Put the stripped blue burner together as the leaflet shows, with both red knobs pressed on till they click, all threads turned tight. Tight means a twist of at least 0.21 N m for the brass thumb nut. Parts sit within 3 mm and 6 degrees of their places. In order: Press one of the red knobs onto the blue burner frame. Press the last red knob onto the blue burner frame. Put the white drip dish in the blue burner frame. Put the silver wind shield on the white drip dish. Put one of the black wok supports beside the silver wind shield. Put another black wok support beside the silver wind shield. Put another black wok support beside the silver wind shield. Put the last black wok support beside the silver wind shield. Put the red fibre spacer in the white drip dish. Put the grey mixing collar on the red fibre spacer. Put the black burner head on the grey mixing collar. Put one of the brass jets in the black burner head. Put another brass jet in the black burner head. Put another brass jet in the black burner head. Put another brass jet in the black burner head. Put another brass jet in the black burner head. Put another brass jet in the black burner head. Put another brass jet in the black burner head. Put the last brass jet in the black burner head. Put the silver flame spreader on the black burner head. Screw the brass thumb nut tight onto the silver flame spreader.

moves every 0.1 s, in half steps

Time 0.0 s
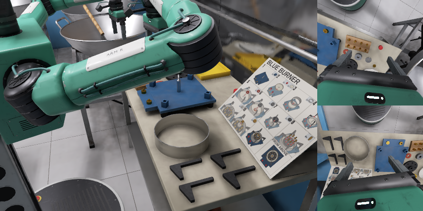C533 R491590473500600500451500587110e510551384 L441609589500600500453500588110e349568601

R498498498 L498498498
B505502502
B516509507
B529516514
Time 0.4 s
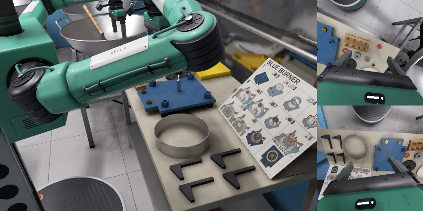C533 R492590478500600500450500587110e513551388 L441608593500600500452500588110e350568604

B537521517
R501502506 B537521517
B529516514
B516508508
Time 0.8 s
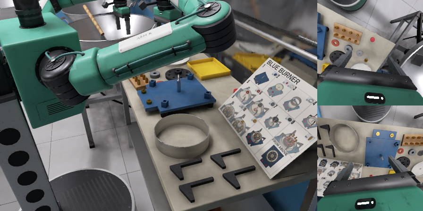C533 R500591499499600499446501584110e524551410 L443610612500600499447501585110e350568617

hold
hold
hold
hold
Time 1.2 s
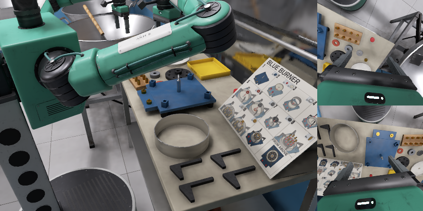C533 R499590498500600500446500584110e524551411 L443609611500600500448500585110e350568618

hold
L500498498
hold
hold
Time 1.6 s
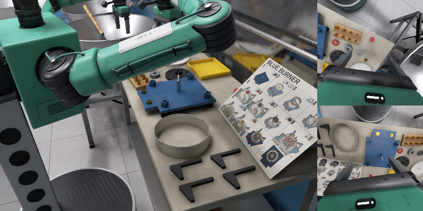C533 R500590498500600500446500584110e525551411 L443609611500600500447500585110e350568618

hold
R523516508500500498496 L494520501500486500471
R548536519502500496488 L487546505500474500460
R573556529504500496500 L487574505500472500465
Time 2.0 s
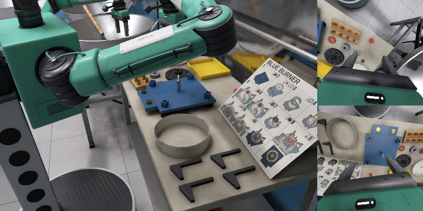C533 R507595501501600501446500584098e525553412 L441616612500600500437500578065e349570618

R589568535505502494492 L488592503500478500479
R599574538505502492500e510538519 L492596501502484500500
R601576540505500490491e508534525 L494592499502490500497
R603576540505500490500 L494586497500494500500
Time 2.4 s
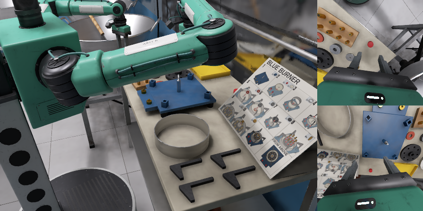C533 R528612510506600503447500585081e528562416 L440637613499600500429500571052e347576618

R603576540507500491492 L496584500500496500500e504520502
R602576542507500491500 L498580500e508516503
R602576542505502490492 L498574498500498498500e514512501
R602574542505502490500 L498564498e512516503
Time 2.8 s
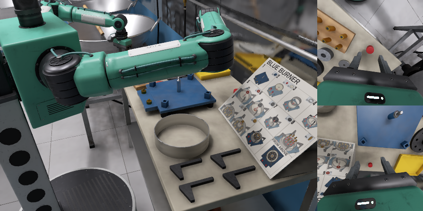C533 R550629520511599506448500585065e529571424 L440655613500600500428500569052e348580619

R602574542507500491492 L498550498e512518501
R602574542507500491500 L498528498
R601576540505500490494
R591574535505500492500
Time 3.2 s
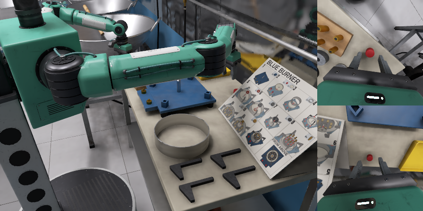C533 R572646529516598509448500585051e527581437 L440660613500600500428500569052e349582619

R573576529505502492500
R548568519
R523552510502500496500
R508526503
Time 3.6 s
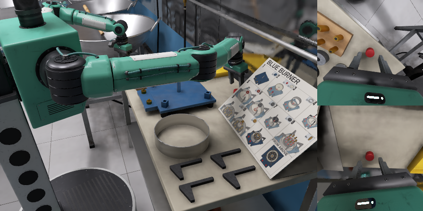C533 R582659533518598511448500586051e523591449 L440660613500600500428500569052e349582619

hold
R498498498502500498500
hold
hold
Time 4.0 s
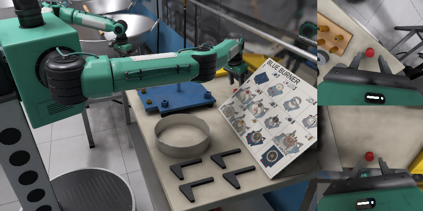C533 R582660533519597512448500586051e523591448 L440660613500600500428500569052e349582619

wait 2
R498496498 L500496496
hold
R498496496 L500496496
hold
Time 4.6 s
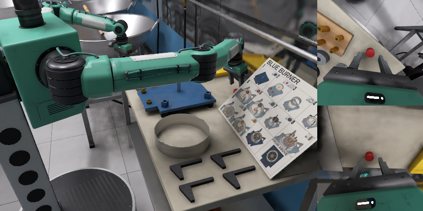C533 R582659533519597512448500586051e523591448 L440660613500600500428500569052e349582619

hold
hold
L500514500
L500530502500502500500
L500534502
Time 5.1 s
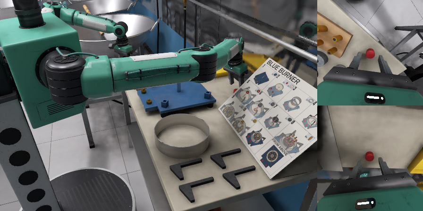C533 R582659533519597512448500586051e523591448 L440663613500600500428500570052e349583619

L500530502
L500524498
L498516498
L498506498
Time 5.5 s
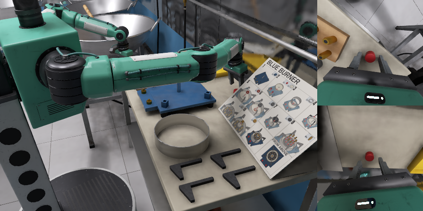C533 R582659533519597512448500586051e523591448 L440669614500600500428500570052e351585619

hold
hold
L500498498500500500460
L500498498500500500460
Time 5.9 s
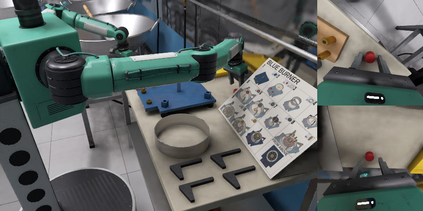C533 R582659533519597512448500586051e523591448 L440669614500600500428500570035e351585619

L500498498502500500460
L498498498502500500490
L498498498500500500490
L498498500500500500490
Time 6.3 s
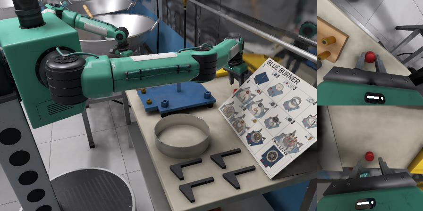C533 R582659533519597512448500586051e523591448 L440669614500600500428500570030e351585619

hold
hold
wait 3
L500474496
L503450490
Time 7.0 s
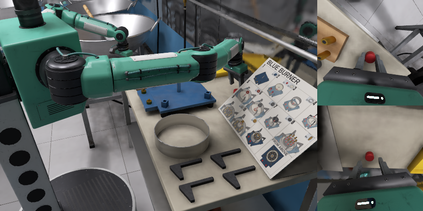C533 R582660533519597512448500586051e523591448 L440668614500600500428500570030e350585619

Re497506508 L511432467e508478501
L520428440e524474502
L531442411e542480504
L539462391e564488504
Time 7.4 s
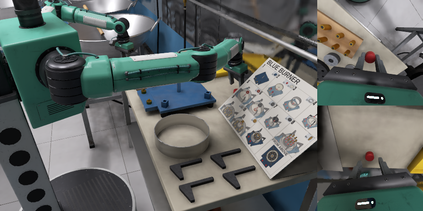C533 R582659533519597512448500586051e523591448 L444654602500600501428500570030e354580619

L542474382e582492502
L542478380e589494499
L540482377e597488493
L540482379
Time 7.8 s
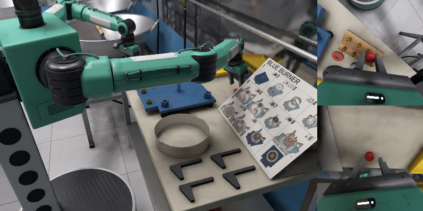C533 R582660533519597512448500586051e523591448 L453650576500600501428499570030e372578619

L542480380
L542482380
L542480380e614488465
L540482381e615488455
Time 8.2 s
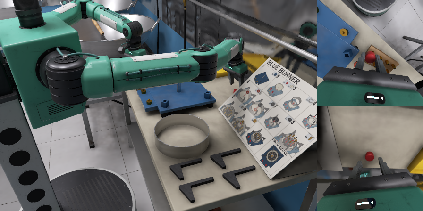C533 R582660533519597512448500586051e523591448 L463646551500600501428499570030e397575614

L537490389e607496450
L534502401e595506449
L523522432e566516462
L512534463
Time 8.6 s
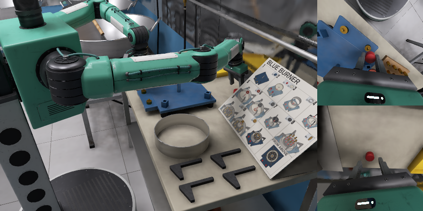C533 R582660533519597512448500586051e523591448 L470647530499600501428499570030e416576604

L503524488
L498506498
L498498500
hold
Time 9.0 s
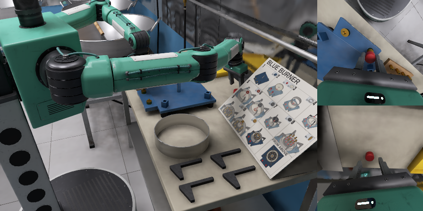C533 R582659533519597512448500586051e523591448 L471650528500600500428500570030e418578603

hold
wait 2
L498498502
hold
hold
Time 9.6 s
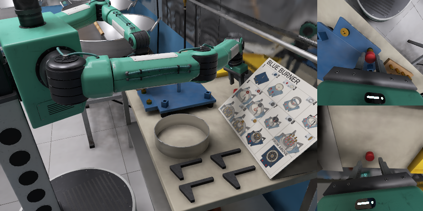C533 R582659533519597512448500586051e523591448 L471650529500600500428500570030e418578603

hold
R502514500 L496508496
R504528500 L496518496
R504534502 L496522496
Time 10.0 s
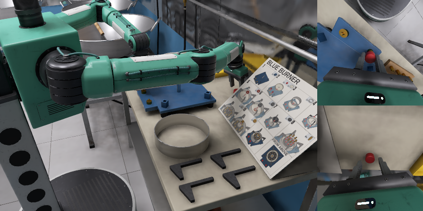C533 R583664534519597512448500586051e523593450 L471653528500600500428500570030e418579603

R506528503 L498520498
R504522500 L498518500
R500516500500500500460 L498518500
R498508500500500500460 L498518498
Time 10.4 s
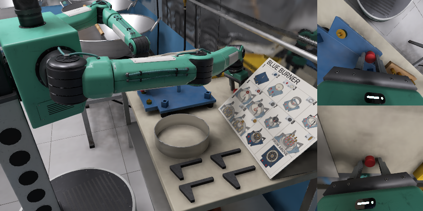C533 R583669534519597512448500585037e521596453 L470656528500600500428500570030e419581603

R500500500500500500460 L498524498
R500500498500500500469 L498524500498500500500
hold
hold
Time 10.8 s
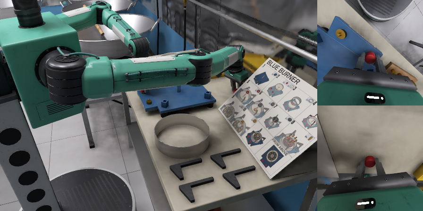C533 R583669534519597512448500586030e521597453 L470657528501600500428501570030e418582603

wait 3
L498506500
L498496500
L498494500
hold
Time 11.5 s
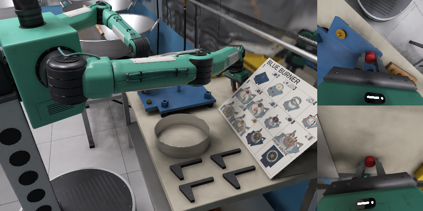C533 R584669534519598512448500586030e521597453 L470657528501600499428501570030e418582603

hold
L498494498500500500516
hold
hold
L498498500
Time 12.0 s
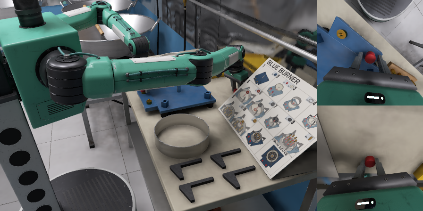C533 R584669534519598512448500586030e521596453 L470656528501600499428501570046e418582603

hold
hold
R496486500 L498486500
R496466500 L498462500e498476500
R478444494 L501446514502496500500e489464505
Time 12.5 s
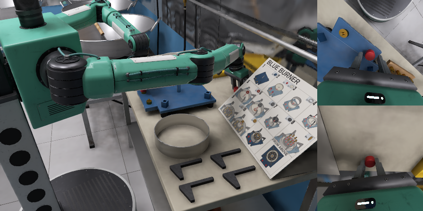C533 R583664534519597512448500586030e521595452 L470651529501600500428501570046e418579604

R443436482 L506442545502490500500
R414440473 L512456578500484500496
R390456469 L516484606500480500500
R381468468 L516504620500476502500
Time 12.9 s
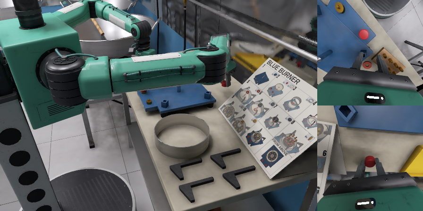C533 R564653528520597512448500586030e527586436 L473644547500600500420500560042e407575609

R377472466e511468445 L518510624500476500500e439506528
R377470466 L518510622500476500496e450504521
R377470466500500502500 L518510622502476500500
R377470466 L518510624502476500500
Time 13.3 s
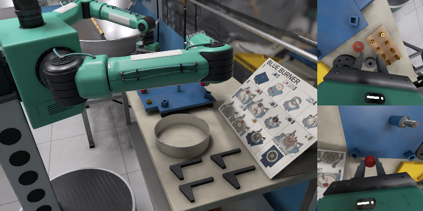C533 R538647521520597512448500586030e529579424 L477647574500600499410500544038e395576614

R379472466 L520510625502476498500
R379470464 L520510625502476498496
R377470466 L518510622502476500500e496506502
R377470466 L518510622502476500500e506502499
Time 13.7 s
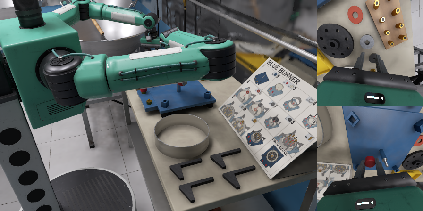C533 R512641514520597512448500586030e529575420 L481649602499600499404500527034e390579616

R377472466 L520508623502476498500
R381480466 L520510623502476498496
R387492469 L520508623502476500500
R402512472500500502500 L521512617502476500500
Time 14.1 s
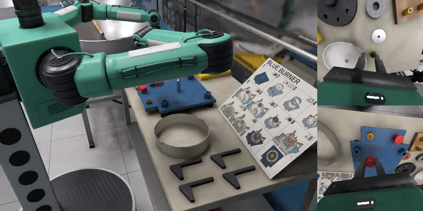C533 R487638507520597512448500586030e529572424 L485652629499600499400500509030e393581615

R424536478 L520522606502478498500
R449548485 L514532582502484498500e548524483
R473550491 L510540545502490500500e540520482
R489538493 L506532517502496500497e525516486
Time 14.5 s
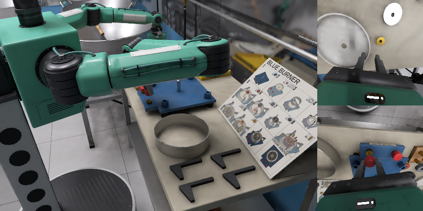C533 R479648504519597511448500586030e528578431 L488659644499600499400499498030e401586612

R496518496 L502516502502500498497e513514495
hold
hold
R498498498
hold
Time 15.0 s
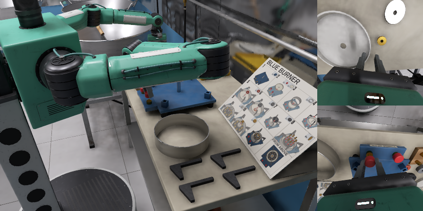C533 R478649504519597512448500586030e528580431 L488661645500600500400500498027e402587612

hold
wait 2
L500496496
L501494494
hold
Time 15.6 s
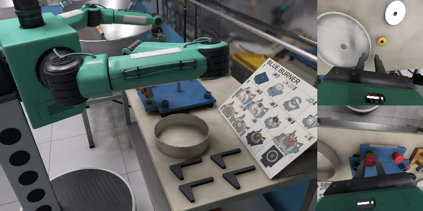C533 R478649504519597512448500586030e528580431 L488660644500600500400500499027e402587612

hold
hold
R500508498 L498512496
R500518498 L498526496
R500522498e497508506 L498530496
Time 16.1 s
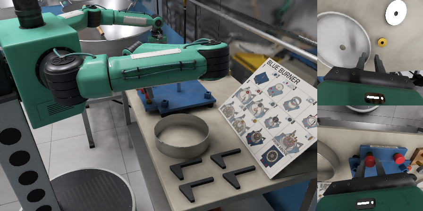C533 R478651504519597511448500586030e528581431 L488663644500600500400500498027e402588612

R498520498 L498526496
R498518498 L498520496
R500520498500500500500 L500514498500500500473
R500518498 L500506498
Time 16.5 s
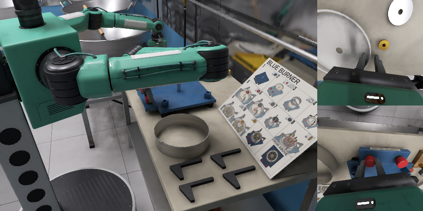C533 R478655504520597512448500586030e528582432 L488668644500600500400500499017e403591611

R498524498
hold
hold
hold
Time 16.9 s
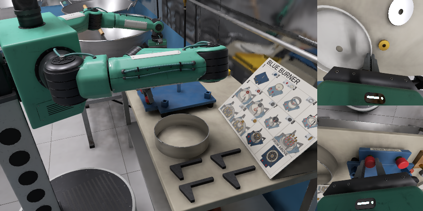C533 R478656504520597512448500586030e528583432 L488668644500600500400500499002e403591611

R500518498
R498516498
R498506498
R498496498
R498492498
hold
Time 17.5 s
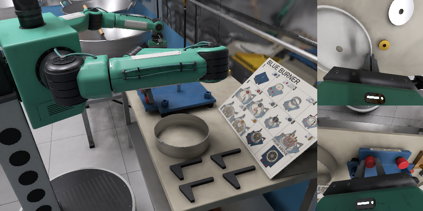C533 R478656504519597511448500586030e528583432 L488668644500600500400500499002e403591611

hold
R498492498500500500516
hold
hold
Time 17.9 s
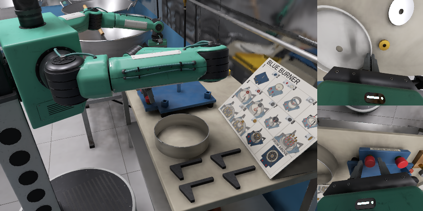C533 R478655504519597511448500585046e528582432 L488668644500600500400500499002e403591611

hold
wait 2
R500488498 L498488498
R500466498 L498466498
R505442488500502502497 L499436486500502500500
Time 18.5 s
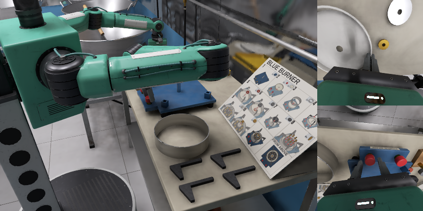C533 R478652504519597511448500586046e528580431 L488666644500600499400500499002e402590611

R515428469498504504500 L502408464500506498500
R532430443497508506500 L504404436500514498500
R548444418495512508500 L507418408500520498500
R558456403493514511494 L509438386500524500500
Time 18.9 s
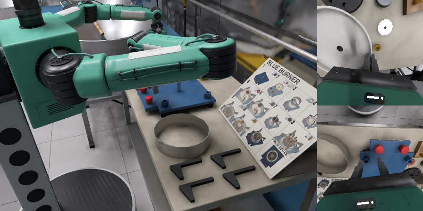C533 R485638493516598508453500588043e529573414 L489648631500600500400500508002e397582614

R560460397493516511500e484484358 L508452376500526500500e504464500
R561462395495516512496e474490357 L506462374498528500500e507466493
R561460395495516512500e464498360 L507464372498528498500e513480493
R558468399495516512497e458504373 L507466372498528498500e521484488
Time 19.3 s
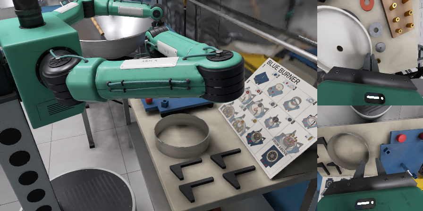C533 R498629471507600503464500593033e524571382 L491640605500600501404500528002e398575613

R556478405495514512500 L507468372498528500500e534484485
R546498424495510510500 L509468372498528500500e538482482
R527520454495506506500 L509466372498528498500e544484478
R510526481496504502500 L506466374498528498500e549484475
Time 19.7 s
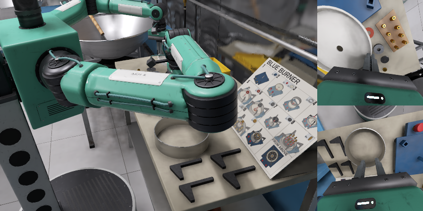C533 R507629455500600500471500596030e516574364 L493633577500600501412499548002e405571610

R503514494 L506468376498528500500e551484471
L506474378498528500500e558488465
L506480382498526498500e556488463
L503498406498520498500
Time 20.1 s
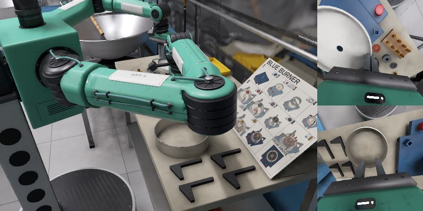C533 R508631455500600499472501596030e516574363 L494628551500600501424499565002e417567603

L501522444498512500500
L500528478498506500500
L497514494
L496500500498500498500
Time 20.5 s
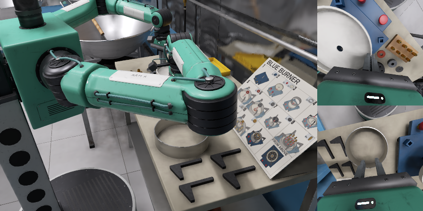C533 R508631455500600499472501596030e516574363 L495632543499600500428499570002e421569600

R496498500
L498496500498500498500
hold
L498498502
R498498504 L498498504
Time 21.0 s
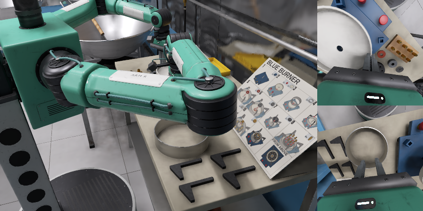C533 R508631455500600499472501596030e516574363 L495632543500600500428500569002e421569600

hold
L498498502
hold
hold
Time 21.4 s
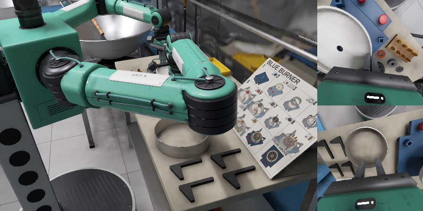C533 R508631455500600499472501596030e516574364 L495632544500600500428500569002e421569600

L500508502496500498500
L504518504496500496500
L504524504
L500528502498500498500
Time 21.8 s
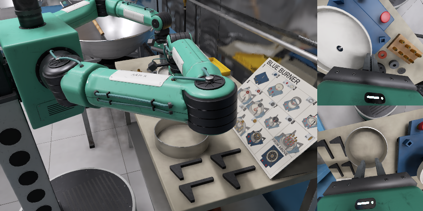C533 R508631455500600499472501596030e516574364 L496637544501600499428502569002e420572601

L498538500
L498546500
L496552500e506522497
L496550500e506522497
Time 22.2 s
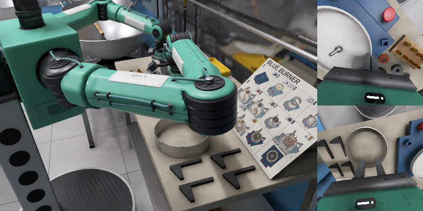C533 R508631455500600499472501596030e516575364 L496648544501600499428502569002e421577601

L498546500
L498544500
L498536500
L498522500
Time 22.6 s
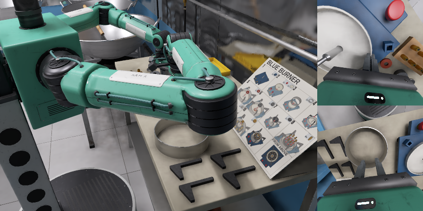C533 R508631455500600499472501596030e516575364 L496657544501600499428502569002e422582601

L498508500
hold
L496498500
hold
L498500500500500500518
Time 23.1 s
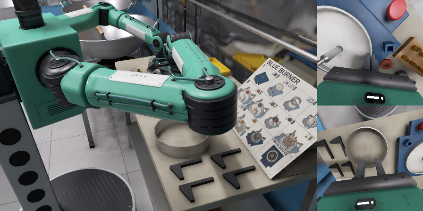C533 R508631455500600499472501596030e516575364 L496658544501600499428502569002e422583601

hold
hold
L498498502
hold
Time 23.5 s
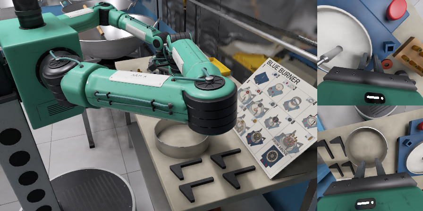C533 R508631455500600499472501596030e516575364 L496658544501600499428502569020e422583600

hold
R496500504 L496494500
R492510517 L496470502
R486522537 L493444507
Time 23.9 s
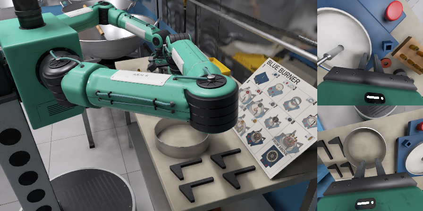C533 R507633458500600499472501596030e517575365 L495654545501600499428502569020e422582601

R482536561 L479424530e468458521
R479546572 L456418556e440454536
R477554570502500500500 L438424580e417462546
R480558556 L427434593502500502500e405474547
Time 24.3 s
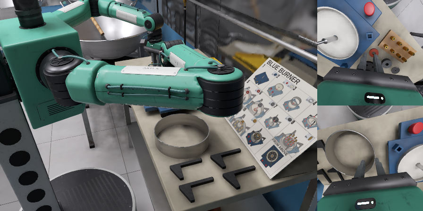C533 R503644472500600499472501596030e524577382 L485638558502600499428502569020e409573608

R489552533 L424440599e395476544
R494540516 L422442599
R496520504 L424442597
L429446591
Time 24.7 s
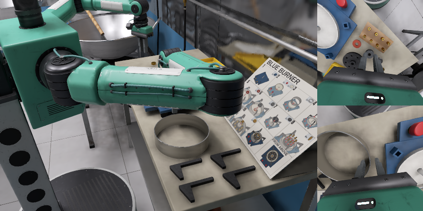C533 R502651475500600500472500596030e526581388 L469625579501600499428502569020e385569616

L443458573
L461472550e453492505
R500500500 L481486526502500504500
L493494507
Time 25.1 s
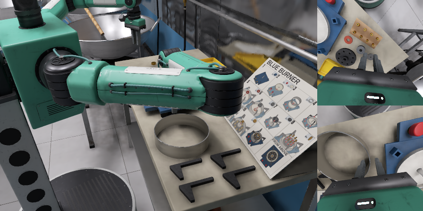C533 R502651475500600500472500596030e526582388 L462620589500600500428500569020e373568618

hold
hold
R498498498
hold
R500498496 L500498498
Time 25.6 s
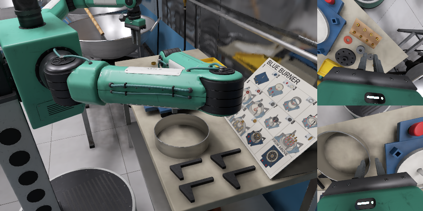C533 R502651475500600500472500596030e526582388 L462620589500600500428500569020e373567618

hold
hold
L498498498
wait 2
R496520498
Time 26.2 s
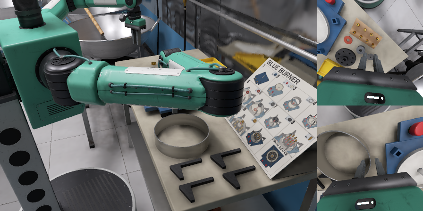C533 R502651475500600500472500596030e526582387 L462620588500600500428500569020e374567618

R494540497
R496548498
R498546498
R498536498e501512508
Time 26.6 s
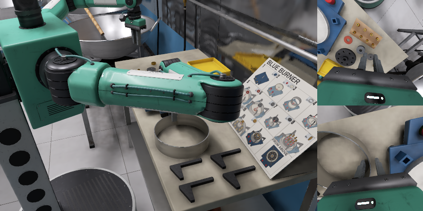C533 R502662475500600499472500596030e526586388 L462620588500600500428500569020e374567618

R498524500
R500510500
hold
hold
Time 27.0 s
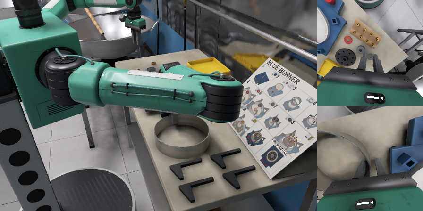C533 R502664475500600500472500596030e527587389 L462620588500600500428500569020e374567618

R498498498500498500470
hold
hold
hold
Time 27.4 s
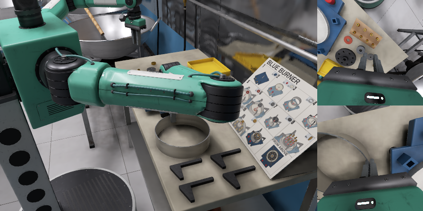C533 R502664475500600500471500596003e527587389 L462620588500600500428500569020e374567618

hold
hold
R500476500
R500450502
R501422512
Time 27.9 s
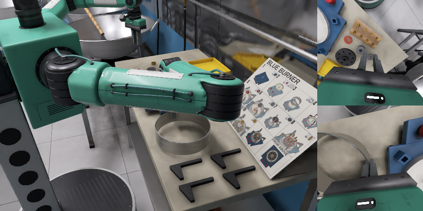C533 R502658475499600501471499596003e526585388 L462620588500600500428500569020e374567618

R499402530
R500400556
R502408579e514450586
R503424597498500498500e512454606
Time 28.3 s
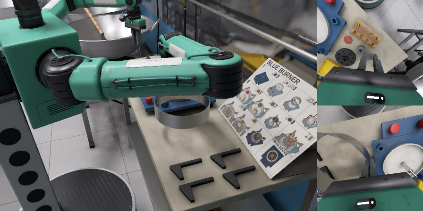C533 R503638489499600500471500596003e528576398 L462620588499600500428500569020e374567618

R503438609e507464615
R503452615
R503460617
R505466617
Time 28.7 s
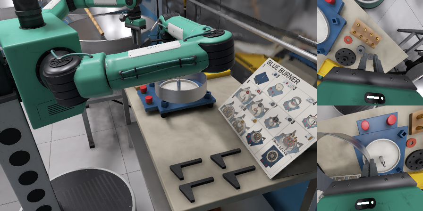C533 R503628514499600500471500596003e529570423 L462620588500600500428500569020e374568618

R505468617
R503478613
R504490607
R505510595
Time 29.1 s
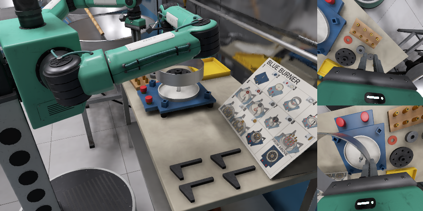C533 R504625539499600500471500596003e523569446 L462620589500600500428500569020e373568618

R504528579500502498500
R503548555
R503558532e484526543
R504554517
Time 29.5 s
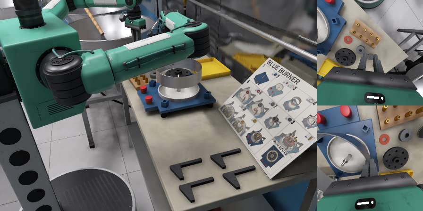C533 R505636551499600501472499596003e519574458 L462620589500600500428500569020e373567618

R502544504
R500526496
R500506496
R500496496
hold
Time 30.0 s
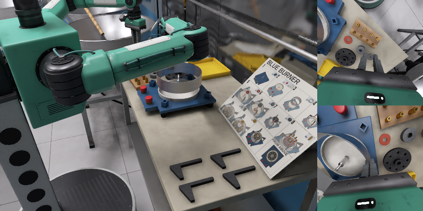C533 R505641551499600501472499596003e519577460 L462620589500600500428500569020e373567618

R500498496496500498500
R499506494494500497500
R497516494492500497500
R497522494
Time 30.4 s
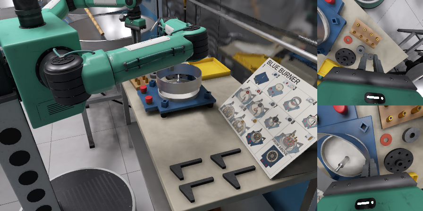C533 R505643551501600499472501596003e518578461 L462620589500600500428500569020e373567618

R498524496
R498530496
R498534496
R498528496
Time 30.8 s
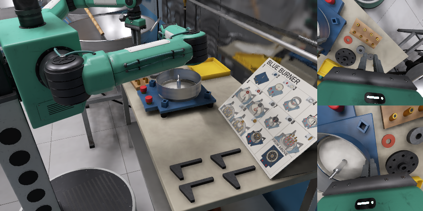C533 R504651551501600498472502596003e518582461 L462620589500600500428500569020e373567618

R500518496
R498508496
hold
hold
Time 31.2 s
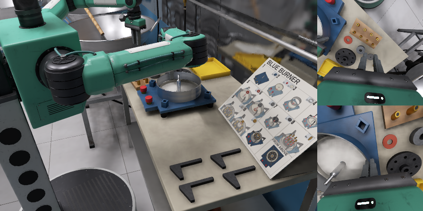C533 R504654551501600498472502596003e518584461 L462620588500600500428500569020e373567618

R500500498500500500516
hold
R500500496
hold
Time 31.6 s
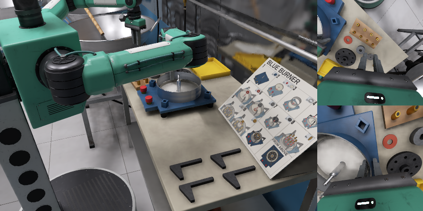C533 R504654551500600498472502596019e518584461 L462620589500600500428500569020e373567618

hold
hold
R498484498
R498460498
R500436496
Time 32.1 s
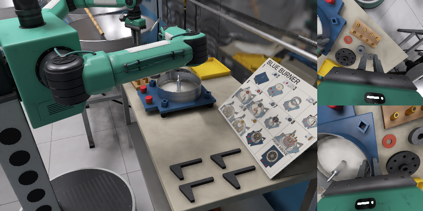C533 R504650551501600498472502596019e518582461 L462620589500600500428500569020e373567618

R501422492
R509420469502500496500
R519426430503500490500
R530446398505500486503
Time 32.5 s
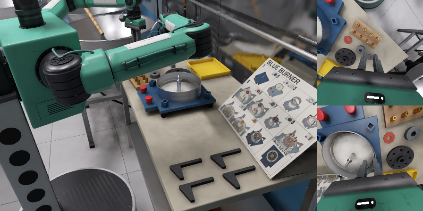C533 R506634544504600500472502596019e521572453 L462620589500600500428500569020e374567618

R534476381506500484500
R535502373504500484500
R535512371504500484500
R537516371504500484500e512494375
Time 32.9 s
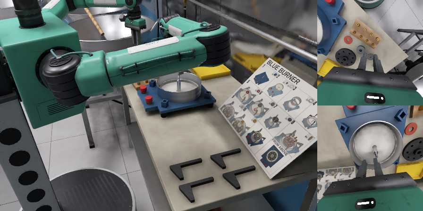C533 R514632517516599504472501596022e528569426 L462620588500600500428500569020e373567618

R537516371504500484500
R535516371504500484503
R535516371504500482500
R535516373504500482500
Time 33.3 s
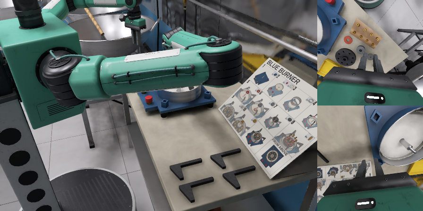C533 R522636490529595508472501596025e528570397 L462620588500600500428500569020e373568618

R535514373504500484500
R535514373504500484500e452518359
R535514373504500482500
R534514375506500482504
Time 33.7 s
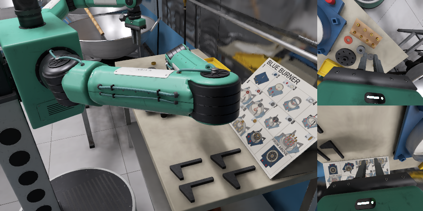C533 R530640462540591511472501596025e517575366 L462620588500600500428500569020e373567618

R535516373504500484500
R532522379504500484505
R529530392504500484500
R523544410503500488500
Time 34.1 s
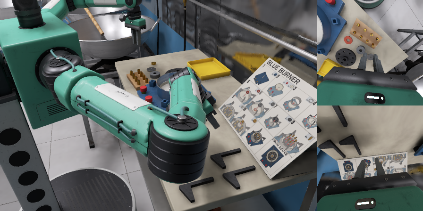C533 R537645437551585515471500596030e496582339 L462620588500600500428500569020e374567618

R517558429503500490500
R511562453
R504558476500500496500
R501540492
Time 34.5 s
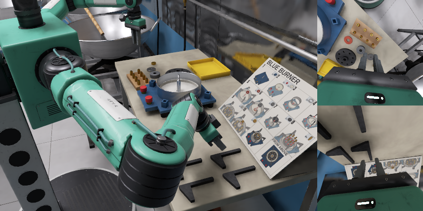C533 R540658426555582516471500596030e487585332 L462620588500600500428500569020e374567618

R498518498
hold
hold
hold
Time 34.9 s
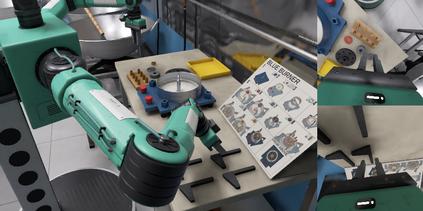C533 R540660425555582516472500596030e488585332 L462620588500600500428500569020e374567618

hold
hold
R500496504
hold
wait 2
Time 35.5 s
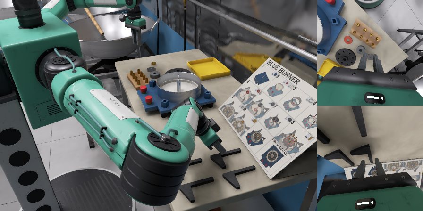C533 R541660426555582516471500596030e488585333 L462620588500600500428500569020e374567618

R506514503
R514528503
R516530506
R514526505
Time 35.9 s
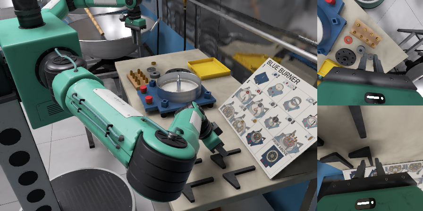C533 R543665427555582516472500596030e491585335 L462620588500600500428500569020e374567618

R512520503500502498500
R508514503
R504506502500500500500
hold
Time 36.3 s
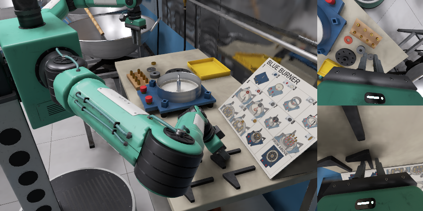C533 R545669427555582516472501596030e494586337 L462620588500600500428500569020e374567618

hold
R498498500500500500470
hold
hold
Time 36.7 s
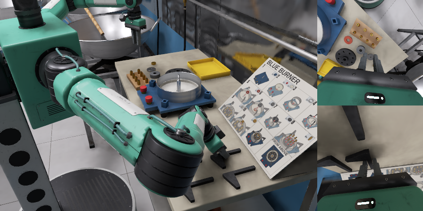C533 R545669427555582516472500596012e494586337 L462620588500600500428500569020e374567618

hold
hold
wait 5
R498474500
R498450504500506502500
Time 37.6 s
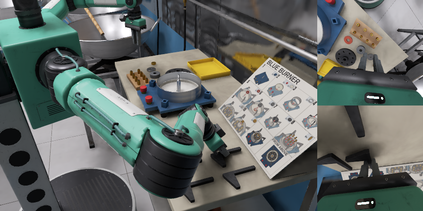C533 R546665427555582515473500596011e493585337 L462620588499600500428500569020e374567618

R496440522497522514500e530484525 Le500500500
R494442540495538526500e567478559
R493454554497550534500e582474582
R488470559498556536500e583474593
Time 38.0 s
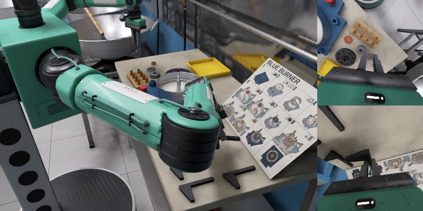C533 R544655436539592499503500600011e504582346 L462620588499600500428500569020e374567618

R488474561502556536500e571476591
R488474563508556537500
R486474565513556535500
R487474567515556534500
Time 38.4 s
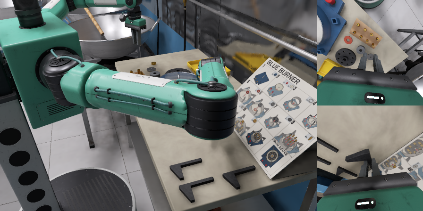C533 R541650450511599495544500590011e516578363 L462620588500600500428500569020e374567618

R489474569519556532500
R489474571523556530500
R491472571528556527500
R493472572530556523500e507502513
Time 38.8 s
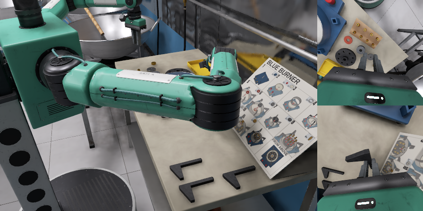C533 R540645466490599512577500564011e520578371 L462620588500600500428500569020e373567618

R495472572532556521500e503502506
R497470574534556517500e502508502
R499470574537556514500e498510496
R501470572539556510500
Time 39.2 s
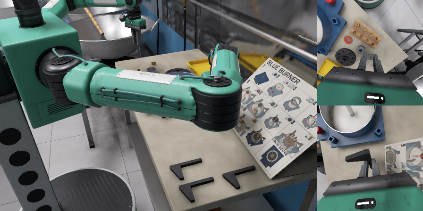C533 R539639482489591541596500526011e520579371 L462620588500600500428500569020e373567618

R503470573540556506500
R505466573538556502500
R507466571538556498500
R507468569539554494500
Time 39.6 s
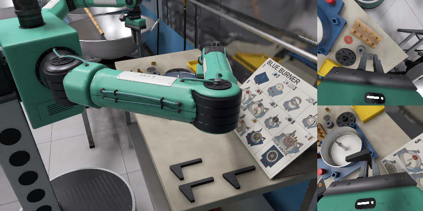C533 R541633498511576564599500484011e520581371 L462620588500600500428500569020e373567618

R504474563537552490500
R502482559533548487500
R502502542525534488500
R500524524517520492500
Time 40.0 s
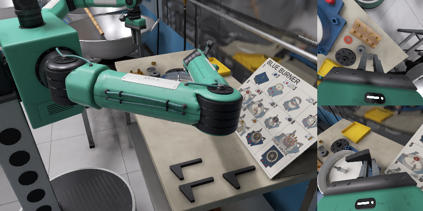C533 R543632509537560571589500454011e523587377 L462620588500600500428500569020e374567618

R497522510
R496508502504502498500
Re502494504
hold
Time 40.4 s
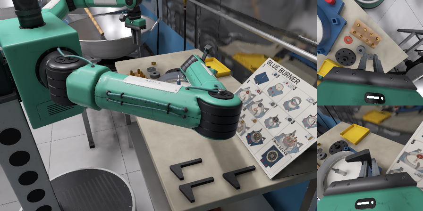C533 R543635509539558572588500452011e523591378 L462620588500600500428500569020e373567618

hold
R500508500498500498500
R502518500496500498500
R502522500
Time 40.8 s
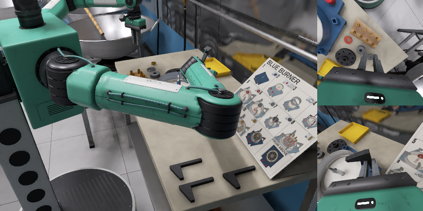C533 R543638510539559571588499452011e523591379 L462620588500600500428500569020e373567618

R500522498
R498520498
R498518498
R498518498
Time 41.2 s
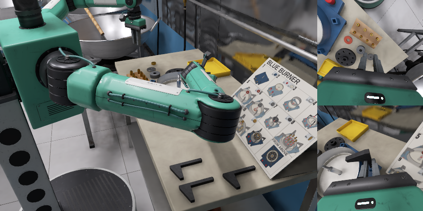C533 R543642510539559571588499452011e523594380 L462620588500600500428500569020e373567618

R498518498
R498512498
hold
hold
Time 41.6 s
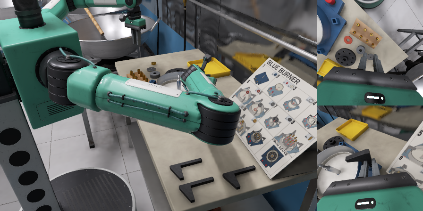C533 R543645510540558571588499452011e523596380 L462620588500600500428500569020e373567618

R498500498500500502514
hold
hold
hold
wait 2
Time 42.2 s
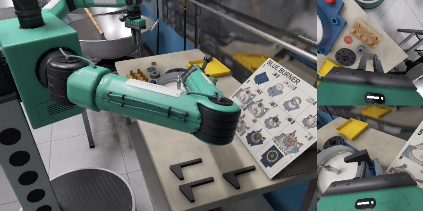C533 R543645509539559571588499452025e523596380 L462620588500600500428500569020e374567618

R493490491
R484476474
R482462462
R482450460500502500500e487470465
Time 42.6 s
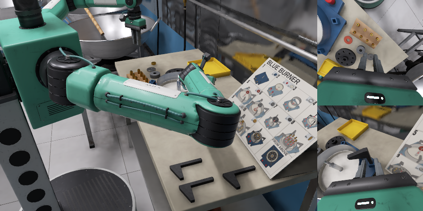C533 R541640505539559571588499452025e521594375 L462620588500600500428500569020e374567618

R490456443496508502500e482466456
R501474410494518503500e468472437
R507496384491526505500
R511514372489528507500
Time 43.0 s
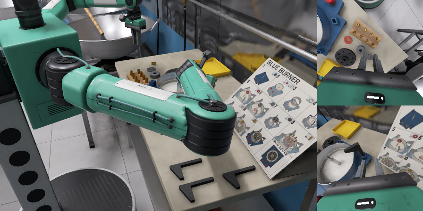C533 R540635487546562563581499442025e514588360 L462620588500600500428500569020e373568618

R511526368489530509500
R511530368491530509500
R509528370491530509503
R509528368491530509500
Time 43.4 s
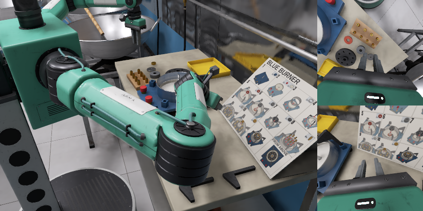C533 R543641458554570547567499425027e500587342 L462620588500600500428500569020e374568618

R507528370491530511500
R507528370491530511500
R507528370493530511500
R507528368493530511500
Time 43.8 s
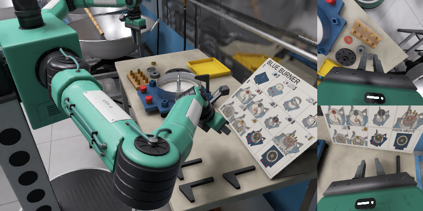C533 R545647430557576531548500412028e483583329 L462620588500600500428500569020e374568618

R506530376495528512500
R505538388495526510500e446490473
R502544416495520508500e468498483
R501546452498510504500
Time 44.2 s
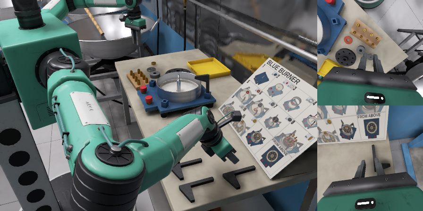C533 R546656407555581518531499405028e470581322 L462620588500600500428500569020e374567618

R498536480500504502500
hold
R498500500
hold
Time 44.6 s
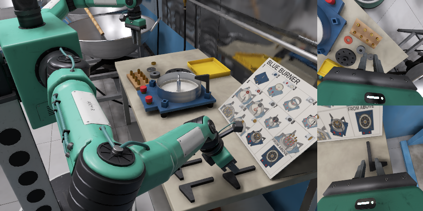C533 R546660404555582517529500404028e470580322 L462620588500600500428500569020e374567618

hold
R508512505
R515526508500502500500
R519530508
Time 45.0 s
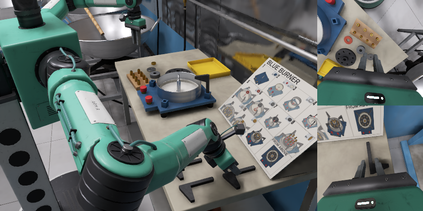C533 R549664405555582516529500404028e474581324 L462620588500600500428500569020e374567618

R517526508
R512520505
R508514503
hold
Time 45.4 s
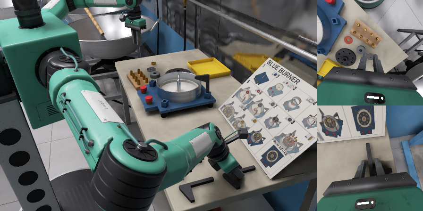C533 R551668406555582516529500404028e478582326 L462620588500600500428500569020e374567618

hold
R500500500500500500472
hold
hold
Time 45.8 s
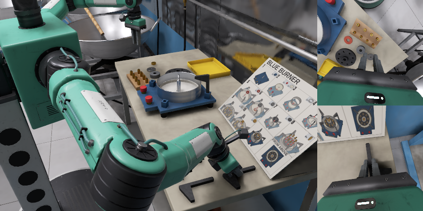C533 R552668406555582516529500404012e478582326 L462620588500600500428500569020e374567618

R498500502
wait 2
R498476502
R498448504
R498416516498504504500
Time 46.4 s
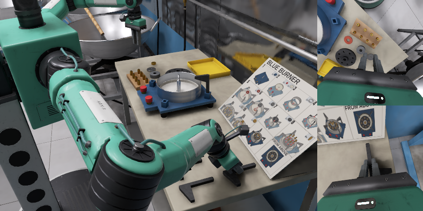C533 R552664406555582516529500404011e476582325 L462620588499600500428500569020e374567618

R495398534497506510500
R490396563494510518500
R487408587493514525500
R486426605493516531500
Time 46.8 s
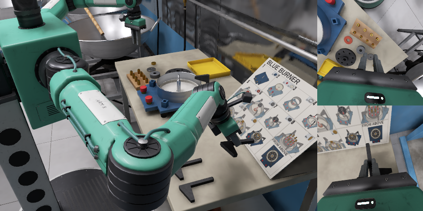C533 R550643418545589510521500402011e485583331 L462620588500600500428500569020e374567618

R482440617495518534500e627502601
R480450625494518536500e625492617
R478456626494518538500e614490628
R478460626496520538500e598488632 Le500502500
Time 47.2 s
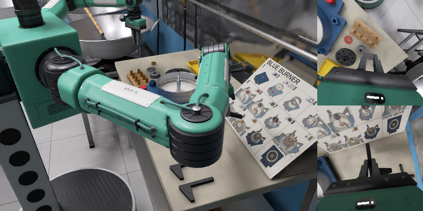C533 R546633444520598501508499400011e510582354 L462620588499600500428500569020e374567618

R478460626498520538500e581488635
R478460626500520538500e565486631
R477460628502518536500
R477460628504518537500
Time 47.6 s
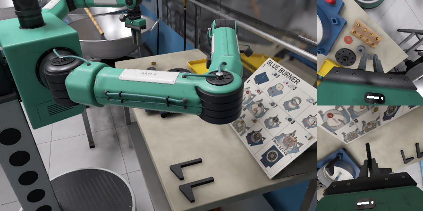C533 R541625472491600500494499400011e525579382 L462620588500600500428500569020e374567618

R477458628504520537500
R478458626506520537500
R477458628508520537500
R480460627509520535500
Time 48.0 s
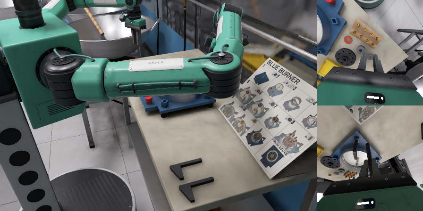C533 R537616500463593507479499402011e530580409 L462620588500600500428500569020e373567618

R482464627511518535500
R482470625513518533500
R482478621513520533500
R483490615513518531500
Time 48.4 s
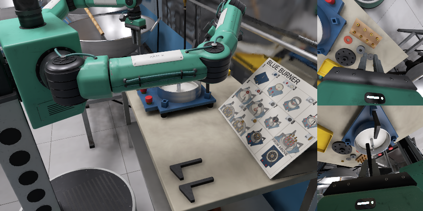C533 R533609527442579520466499406011e528582433 L462620588500600500428500569020e373567618

R485504607513516527500
R489522595512516523500
R490538581512514521500
R494552564510512517500
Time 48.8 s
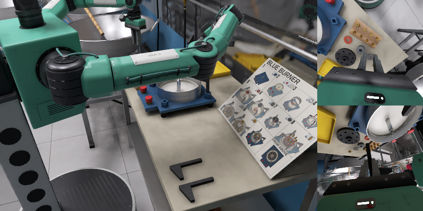C533 R530613549431564532457499410011e523589451 L462620589500600500428500569020e373567618

R495562546507508511500
R497566528505506507500
R499566514504504504500
R500560504
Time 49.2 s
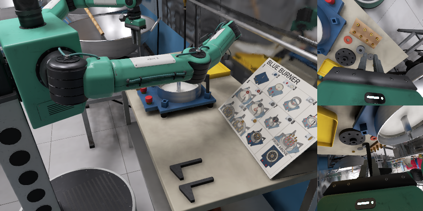C533 R530628557428558538453499412011e518597458 L462620589500600500428500569020e373567618

R498548500502500500500
R498526498
hold
hold
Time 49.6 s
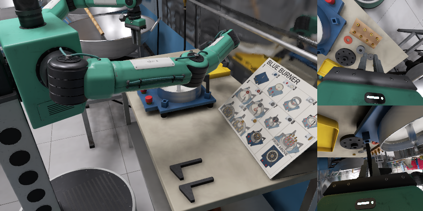C533 R530635558428558538453499412011e517600459 L462620589500600500428500569020e373567618

hold
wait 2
R499496494
hold
R499496494
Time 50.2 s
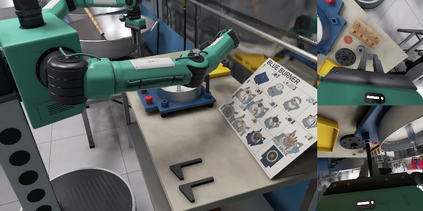C533 R530635558428558538453499412011e517600459 L462620589500600500428500569020e373567618

hold
hold
R498504498502500502500
R496510500504500502500
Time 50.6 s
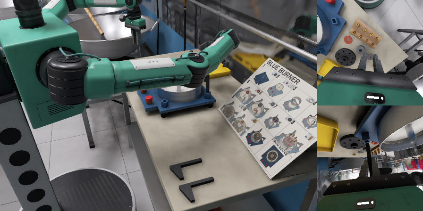C533 R530635558428557539453500412011e517601459 L462620589500600500428500569020e373567618

R496514498
R498514496
R498514496
R498516498
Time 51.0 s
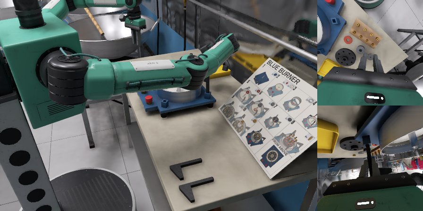C533 R529639558428557539452501412011e517603459 L462620589500600500428500569020e373567618

R498516498
R496516496
R496516496
R498514496
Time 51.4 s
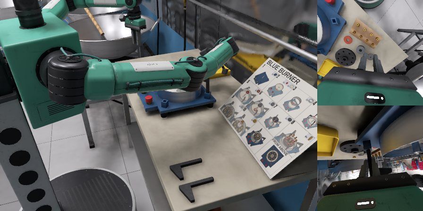C533 R529643558428557539452501412011e516605460 L462620589500600500428500569020e373567618

R498506496
hold
hold
R498500496500500498514
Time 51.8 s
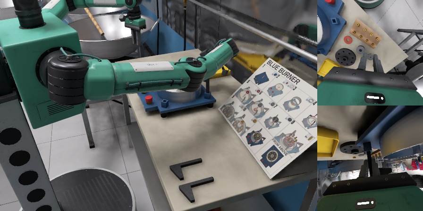C533 R529644558428557540452501412015e516605460 L462620589500600500428500569020e373567618

hold
R498498498500500500500
hold
hold
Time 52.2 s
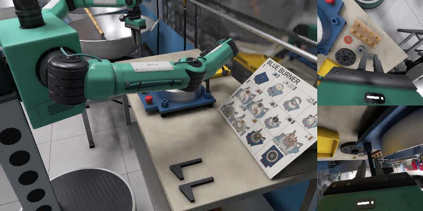C533 R529644558428557539452501412025e516605460 L462620589500600500428500569020e373567618

R498498496
R507492491 L498488498
R522480482 L498470498
R530460479 L500458496
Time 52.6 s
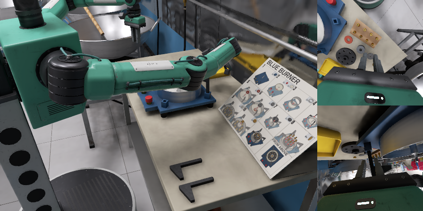C533 R533642556428557540452501412025e516604460 L462616589500600500428500569020e373566618

R532444479 L500456496
R524424482 L498468498
R509402491
R498392496 L500496498
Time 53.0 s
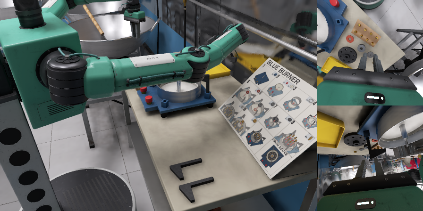C533 R537624554428557539453501412025e518595459 L462611588500600500428500569020e373564617

R498392498
R498410496
R496434496
R498460496
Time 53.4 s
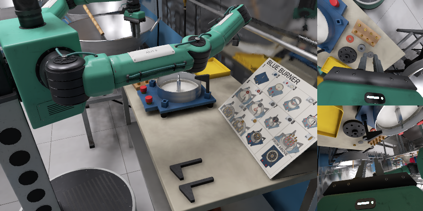C533 R537607554428557539453501412025e519586459 L462612588500600500428500569020e374564617

R498482496
hold
hold
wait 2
B500502498
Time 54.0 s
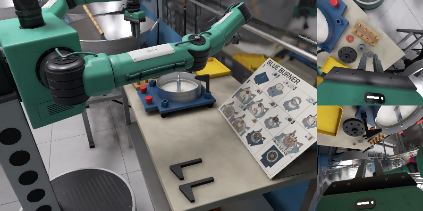C533 R537606554428557539453501412025e519585459 L462612588500600500428500569020e374564617

B500509491
B501519481
B502529472
B502538463
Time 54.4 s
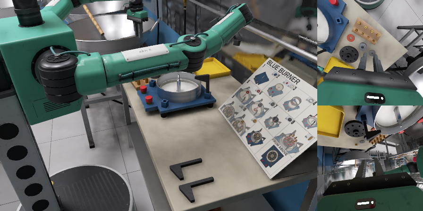C533 R539606551431557544447501415025e515585459 L466611591500600500433500574020e378564624

R496498502 B502547455
B503554448
B505559442
B505563437
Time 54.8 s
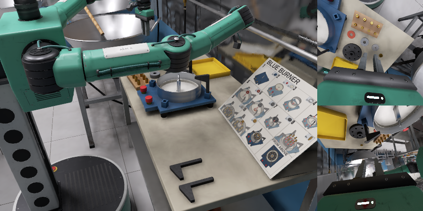C533 R541606546439557555434501425025e504585459 L476611597500600500446500584020e394564643

B505567434
B505568433
B506568433
B506566435
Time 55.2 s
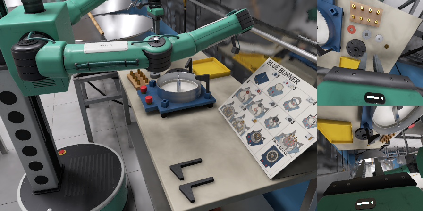C533 R543606539451557566420501440025e489585461 L489611602500600500464500593020e418564663

B505563438
B504558442
B503552448
B503545456
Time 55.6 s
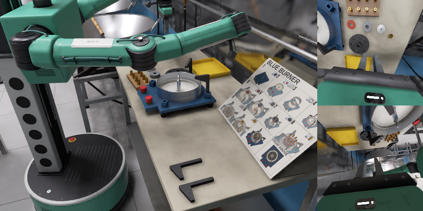C533 R543606533463557573411501454025e476585465 L501612604499600500480500598020e442564677

B502537464
B501528473
B501518483
B501508492
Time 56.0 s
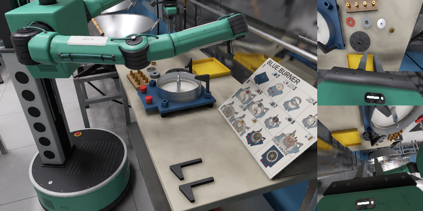C533 R544606531468557576408501461025e471585468 L507612605500600500487500599020e455564682

hold
hold
hold
hold
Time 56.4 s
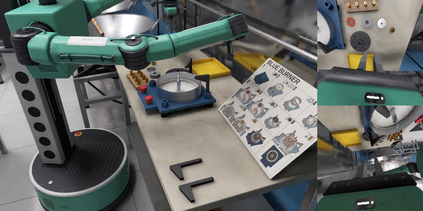C533 R544606530468557576408501461025e471585468 L507611604500600500487500599020e456564682

hold
hold
hold
R491506473500510500500
R483518446498520500500
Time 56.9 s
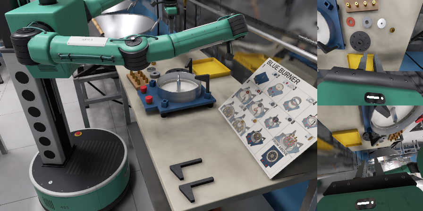C533 R543606529470557576407501463025e470586464 L507612604500600500487500599020e456564682

R477528411498530498500
R472534393496538498500
R471538383496542500500
R469540382496542500500
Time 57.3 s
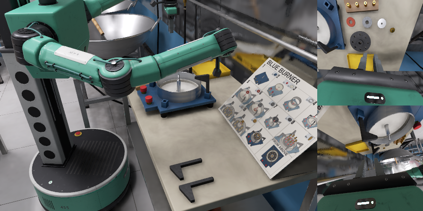C533 R538614508492560580401501489025e456594433 L507611604500600500487500599020e456564682

R470540380496542500500
R470540378496542502500
R470540378498542502500
R470540380496542502503
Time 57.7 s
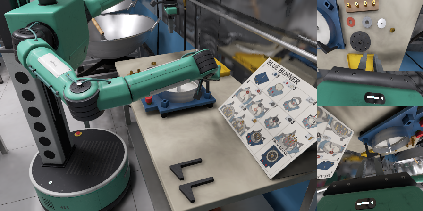C533 R532623482517562577402500521025e435597411 L507611604500600500487500599020e456564682

R468540380496542502500
R470538378496542502500
R468540378496542502500
R468540378496542504500
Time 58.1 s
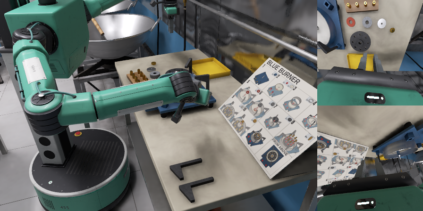C533 R526632455539565565414500551028e414597398 L507611604500600500487500599020e456564682

R468540378496542504500
R468540378498542504500
R466540378498544504500
R466540376498544504500
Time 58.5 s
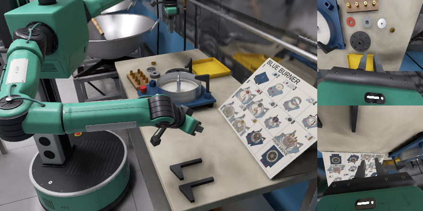C533 R519641428556567548435499576028e397595391 L507611604500600500487500599020e456564682

R466538378498542504500
R466540380496542504500
R467546390498538504500
R471550405498532502500
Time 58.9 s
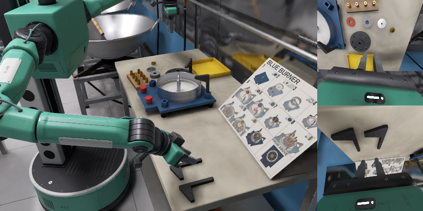C533 R512651402566570528461499592028e386593389 L507611604500600500487500599020e456564682

R482552440498522502500
R489546469498512502500
R495526491
hold
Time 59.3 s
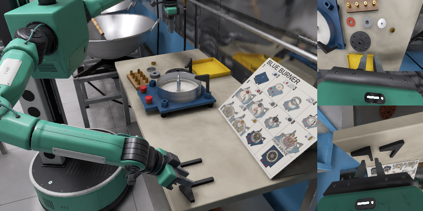C533 R510661393568571521471499596028e384594389 L507612604500600500487500599020e456564682

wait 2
R500498502
hold
R500498502
R502498504
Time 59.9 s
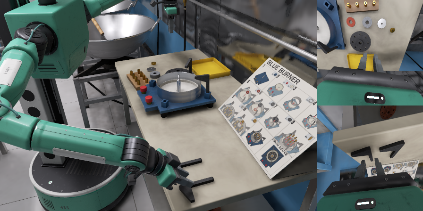C533 R510661393568571521471500596028e384594389 L507611604500600500487500599020e456564682

hold
hold
hold
R507510507
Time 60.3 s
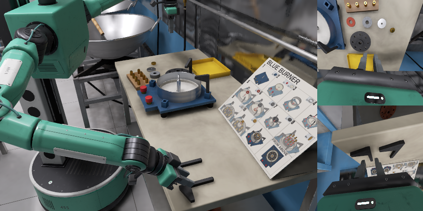C533 R510661394568571521471500596028e385594389 L507611604500600500487500599020e456564682

R517522512e528508505
R523526512
R521520508
R515516508
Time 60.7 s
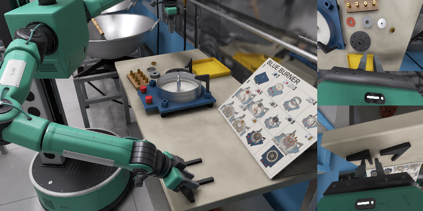C533 R515666396568571521471499596028e390597390 L507612604500600500487500599020e456564682

R510510505500502498500
R504504502
hold
R500500502
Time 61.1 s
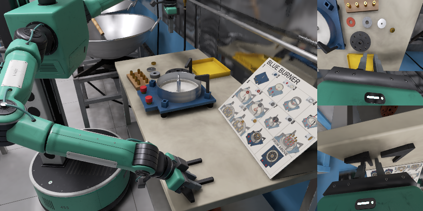C533 R516668396568570520472499596028e392598391 L507611604500600500487500599020e456564682

R500500502500500500472
hold
hold
R500500504
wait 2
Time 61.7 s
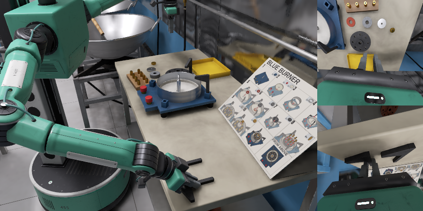C533 R516668396568570520472500596011e392598391 L507611604500600500487500599020e456564682

R499476506500498502500
R497452512498494504500
R489436535493478513500
R480438564490462523500
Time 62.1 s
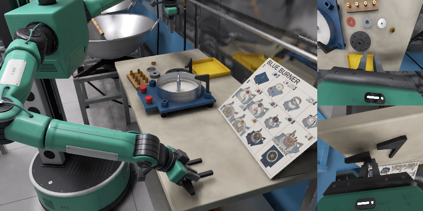C533 R515660399563574524465500594011e391595390 L507611604500600500487500599020e456564682

R476452584485452529500
R473468590481446532500
R471474590477442530500
R469474589473442528500
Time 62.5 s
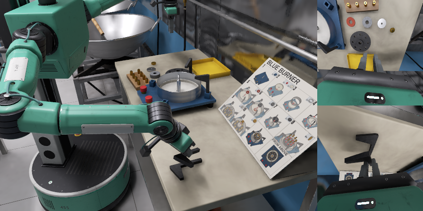C533 R510653417534589531432500573011e399593392 L507611604500600500487500599020e456564682

R469474587469444525500
R473472586468442523500
R474472584466442519500
R476472584464442515500e566480527
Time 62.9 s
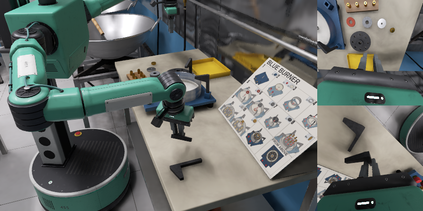C533 R504648435508598517408501539011e412590396 L507612604500600500487500599020e456564682

R476472582463444510500e564480528
R478472582463444506500e565482533
R480472580462444502500e563482534
R484470579462444498500e565476539
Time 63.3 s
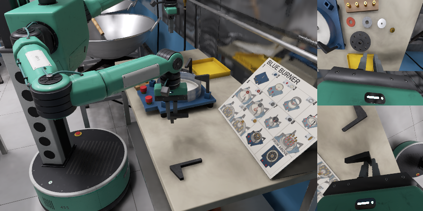C533 R499643452501600491400501497011e424586402 L507611604500600500487500599020e456564682

R486470581462444494500
R486468581465444491500
R486468581465444487500
R488468583467444485500
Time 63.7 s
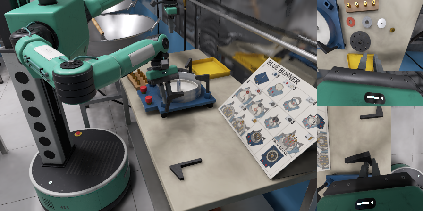C533 R496637470518593467410501455011e436581411 L507612604500600500487500599020e456564682

R492468586470444481500
R492470586472444475500
R492476584474446473500e542478544
R492484580478450474500e538482542
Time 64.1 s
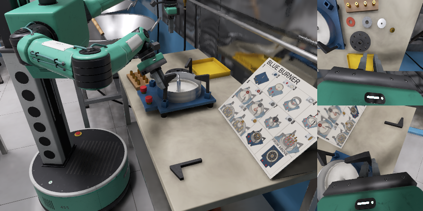C533 R495631488548579462437501423011e446576421 L507612604500600500487500599020e456564682

R492508558486464481500e527500529
R495530532493480489500e517514516
R497526512498492496500e507514507
Re502506502
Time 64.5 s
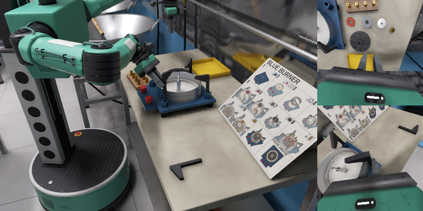C533 R494635497562571466452500412011e451577426 L507612604499600500487500599020e456564682

hold
hold
R498498500
hold
R498498498
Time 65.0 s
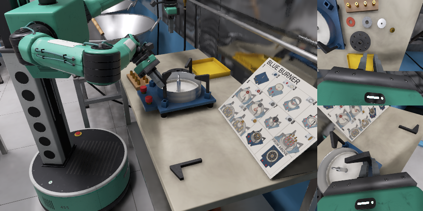C533 R494635497562571466452500412011e451577426 L507612604500600500487500599020e456564682

hold
R496498498
hold
hold
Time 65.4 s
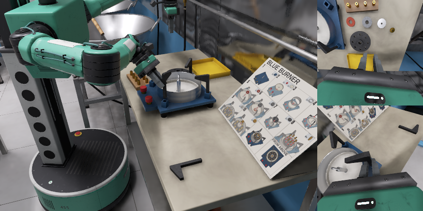C533 R494635496562571466452500412011e451577425 L507612604500600500487500599020e456564682

hold
R496506496
R495516491
R495520493498500500500
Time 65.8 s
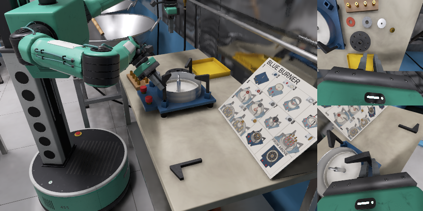C533 R494638495561571466452500412011e450579425 L507612604500600500487500599020e456564682

R496518498
R498518500500500500500
R498518500
R498518500
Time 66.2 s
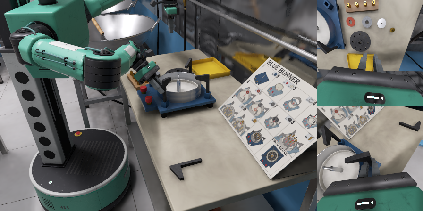C533 R494642495561571466452500412011e451581425 L507612604500600500487500599020e456564682

R496518500
R496518500
R498516500
hold
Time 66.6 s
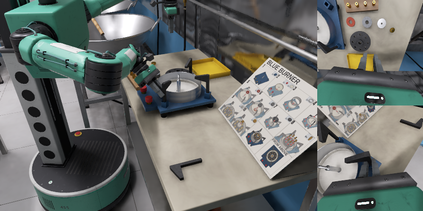C533 R494645495562571466452500412011e451584425 L507611604500600500487500599020e456564682

hold
hold
R498504498502500502514
hold
hold
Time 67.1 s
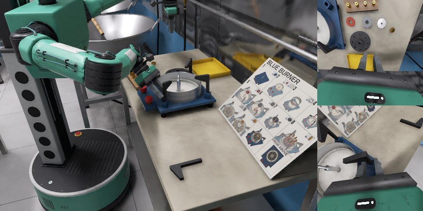C533 R494646495561571466452500412025e451584425 L507612604500600500487500599020e456564682

R498500500
hold
hold
R489488505
R475470514
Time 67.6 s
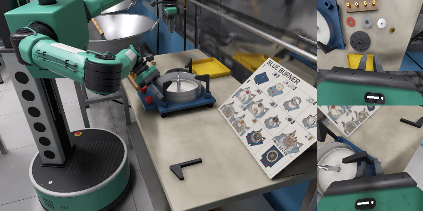C533 R493646496561572466452500412025e451584425 L507612604500600500487500599020e456564682

R468444517e507470511 Le502502498
R470418515e505446509
R481396510e497408506
R492382503e488402503
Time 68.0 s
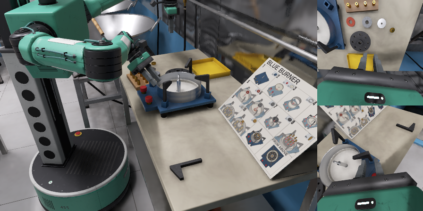C533 R487629499561572467452500412025e451572427 L507612604500600500487500599020e456564682

R498390500498500500500e482416498
R498416498e480426498
R498450498e484446500
R498478500
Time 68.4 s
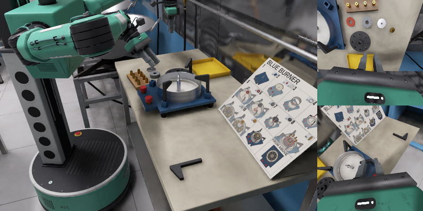C533 R487611499561571466452500412025e447556427 L507612604500600500487500599020e456564682

hold
hold
hold
B498504500
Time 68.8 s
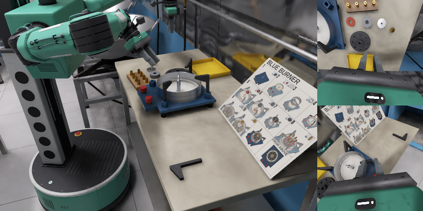C533 R487611499561571466452500412025e447555427 L507612604500600500487500599020e456564682

B494516500
B489530500
B485539500
B485539500
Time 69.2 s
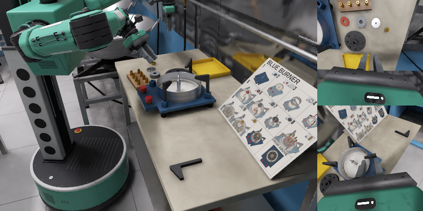C533 R484611510561571466452500412025e445555439 L504611615500600500487500599020e452564694

B489530500
B495514500
hold
hold
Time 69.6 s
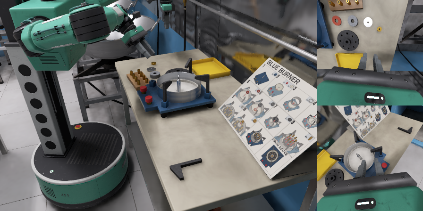C533 R482611519561571466452499412025e442555446 L502612624500600500487500599020e451564701

hold
hold
hold
hold
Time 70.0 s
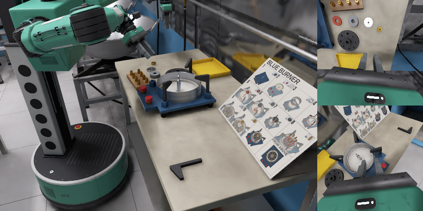C533 R482611519561571466452499412025e443555447 L502612624500600500487500599020e451564701

hold
hold
hold
R503508474500494498500 L481514488500516500511
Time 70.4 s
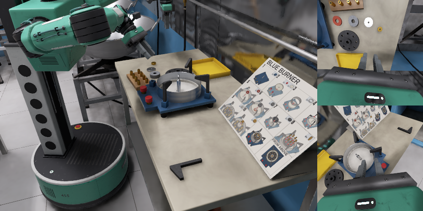C533 R482611518561571466452500412025e442555447 L502612624500600500487500599020e451564701

R509520445498488498500 L462532474500532500531
R515534413498482498500 L446548458500548498500
R518542395498478496500e394546395 L435560449498560498516
R519546385498476496500e375550399 L433570449498562500500
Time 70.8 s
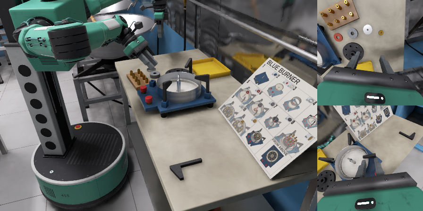C533 R486618502566570473463499407025e427563429 L492622616501600500521500598067e452569701

R519544385498476496500e364552408 L438574456500556500503
R521546384498474496500e361554424 L459568472500536500500
R521546386500474496503e365550443 L477556486500518500500
R519548385500476496500e377542460 L490530495
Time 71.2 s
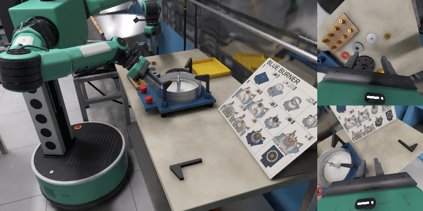C533 R491628477572568486481500402029e397574412 L482637609501600500548500588070e455574698

R519546385499476494500
R519546385499474494500 L500498502
R519546385500474496500 L498500502
R521546386500474496500
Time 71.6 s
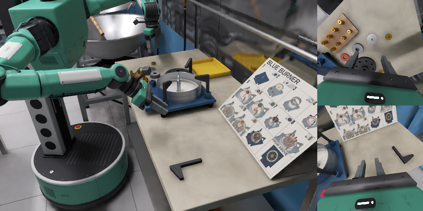C533 R495639452575566500500500400028e376581407 L482638609501600500548500588070e456575698

R521544390500476496500
R515538407500480496500
R511528425500484496500
R511524433498486498500
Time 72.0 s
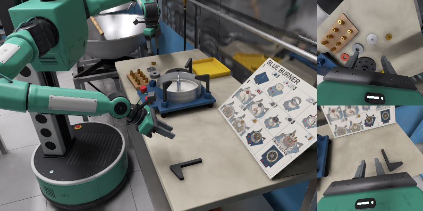C533 R499648432576563513516501401028e372582407 L482638609501600500548500588070e456575698

R510530435498486498500
R512538439500486498500e522516502 Le502502498
R510542441500486498500e524528502 Le502504498
R506546458500490498500
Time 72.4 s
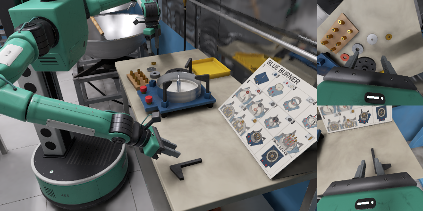C533 R502656417575562521526500403028e376586407 L482638609501600500548500588070e456575698

R502544478500494498500
R501528494
hold
hold
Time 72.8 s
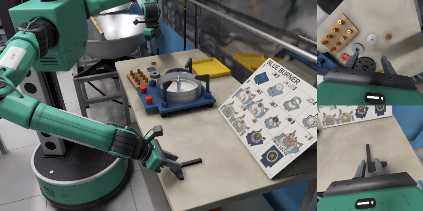C533 R503663414575562523529500404028e378589408 L482638609501600500548500588070e456575698

hold
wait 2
L500500502
R500496504 L500500504
hold
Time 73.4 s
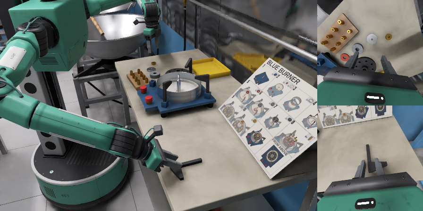C533 R503662414575562523529500404028e378588408 L482638609501600500548500588070e455575698

hold
R498496502
hold
R503500506
R515508512
R525516516
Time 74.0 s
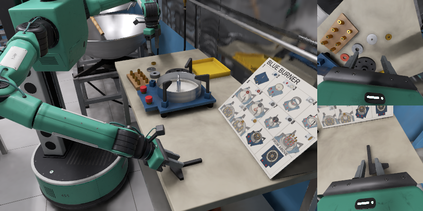C533 R505664416575562523529500404028e380589408 L482638609501600500548500588070e455575698

R527518515
R521516512
R515510508
R512504505
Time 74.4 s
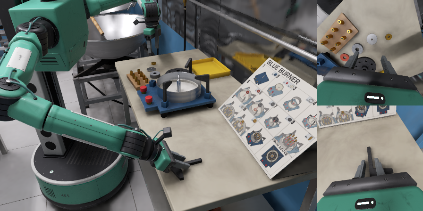C533 R510667418575562523529500404028e386591409 L482638609501600500548500588070e455575698

hold
hold
R498498500498502498472
hold
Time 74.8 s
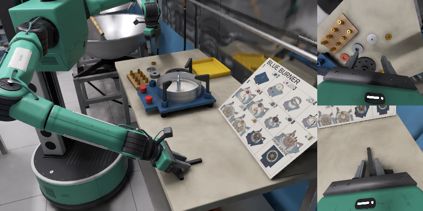C533 R510668418576561522528500404018e386591409 L482638609501600500548500588070e455575698

R498498502500500500500
hold
hold
hold
R498474502
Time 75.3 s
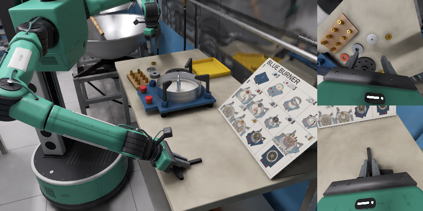C533 R510667418576561522528500404011e386591409 L482638609501600500548500588070e455575698

R498444504
R499408510500498502500
R496386520497496506500
R492376535495494512500
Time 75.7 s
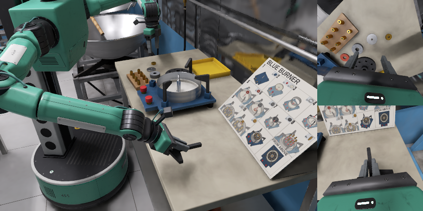C533 R510648421573564523530500405011e382585408 L482638609501600500548500588070e455575698

R489380555494492518500
R485390575492488523500
R479402590489484527500e525460507
R475418606487482531500e543456508 Le500496498
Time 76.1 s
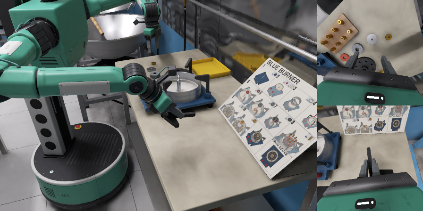C533 R506627437558578524539500408011e382577408 L482638609501600500548500588070e455576698

R475432616485480535500e559454514
R472448624482480538500
R469458628480478538500
R469468632478476538500
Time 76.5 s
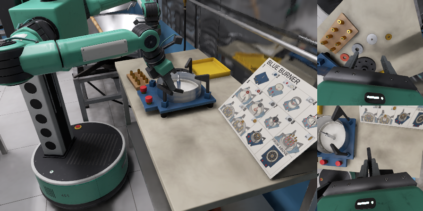C533 R499617462531593519552500415011e396567412 L482638609501600500548500588070e455574698

R467474631476476538500e609436555
R467482633474478538500e614430569
R467484633472478537500e618434584
R467486631470476537500e619440598
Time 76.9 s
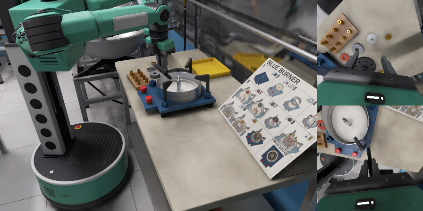C533 R493613490503600502566499425011e418553426 L482638609501600500548500588070e455574698

R469484630471476533500e614446612
R469486628469478531500e608456623
R468490623469478531500e601464635
R471498616469480527500
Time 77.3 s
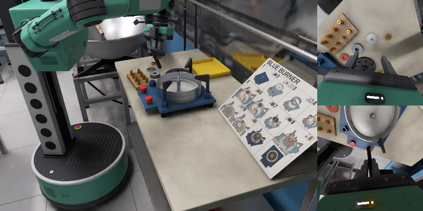C533 R486611517481595477578500437011e441543452 L482638609501600500548500588070e455574698

R473508608470480523500
R476520598472482521500
R479534586474484518500e556512628
R483548569479488514500e536502620
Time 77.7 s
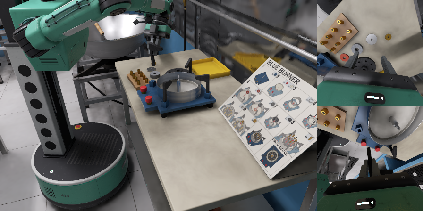C533 R482617537472584454585500448011e455542481 L482638609501600500548500588070e455574698

R487556553483490510500e528512601
R491562535489492507500e525532569
R494566522494496503500
R497560510496498502500
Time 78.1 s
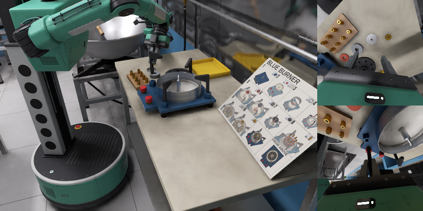C533 R481631544470579446587500451011e461547497 L482638609501600500548500588070e455575698

R498548504
R496526502
hold
hold
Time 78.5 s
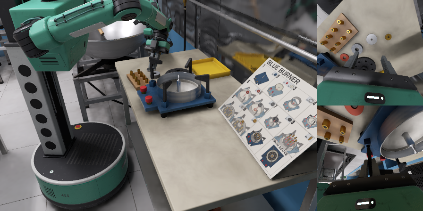C533 R481636545470579446588500452011e462552499 L482638609501600500548500588070e455574698

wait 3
R498498496
hold
R496498496
hold
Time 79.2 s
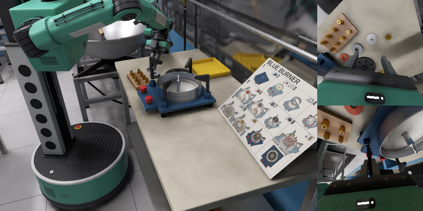C533 R480636544470579446588500452011e462552499 L482638609501600500548500588070e455575698

hold
hold
R498508502
R498518502500498502500
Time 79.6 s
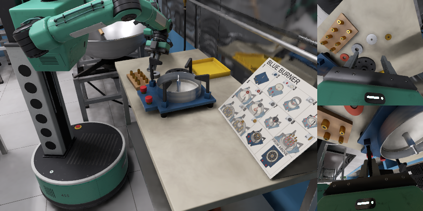C533 R480638545470579446588500452011e462552499 L482638609501600500548500588070e455574698

R498522500
R500520500
R498520500502500498500
R498520500
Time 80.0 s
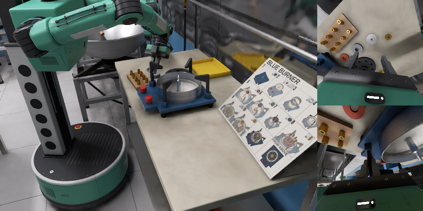C533 R480643545470579446588501452011e464556500 L482638609501600500548500588070e455575698

R498518500
R500516500
R498510500
hold
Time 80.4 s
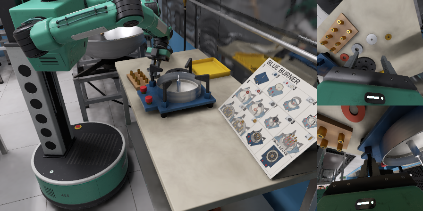C533 R480646544470579446588501452011e464558500 L482638609501600500548500588070e455574698

hold
R498500500500500500514
hold
hold
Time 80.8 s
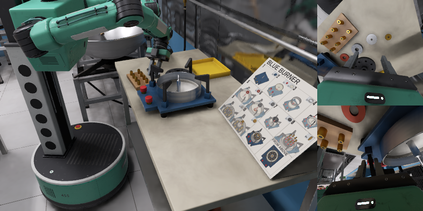C533 R480646545470578446588501452025e464558501 L482638609501600500548500588070e455575698

hold
hold
hold
R503488506
R510468521
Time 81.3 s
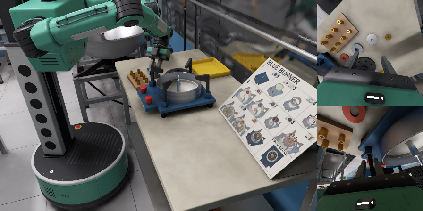C533 R481644546470579446588501452025e464558501 L482638609501600500548500588070e455575698

R514444519
R514426503e488460501
R508412483502496498503e482446482
R497402472506484497500e474436461
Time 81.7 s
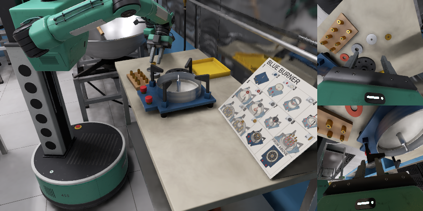C533 R484628546472580446589501455028e462549501 L482638609501600500548500588070e455574698

R485422468513468495508
R473462469519452494500
R467492473525440494507
R464500476526436497500
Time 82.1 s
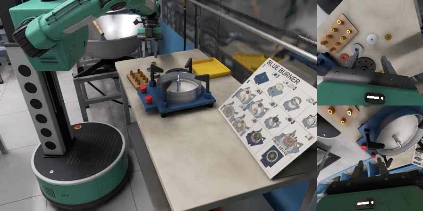C533 R478621540496588453600500492043e455539486 L482638609501600500548500588070e455574698

R462502478526438501508 L501504486
R460502478528438505500 L506514462
R458502478527438507508e463512406 L511526433
R456502478525438511500 L515536407
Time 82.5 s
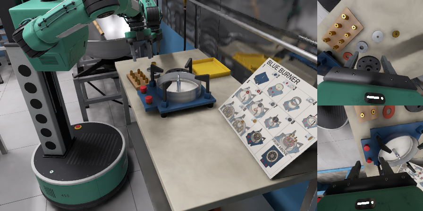C533 R470621535511596474592500539059e448540466 L484642599500600500548500588070e461576692

R456500478523438512508 L517542393e564516402
R454500477523438516500 L517546389
R452504479520440518507 L517548393
R452510479518442520500 L515556405
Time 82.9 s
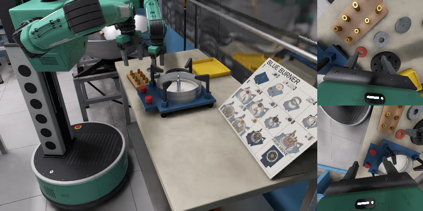C533 R460622531506600494565500576074e440548447 L488653576500600500548500588070e474581669

R461522484514452517500 L511556431
R475538489507470511500e492534475 L506552462
R486536497503484506500 L501536486
R492518501 L500516498
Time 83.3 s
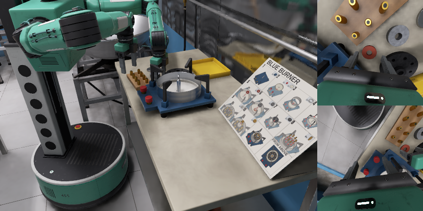C533 R455629528499600501548500588074e437556440 L490663568500600500548500588070e478587659

R496502502500500500500
hold
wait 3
R500500502
R500500504
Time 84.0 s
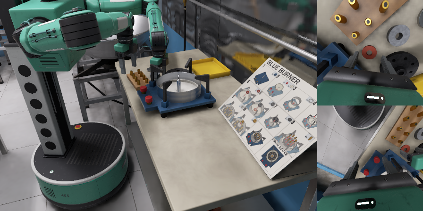C533 R455629528499600500548500588074e437556440 L490663568500600500548500588070e478588659

hold
hold
hold
L496516498500502500500
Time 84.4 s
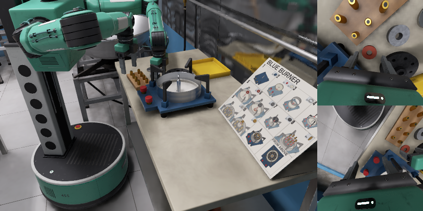C533 R455629529499600500548500588074e437556440 L490663568501600500548500588070e478588659

L494534497500502502500e501518492
R500498500 L496534498e501518494
L498524500e500512496
hold
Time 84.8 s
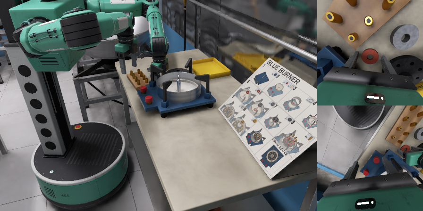C533 R456629529499600500548500588074e437556440 L490670567499600500549501587070e478591657

hold
L498500502
L498500502500500500460
L498500502500500500460
L498500500500500500460
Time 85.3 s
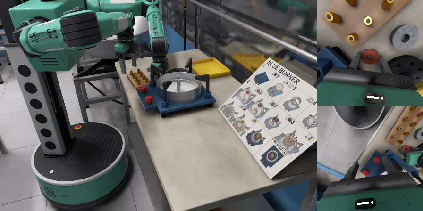C533 R456629529499600500548500588074e437556440 L489670568500600500549500587051e478591657

L498500498498500500490
L498500500498500500490
L498500502500500500490
hold
hold
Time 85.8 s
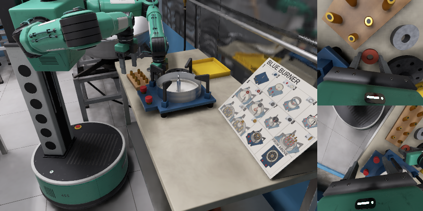C533 R456629529499600500548500588074e437556440 L489670567500600500549500587051e478591657

hold
hold
L500478500
L500450498
L505418490
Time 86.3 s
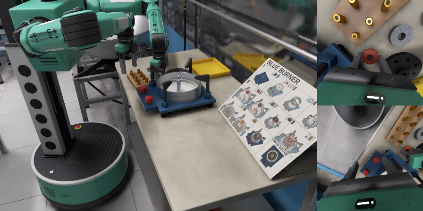C533 R456629529499600500548500588074e437556440 L490663567500600499549501587051e478589658

Re502502502 L510398483e505446488
L520388464e507438471
L527390446
L537402427
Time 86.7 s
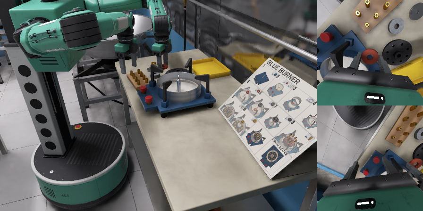C533 R456629529499600500548500588074e437556440 L495640558500600499549501587051e479577652

L547418412
L552434403500500498500
L554452399e501480386
L552480405
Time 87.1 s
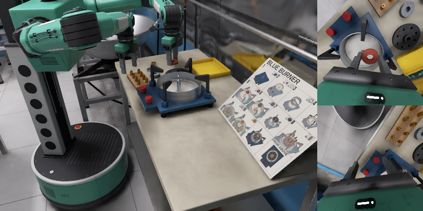C533 R456629529499600500548500588074e437556440 L506627537499600500549500587051e481571630

L544508420
L527532450
L512542479
L502530496
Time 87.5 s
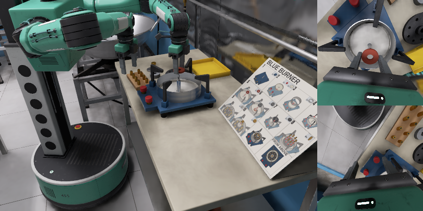C533 R456629529499600500548500588074e437556440 L512634527499600500549500587051e480574615

L500510502
hold
hold
L494510501
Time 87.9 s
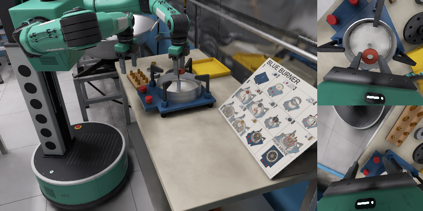C533 R455629529499600501548500588074e437556440 L512635527500600500549500587051e480575615

L492520501
L494524501
L498524502
L498534502e501518494
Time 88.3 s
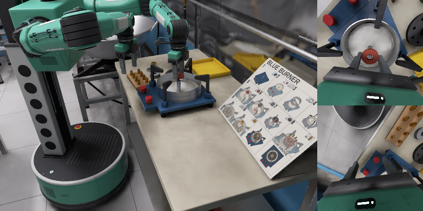C533 R456629529499600501548500588074e437556440 L511640527500600500549500587051e480578615

L498544502e498520496
L498550504e500528496
L500550504e501530494
L500544502
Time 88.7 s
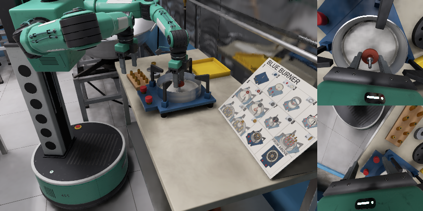C533 R456629529499600501548500588074e437556440 L511652527500600500549500587051e480583615

L496546502
L498534502
L500522502
L498510502
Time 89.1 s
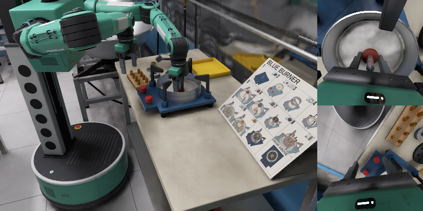C533 R456629529499600500548500588074e437556440 L511658527500600500549500587051e480588614

hold
hold
L498502502500500500513
hold
hold
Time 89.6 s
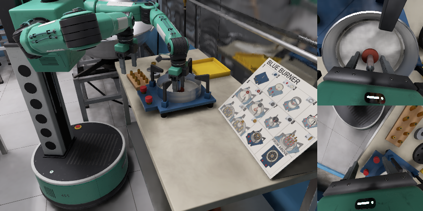C533 R455629529499600500548500588074e437556440 L511658527500600499549501587064e480588614

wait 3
L498488504
L498460504
L499422510500498500500
L498394522e504444520
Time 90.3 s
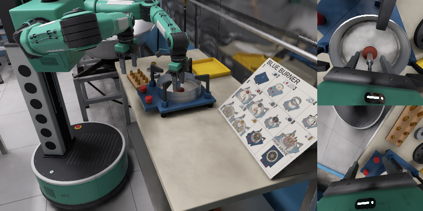C533 R456629528499600501548500588074e437556440 L511650528500600500549501587064e480584616

L498382542500496500500e504434541
L496388566500492500500e504440563
L495406588500490500500e500450586
L495422608500490500500e496458602
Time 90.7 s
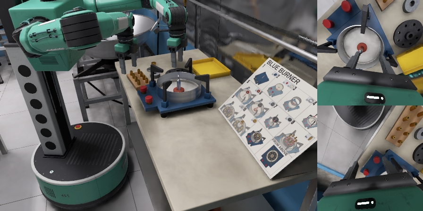C533 R456629529499600501548500588074e437556440 L510627541500600499544500590064e481570630

R503502514 L494442620500488502497e491472612
R512510537 L495458628500486502497e485482615
R524522563 L495474634500486502500e476490620
R536530588 L495484636500488502500
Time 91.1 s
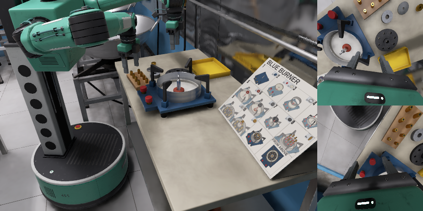C533 R458632536499600500548500588074e443557447 L509617567500600499536501593061e477565656

R542534603 L494492638502488500500
R544538609e570522609 L494496638502486500500
R544538609e559522610 L493496634500486502500
R544538609 L493496634500486502500
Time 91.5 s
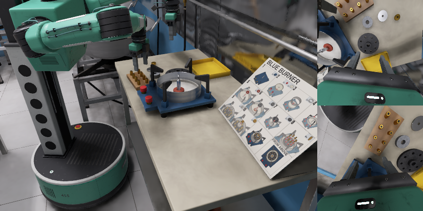C533 R468640558499600500548501588074e458561471 L509616597500600499526501596061e467566681

R544538609 L493502628502486500497e441510593
R546536607 L494512620502488500500e442512581
R543540599 L494530602502490500500e449520565
R538548588 L494550580502492502500
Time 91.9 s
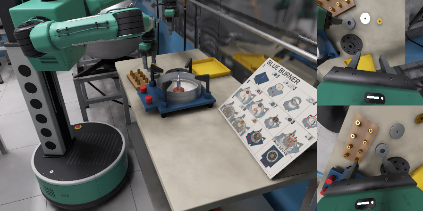C533 R478649582498600500548501588074e466568494 L507619623500600499517501598058e454570700

R528550565 L497558552502494500500
R515548534 L497558526
R505536511 L497540508
R500516502 L498516500500500500500
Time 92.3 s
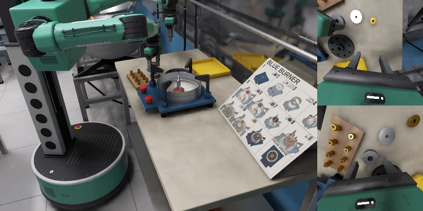C533 R482659591499600500548501588074e467576505 L507631630500600500515500599058e450575704

hold
hold
hold
R500498498
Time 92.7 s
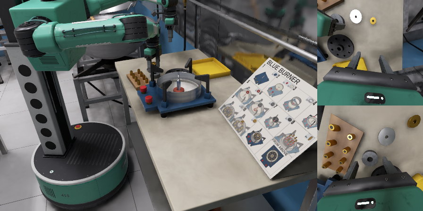C533 R482659592499600500548500588074e467576505 L507632631500600499515501599058e450575704

hold
L497496494
hold
hold
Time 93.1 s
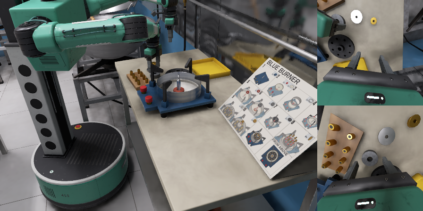C533 R482659591499600500548500588074e467576505 L507631630500600499515501599058e450575704

hold
R498514496
R501530494500498498500
R500536496
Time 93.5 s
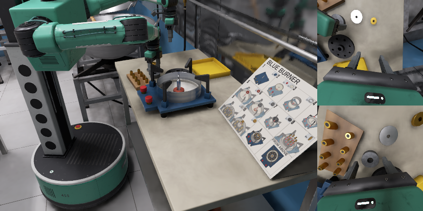C533 R482664591500600500547500588074e468578505 L507631630500600499515501599058e450575704

R498532498500500500500
R498524498
R498516498
R498508500
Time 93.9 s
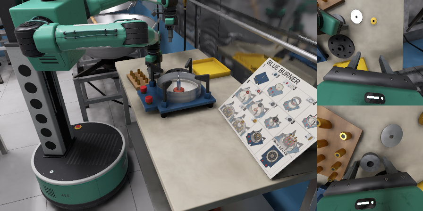C533 R482669591499600500548500588074e468581506 L507631630500600499515501599058e450575704

hold
hold
R498498498500500500460
R498498498500500500460
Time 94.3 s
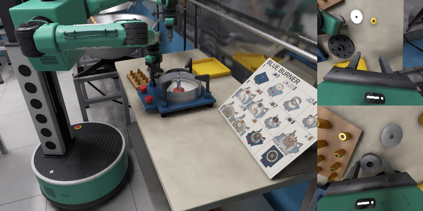C533 R482669591499600500548501588058e468582506 L507631630500600499515501599058e450575704

R498498498500500500460
R498498498500500500490
R498498498500500500490
R498498498500500500490 L498498498
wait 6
R496498496
hold
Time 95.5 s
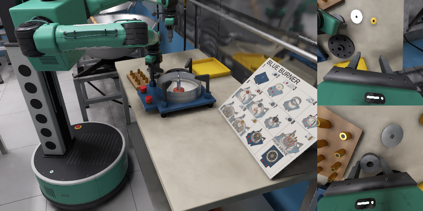C533 R482669590499600500548501588058e468582506 L507631630500600499515501599058e450575704

hold
hold
R498474498
R500448496
R506418484
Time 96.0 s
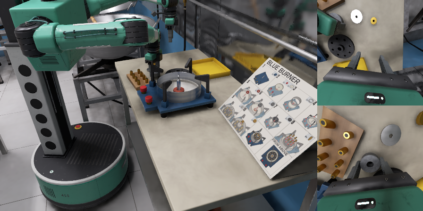C533 R482664590499600500548501588058e468579504 L507631630500600499515501599058e450575704

R513398467
R524396442
R534408419e483448426
R542426402e478458415
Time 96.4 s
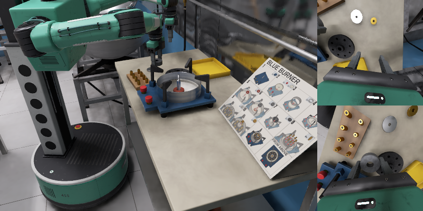C533 R487644579499600500547500588058e465567492 L507631630500600499515501599058e450575704

R547440392
R549454386
R550460382
R550464382
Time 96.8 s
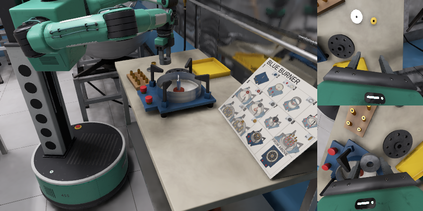C533 R498634555499600500547500588058e459563473 L507631630500600499515501599058e450575704

R550466384
R547474388e471496443
R542486398e474498453
R529510429
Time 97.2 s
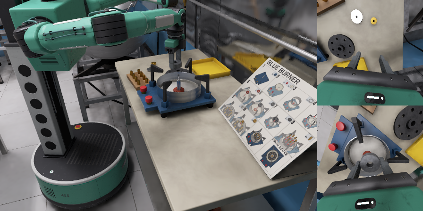C533 R509629531499600501547500588058e453562459 L507631630500600499515501599058e450575704

R516526461
R505522486
hold
hold
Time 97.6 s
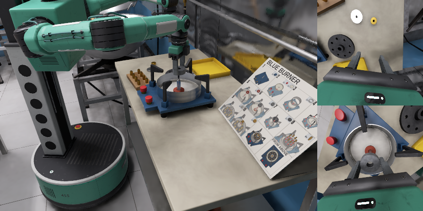C533 R511633526499600500547500588058e452565457 L507631630500600499515501599058e450575704

hold
hold
hold
R496506500
R494516501
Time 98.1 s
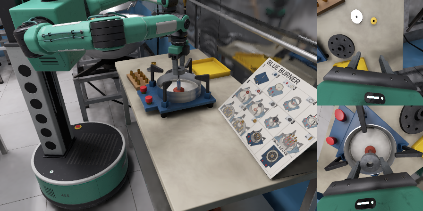C533 R511634526499600500547500588058e452565457 L507631630500600499515501599058e450575704

R496522502
R498522502
R498530500
R498540498
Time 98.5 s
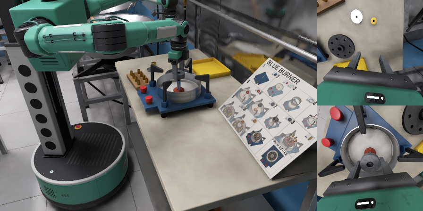C533 R511640527499600500547500588058e453568457 L507631630500600499515501599058e450575704

R498544498
R498544500
R496542500
R496536500
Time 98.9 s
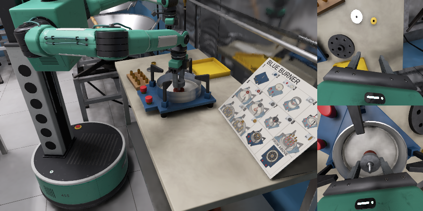C533 R511651527499600500548500588058e454574458 L507631630500600499515501599058e450575704

R498526500
R498518498
hold
hold
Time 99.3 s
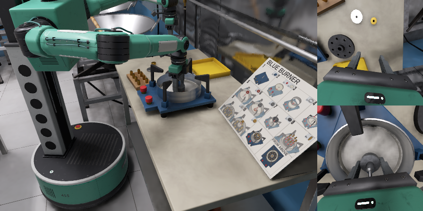C533 R511656527499600500547500588058e454576458 L507631630500600499515501599058e450575704

R498498500
hold
R498500500500500500512
hold
hold
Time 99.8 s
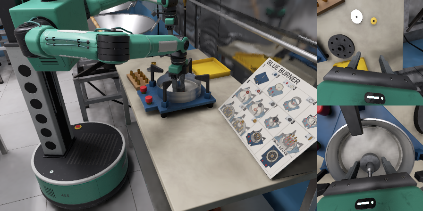C533 R511656527499600500548500588070e454576458 L507631630500600499515501599058e450575704

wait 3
R498494498 L498500496
R498474498e500484502 L503508474
R496450500500500498497 L507518448
R486426499 L512530421e552502443
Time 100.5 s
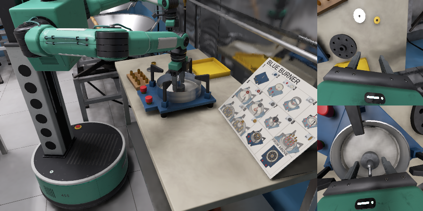C533 R511650527500600500548500588070e454573457 L508634625500600500515501599058e454576701

R468410497 L516540399
R438410498500502502493 L517544387
R410422497500502502483e465448464 L517546387
R390440497 L516552399
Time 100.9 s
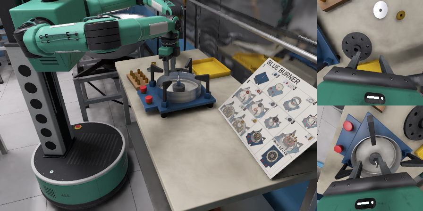C533 R499633526500600500548500588050e448562451 L512644602499600500515500599058e467579683

R380456498500500500490 L512556417
R374466498 L507554446
R374470498500500502491 L503546474
R379480500e465484468 L501526494
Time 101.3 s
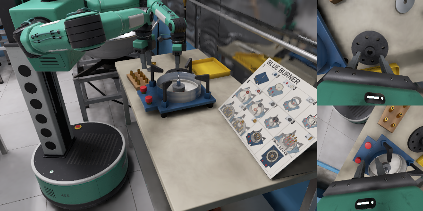C533 R472625526501600500548500588031e438557441 L514655589499600500515500599058e473585672

R391492501e472486477 L500506500
R422514500e485502485
R458530500e499516492
R484526500e504512498
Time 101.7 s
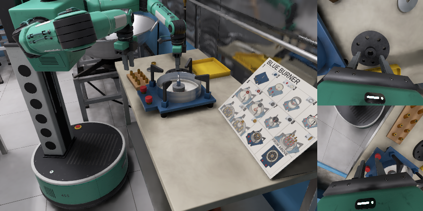C533 R456627525500600500548500588031e434556437 L515656589500600499515501599058e473586671

Re504506500
hold
hold
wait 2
R498500502 L498500502
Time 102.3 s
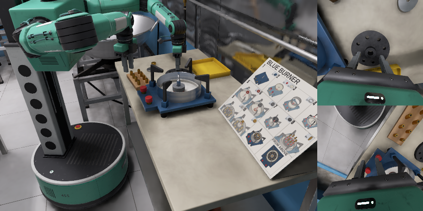C533 R455628525500600500548500588031e434557437 L515656589500600499515501599058e473586671

hold
hold
L498498502
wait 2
L500514500
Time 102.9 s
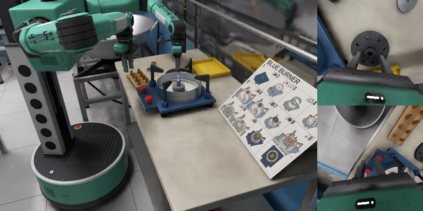C533 R455628526500600500548500588031e435557438 L515657589500600499515501599058e473586672

L502530500
L500534502e503512492
L498528500
L498522500500500498500
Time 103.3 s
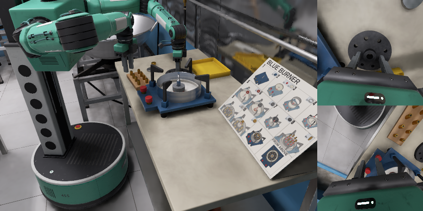C533 R455628526500600500548500588031e435557438 L515663589500600499515501599058e473588671

L498518500
hold
hold
L500498502500500500460
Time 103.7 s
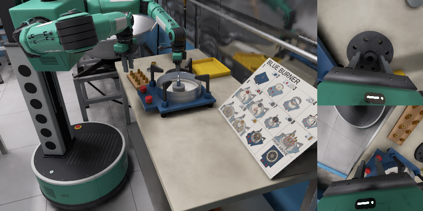C533 R455628526500600500548500588031e435557438 L515666589500600500515500599058e473589671

L500498502500500500460
L498498500500500500460
L498498500500500500490
L498498500500500500490
L498498500500500500490
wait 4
L498474500
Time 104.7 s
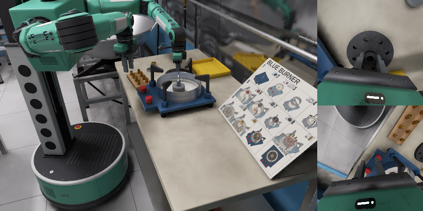C533 R455628526500600500548500588031e435557438 L515666589500600500515500599037e473590671

L498446500
L501406492
L498374484e503442494
L497360470e508436479
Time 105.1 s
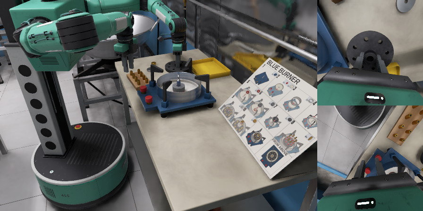C533 R455628526500600500548500588031e435557438 L515650588499600500515500599037e473582671

R498500500 L496364455e512440463
L494378435500498498500e516442443
L494390415e520450424
L492410395e522460404
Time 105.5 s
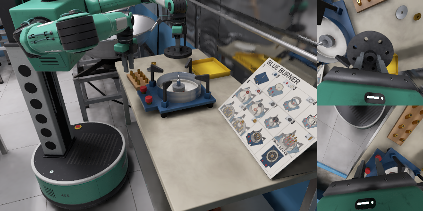C533 R456628526500600500548500588031e435557438 L514625575500600500514500599037e476570660

L491430383498498500500e519466391
L490450376e514474383
L488468372500496498500e508486376
L490490376e502498376
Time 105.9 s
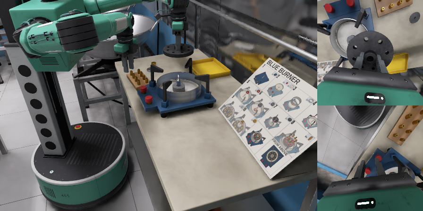C533 R455628525500600500548500588031e435557438 L513615548500600500512500599037e480564636

L491510389e497510387
L492536417498498500500e496524417
L493552445e497532445
L497556474e501538466
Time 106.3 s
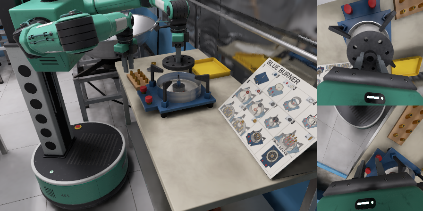C533 R455628525500600500548500588031e435557438 L511623528500600500510500599037e479568617

L497546492e501530486
L498524502e500516496
Le500506496
hold
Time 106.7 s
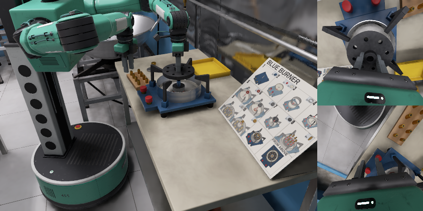C533 R455628525500600500548500588031e435557438 L511631527500600500510500599037e480572615

hold
hold
hold
hold
L497490506
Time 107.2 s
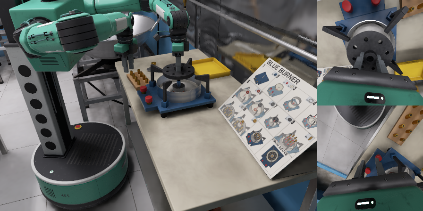C533 R455628525500600500548500588031e435557438 L511630527500600500510500599037e480572615

hold
hold
hold
L498502500500502500500
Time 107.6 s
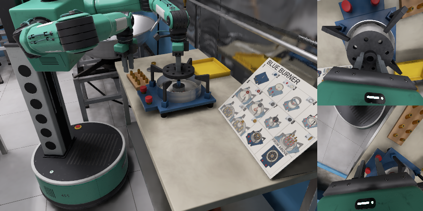C533 R455628525500600500548500588031e435557438 L511631527500600500511501599037e480572616

L498512500
L498518502
L498518502
L498524504
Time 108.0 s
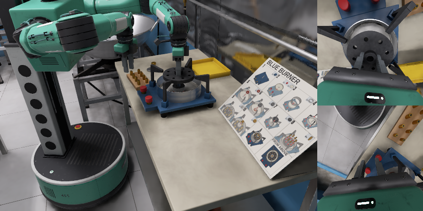C533 R455628525500600500548500588031e435557438 L511636527500600500511500599037e480576615

L498534502
L498536502e501524492
L498532502e499518494
Re500504500 L496522504e500514496
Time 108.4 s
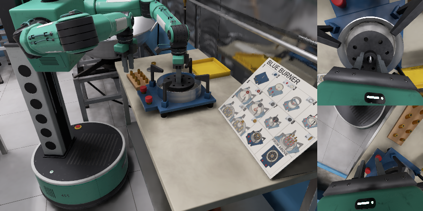C533 R455629525500600500548500588031e435557438 L511646527499600500511500599037e480580615

L498512504e500512496
L500498502e501506494
Le498502496
hold
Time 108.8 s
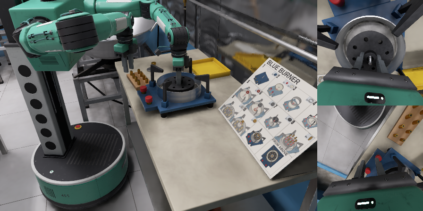C533 R455629525500600500548500588031e435557438 L511647527500600500511501599037e480581615

hold
L496502502500500500515
hold
hold
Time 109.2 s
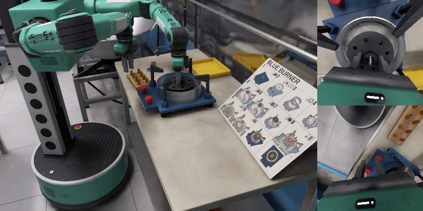C533 R455628525500600500548500588031e435557438 L511647527500600500511500599052e480581615

hold
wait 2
R498498498500500500515 L500496502
R504494478 L500476502
R510490455500500500531 L498448504
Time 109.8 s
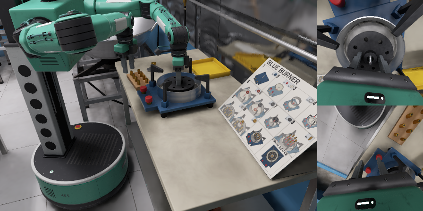C533 R456628523499600500548500588046e433557436 L511645527499600500511501599052e480581615

R515486427 L487420511e501460512
R519484405500500500516 L476406524500498500494e501450526
R523484394 L453412548500494500500e503450555
R525484390498500500516 L431430570500492500493e502460583
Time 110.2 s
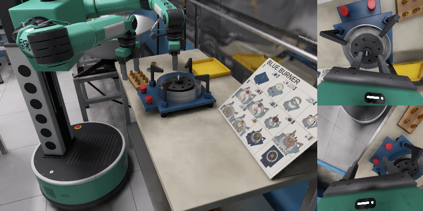C533 R460626504499600501548499588078e417561423 L506628532500600500509500600046e480570622

R527482392 L418454582500492502500e499468592
R527482392498500500516 L411480588500492502495e495478594
R525484394 L413502584500492502500e494494586
R522484402 L418520578500494502497
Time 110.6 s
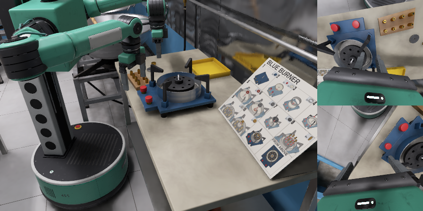C533 R466622481499600501548499588110e402566415 L488622549501600499503501600034e479565643

R517486425 L429540569502494502500
R513490451 L440558560502494502500
R506494477 L455570544
L467576531500498502500
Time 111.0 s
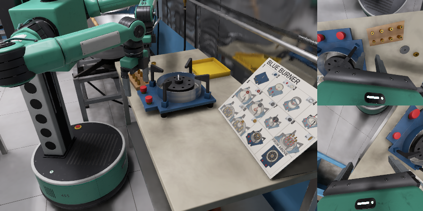C533 R469621468499600501548500588110e396568412 L475634561500600499500501600031e478571655

L478576522
L486574515500498500497e502536504
L491564507
L494550503
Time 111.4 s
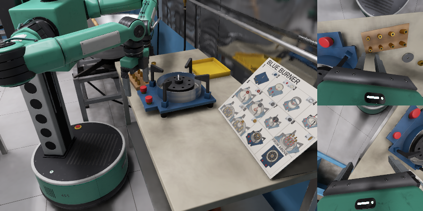C533 R469621468499600501548500588110e396568412 L472650564500600499498501600028e478579656

L496528504
hold
hold
L500498502
hold
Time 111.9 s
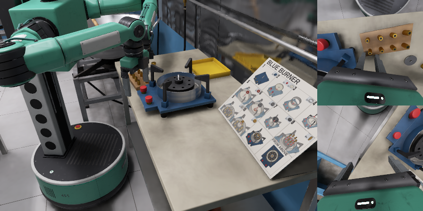C533 R469621468499600500548500588110e396568412 L472653565500600500498500600028e478581656

hold
hold
R498496504 L498500500
hold
L500498500
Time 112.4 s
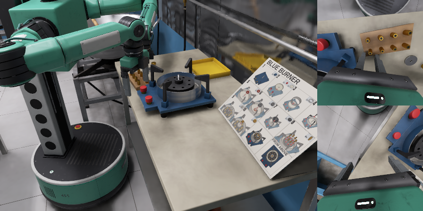C533 R469620469499600500548500588110e396568412 L472654564500600500498500600028e478581656

hold
hold
L498516504
L498534504
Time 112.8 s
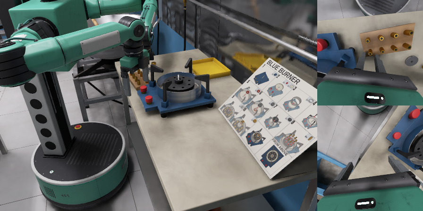C533 R469620469499600500548500588110e396568412 L472656564500600500498500600028e478582656

R500498502 L500538504
L500534502
L498528502500502500500
L498520502
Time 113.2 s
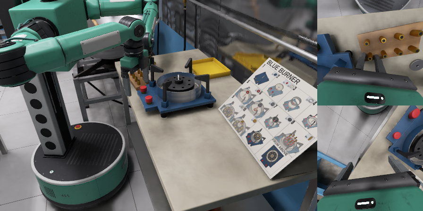C533 R469620469499600500548500588110e396568412 L472663564500600500499500600028e479587655

L498508502500500500500
R498498502
L500498502
L500498502500500500472
hold
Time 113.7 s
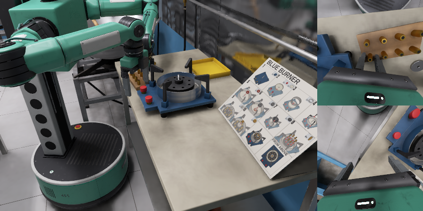C533 R469620469499600500548500588110e396568412 L472664564500600500499500600018e479587655

hold
hold
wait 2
L498478502e500486498
Re504494502 L500456502e500470502
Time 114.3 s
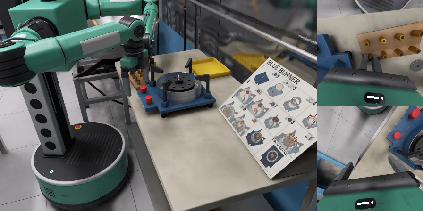C533 R469620469499600500548500588110e396567412 L472662565500600500499500600014e479586655

L500436498
L505420494
L520402484
L535394471
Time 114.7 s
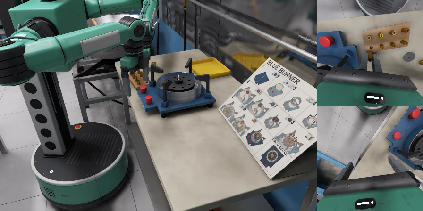C533 R469620469499600500548500588110e396567413 L474646563500600500499500600014e478577655

L553402453e504450456
L570420439e506458438
L581444428500498498500
L590464422
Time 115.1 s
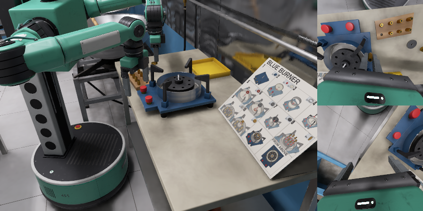C533 R469620469499600500548500588110e396567413 L489628550499600500499500600014e480568643

L594480419
L594494419
L592508421e494514393
L588518424e489520388
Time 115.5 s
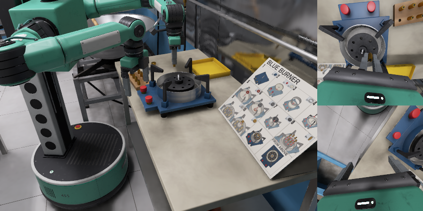C533 R469620469499600500548500588110e396567413 L509626532498600500498500600014e480570621

L575534437e484530402
L557548453
L535554473
L517548490
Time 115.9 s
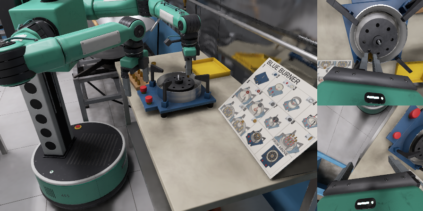C533 R469621469499600500548500588110e396567413 L522635521499600500498500600014e477577603

L506530499
hold
hold
hold
L498498504
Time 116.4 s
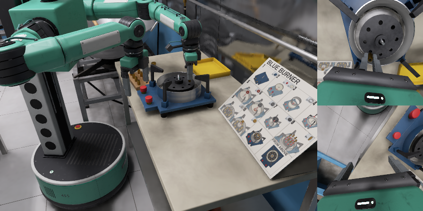C533 R469620469499600500548500588110e396567413 L523639520500600500498500600014e477579602

L498500504
L498508504
L496518504
L496522504
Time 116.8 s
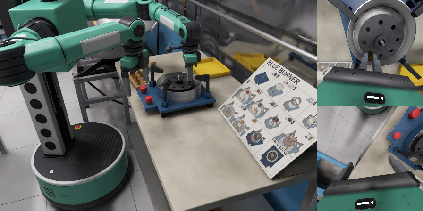C533 R469620469499600500548500588110e396567413 L523642521500600500498500600014e477580603

L498520504
L498518502
L496516502
L496510502
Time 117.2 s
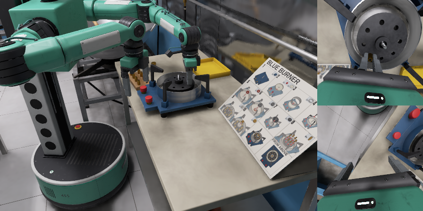C533 R469620469499600500548500588110e396567413 L522646521500600500498500600014e477583603

hold
hold
L498502504498500500512
hold
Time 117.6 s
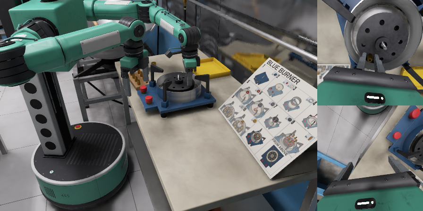C533 R469621469499600500548500588110e396567413 L522647521500600499498501600026e477583603

hold
hold
hold
hold
L498484502
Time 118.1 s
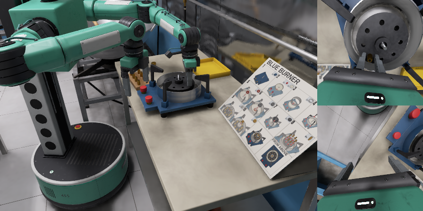C533 R469620469499600500548500588110e396567413 L522647521500600499498501600026e478583604

Re504500500 L500460502e497476490
L491438507
L474426518
L448432535
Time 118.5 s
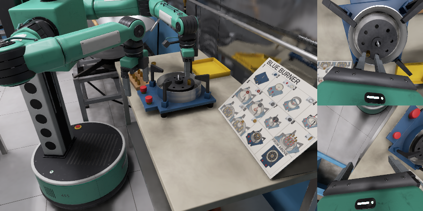C533 R469620469499600501548500588110e396567413 L519634523500600499498501600026e478576607

L420446554e514462580
L401462569e511464596
L394470572502500502500
L395478570
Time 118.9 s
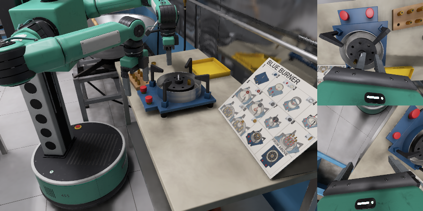C533 R469620469499600500548500588110e396567413 L498626537501600499498501600026e480568627

L397484568
L399496566500500502503
L405508563e496498562
L412524558e495500548
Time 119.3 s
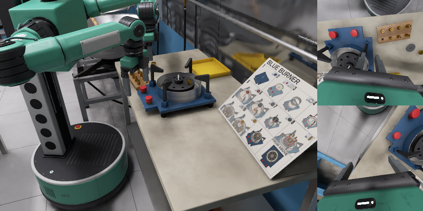C533 R469620469499600501548500588110e396567413 L478626550501600499498501600029e480566643

L420538552
L433552546
L448562535
L463570527
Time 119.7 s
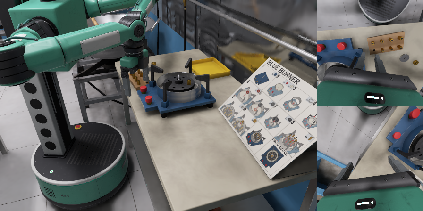C533 R469620469499600501548500588110e396567413 L465638559500600499498501600029e479571650

L474572518
L483568510
L491558505
L496540504e501518494
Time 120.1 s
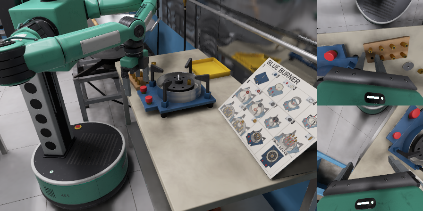C533 R469620469499600500548500588110e396567413 L462652560500600500498500600029e480580651

Re502498500 Le498504496
L498500502
hold
hold
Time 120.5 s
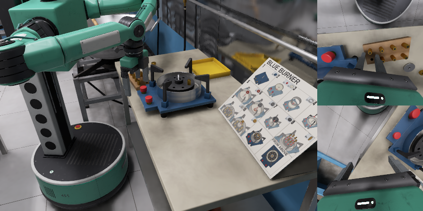C533 R469620469499600500548500588110e396567413 L462653560500600499498501600029e480580650

hold
L500516502500502500500
L498534502
L498540502
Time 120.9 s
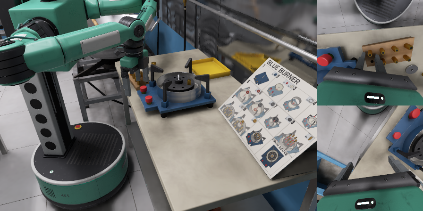C533 R469620469499600500548500588110e396567413 L462658560500600500499500600029e480582650

L498536502500500500500
L498528502
L498518502
L500508502
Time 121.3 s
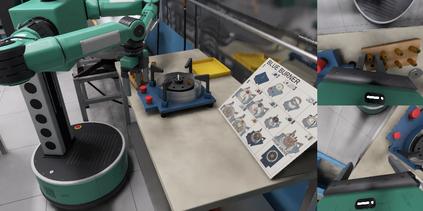C533 R469620469499600500548500588110e396567413 L462664560500600500499500600029e480586649

hold
hold
L498498502500500500471
hold
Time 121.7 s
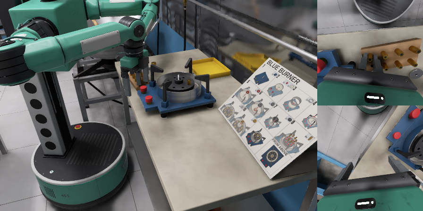C533 R469620469499600500548500588110e396567413 L462664560500600500499500600015e480587649

hold
hold
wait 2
L500478500
L500456500
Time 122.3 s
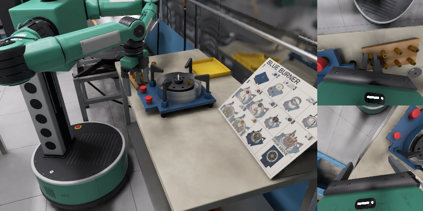C533 R469620469499600500548500588110e396567413 L462661560500600500499500600014e480586649

Re502500500 L500434500e500458502
L502416498
L511394489500498500500
L524384480500496500500
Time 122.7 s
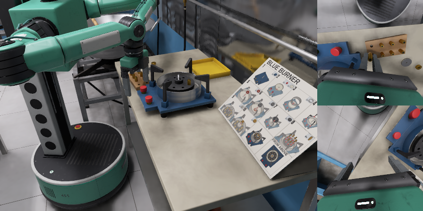C533 R469620469499600500548500588110e396567413 L464641558500600500498500600014e479575650

L540386466500494500500
L555398451500490500500e498446460
L573420437500488500500
L586442426500488498500
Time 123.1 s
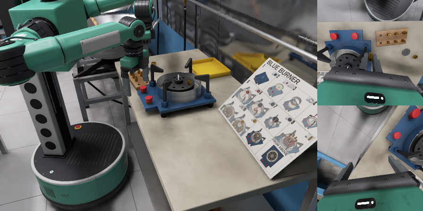C533 R469620469499600500548500588110e396567413 L478621547499600500491500600014e479564642

L592468421500488498500
L597486417498486498500
L597504417498486498500e497510403
L594516419498486498500e492514399
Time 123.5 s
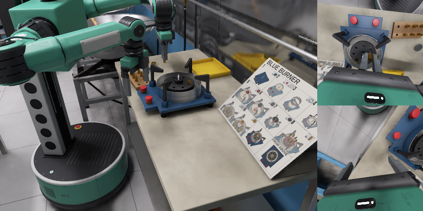C533 R469620469499600500548500588110e396567413 L498619528498600500481500598014e479564623

L585532428498488496500
L574546439498490496500
L557560455498492496500
L537568471500494498500
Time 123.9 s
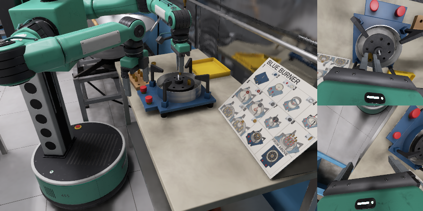C533 R469621469499600500548500588110e396567413 L513630516499600500474500596014e477571604

L519564486
L509554495
L502532500
hold
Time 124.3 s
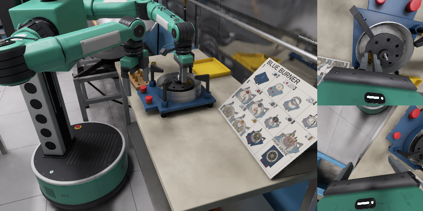C533 R469620469499600500548500588110e396567413 L515639514499600500473500596014e476578600

hold
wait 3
L496498504
hold
hold
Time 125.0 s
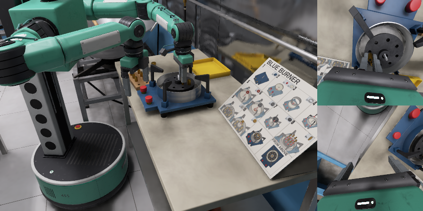C533 R469620469499600500548500588110e396567413 L515639515499600500473500596014e476578600

hold
L498508500
L498518500e497510492
L498522502e497506494
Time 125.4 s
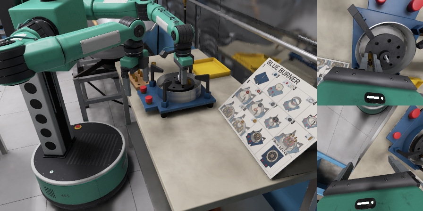C533 R469620469499600500548500588110e396567413 L515642514499600500473500596014e476579600

L500520504e499512494
Re504504500 L498518502e496516496
L498516502
hold
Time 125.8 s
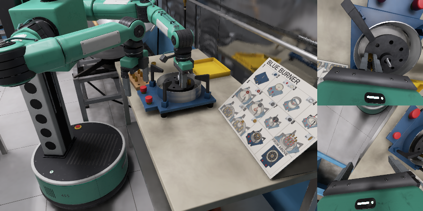C533 R469620469499600500548500588110e396567413 L515646514499600500473500596014e476581599

L498500502
hold
L498500504
L498500504498500500512
hold
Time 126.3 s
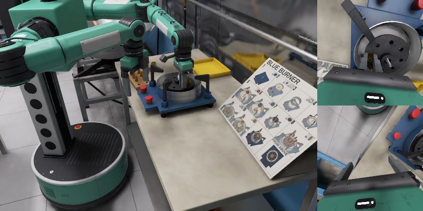C533 R469620469499600500548500588110e396567413 L515646514500600499473501596026e476581600

L500498502500500500500
hold
hold
L498498504
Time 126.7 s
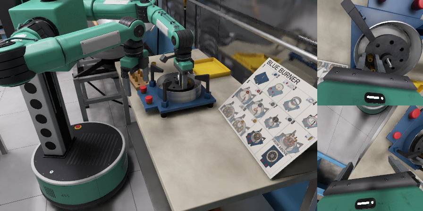C533 R469620469499600500548500588110e396567413 L515647514499600499473500596026e476582600

L498494504
L498474502
L496450504
L486434517
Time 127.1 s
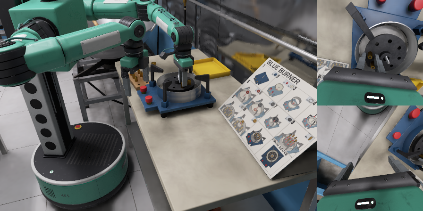C533 R469620469499600500548500588110e396567413 L515641515500600499473501596026e477579601

L474432536e510456543
L454446564
L433466586
L424478599
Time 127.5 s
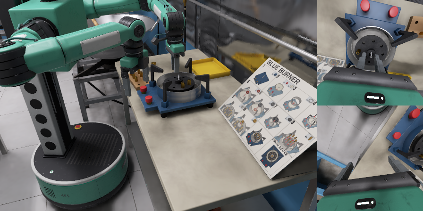C533 R469620469499600501548500588110e396567413 L505630527500600499473501596026e480570617

L420482603
L420488601e500484604
L422492599502500502503e494486598
L424498595e491494594
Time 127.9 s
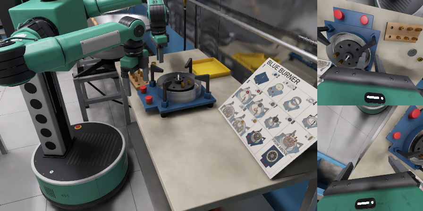C533 R469620469499600501548500588110e396567412 L489627548501600499473501596030e480567641

L429510591e488500585
L435524584
L440536577
L450550563
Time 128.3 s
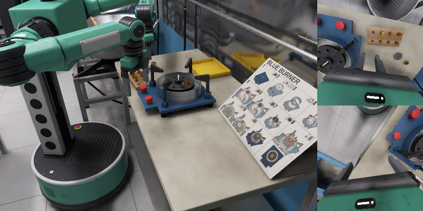C533 R469620469499600501548500588110e396567412 L475632565501600499473501596029e477568659

L459560552
L470568537
L482568524
L491562513e501528506
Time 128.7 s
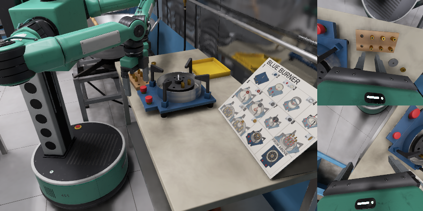C533 R469620469499600500548500588110e396567412 L469646574500600500473500596029e475576666

L493550507e502520500
L496526502e502514500
L498508502e500510496
hold
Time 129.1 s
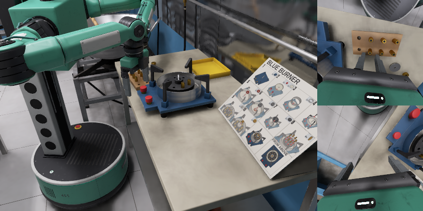C533 R469620469499600500548500588110e396567412 L468653574500600500473500596029e476579665

hold
hold
hold
L498516502
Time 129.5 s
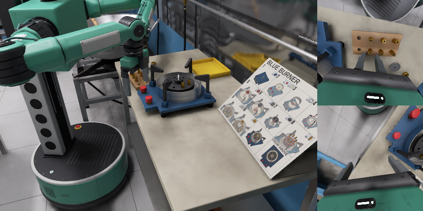C533 R469620469499600500548500588110e396567413 L468653574500600500473500596029e476579665

L500534502
L500540502
L498538502
L498528502
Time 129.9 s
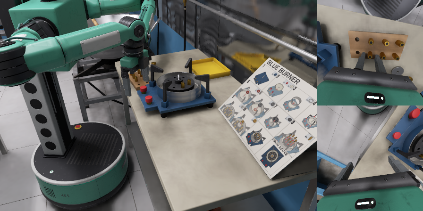C533 R469620469499600500548500588110e396567413 L468661574500600500473500596029e476584665

L498518502
L500508502
hold
L498500502
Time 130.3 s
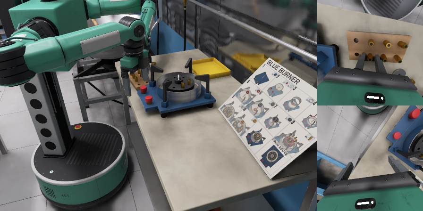C533 R469620469499600500548500588110e396567413 L468664574500600500473500596029e476586664

L498500502500500500471
hold
hold
hold
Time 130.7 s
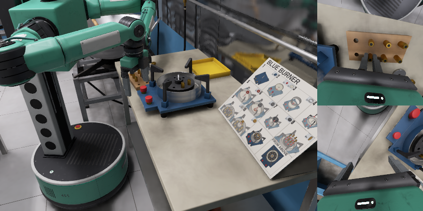C533 R469620469499600500548500588110e396567413 L468664574500600500473500596014e476586664

hold
hold
L498478502
L500454500
L507432495500498500500e500462502
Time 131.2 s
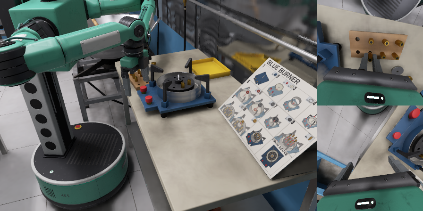C533 R469620469499600500548500588110e396567413 L468658574500600500473500596014e476583665

L517422488500496500500e501454492
L544418466500494500500e507454475
L568424446500490500500e512466455
L587442432500488500500e516478437
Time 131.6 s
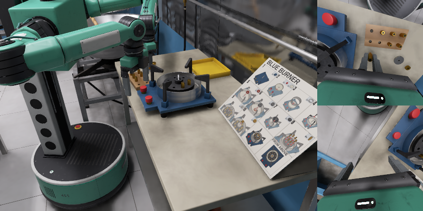C533 R469620469499600500548500588110e396567412 L480641565499600500467500594014e477574659

L596464425500488500500e516486421
L600476421500486498500
L600478419498486496500
L600478421498486498500
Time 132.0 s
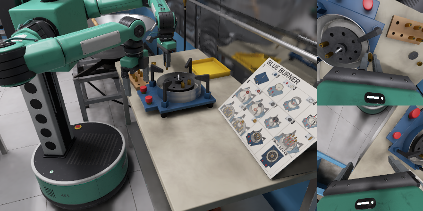C533 R469620469499600500548500588110e396568413 L501636548499600500458499591014e480572641

L600482423498486498500e504506396
L596490427498488496500e498506393
L585500434498490496500e494512393
L559520456500492496500
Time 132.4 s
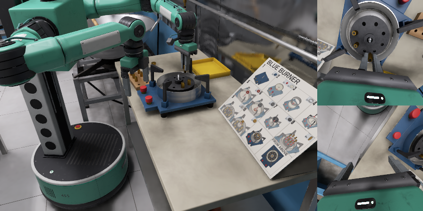C533 R469620469499600500548500588110e396567413 L521635533499600500450499587014e480574619

L532534477
L513526495498498498500
L502510502
hold
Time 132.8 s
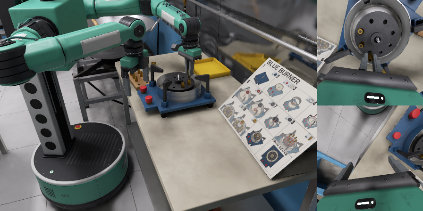C533 R469620469499600500548500588110e396567413 L524639531500600499449500586014e480577614

L498498502
L500500502
L500508502
L498518500502500500500
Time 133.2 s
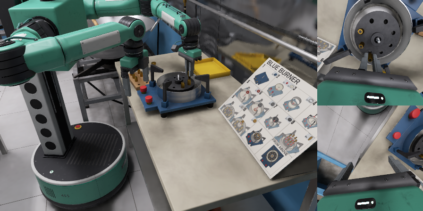C533 R469620469499600500548500588110e396567412 L524641531500600500449500586014e480578614

L498522500
L498520500
L498518502
L496516504
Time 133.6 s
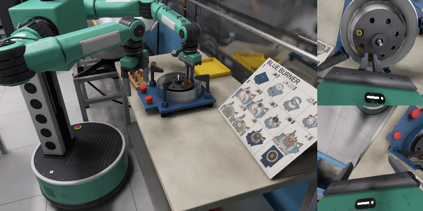C533 R469620469499600500548500588110e396567412 L524646530499600500449499586014e480581612

L498510504
L498502502
hold
hold
L498500502500500500511
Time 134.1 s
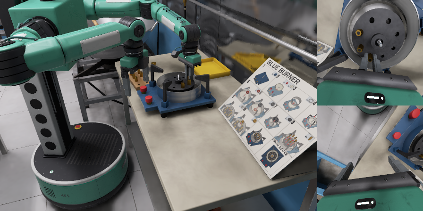C533 R469620469499600500548500588110e396567413 L524646530500600500449500586015e480581613

hold
L498500502
hold
hold
hold
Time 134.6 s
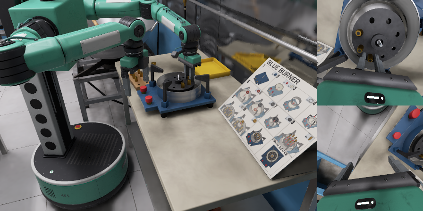C533 R469620469499600500548500588110e396567413 L523647530500600500449499586025e480581613

L500484502
L500460502
L487438509e499464514
L466430521e503454532
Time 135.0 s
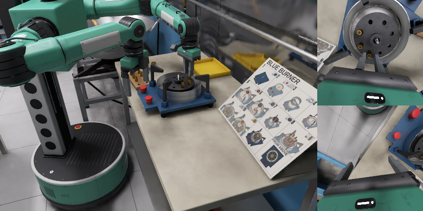C533 R469621469499600501548500588110e396567413 L522638531500600500449500586025e480577614

L438442540
L408466557
L389490569500500500503e502482599
L384496571e497482594
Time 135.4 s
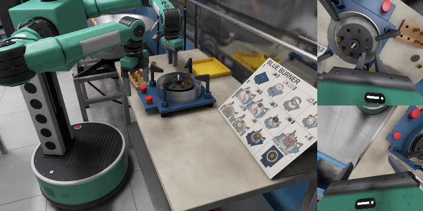C533 R469620469499600500548500588110e396567413 L502631544501600500449501586028e481570632

L383496571500500502500e494488586
L383498571e492496578
L387504569e491500571
L393512566e490500561
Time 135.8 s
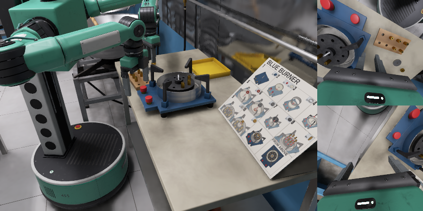C533 R469620469499600501548500588110e396567412 L478632558501600500449501586028e479568650

L402524561e491508551
L412540554e494518542
L429556543500500504500e497532530
L449568531e500538516
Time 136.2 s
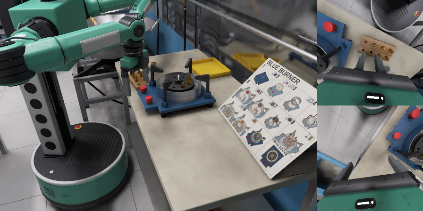C533 R469620469499600501548500588110e396567412 L461642568500600500449501586028e477571659

L468568521
L483560512
L491542505
L496518504
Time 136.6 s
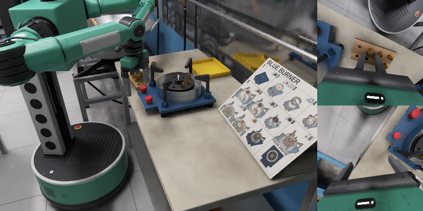C533 R469620469499600500548500588110e396567412 L458653570500600500449500586028e477578659

L498502502
hold
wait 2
L498516502
L498534502
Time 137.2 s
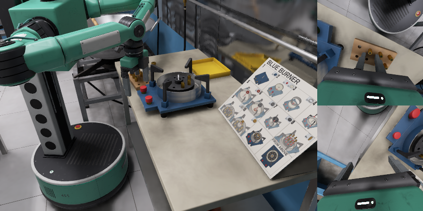C533 R469620469499600500548500588110e396567412 L458655570500600500449500586028e478579659

L498540502
L500536502
L500528502
L498520502
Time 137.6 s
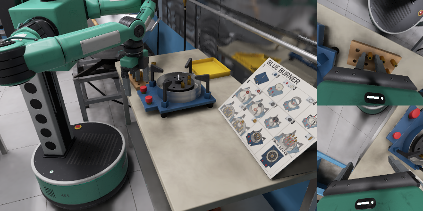C533 R469620469499600500548500588110e396567412 L458663570500600500449500586028e478585659

L498510500
hold
L500498502
L500498502500500500472
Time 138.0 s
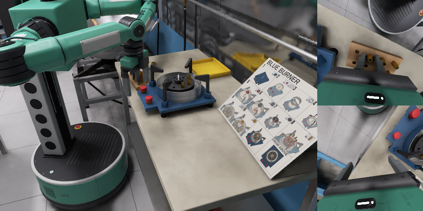C533 R469620469499600500548500588110e396567412 L458664570500600500449500586028e478586658

hold
L498498502
hold
hold
hold
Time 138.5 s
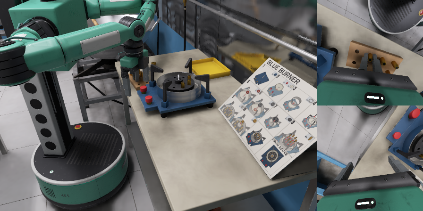C533 R469620469499600500548500588110e396567412 L458664570500600500449500586014e478586658

L498478502e502480500
L500452502
L502428498
L507412493
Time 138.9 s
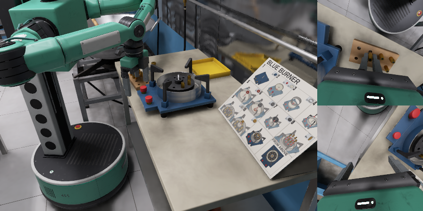C533 R469620469499600500548500588110e396568413 L458655570500600500449500586014e478579659

L516394481
L527384467e498434476
L545392446
L559408429
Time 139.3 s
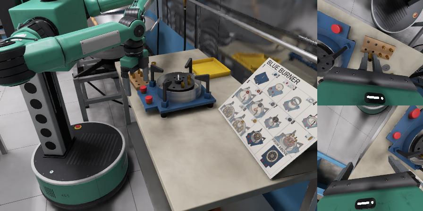C533 R469620469499600500548500588110e396567413 L465632562500600500449500586014e477566654

L572428417
L579446409
L582464404
L584480402498500496500e502496400
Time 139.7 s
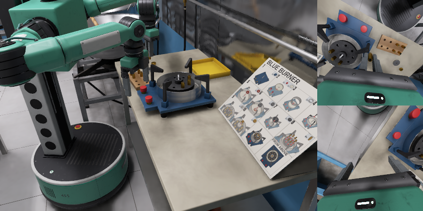C533 R469620469499600500548500588110e396567413 L481619543498600500449499586014e479562636

L584496406e498502397
L579508411
L568530422
L556548437
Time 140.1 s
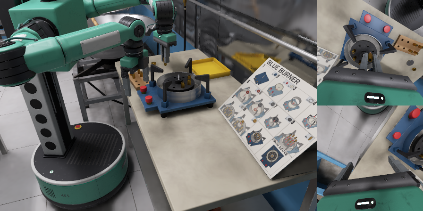C533 R469620469499600500548500588110e396567413 L498621523499600500449499586014e478565615

L541564456
L525570472
L513566487
L504554496e500530484
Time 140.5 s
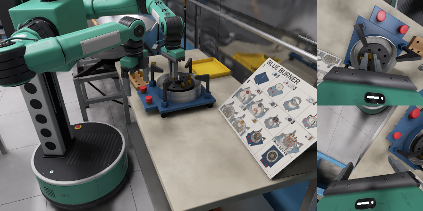C533 R469620469499600500548500588110e396567413 L505635516499600500449500586014e478574606

L500530502e499512494
Le501504494
L500498502
hold
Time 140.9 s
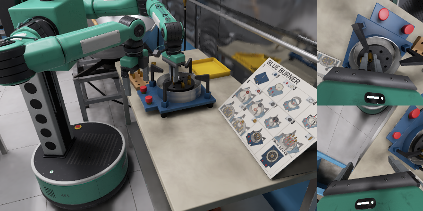C533 R469620469500600500548500588110e396566412 L505639515500600499449500586014e478575605

L498504504
L498508504
L498518504502500500500
L498522502
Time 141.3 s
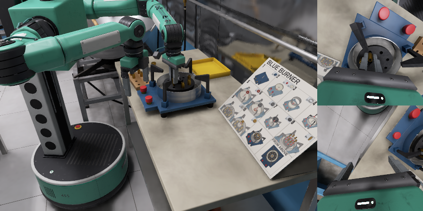C533 R469620469499600500548500588110e396567412 L505641516500600500449500586014e478577605

L498520502500500500500
L498518502
L498516502
L498510502
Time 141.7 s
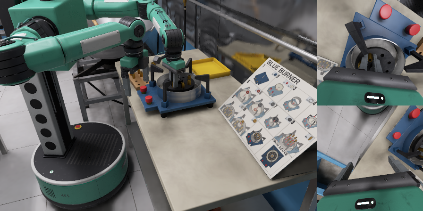C533 R469620469499600500548500588110e396567412 L505646516500600500449500586014e478579605

hold
hold
L498500502500500500511
hold
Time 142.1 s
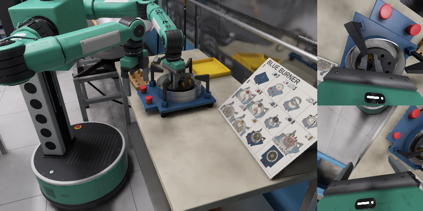C533 R469620469499600500548500588110e396567412 L505646516500600500449500586026e478580605

hold
hold
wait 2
L500484502
L500462502
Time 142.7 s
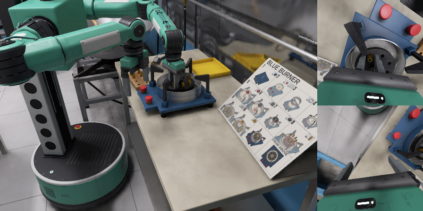C533 R469620469499600500548500588110e396567413 L505646515500600500449499586025e478579605

L495438508
L488420515e499452514
L478418540e504446543
L457432572
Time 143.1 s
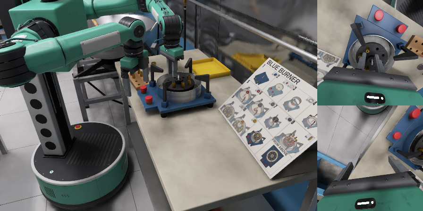C533 R469621469499600501548500588110e396568413 L503631519500600500449500586025e478570610

L442458597
L435486608
L435504612500500502503
L433510612e497498610
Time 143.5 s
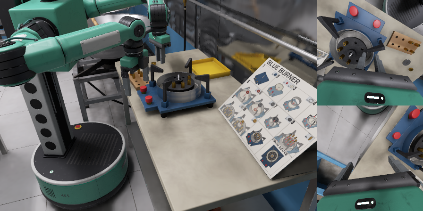C533 R469620469499600501548500588110e396568413 L490626541501600500449501586029e480566634

L433512612e490494605
L433514610
L435522606
L440530599
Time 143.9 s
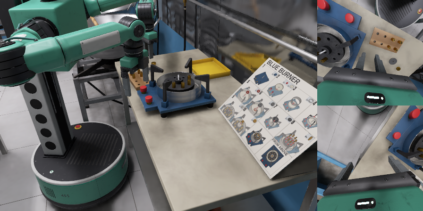C533 R469620469499600501548500588110e396567412 L476629564501600500449501586028e476566658

L447542587
L452554576
L462562561
L474568544
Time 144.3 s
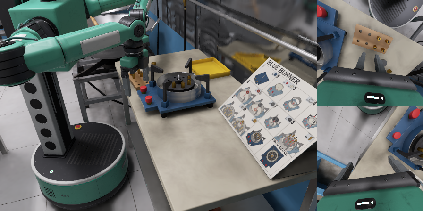C533 R469620469499600501548500588110e396568412 L466640580500600500449500586028e472572673

L483566526e496534520
L491560513e500530504
Re504500502 L495540508e502520500
L498516504
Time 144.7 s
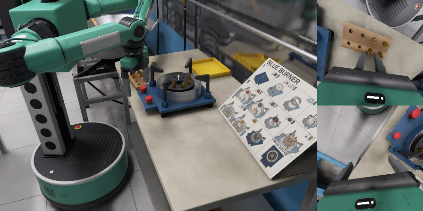C533 R469621469499600500548500588110e396568413 L464653584500600500449500586028e471579675

hold
hold
hold
hold
L498516500
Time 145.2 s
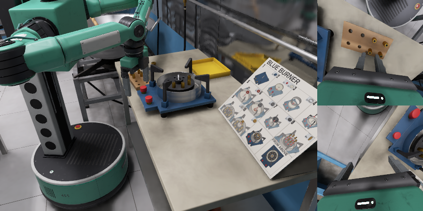C533 R469620469499600500548500588110e396567413 L464653584500600500449500586028e471578675

L500534500
L500540502
L498536502498500500500
L498530502
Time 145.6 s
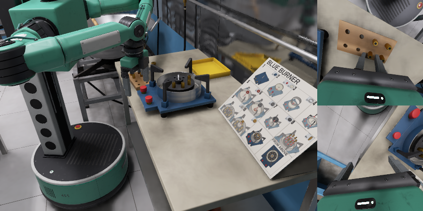C533 R469620469499600500548500588110e396567413 L464661584500600500449500586028e472584674

L498520502
hold
L500502500
L500500500500500500472
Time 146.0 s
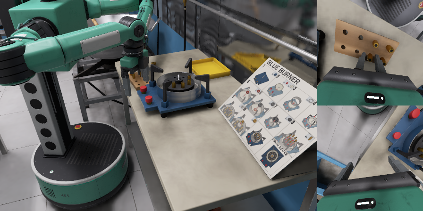C533 R469620469499600500548500588110e396567413 L464664584500600500449500586028e472585674

hold
L498498502
hold
hold
hold
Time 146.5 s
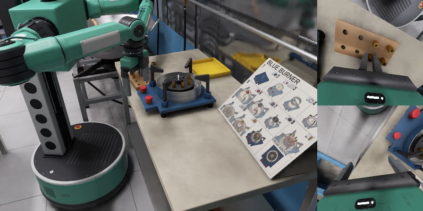C533 R469620469499600500548500588110e396567413 L464664584500600500449500586014e472585674

L498478502
L500456500
L511442491e502460496
L524438480
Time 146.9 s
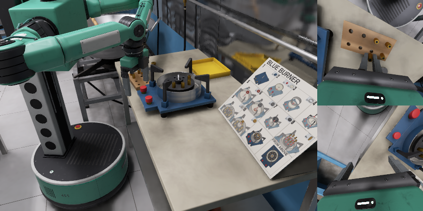C533 R469620469499600500548500588110e396567413 L466655583500600500449500586014e472581674

L550440457
L575450435
L588458424
L590464422500500498500
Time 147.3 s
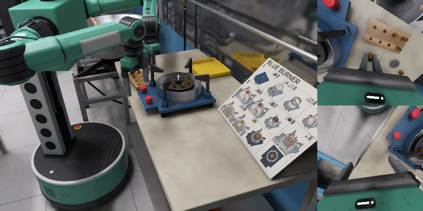C533 R469621469499600500548500588110e396567413 L482644568499600500449499586014e476575663

L590466422e520486418
L592466423e517484413
L592464423
L590466424
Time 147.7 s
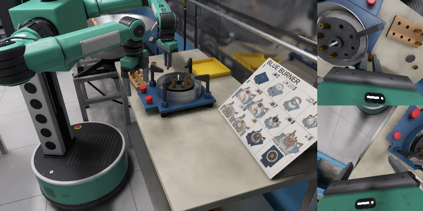C533 R469620469499600500548500588110e396567413 L502637551499600500449499586014e480573644

L585476428
L579490433
L555512455
L528530479
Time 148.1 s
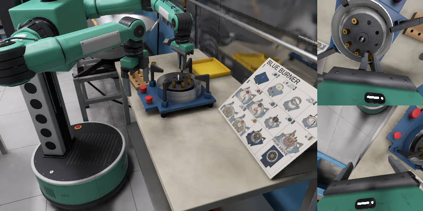C533 R469621468499600501548500588110e396567413 L517637539499600500449499586014e481575626

L511524495
hold
L498498502500500498500
L498498502
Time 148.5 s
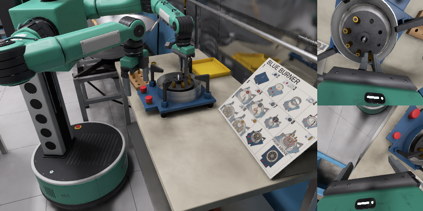C533 R469620469499600500548500588110e396567413 L517639538500600500449500586014e481577625

L498500502
L498510504e501504494
L498520504e501508494
L498522502e501514494
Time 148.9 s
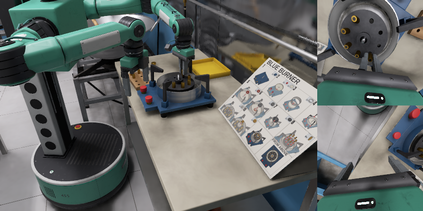C533 R469620469499600500548500588110e396567413 L517642538500600500449500586014e481577624

L498520502e501514494
L498518502
L498516502
L498510502
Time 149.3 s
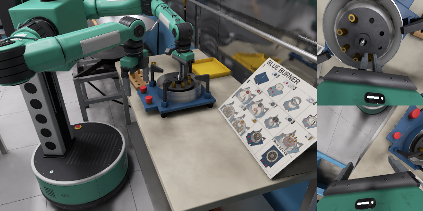C533 R469620469499600500548500588110e396567413 L517646538500600500449500586014e481579624

hold
hold
L498502502500500500511
hold
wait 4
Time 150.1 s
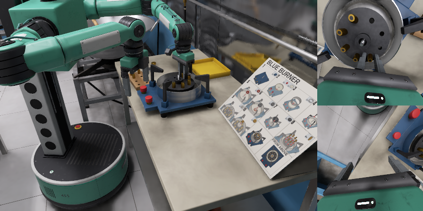C533 R469621469499600500548500588110e396567413 L517647538500600500449500586025e481580624

L500498504
hold
hold
hold
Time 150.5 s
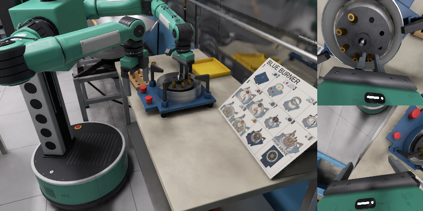C533 R469620469499600500548500588110e396567413 L517647538500600500449500586025e481580624

L498484502
L498460502
L487442509
L466438523
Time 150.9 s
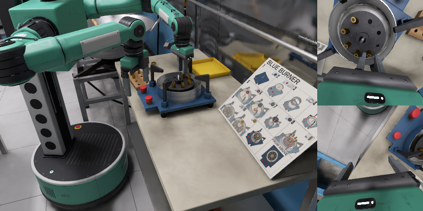C533 R469621469499600501548500588110e396567413 L515638539500600500449500586025e481576626

L440456540e499468554
L414488560e496478578
L395512570500500502503e496496584
L390520574e492502584
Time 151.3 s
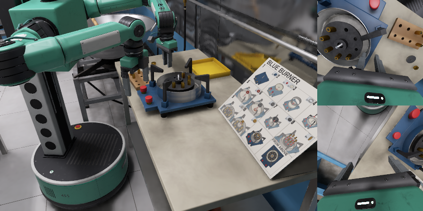C533 R469620469499600501548500588110e396567413 L497636552501600500449501586028e480571642

L390522574
L388524571
L388522571
L390524574e484504561
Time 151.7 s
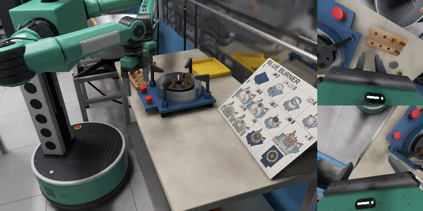C533 R469620469499600501548500588110e396568413 L473641567501600500449501586028e477572658

L394528572
L403534565
L425542549
L455546530
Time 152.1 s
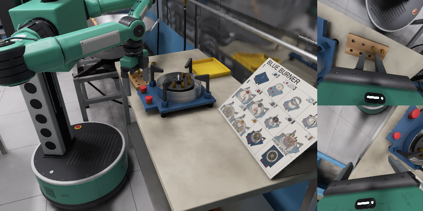C533 R469620469499600500548500588110e396568413 L455649579501600500449501586028e474575668

L479538514
L491518505
hold
hold
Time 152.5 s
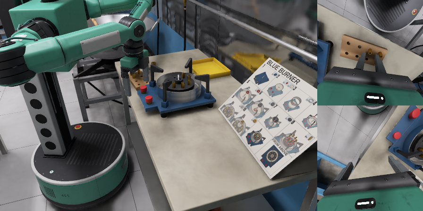C533 R469620469499600500548500588110e396568413 L454653580500600500449500586028e474579669

L500516502
L500534502
L498542502
L498538502
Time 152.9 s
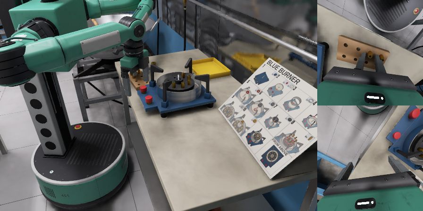C533 R469620469499600500548500588110e396568413 L454661580500600500449500586028e475583668

L498528502e502512498
L498518502
L498510502
hold
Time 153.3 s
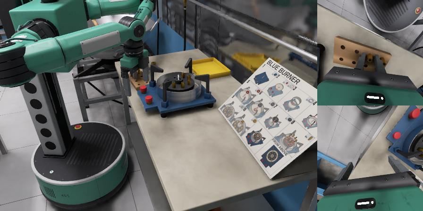C533 R469620469500600500548500588110e396568413 L454664580500600500449500586028e475585667

hold
L500498502498500500472
hold
hold
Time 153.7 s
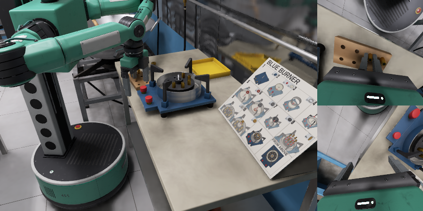C533 R469620469499600500548500588110e396568413 L454664580500600499449501586014e475585668

hold
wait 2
L498478500
L498454500
L502432498
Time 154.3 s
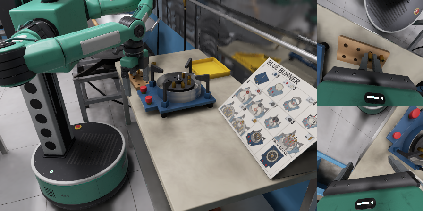C533 R469620469499600500548500588110e396568413 L454658580500600499449501586014e474583668

L507418493
L518402476e500438482
L532394459502500500500
L548400438
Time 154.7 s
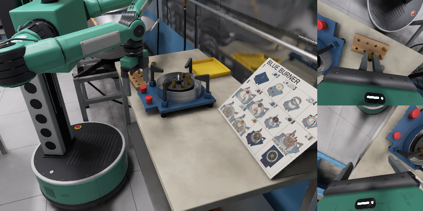C533 R469620469499600500548500588110e396568413 L459637573500600500449500586014e475570665

L560416425
L569436414
L573450407
L576464403
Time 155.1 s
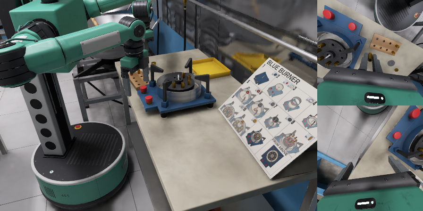C533 R469620469499600500548500588110e396568413 L475623554499600500449499586014e478564649

L576476403e509492404
L573490407
L571502413
L562522424
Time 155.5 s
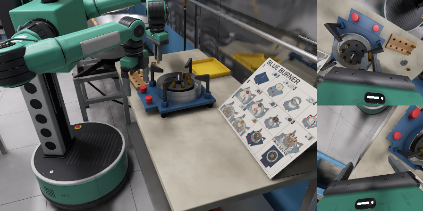C533 R469621469499600500548500588110e396568413 L491622533499600500449499586014e479564628

L553538435
L539554454
L525564470e500536460
L514562485
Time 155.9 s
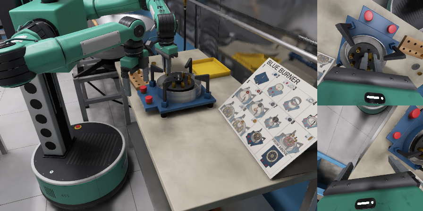C533 R469620469499600500548500588110e396568413 L498634524499600500449499586014e479571616

L507550495
L500530502
hold
hold
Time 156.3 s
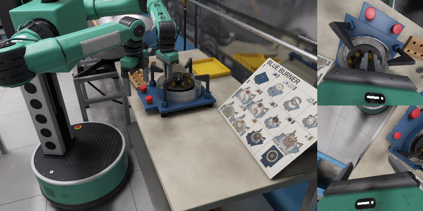C533 R469620469499600500548500588110e396568413 L499639523500600500449500586014e480575615

L498498502
L500500502
L500510502
L498518502
L498522502
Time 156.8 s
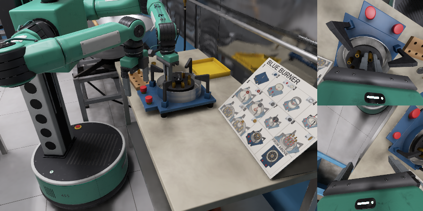C533 R469620469499600500548500588110e396568413 L499642523499600500449500586014e480576615

L498520502
L498518502
L498518502
hold
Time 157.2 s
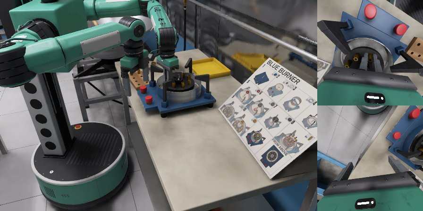C533 R469620469499600500548500588110e396568413 L499646523500600500449500586014e480579614

hold
hold
L500502504500500500511
hold
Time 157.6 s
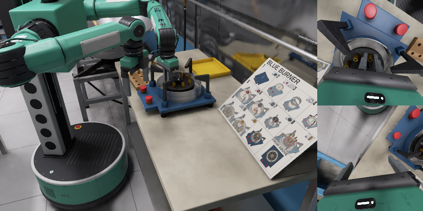C533 R469620469499600500548500588110e396568413 L499647523500600500449500586026e480579614

hold
hold
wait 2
L498494502
L498474502
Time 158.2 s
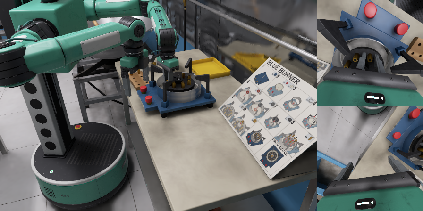C533 R469620469499600500548500588110e396568413 L499647523500600500449500586025e480579615

L498448502e498472500
L493426509e497456508
L486416525500502500500
L468426557500506500500
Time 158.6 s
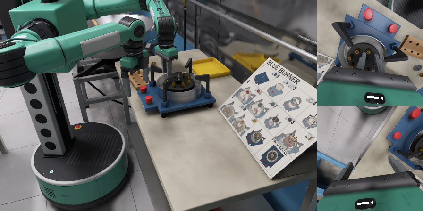C533 R469621469499600501548500588110e396568413 L497633526500600500449500586025e480571618

L453444588500510500500
L441472607500512500500e500476606
L437496614500512500503
L437508614500512502500
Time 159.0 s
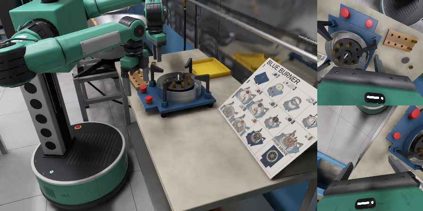C533 R469620469499600501548500588110e396568413 L486626546501600499456501590029e479565640

L437512614502512502500
L437514614502512502500
L439516613502512502500e474510606
L441524607502510502500e468510599
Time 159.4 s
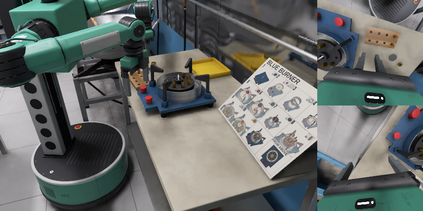C533 R469620469499600501548500588110e396568413 L473628570501600499465501594028e474567664

L444534597500510502500
L452548584500510502500
L461558571502508500500
L471566551
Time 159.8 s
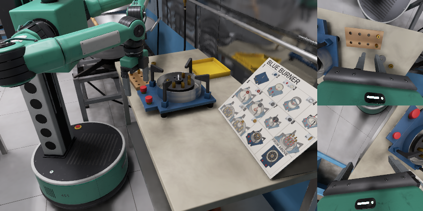C533 R469620469499600501548500588110e396568413 L463638589501600500471501596028e467572681

L478570536500504502500
L488564521
L493550511e500522504
L498528504e502506496
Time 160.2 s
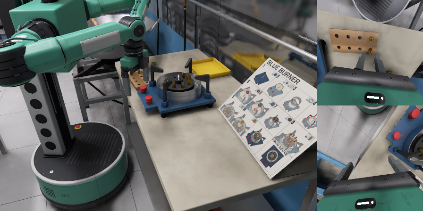C533 R469620469499600500548500588110e396568413 L460652594500600500473500596028e466580686

Le502502496
Re502504500
hold
hold
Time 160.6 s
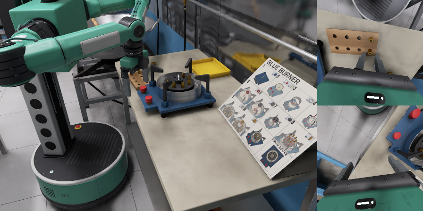C533 R469621469499600500548500588110e396568413 L460654594500600500473500596028e466581685

hold
hold
L498500500
hold
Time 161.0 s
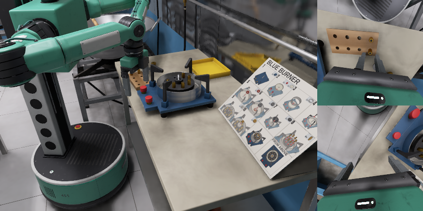C533 R469620469499600500548500588110e396568413 L460653594500600500473500596028e466581685

hold
hold
L500516502
L500534502
L498542502e505518492
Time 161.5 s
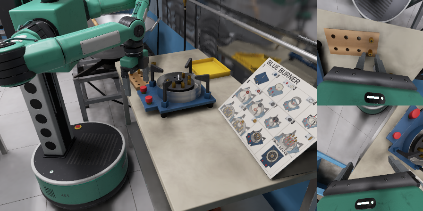C533 R469620469499600500548500588110e396568413 L460657594500600500473500596028e466583685

L498538502500500498500
L500528502
L498518502
L498510502
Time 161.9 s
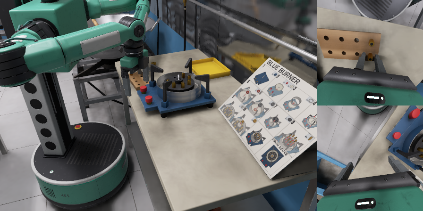C533 R469620469499600500548500588110e396568413 L460664594500600500473500596028e467586684

hold
hold
L500498502500500500472
hold
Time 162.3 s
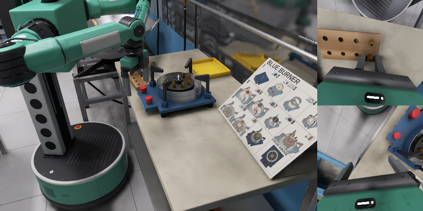C533 R469620469499600500548500588110e396568413 L460664594500600500473500596016e467587684

hold
hold
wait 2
L498478500
L500456498
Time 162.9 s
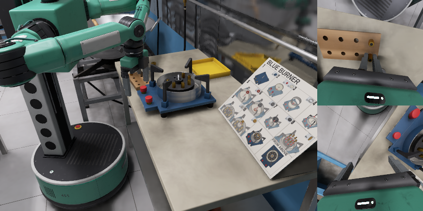C533 R469620469499600500548500588110e396568413 L460663594500600500473500596014e466586684

L509440489
L521436474
L545442446
L568452422e537470425
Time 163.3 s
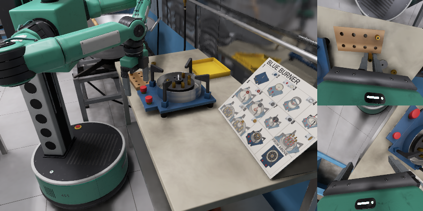C533 R469620469499600500548500588110e396568413 L466650587500600500473500596014e469579679

L577460409e539474411
L579464407
L579466409
L579464409
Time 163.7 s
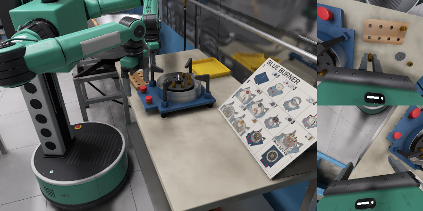C533 R469620469499600500548500588110e396568413 L483642567499600500473500596014e477575660

L579466407
L579468407e516490399
L577476413e510490400
L568488420
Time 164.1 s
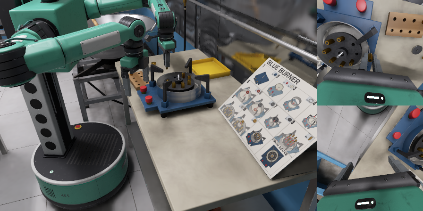C533 R469621469499600500548500588110e396568413 L500636547499600500473500596014e481573639

L547512446
L525530474
L511524493
hold
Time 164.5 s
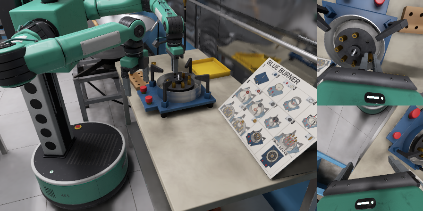C533 R469620469499600500548500588110e396568413 L508640539499600500473500596014e481576629

hold
hold
L498510504
L496520504
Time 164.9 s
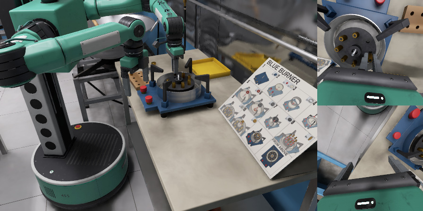C533 R469620469499600500548500588110e396568413 L508640539500600500473500596014e481577629

L496524504
L498520502
L498520502
L498518502
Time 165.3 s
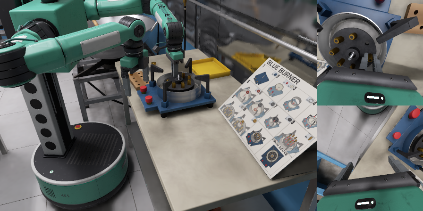C533 R469620469499600500548500588110e396568413 L507646539500600500473500596014e481580629

hold
L498502502
hold
hold
L498502502500500500511
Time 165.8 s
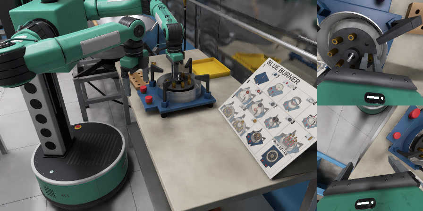C533 R469620469499600500548500588110e396568413 L507647539500600500473500596016e481580629

hold
hold
hold
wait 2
L500484502
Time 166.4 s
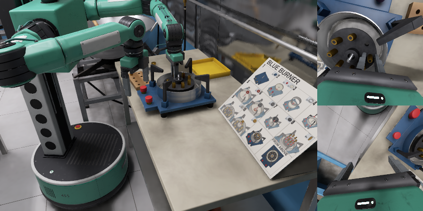C533 R469620469499600500548500588110e396568413 L507647539500600500473500596025e481580629

L500462502
L489444511e499468508
L469438527e497460530
L445454551
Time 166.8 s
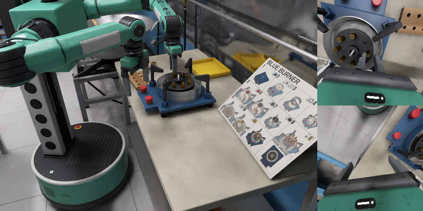C533 R469620469499600501548500588110e396568413 L505637542500600500473500596025e481574633

L419488570
L405510583500500500503
L401522589e487502587
L401524587e484500583
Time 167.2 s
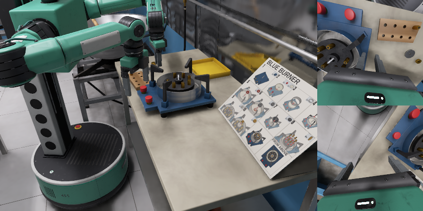C533 R469620469499600501548500588110e396568413 L486637558501600499473501596028e479573651

L401522587
L399522587
L399524589
L403528585
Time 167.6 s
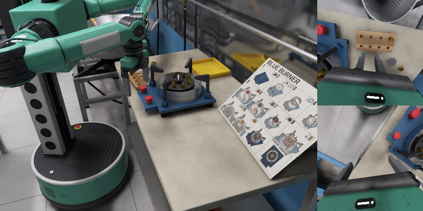C533 R469620469499600501548500588110e396568413 L465642576501600499473501596028e474574669

L412534578
L432542560e481520546
L458548536
L482536516
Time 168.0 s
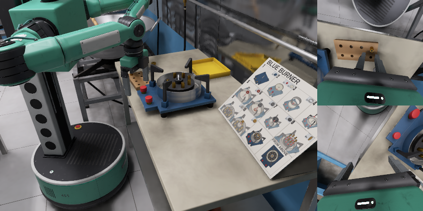C533 R469620469499600500548500588110e396568413 L451651589501600500473501596028e470579678

L493518505
L498502502500500502500
hold
hold
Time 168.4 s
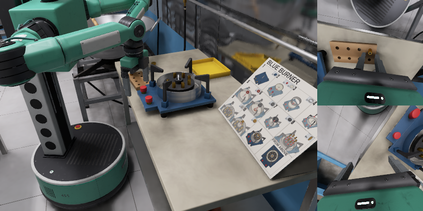C533 R469620469499600500548500588110e396568413 L450653590500600500473500596028e469580679

L500518500
L500534502
L498540502
L498536502
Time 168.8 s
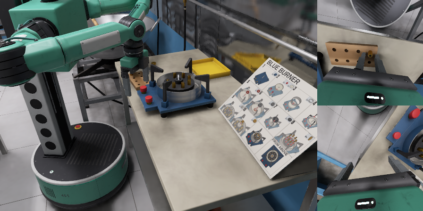C533 R469620469499600500548500588110e396568413 L450659590500600500472500596028e470584678

L498528502
L498520502
L498510502
hold
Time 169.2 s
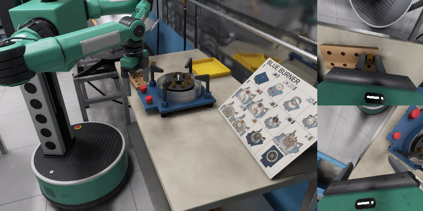C533 R469620469499600500548500588110e396568413 L450664590500600500473500596028e470588678

hold
L500498502500500500472
hold
hold
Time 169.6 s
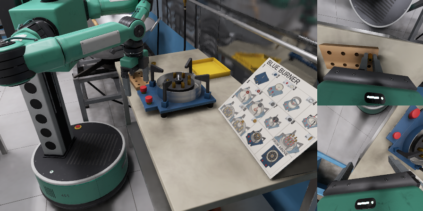C533 R469620469499600500548500588110e396568413 L450664590500600500473500596014e470588678

hold
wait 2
L498478500
L498452500
Re504500502 L500426498e500450502
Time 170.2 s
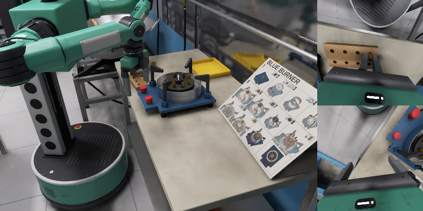C533 R469620469499600500548500588110e396568413 L450659589500600500472500596014e470585679

L507408493500502500500e498438498
L518392478500504500500e501432488
L532384461500504500500
L550392443500506500500
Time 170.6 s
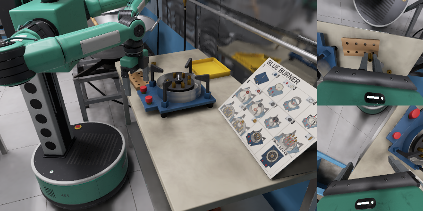C533 R469620469500600500548500588110e396568413 L454637585500600500475500597014e470570676

L564410426500510500500
L575432413500512500500
L582450406500514498500
L586468402500514498500e524484404
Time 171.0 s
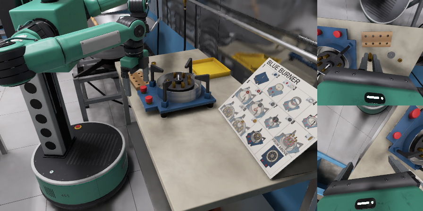C533 R469620469499600500548500588110e396568413 L470621567499600500483500599014e475563660

L588480400498514498500
L586494402498512498500
L581510410498512498500
L572532421498512498500
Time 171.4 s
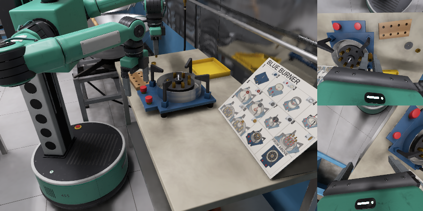C533 R469620469499600500548500588110e396568413 L489619545499600500493500600014e479564638

L561548434498510498500
L543562454e506538442
L527570472500504496500e504538460
L513568487e502534476
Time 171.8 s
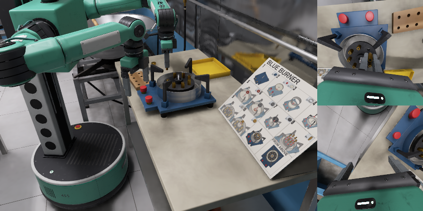C533 R469620469499600500548500588110e396567413 L499632534499600500498500600014e481571626

L506558497
L500532500
hold
hold
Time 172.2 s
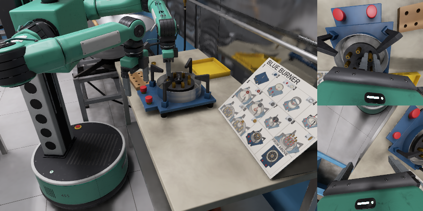C533 R469620469499600500548500588110e396568413 L500640533500600500498500600014e481575624

hold
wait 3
L500498504
hold
hold
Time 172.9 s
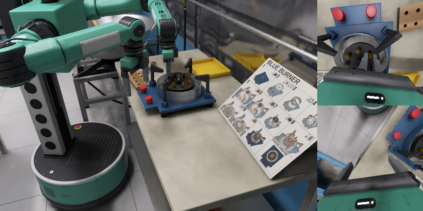C533 R469620469499600500548500588110e396568413 L500640533500600500498500600014e481575625

hold
L498508500
L498518500498500502500
L498522502
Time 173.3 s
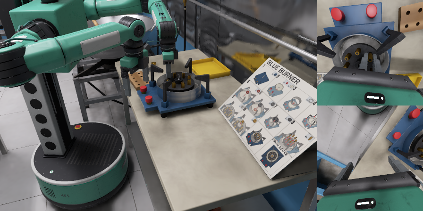C533 R469620469499600501548500588110e396568413 L500643533499600499498501600014e481577624

L500520502
L498518502
L498516502
L498510502
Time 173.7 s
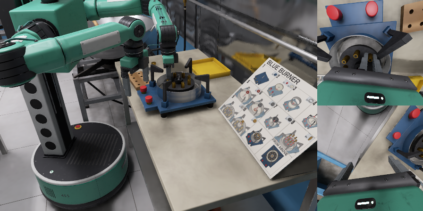C533 R469620469499600500548500588110e396568413 L500646533499600499498501600014e481580625

hold
hold
L498504502500500500512
hold
hold
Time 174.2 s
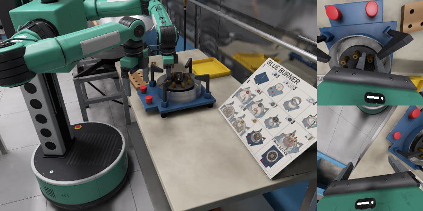C533 R469621469499600500548500588110e396568413 L500647533499600499498501600027e481580624

hold
hold
hold
L500492502
L500472502
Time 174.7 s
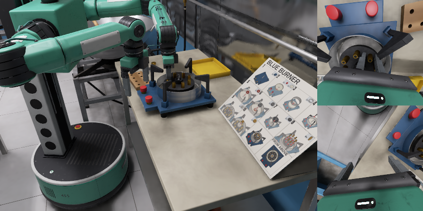C533 R469620469499600500548500588110e396568413 L500646533499600499498501600026e481580625

L498450504
L495428512e497458512
L491420529500500500508
L482436565
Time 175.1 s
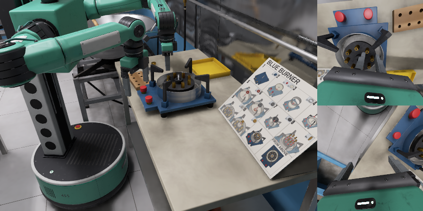C533 R469620469499600501548500588110e396568413 L498631537500600499498501600034e481572628

L472466600500500500512
L468496617
L464518621502500500508e485502615
L462530621
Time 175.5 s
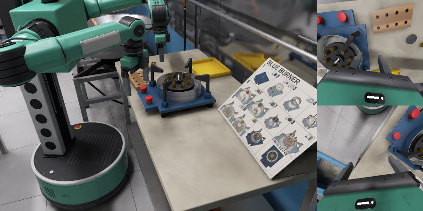C533 R469620469499600500548500588110e396568413 L492632562501600500499500600050e478570652

L464534619502500502507
L464536619500500502500
L464536621500500502507e455520614
L464536619e447516609
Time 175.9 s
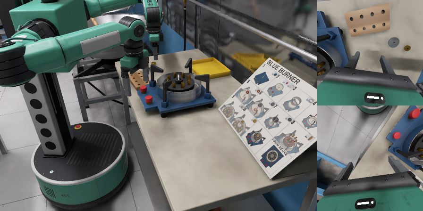C533 R469620469499600501548500588110e396568413 L484639588500600499499501600064e470574677

L467538613502500500505
L470546602
L473554588500500502503
L479564566
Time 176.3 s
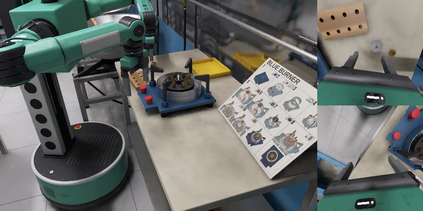C533 R469620469499600500548500588110e396568413 L478650608500600499499501600072e457579696

L485568547
L489562527e488522515
L493548513
L497526506
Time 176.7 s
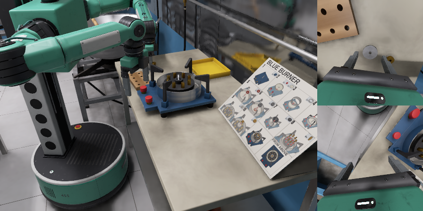C533 R469620469499600500548500588110e396568413 L477663613500600500499500600072e453585701

hold
hold
L498498500
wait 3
L498500498
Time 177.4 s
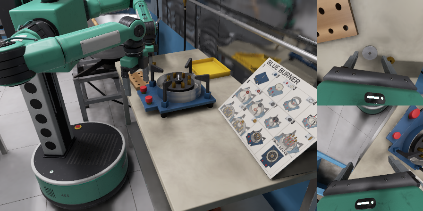C533 R469620469499600500548500588110e396568413 L477663613500600500499500600072e453585701

hold
hold
hold
L500516502
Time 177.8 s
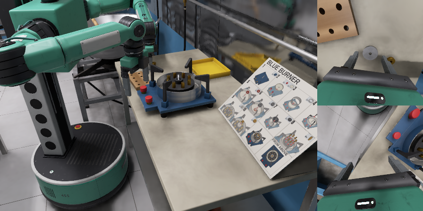C533 R469620469499600500548500588110e396568413 L477663613500600500499500600072e454586701

L502534502
L502534502
L498522502
L498510500500500498500
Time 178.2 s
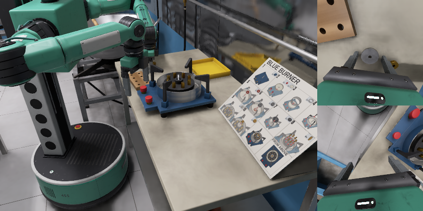C533 R469620469499600500548500588110e396568413 L477670613500600500498500600072e454589700

L498502500
hold
L498500502500500500460
L498500502500500500460
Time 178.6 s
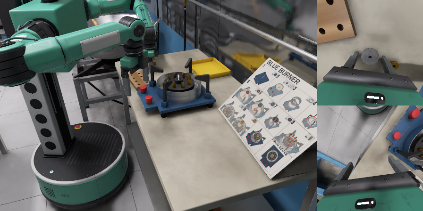C533 R469620469499600500548500588110e396568413 L477670613500600500499500600059e454589700

L498500502500500500460
L500500500500500500460
L500500500500500500490
L500500500500500500490
L498500500500500500490
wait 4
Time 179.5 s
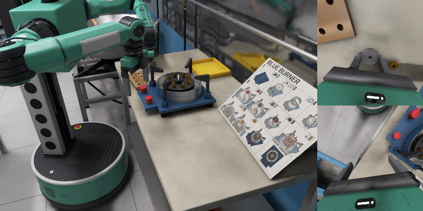C533 R469620469499600500548500588110e396568413 L477670613500600500499500600049e454589700

L500476498
L503452492
L513434465500496500500e527466472
L525430432500492500500
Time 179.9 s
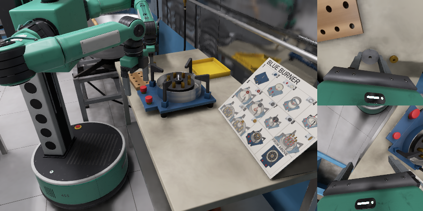C533 R469620469499600500548500588110e396568413 L479660608500600500497500600049e456585698

L537436405500492500500
L543448392500492500500
L543454386500490498500
L543454386500490498500e555480387
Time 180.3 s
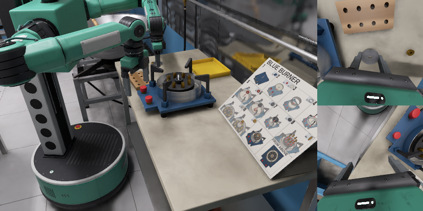C533 R469620469499600500548500588110e396568413 L488649584500600501490499599049e470581678

L543454386498490498500e545474390
L543454386498490498500
L543454386498490500500
L545454386498490500500
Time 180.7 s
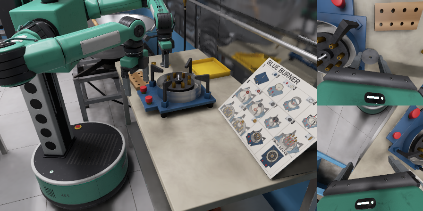C533 R469620469499600500548500588110e396568413 L498639559499600500482500598049e479576653

L543454388500490498500e514480381
L543456388500490498500e506480380
L543462392498490498500e500488379
L540474401498492498500
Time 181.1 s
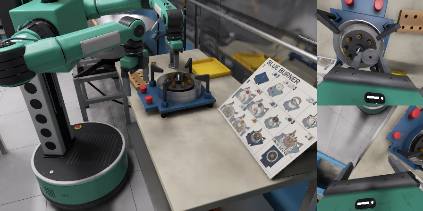C533 R469620469499600500548500588110e396568413 L508631534499600500475500597049e481572627

L529502432498494498500
L516526463
L507524489
hold
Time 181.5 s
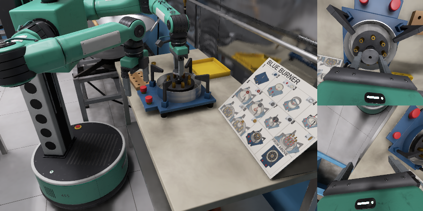C533 R469620469499600500548500588110e396568413 L511635526499600500473500596049e480575615

hold
hold
hold
hold
L500498504
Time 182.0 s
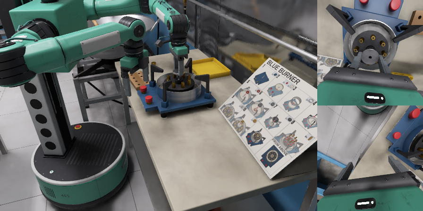C533 R469620469499600500548500588110e396568413 L511635527500600500473500596049e480575615

L499496506
hold
hold
hold
L498508502
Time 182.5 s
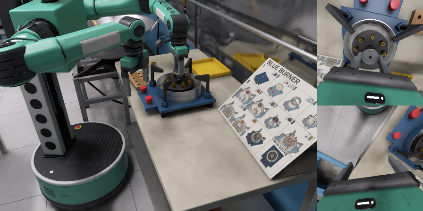C533 R469620469499600500548500588110e396568413 L511634527500600500473500596049e480575616

L496516502
L496520502
L498516502
L498516502
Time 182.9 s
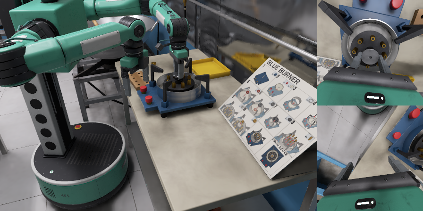C533 R469620469499600500548500588110e396568413 L511639527500600500473500596049e480578616

L498516502
L498516502
L498512502
L498506502
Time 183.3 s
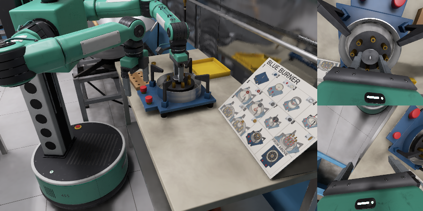C533 R469620469499600500548500588110e396568413 L511643527500600500473500596049e480580616

hold
hold
L498500502500500500512
hold
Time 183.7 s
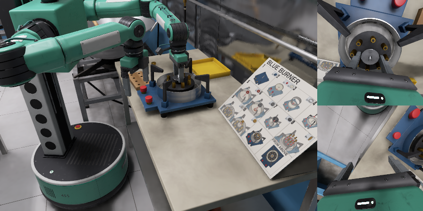C533 R469620469499600500548500588110e396568413 L511643527500600500473500596061e480580615

hold
L500498502
hold
hold
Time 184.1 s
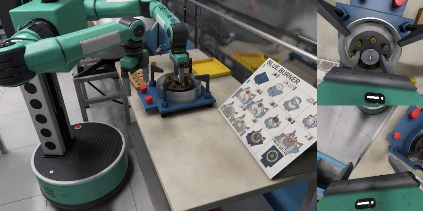C533 R469620469499600500548500588110e396568413 L511643527500600500473500596061e480580615

L498482502
L497456506e498472502
L491442529500498500500
L479448570500494500500
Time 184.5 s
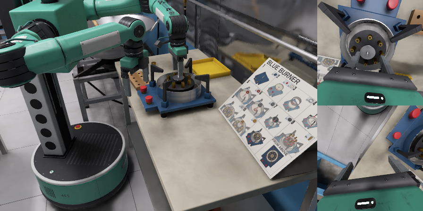C533 R469621468499600501548500588110e396568413 L510634531500600500472500596061e480575618

L470470606500492500497
L466502623500492502500e502498621
L463522627500490502496e494504624
L461530627500490502500e486512621
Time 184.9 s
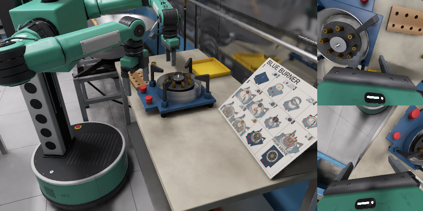C533 R469620469499600500548500588110e396568413 L503635557500600499465501594056e480573644

L461530627502492502500e478516618
L461530627502492502500e468512619
L461532629500490500497
L461530629500490500500
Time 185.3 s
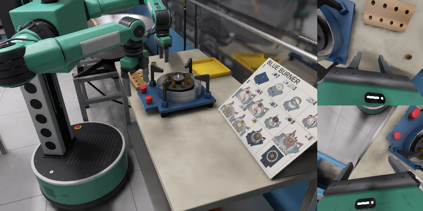C533 R469620469499600501548500588110e396568413 L495642584501600499459501591053e473576671

L463528627502492502500
L463532627502492502500e435512608
L461532627500490502497
L461530627500490500500
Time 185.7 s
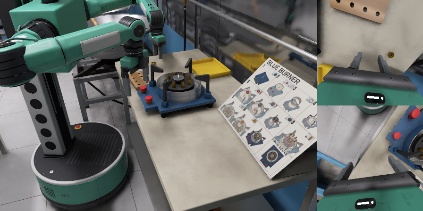C533 R469620469499600501548500588110e396568413 L487649611500600499453501588050e458579696

L464534621502492500500
L467540609502492500500
L474544584e434516554
L483548549500496500500e465512527
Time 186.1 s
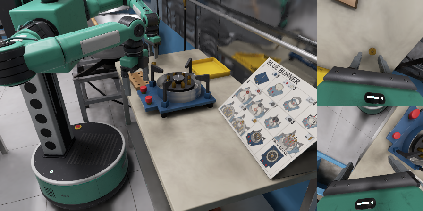C533 R469620469499600500548500588110e396568413 L481658632501600500449501586050e440583713

L494536522
L497518508
hold
hold
hold
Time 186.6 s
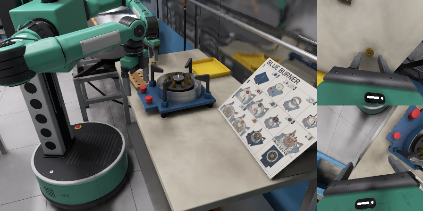C533 R469620469499600500548500588110e396568413 L480662633500600500448501586050e438585714

hold
hold
L500498498
L500498496
hold
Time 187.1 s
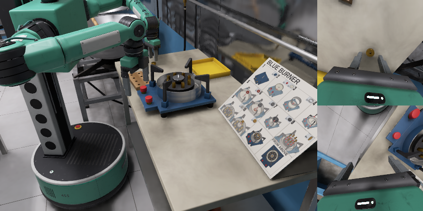C533 R469620469499600500548500588110e396568413 L481662633500600500448501586050e438585714

hold
hold
L498518502
L498538504
L498538502
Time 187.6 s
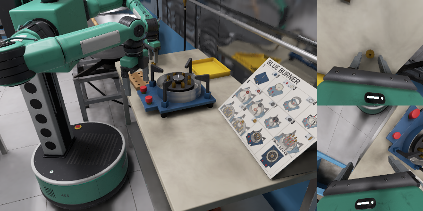C533 R469620469499600500548500588110e396568413 L480666633500600500448500586050e439586713

L498526502
L498512500
L498502500500500500500
hold
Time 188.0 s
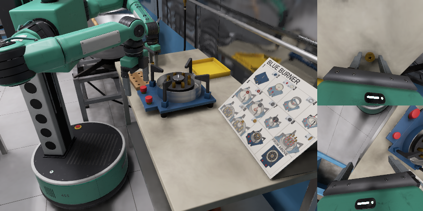C533 R469620469499600500548500588110e396568413 L480669633500600500448500586050e439588713

L498498500500500500460
L498500500500500500460
L498500500500500500460
L500498502
L500498502500500500460
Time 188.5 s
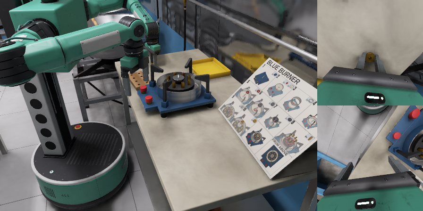C533 R469620469499600500548500588110e396568413 L480669633500600500448500586027e439588713

L498498500500500500473
L498498500
hold
hold
L500474498
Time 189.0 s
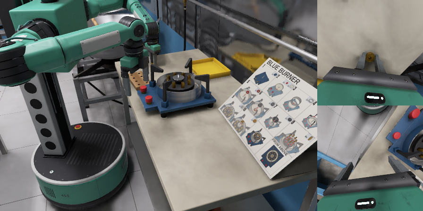C533 R469620469499600500548500588110e396568413 L480669633500600500448500586027e439588713

L501450490500498500500
L510436459500492500500e534476477
L520434424500484500500e563474448
L528442396502478500500e586480424
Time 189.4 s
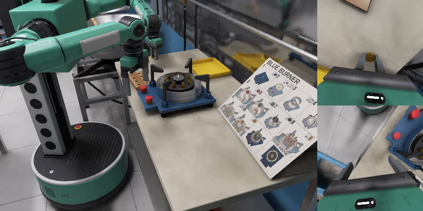C533 R469620469499600500548500588110e396568413 L484656622500600500441500581027e446583708

L534454383502476500500e594482405
L534460377500474500500e589484396
L532462377498474498500e579484391
L532462379498474498500e567482394
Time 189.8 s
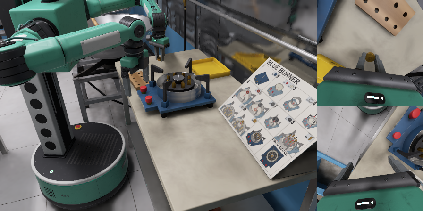C533 R469620469499600500548500588110e396568413 L491647595500600500427499568027e465579687

L534460379498474498500
L534462379500474500500
L534460377500474500500
L534462379498474498500e534482381
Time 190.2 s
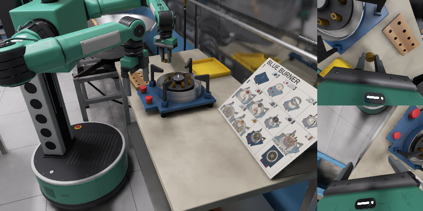C533 R469620469499600500548500588110e396568413 L499639568499600501415499552027e477576661

L534460379498474498500e524478380
L534460379498474498500
L536462379498474498500
L533468385498476498500
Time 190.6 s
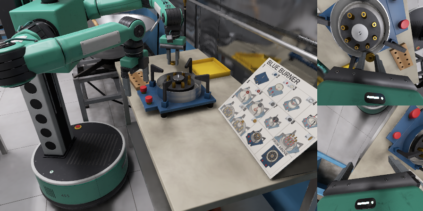C533 R469620469499600500548500588110e396568413 L507631541499600500406499534027e481572634

L530482394500478498500e492494379
L521508428500484498500e493508409
L512526461498492498500e497522451
L507524489498496498500e498516482
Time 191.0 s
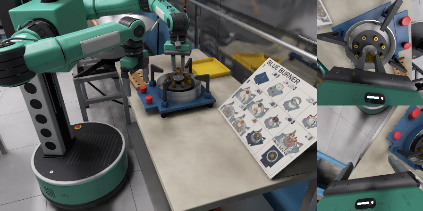C533 R469620469499600500548500588110e396567413 L511633526499600500403499525027e480573615

hold
hold
hold
hold
hold
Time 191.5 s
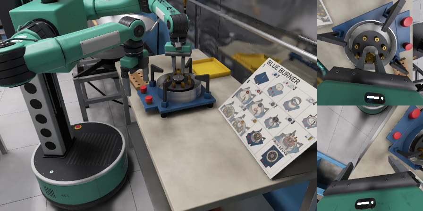C533 R469620469499600500548500588110e396568413 L511634526500600500403500524027e480574615

L500500504
L497500506
L497498506
hold
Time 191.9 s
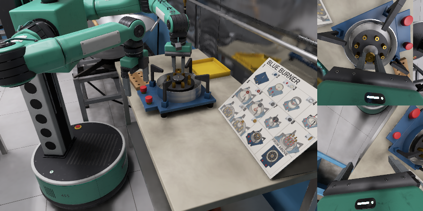C533 R469620469499600500548500588110e396568413 L511634527500600500403500524027e480574615

hold
hold
L498508500
L498520500
L498524502
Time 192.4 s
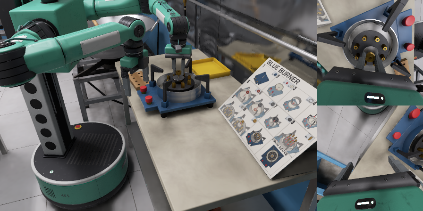C533 R469620469499600500548500588110e396568413 L511637527500600500403500524027e480575615

L498520502
L498512502
L498502502
hold
hold
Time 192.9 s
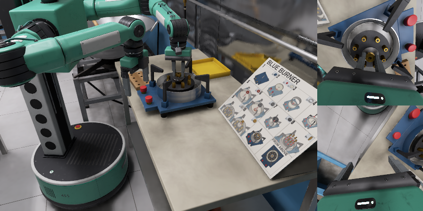C533 R469620469499600500548500588110e396568413 L511639527500600500403500524027e480577615

L498502502498548500500
L498502502498594500500e502510496
L498502502500612500500
L498502502500614500500
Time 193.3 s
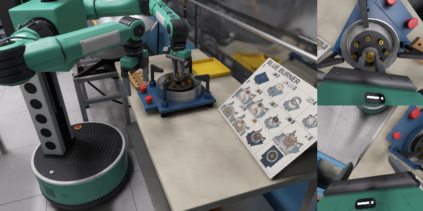C533 R469620469499600500548500588110e396567413 L511639527500600500438500579027e480578615

L498502502500614500500e498506498
L498502502500614500500
L498502502500612500500
L498502502500612500500e500508500
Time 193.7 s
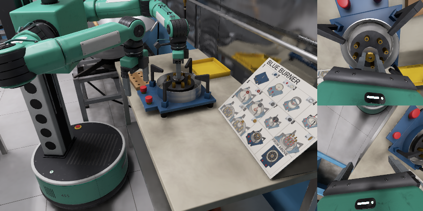C533 R469620469500600501548500588110e396569413 L511639527500600500518501598027e480579616

L498502502500614500500
L498502502500614500500
L498502502500612500500e501508494
Re502500500 L498502502500614500500
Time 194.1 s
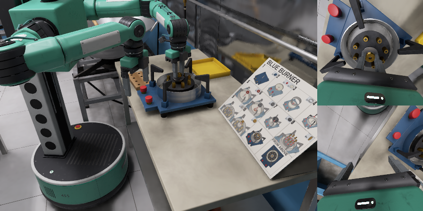C533 R469620469499600500548500588110e396567413 L511639527500600499586501551027e480580616

L498502502500614500500e498502498
L498502502500612500500
L498502502500612500500
L498502502500612500500e498508498
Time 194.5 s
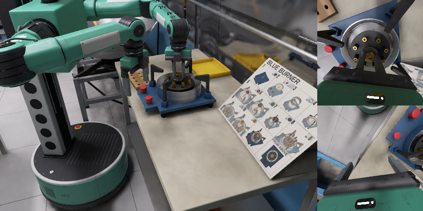C533 R469620469500600500548500588110e396568413 L511639527499600499595500470027e480581616

Re504502500 L498502502500612500500
L498502502500614500500
L498502502500614500500
L498502502500612500500
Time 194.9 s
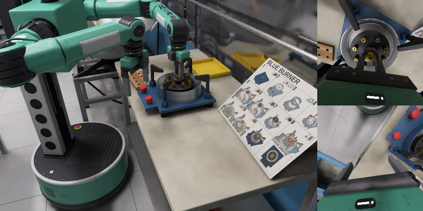C533 R469620469499600500548500588110e396568413 L511639527499600500540500408027e480581616

L498502502500612500500e498506498
Re500496500 L498502502500614500500
L498502502500614500500
L498502502500612500500
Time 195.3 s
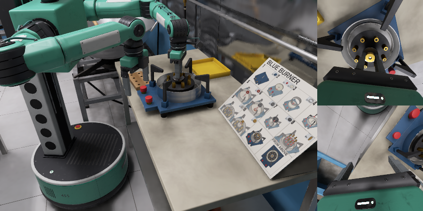C533 R469620469500600500548500588110e396567413 L511639527499600500458499409027e480581616

L498502502500612500500
L498502502500606500500e500508496
Re504504500 L498502502500566500500
hold
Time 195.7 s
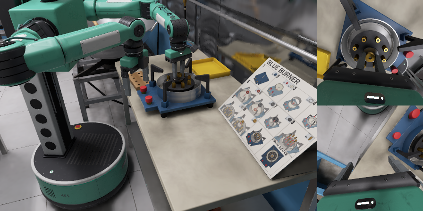C533 R469621469499600500548500588110e396567413 L511639527499600500414499449027e480583616

L498502502500504500500
hold
hold
L498502502500498500513
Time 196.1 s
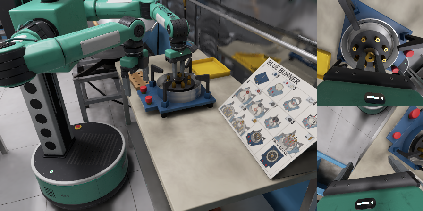C533 R469620469499600500548500588110e396568413 L511639527499600500413499450030e480583616

hold
hold
hold
hold
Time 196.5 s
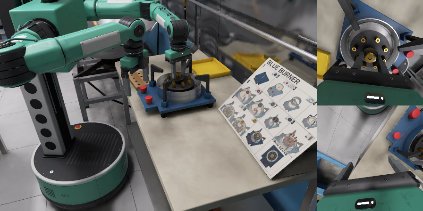C533 R469620469499600500548500588110e396568413 L511640527499600500413499450040e480583615

hold
hold
L498498502500454500500e498494496
L498498502500406500500
L500496502500388500500
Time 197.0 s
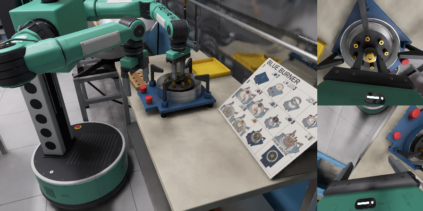C533 R469620469499600500548500588110e396568413 L511640527499600500435499424040e480582615

L498498502500388500500e498498500
L498498502500388500500
L498496502500388498500
L498498502500388500500e501500494
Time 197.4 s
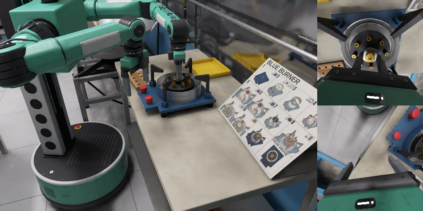C533 R469620469499600500548500588110e396568413 L511640527499600500514500401040e480582616

Re502498500 L498498502500388500500
L500498502500386500500e498496496
L498500502500386500500
L500494502498388500500
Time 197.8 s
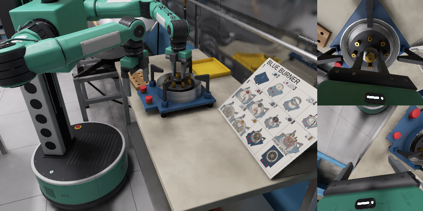C533 R469620469499600500548500588110e396568413 L511639527499600499584500445040e480581616

L498498504500388500500e498498500
Re502500500 L498498502500388500500
L498496500500388500500
L498496502500388500500
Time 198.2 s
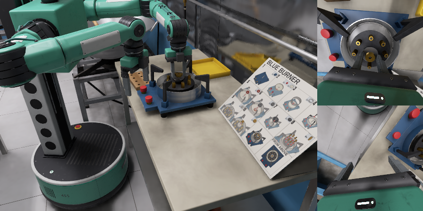C533 R469620469500600500548500588110e396568413 L511639527500600499597500526040e480580616

L498500504500388500500
L500498502498388500500e501500494
L498498502498388500500
L498498504500388500500e498494498
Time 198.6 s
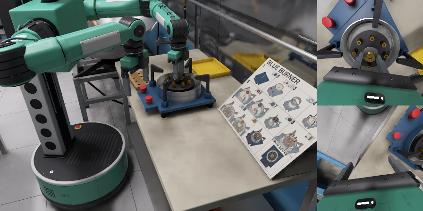C533 R469620469499600500548500588110e396568413 L511639527500600499545501589040e480580616

L498500504500388502500
L498496502498386500500
L498496502498386500500e501496494
L500498502500388500500
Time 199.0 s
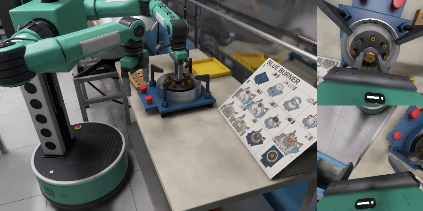C533 R469620469499600500548500588110e396568413 L511639527500600499462501593040e480579616

L500498502500388500500e499496492
L498500502500388500500
L498496502498396500460e498492498
L498498502498434500500
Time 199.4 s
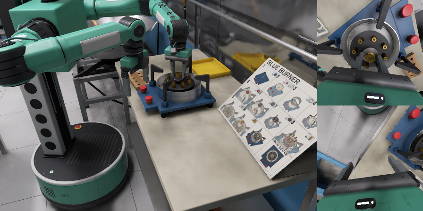C533 R469621469499600500548500588110e396568413 L511640527500600500407500535034e480577615

hold
hold
L498496502500500500500
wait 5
L496494502
hold
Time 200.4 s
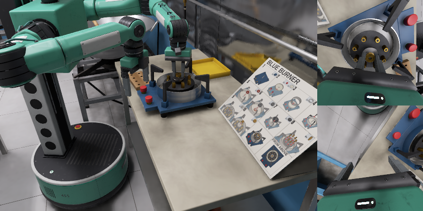C533 R469621469499600500548500588110e396568413 L511640527500600499403500525027e480577616

hold
L496494502500548500500
L496494502500594500500
L496494502500612500500e500510496
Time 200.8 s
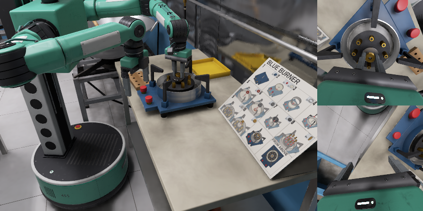C533 R469620469499600500548500588110e396568413 L511640527500600499424500564027e480578616

L496494502500614500500
L496494502500614500500e498502496
L496494502500614498500
L496494502500614498500
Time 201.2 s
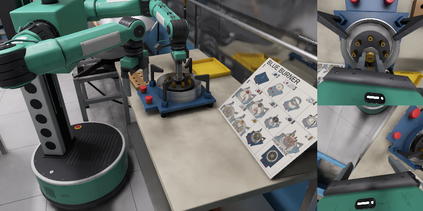C533 R469621469499600501548500588110e396569413 L511640527500600499498501600027e480579616

L496494502500612500500e501506492
L496494502500612500500
L496494500500614498500
L496494500500614500500e499506494
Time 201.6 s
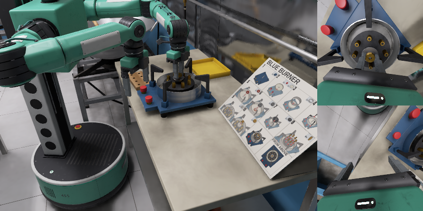C533 R469621469499600500548500588110e396568413 L511640527500600499574501568027e480580616

L496494502500614500500
L496494502500612498500e498500498
Re502498500 L496494502500612498500
L496494502500614500500
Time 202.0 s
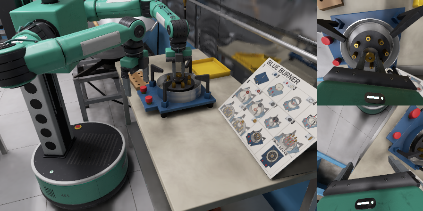C533 R469620469500600501548500588110e396568413 L511640527499600499599500490027e480580616

L496494500500614500500
L496494500500612498500
L496494500498612498500e501506494
L496494502500614500500
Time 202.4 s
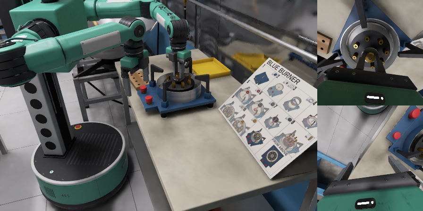C533 R469621469499600500548500588110e396568413 L511640527499600499558500419027e480582616

L496494502500614500500e498500498
L496494502498612500500
L496494500498612500500
L496494500500614500500e499506494
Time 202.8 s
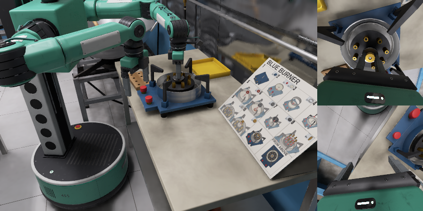C533 R469621469499600500548500588110e396568413 L511640527499600500477500403027e480582616

Re504502500 L496494500498614500500
L496494500498612500500e500502498
Re502504500 L496494502500604500500
L496494502498566500500
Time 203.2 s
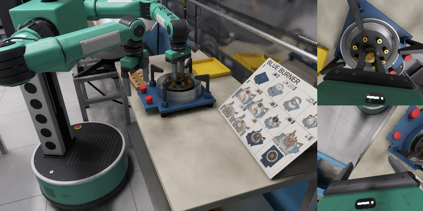C533 R469621469499600501548500588110e396567413 L511640527500600500416499446027e480583616

L496494500498524500500
hold
hold
L496494500500500500513
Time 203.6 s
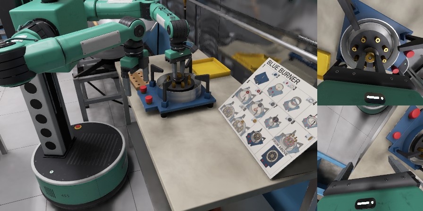C533 R469620469499600500548500588110e396568413 L511640527499600500413499450027e480583616

Le499496494
hold
hold
hold
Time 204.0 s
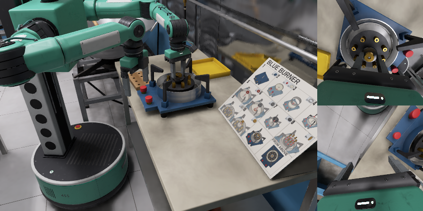C533 R469621469499600500548500588110e396567413 L511639527499600500413499451040e480582615

L500500504
L498498504498492500500
L498498502498454500500
L500498502500412500500e499498494
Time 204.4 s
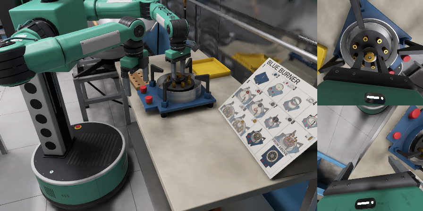C533 R469620469499600500548500588110e396567413 L511639527499600499427499431040e480583616

L498498502500392500500
L498496502500388500500e498496498
L498498502500386500500
L500498502500386500500
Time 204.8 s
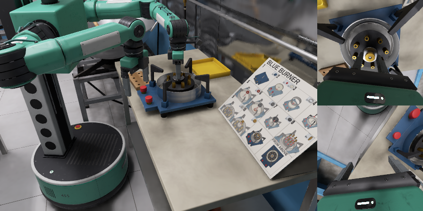C533 R469620469500600501548500588110e396569413 L511639527500600499503499400040e480582616

L498496502500388500500e500498496
Re504494500 L498498502500388502500
L498498502498388500500e501496494
L498502502500388500500
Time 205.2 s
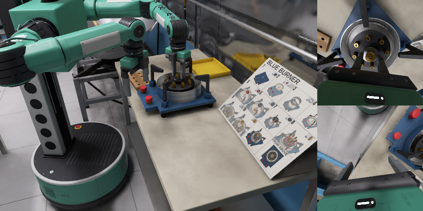C533 R469620469499600500548500588110e396568413 L511639527500600499577499436040e480582616

L500494502500388500500e498494496
L498498502500388502500
L498496502500388500500
L498498502500388500500e498496498
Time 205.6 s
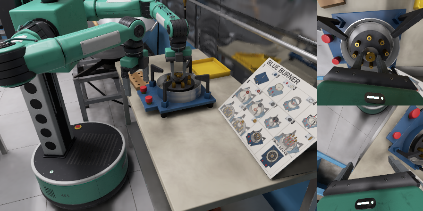C533 R469620469499600500548500588110e396568413 L511639527500600499599500515040e480581616

L498498504498386500500
L500498504498386500500
L498500502500388502500e499498494
L498498502500388502500
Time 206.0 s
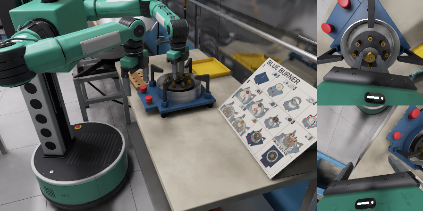C533 R469620469499600500548500588110e396568413 L511639527500600499554501584040e480580616

L498496502500388500500
L498498502500388500500e499498494
L498498502500388500500
L498496502498388500500e501494494
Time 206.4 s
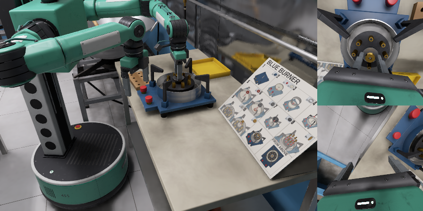C533 R469620469499600500548500588110e396568413 L511639527500600500473500596040e480579616

L500498502498388500500
L500498502500388500500e496494496
L498500502500388500500
L498496502500394500460
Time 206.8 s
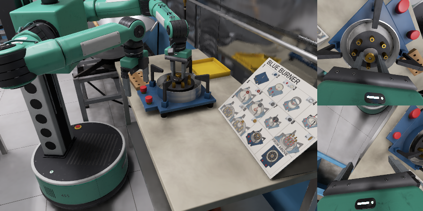C533 R469620469499600501548500588110e396569413 L511640527500600500410500545040e480578615

L498494504498434500500
hold
L498498504500498500500
L498498504500500500500
hold
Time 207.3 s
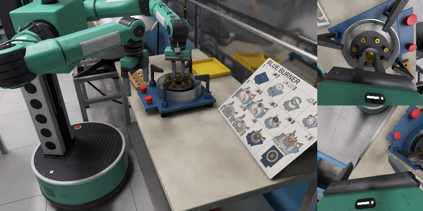C533 R469620469499600500548500588110e396569413 L511639527500600499403500526027e480578616

hold
L498498504500548500500
L498498504500596500500
L498498504500612500500e501508494
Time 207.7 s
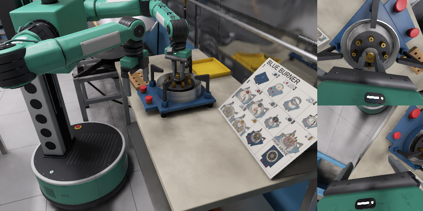C533 R469620469499600500548500588110e396569413 L511639527500600499425500566027e480579616

L498498502500612498500
L498498502500612498500
L498498502500614500500e498504498
L498498502500614498500
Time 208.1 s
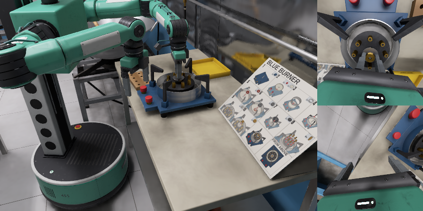C533 R469621469499600500548500588110e396569413 L511639527500600499499501600027e480580616

L500498502500612498500
L498498500500612500500e498506498
L498498500500612500500
L498498500500612500500
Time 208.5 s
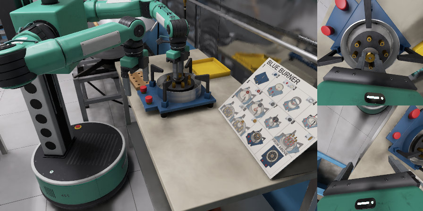C533 R469620469499600500548500588110e396569413 L511639527500600499574501567027e480581616

L498498500500614498500e501506494
Re502494500 L498498500500614498500
L498498500500612498500e498500496
L496498498500612500500
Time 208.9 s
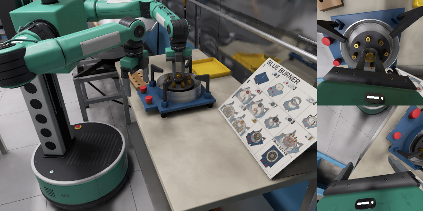C533 R469621469499600500548500588110e396569413 L511639527499600499599501489027e480582616

L496498498500614500500
L496498498498614498500e501504494
Re504500500 L496498500498612500500
L494498499498612500500e501502494
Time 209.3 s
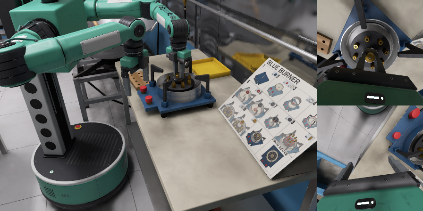C533 R469621469499600500548500588110e396568413 L511640527499600499558500418027e480582616

Re506506503 L494498499498612500500
L494498499498614500500e498502498
Re506506503 L494498499500614500500
L494498499500614498500
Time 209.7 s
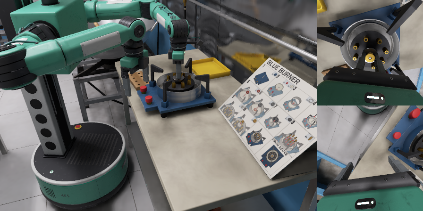C533 R469620469499600500548500588110e396570413 L511640527499600500477500403027e480582616

L494498501498612500500
L494498501500612500500
L494498501500606500500
L494498501500566500500
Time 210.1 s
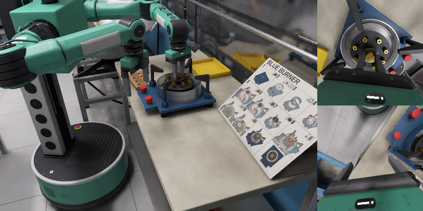C533 R469621469499600500548500588110e396569413 L511640527500600499415500447027e480583616

L496498502500524500500
hold
hold
L496498504500498500513
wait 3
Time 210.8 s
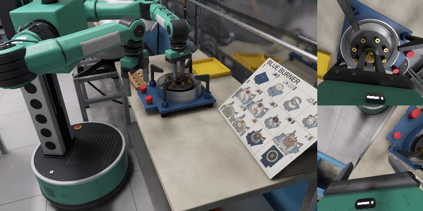C533 R469621469499600500548500588110e396569413 L511640527500600499413500451027e480584616

hold
hold
L498498502
hold
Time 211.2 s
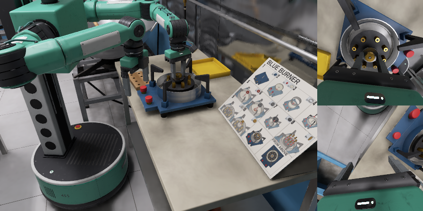C533 R469620469499600500548500588110e396569413 L511640527500600499413500451040e480584616

L498498502500492500500
L498498502500454500500e498494496
L498498502500412500500
L498498502500392500500
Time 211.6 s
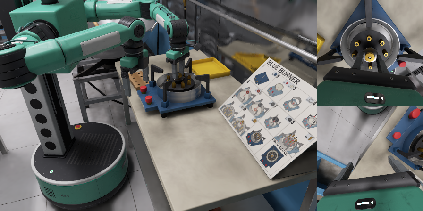C533 R469620469499600500548500588110e396569413 L511640527500600500443500418040e480583616

L498498502498388502500e500504496
L500498502498386500500
L500498502500386500500e498494498
L498498502500388500500
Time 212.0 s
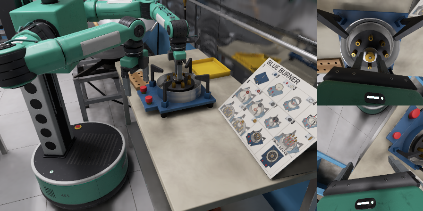C533 R469620469499600500548500588110e396569413 L511640527500600499524499403040e480583616

L498496502500388500500
L498498502500388502500e498500498
L498498502500388502500
L498498502500388500500
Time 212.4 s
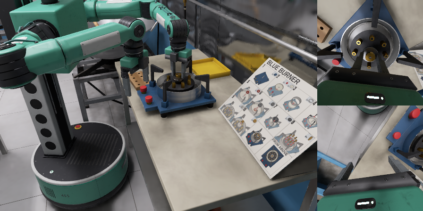C533 R469620469499600500548500588110e396569413 L511640527499600499588500453040e480582616

L498498502500388500500e498496498
L500498502500388500500
L500498502500388500500
L498498502500388500500e498500498
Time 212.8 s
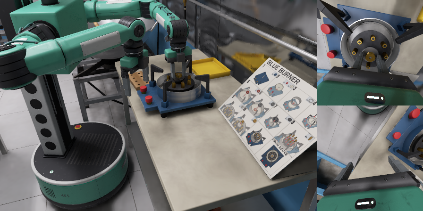C533 R469620469499600500548500588110e396570413 L511640527500600499594500535040e480582616

Re502492500 L498498504500388500500
L498496502498386500500
L498498502498388500500
L498500502500388502500e499502494
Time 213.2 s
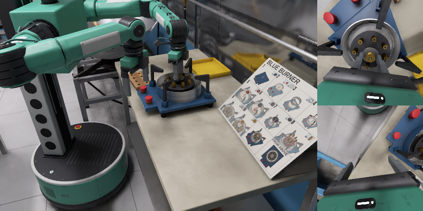C533 R469621469499600500548500588110e396569413 L511640527500600499536501593040e480581616

L498498502500388502500
L498496502500388500500
L498498502498388500500e501496494
L498498502498388500500
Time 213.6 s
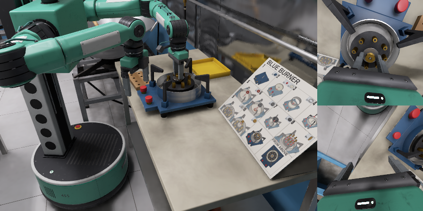C533 R469620469499600500548500588110e396568413 L511640527500600499454501589040e480580616

L500498504500386500500
L500498504500386500500e499496494
L498498502500396500460
L498496502500436500500
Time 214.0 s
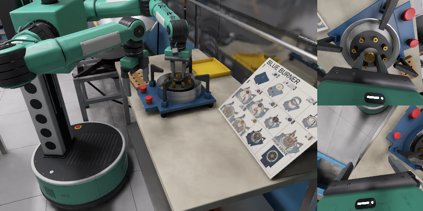C533 R469620469499600501548500588110e396569413 L511640527500600500405500531028e480579615

L498498502498476500500
hold
hold
hold
L498498502500548500500
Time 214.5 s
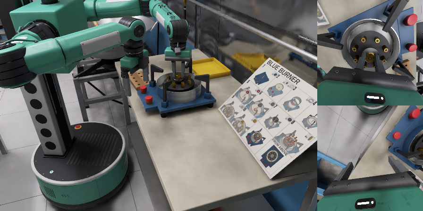C533 R469620469499600500548500588110e396569413 L511640527500600499403500526027e480579616

L498498502500596500500e498502496
L498498502500612500500
L498498502500612498500
L498498502500612498500e500506496
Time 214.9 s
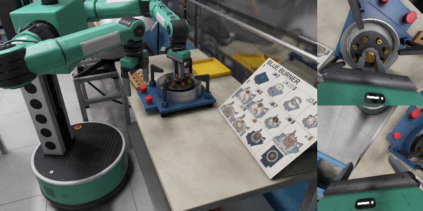C533 R469620469499600501548500588110e396569413 L511640527500600499449501586027e480580616

L498498502500612498500
L498498502500612498500
L498498502500614500500e498504498
L498498500500614500500
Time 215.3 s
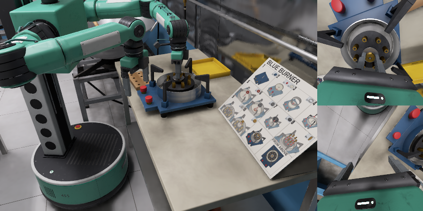C533 R469621469499600500548500588110e396569413 L511640527500600499530501595027e480580616

L498498500500612498500
L498498500500612498500e501508494
Re504496500 L498498500500614498500
L498498500500612498500e498500498
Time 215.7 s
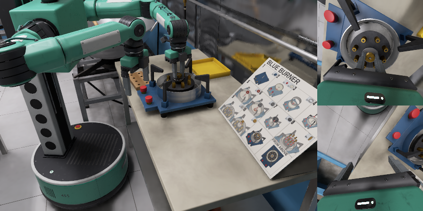C533 R469620469500600500548500588110e396568413 L511640527500600499592501540027e480582616

L496498500500612498500
L496498500500612498500
L496498500500614498500e498504496
Re502498500 L496498500500614500500
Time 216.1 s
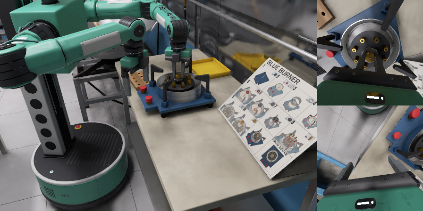C533 R469621469499600500548500588110e396570413 L511640527499600499591500458027e480582616

L496498500500612500500
L496498500498612500500
L496498500498614500500
L496498500498614500500e501506494
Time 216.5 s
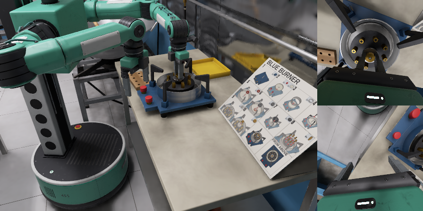C533 R469621469499600500548500588110e396569413 L511640527499600500529500404027e480583616

Re504502500 L496498500498612500500
L496498500498612500500e498500498
Re506508503 L496498502500612500500
L496498502498614500500
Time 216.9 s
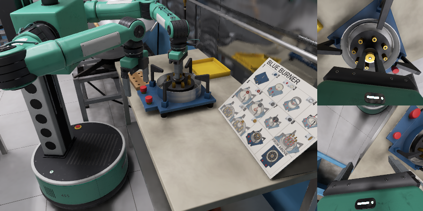C533 R469621469499600500548500588110e396570413 L511640527499600500448499415027e480582616

L496498502498606500500
L496498502500566500500
hold
hold
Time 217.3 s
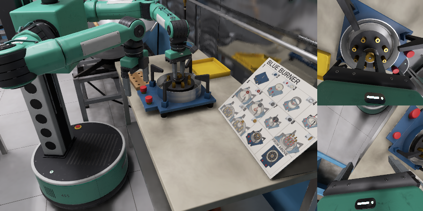C533 R469621469499600500548500588110e396569413 L511640527499600500413499451027e480583616

L496498502500500500500
hold
L496498502500500500513
hold
hold
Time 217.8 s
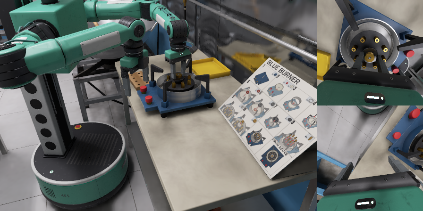C533 R469620469499600500548500588110e396569413 L511640527499600500413499452040e480583616

hold
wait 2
L498498502500490500500
L498496502500452500500
L498496502498412500500
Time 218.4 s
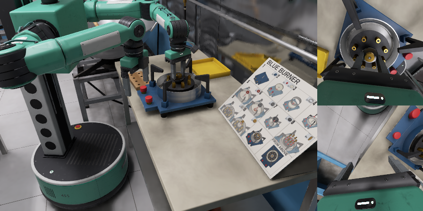C533 R469620469499600500548500588110e396569413 L511640527499600500421499439040e480584615

L500498502498392500500e500500496
L500500504500388500500
L498498502500388500500e498494496
Re500496500 L498498502500388500500
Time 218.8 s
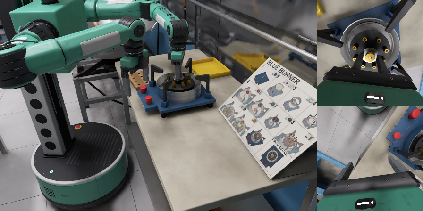C533 R469621469499600500548500588110e396570413 L511640527499600499492499400040e480583616

L498496502500386500500
L498496502500386500500
L498502502500388502500
L500498502500388500500
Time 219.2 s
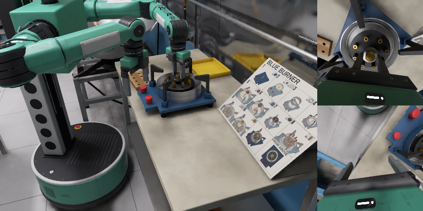C533 R469621469499600500548500588110e396568413 L511640527499600499569500428040e480582616

L498498502500388500500e498500500
L498496502498388500500
L498496502500388500500
L498498502500388502500e498494496
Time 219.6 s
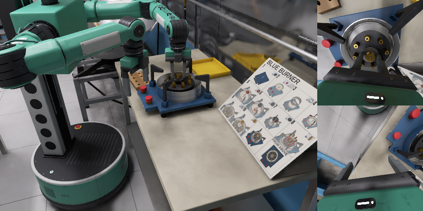C533 R469620469499600500548500588110e396569413 L511640527500600499600500504040e480582616

L498500502500388502500
L500498504500388500500
L498498502500388500500
L498498502498388500500e501496494
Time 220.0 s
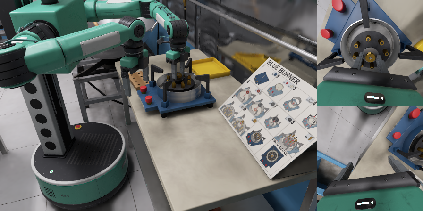C533 R469620469499600500548500588110e396569413 L511640527500600499564501577040e480582616

L498498502498388500500
L498496504500386500500
L498498502500386502500e499496492
L500498502500388500500
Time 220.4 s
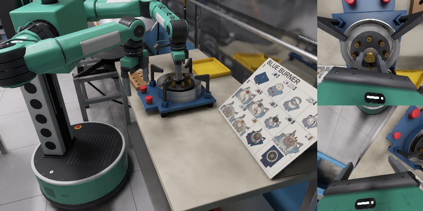C533 R469620469499600500548500588110e396568413 L511640527500600499484501599040e480580616

L500498502500388500500
L498498502498388500500e501498494
L498498502498388500500
L498496502500396500460
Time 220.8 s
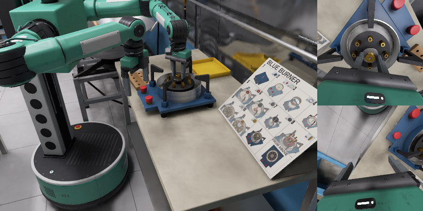C533 R469620469499600500548500588110e396568413 L511640527500600499416500554040e480579616

L498500504500434500500e498496496
hold
hold
L498498504500500500500
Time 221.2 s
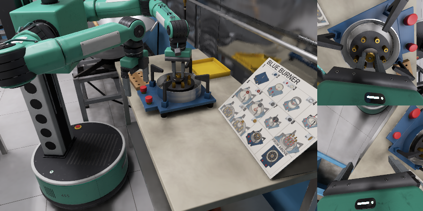C533 R469621469499600501548500588110e396569413 L511640527500600499404500527027e480578616

hold
hold
L498498504500548500500
L498498504500594500500
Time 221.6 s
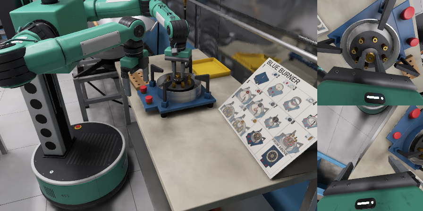C533 R469620469499600501548500588110e396568413 L511640527500600499413500549027e480579616

L498498504500610500500e501508494
L498498502500612498500
L498498502500612498500
L498498502500612500500e498506498
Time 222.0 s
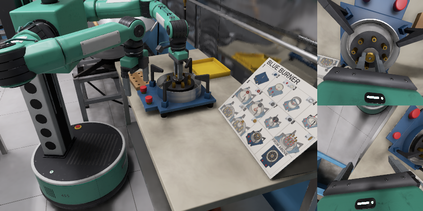C533 R469620469499600500548500588110e396568413 L511640527500600499477501597027e480581616

L498498502500612500500
L498498502500612500500
L498498500500612498500e501506494
Re504496500 L498498500500612498500
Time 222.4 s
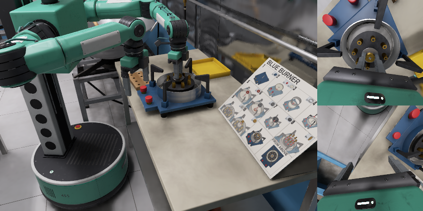C533 R469620469500600500548500588110e396568413 L511640527500600499557501582027e480582616

L498498500500612498500e498500496
L498498500500612498500
L498498500500612498500
L498498500500612498500e501504494
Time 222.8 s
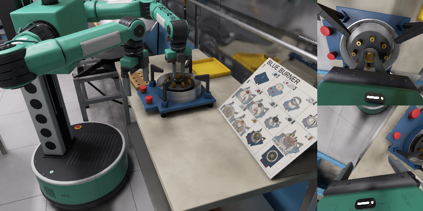C533 R469620469499600500548500588110e396569413 L511640527499600499599501512027e480582616

Re504496500 L496498500500612498500
L496498498500612498500e499504492
L496498498500612500500
L496498498498612500500e498500498
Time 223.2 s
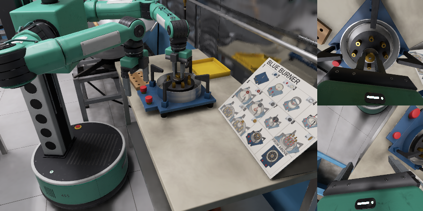C533 R469620469499600500548500588110e396569413 L511640527500600499575500434027e480583616

Re502500500 L494498499498612500500
L494498499500612500500
L494498499500614500500
L494498499500614500500
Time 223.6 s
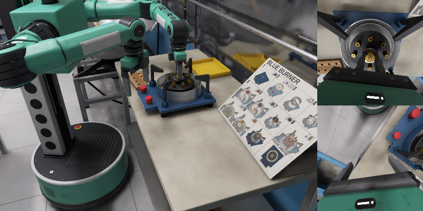C533 R469621469499600500548500588110e396569413 L511640527499600499502500400027e480583616

L494498499500614500500e498504496
L494498501500606500500
L494498501500568500500
hold
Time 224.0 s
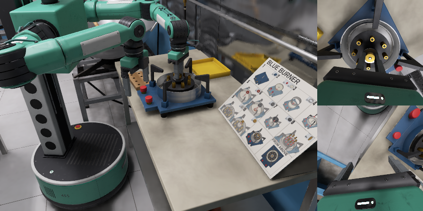C533 R469621469499600500548500588110e396569413 L511640527500600500445499416027e480584616

hold
L494498501500504500500
hold
L494498501500502500513
hold
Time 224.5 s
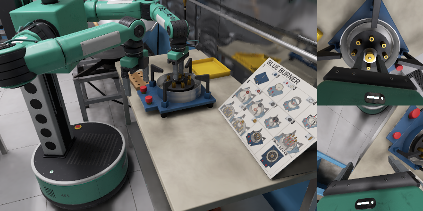C533 R469620469499600500548500588110e396569413 L511640527500600499445499417040e480584616

hold
hold
hold
hold
L500494502
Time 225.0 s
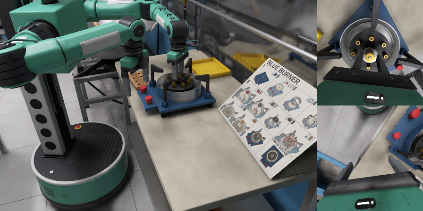C533 R469620469499600500548500588110e396569413 L511640527499600500444499417040e480584616

L500472504
L501446510500498500510
L512436543500492500500e503466532
L524444581500484500519e506466565
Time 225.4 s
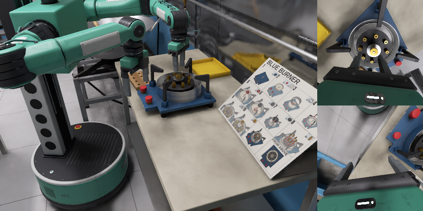C533 R469621468499600501548500588110e396569413 L513630533500600500448500415059e481579619

L533462610500478500500
L536480622500476500510
L540488627500474500500
L540488627500474502510e491494596
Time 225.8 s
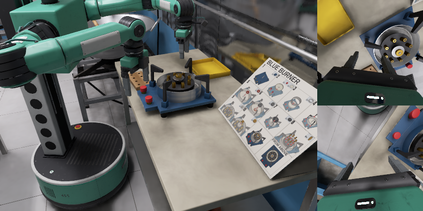C533 R469620469499600500548500588110e396569413 L521625559500600499464499407079e481577641

L538488626500474502500
L540486627502474500510
L540488627502474500500
L540488627500474500510e479500574
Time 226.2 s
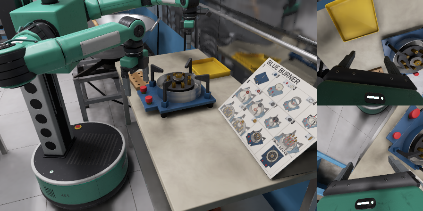C533 R469620469499600501548500588110e396569413 L530623586499600500483499401099e477576660

L540490628500474500500e475498572
L538488626500474500510e476496562
L538488622502476500500e477500552
L535488614502478500500e478496544
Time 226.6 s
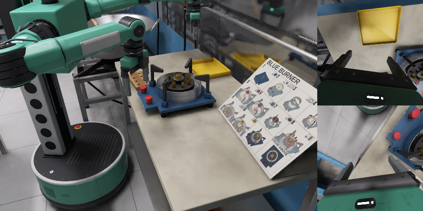C533 R469620469499600500548500588110e396569413 L539621613499600500502500400110e471575675

L527492591500482500500
L518492564500486498500
L509496533
hold
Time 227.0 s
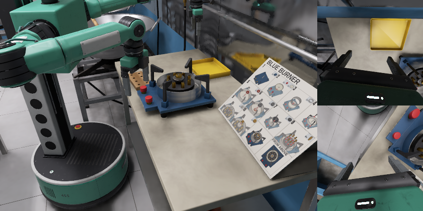C533 R469620469499600500548500588110e396569413 L542620625500600499510499401110e468575681

hold
hold
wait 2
L498500500
hold
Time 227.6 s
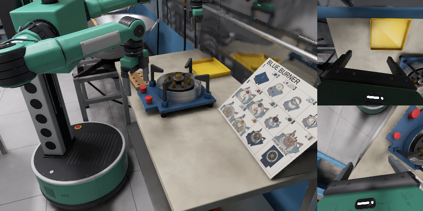C533 R469620469499600500548500588110e396569413 L542620624500600500510500401110e468575681

hold
hold
L498498500
hold
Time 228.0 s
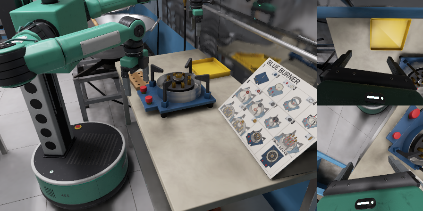C533 R469620469499600500548500588110e396569413 L542620624500600500510500401110e468575681

hold
hold
hold
hold
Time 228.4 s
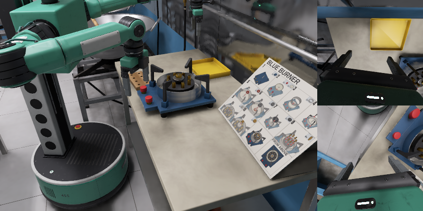C533 R469620469499600500548500588110e396569413 L542620624500600500510500401110e468575681

done
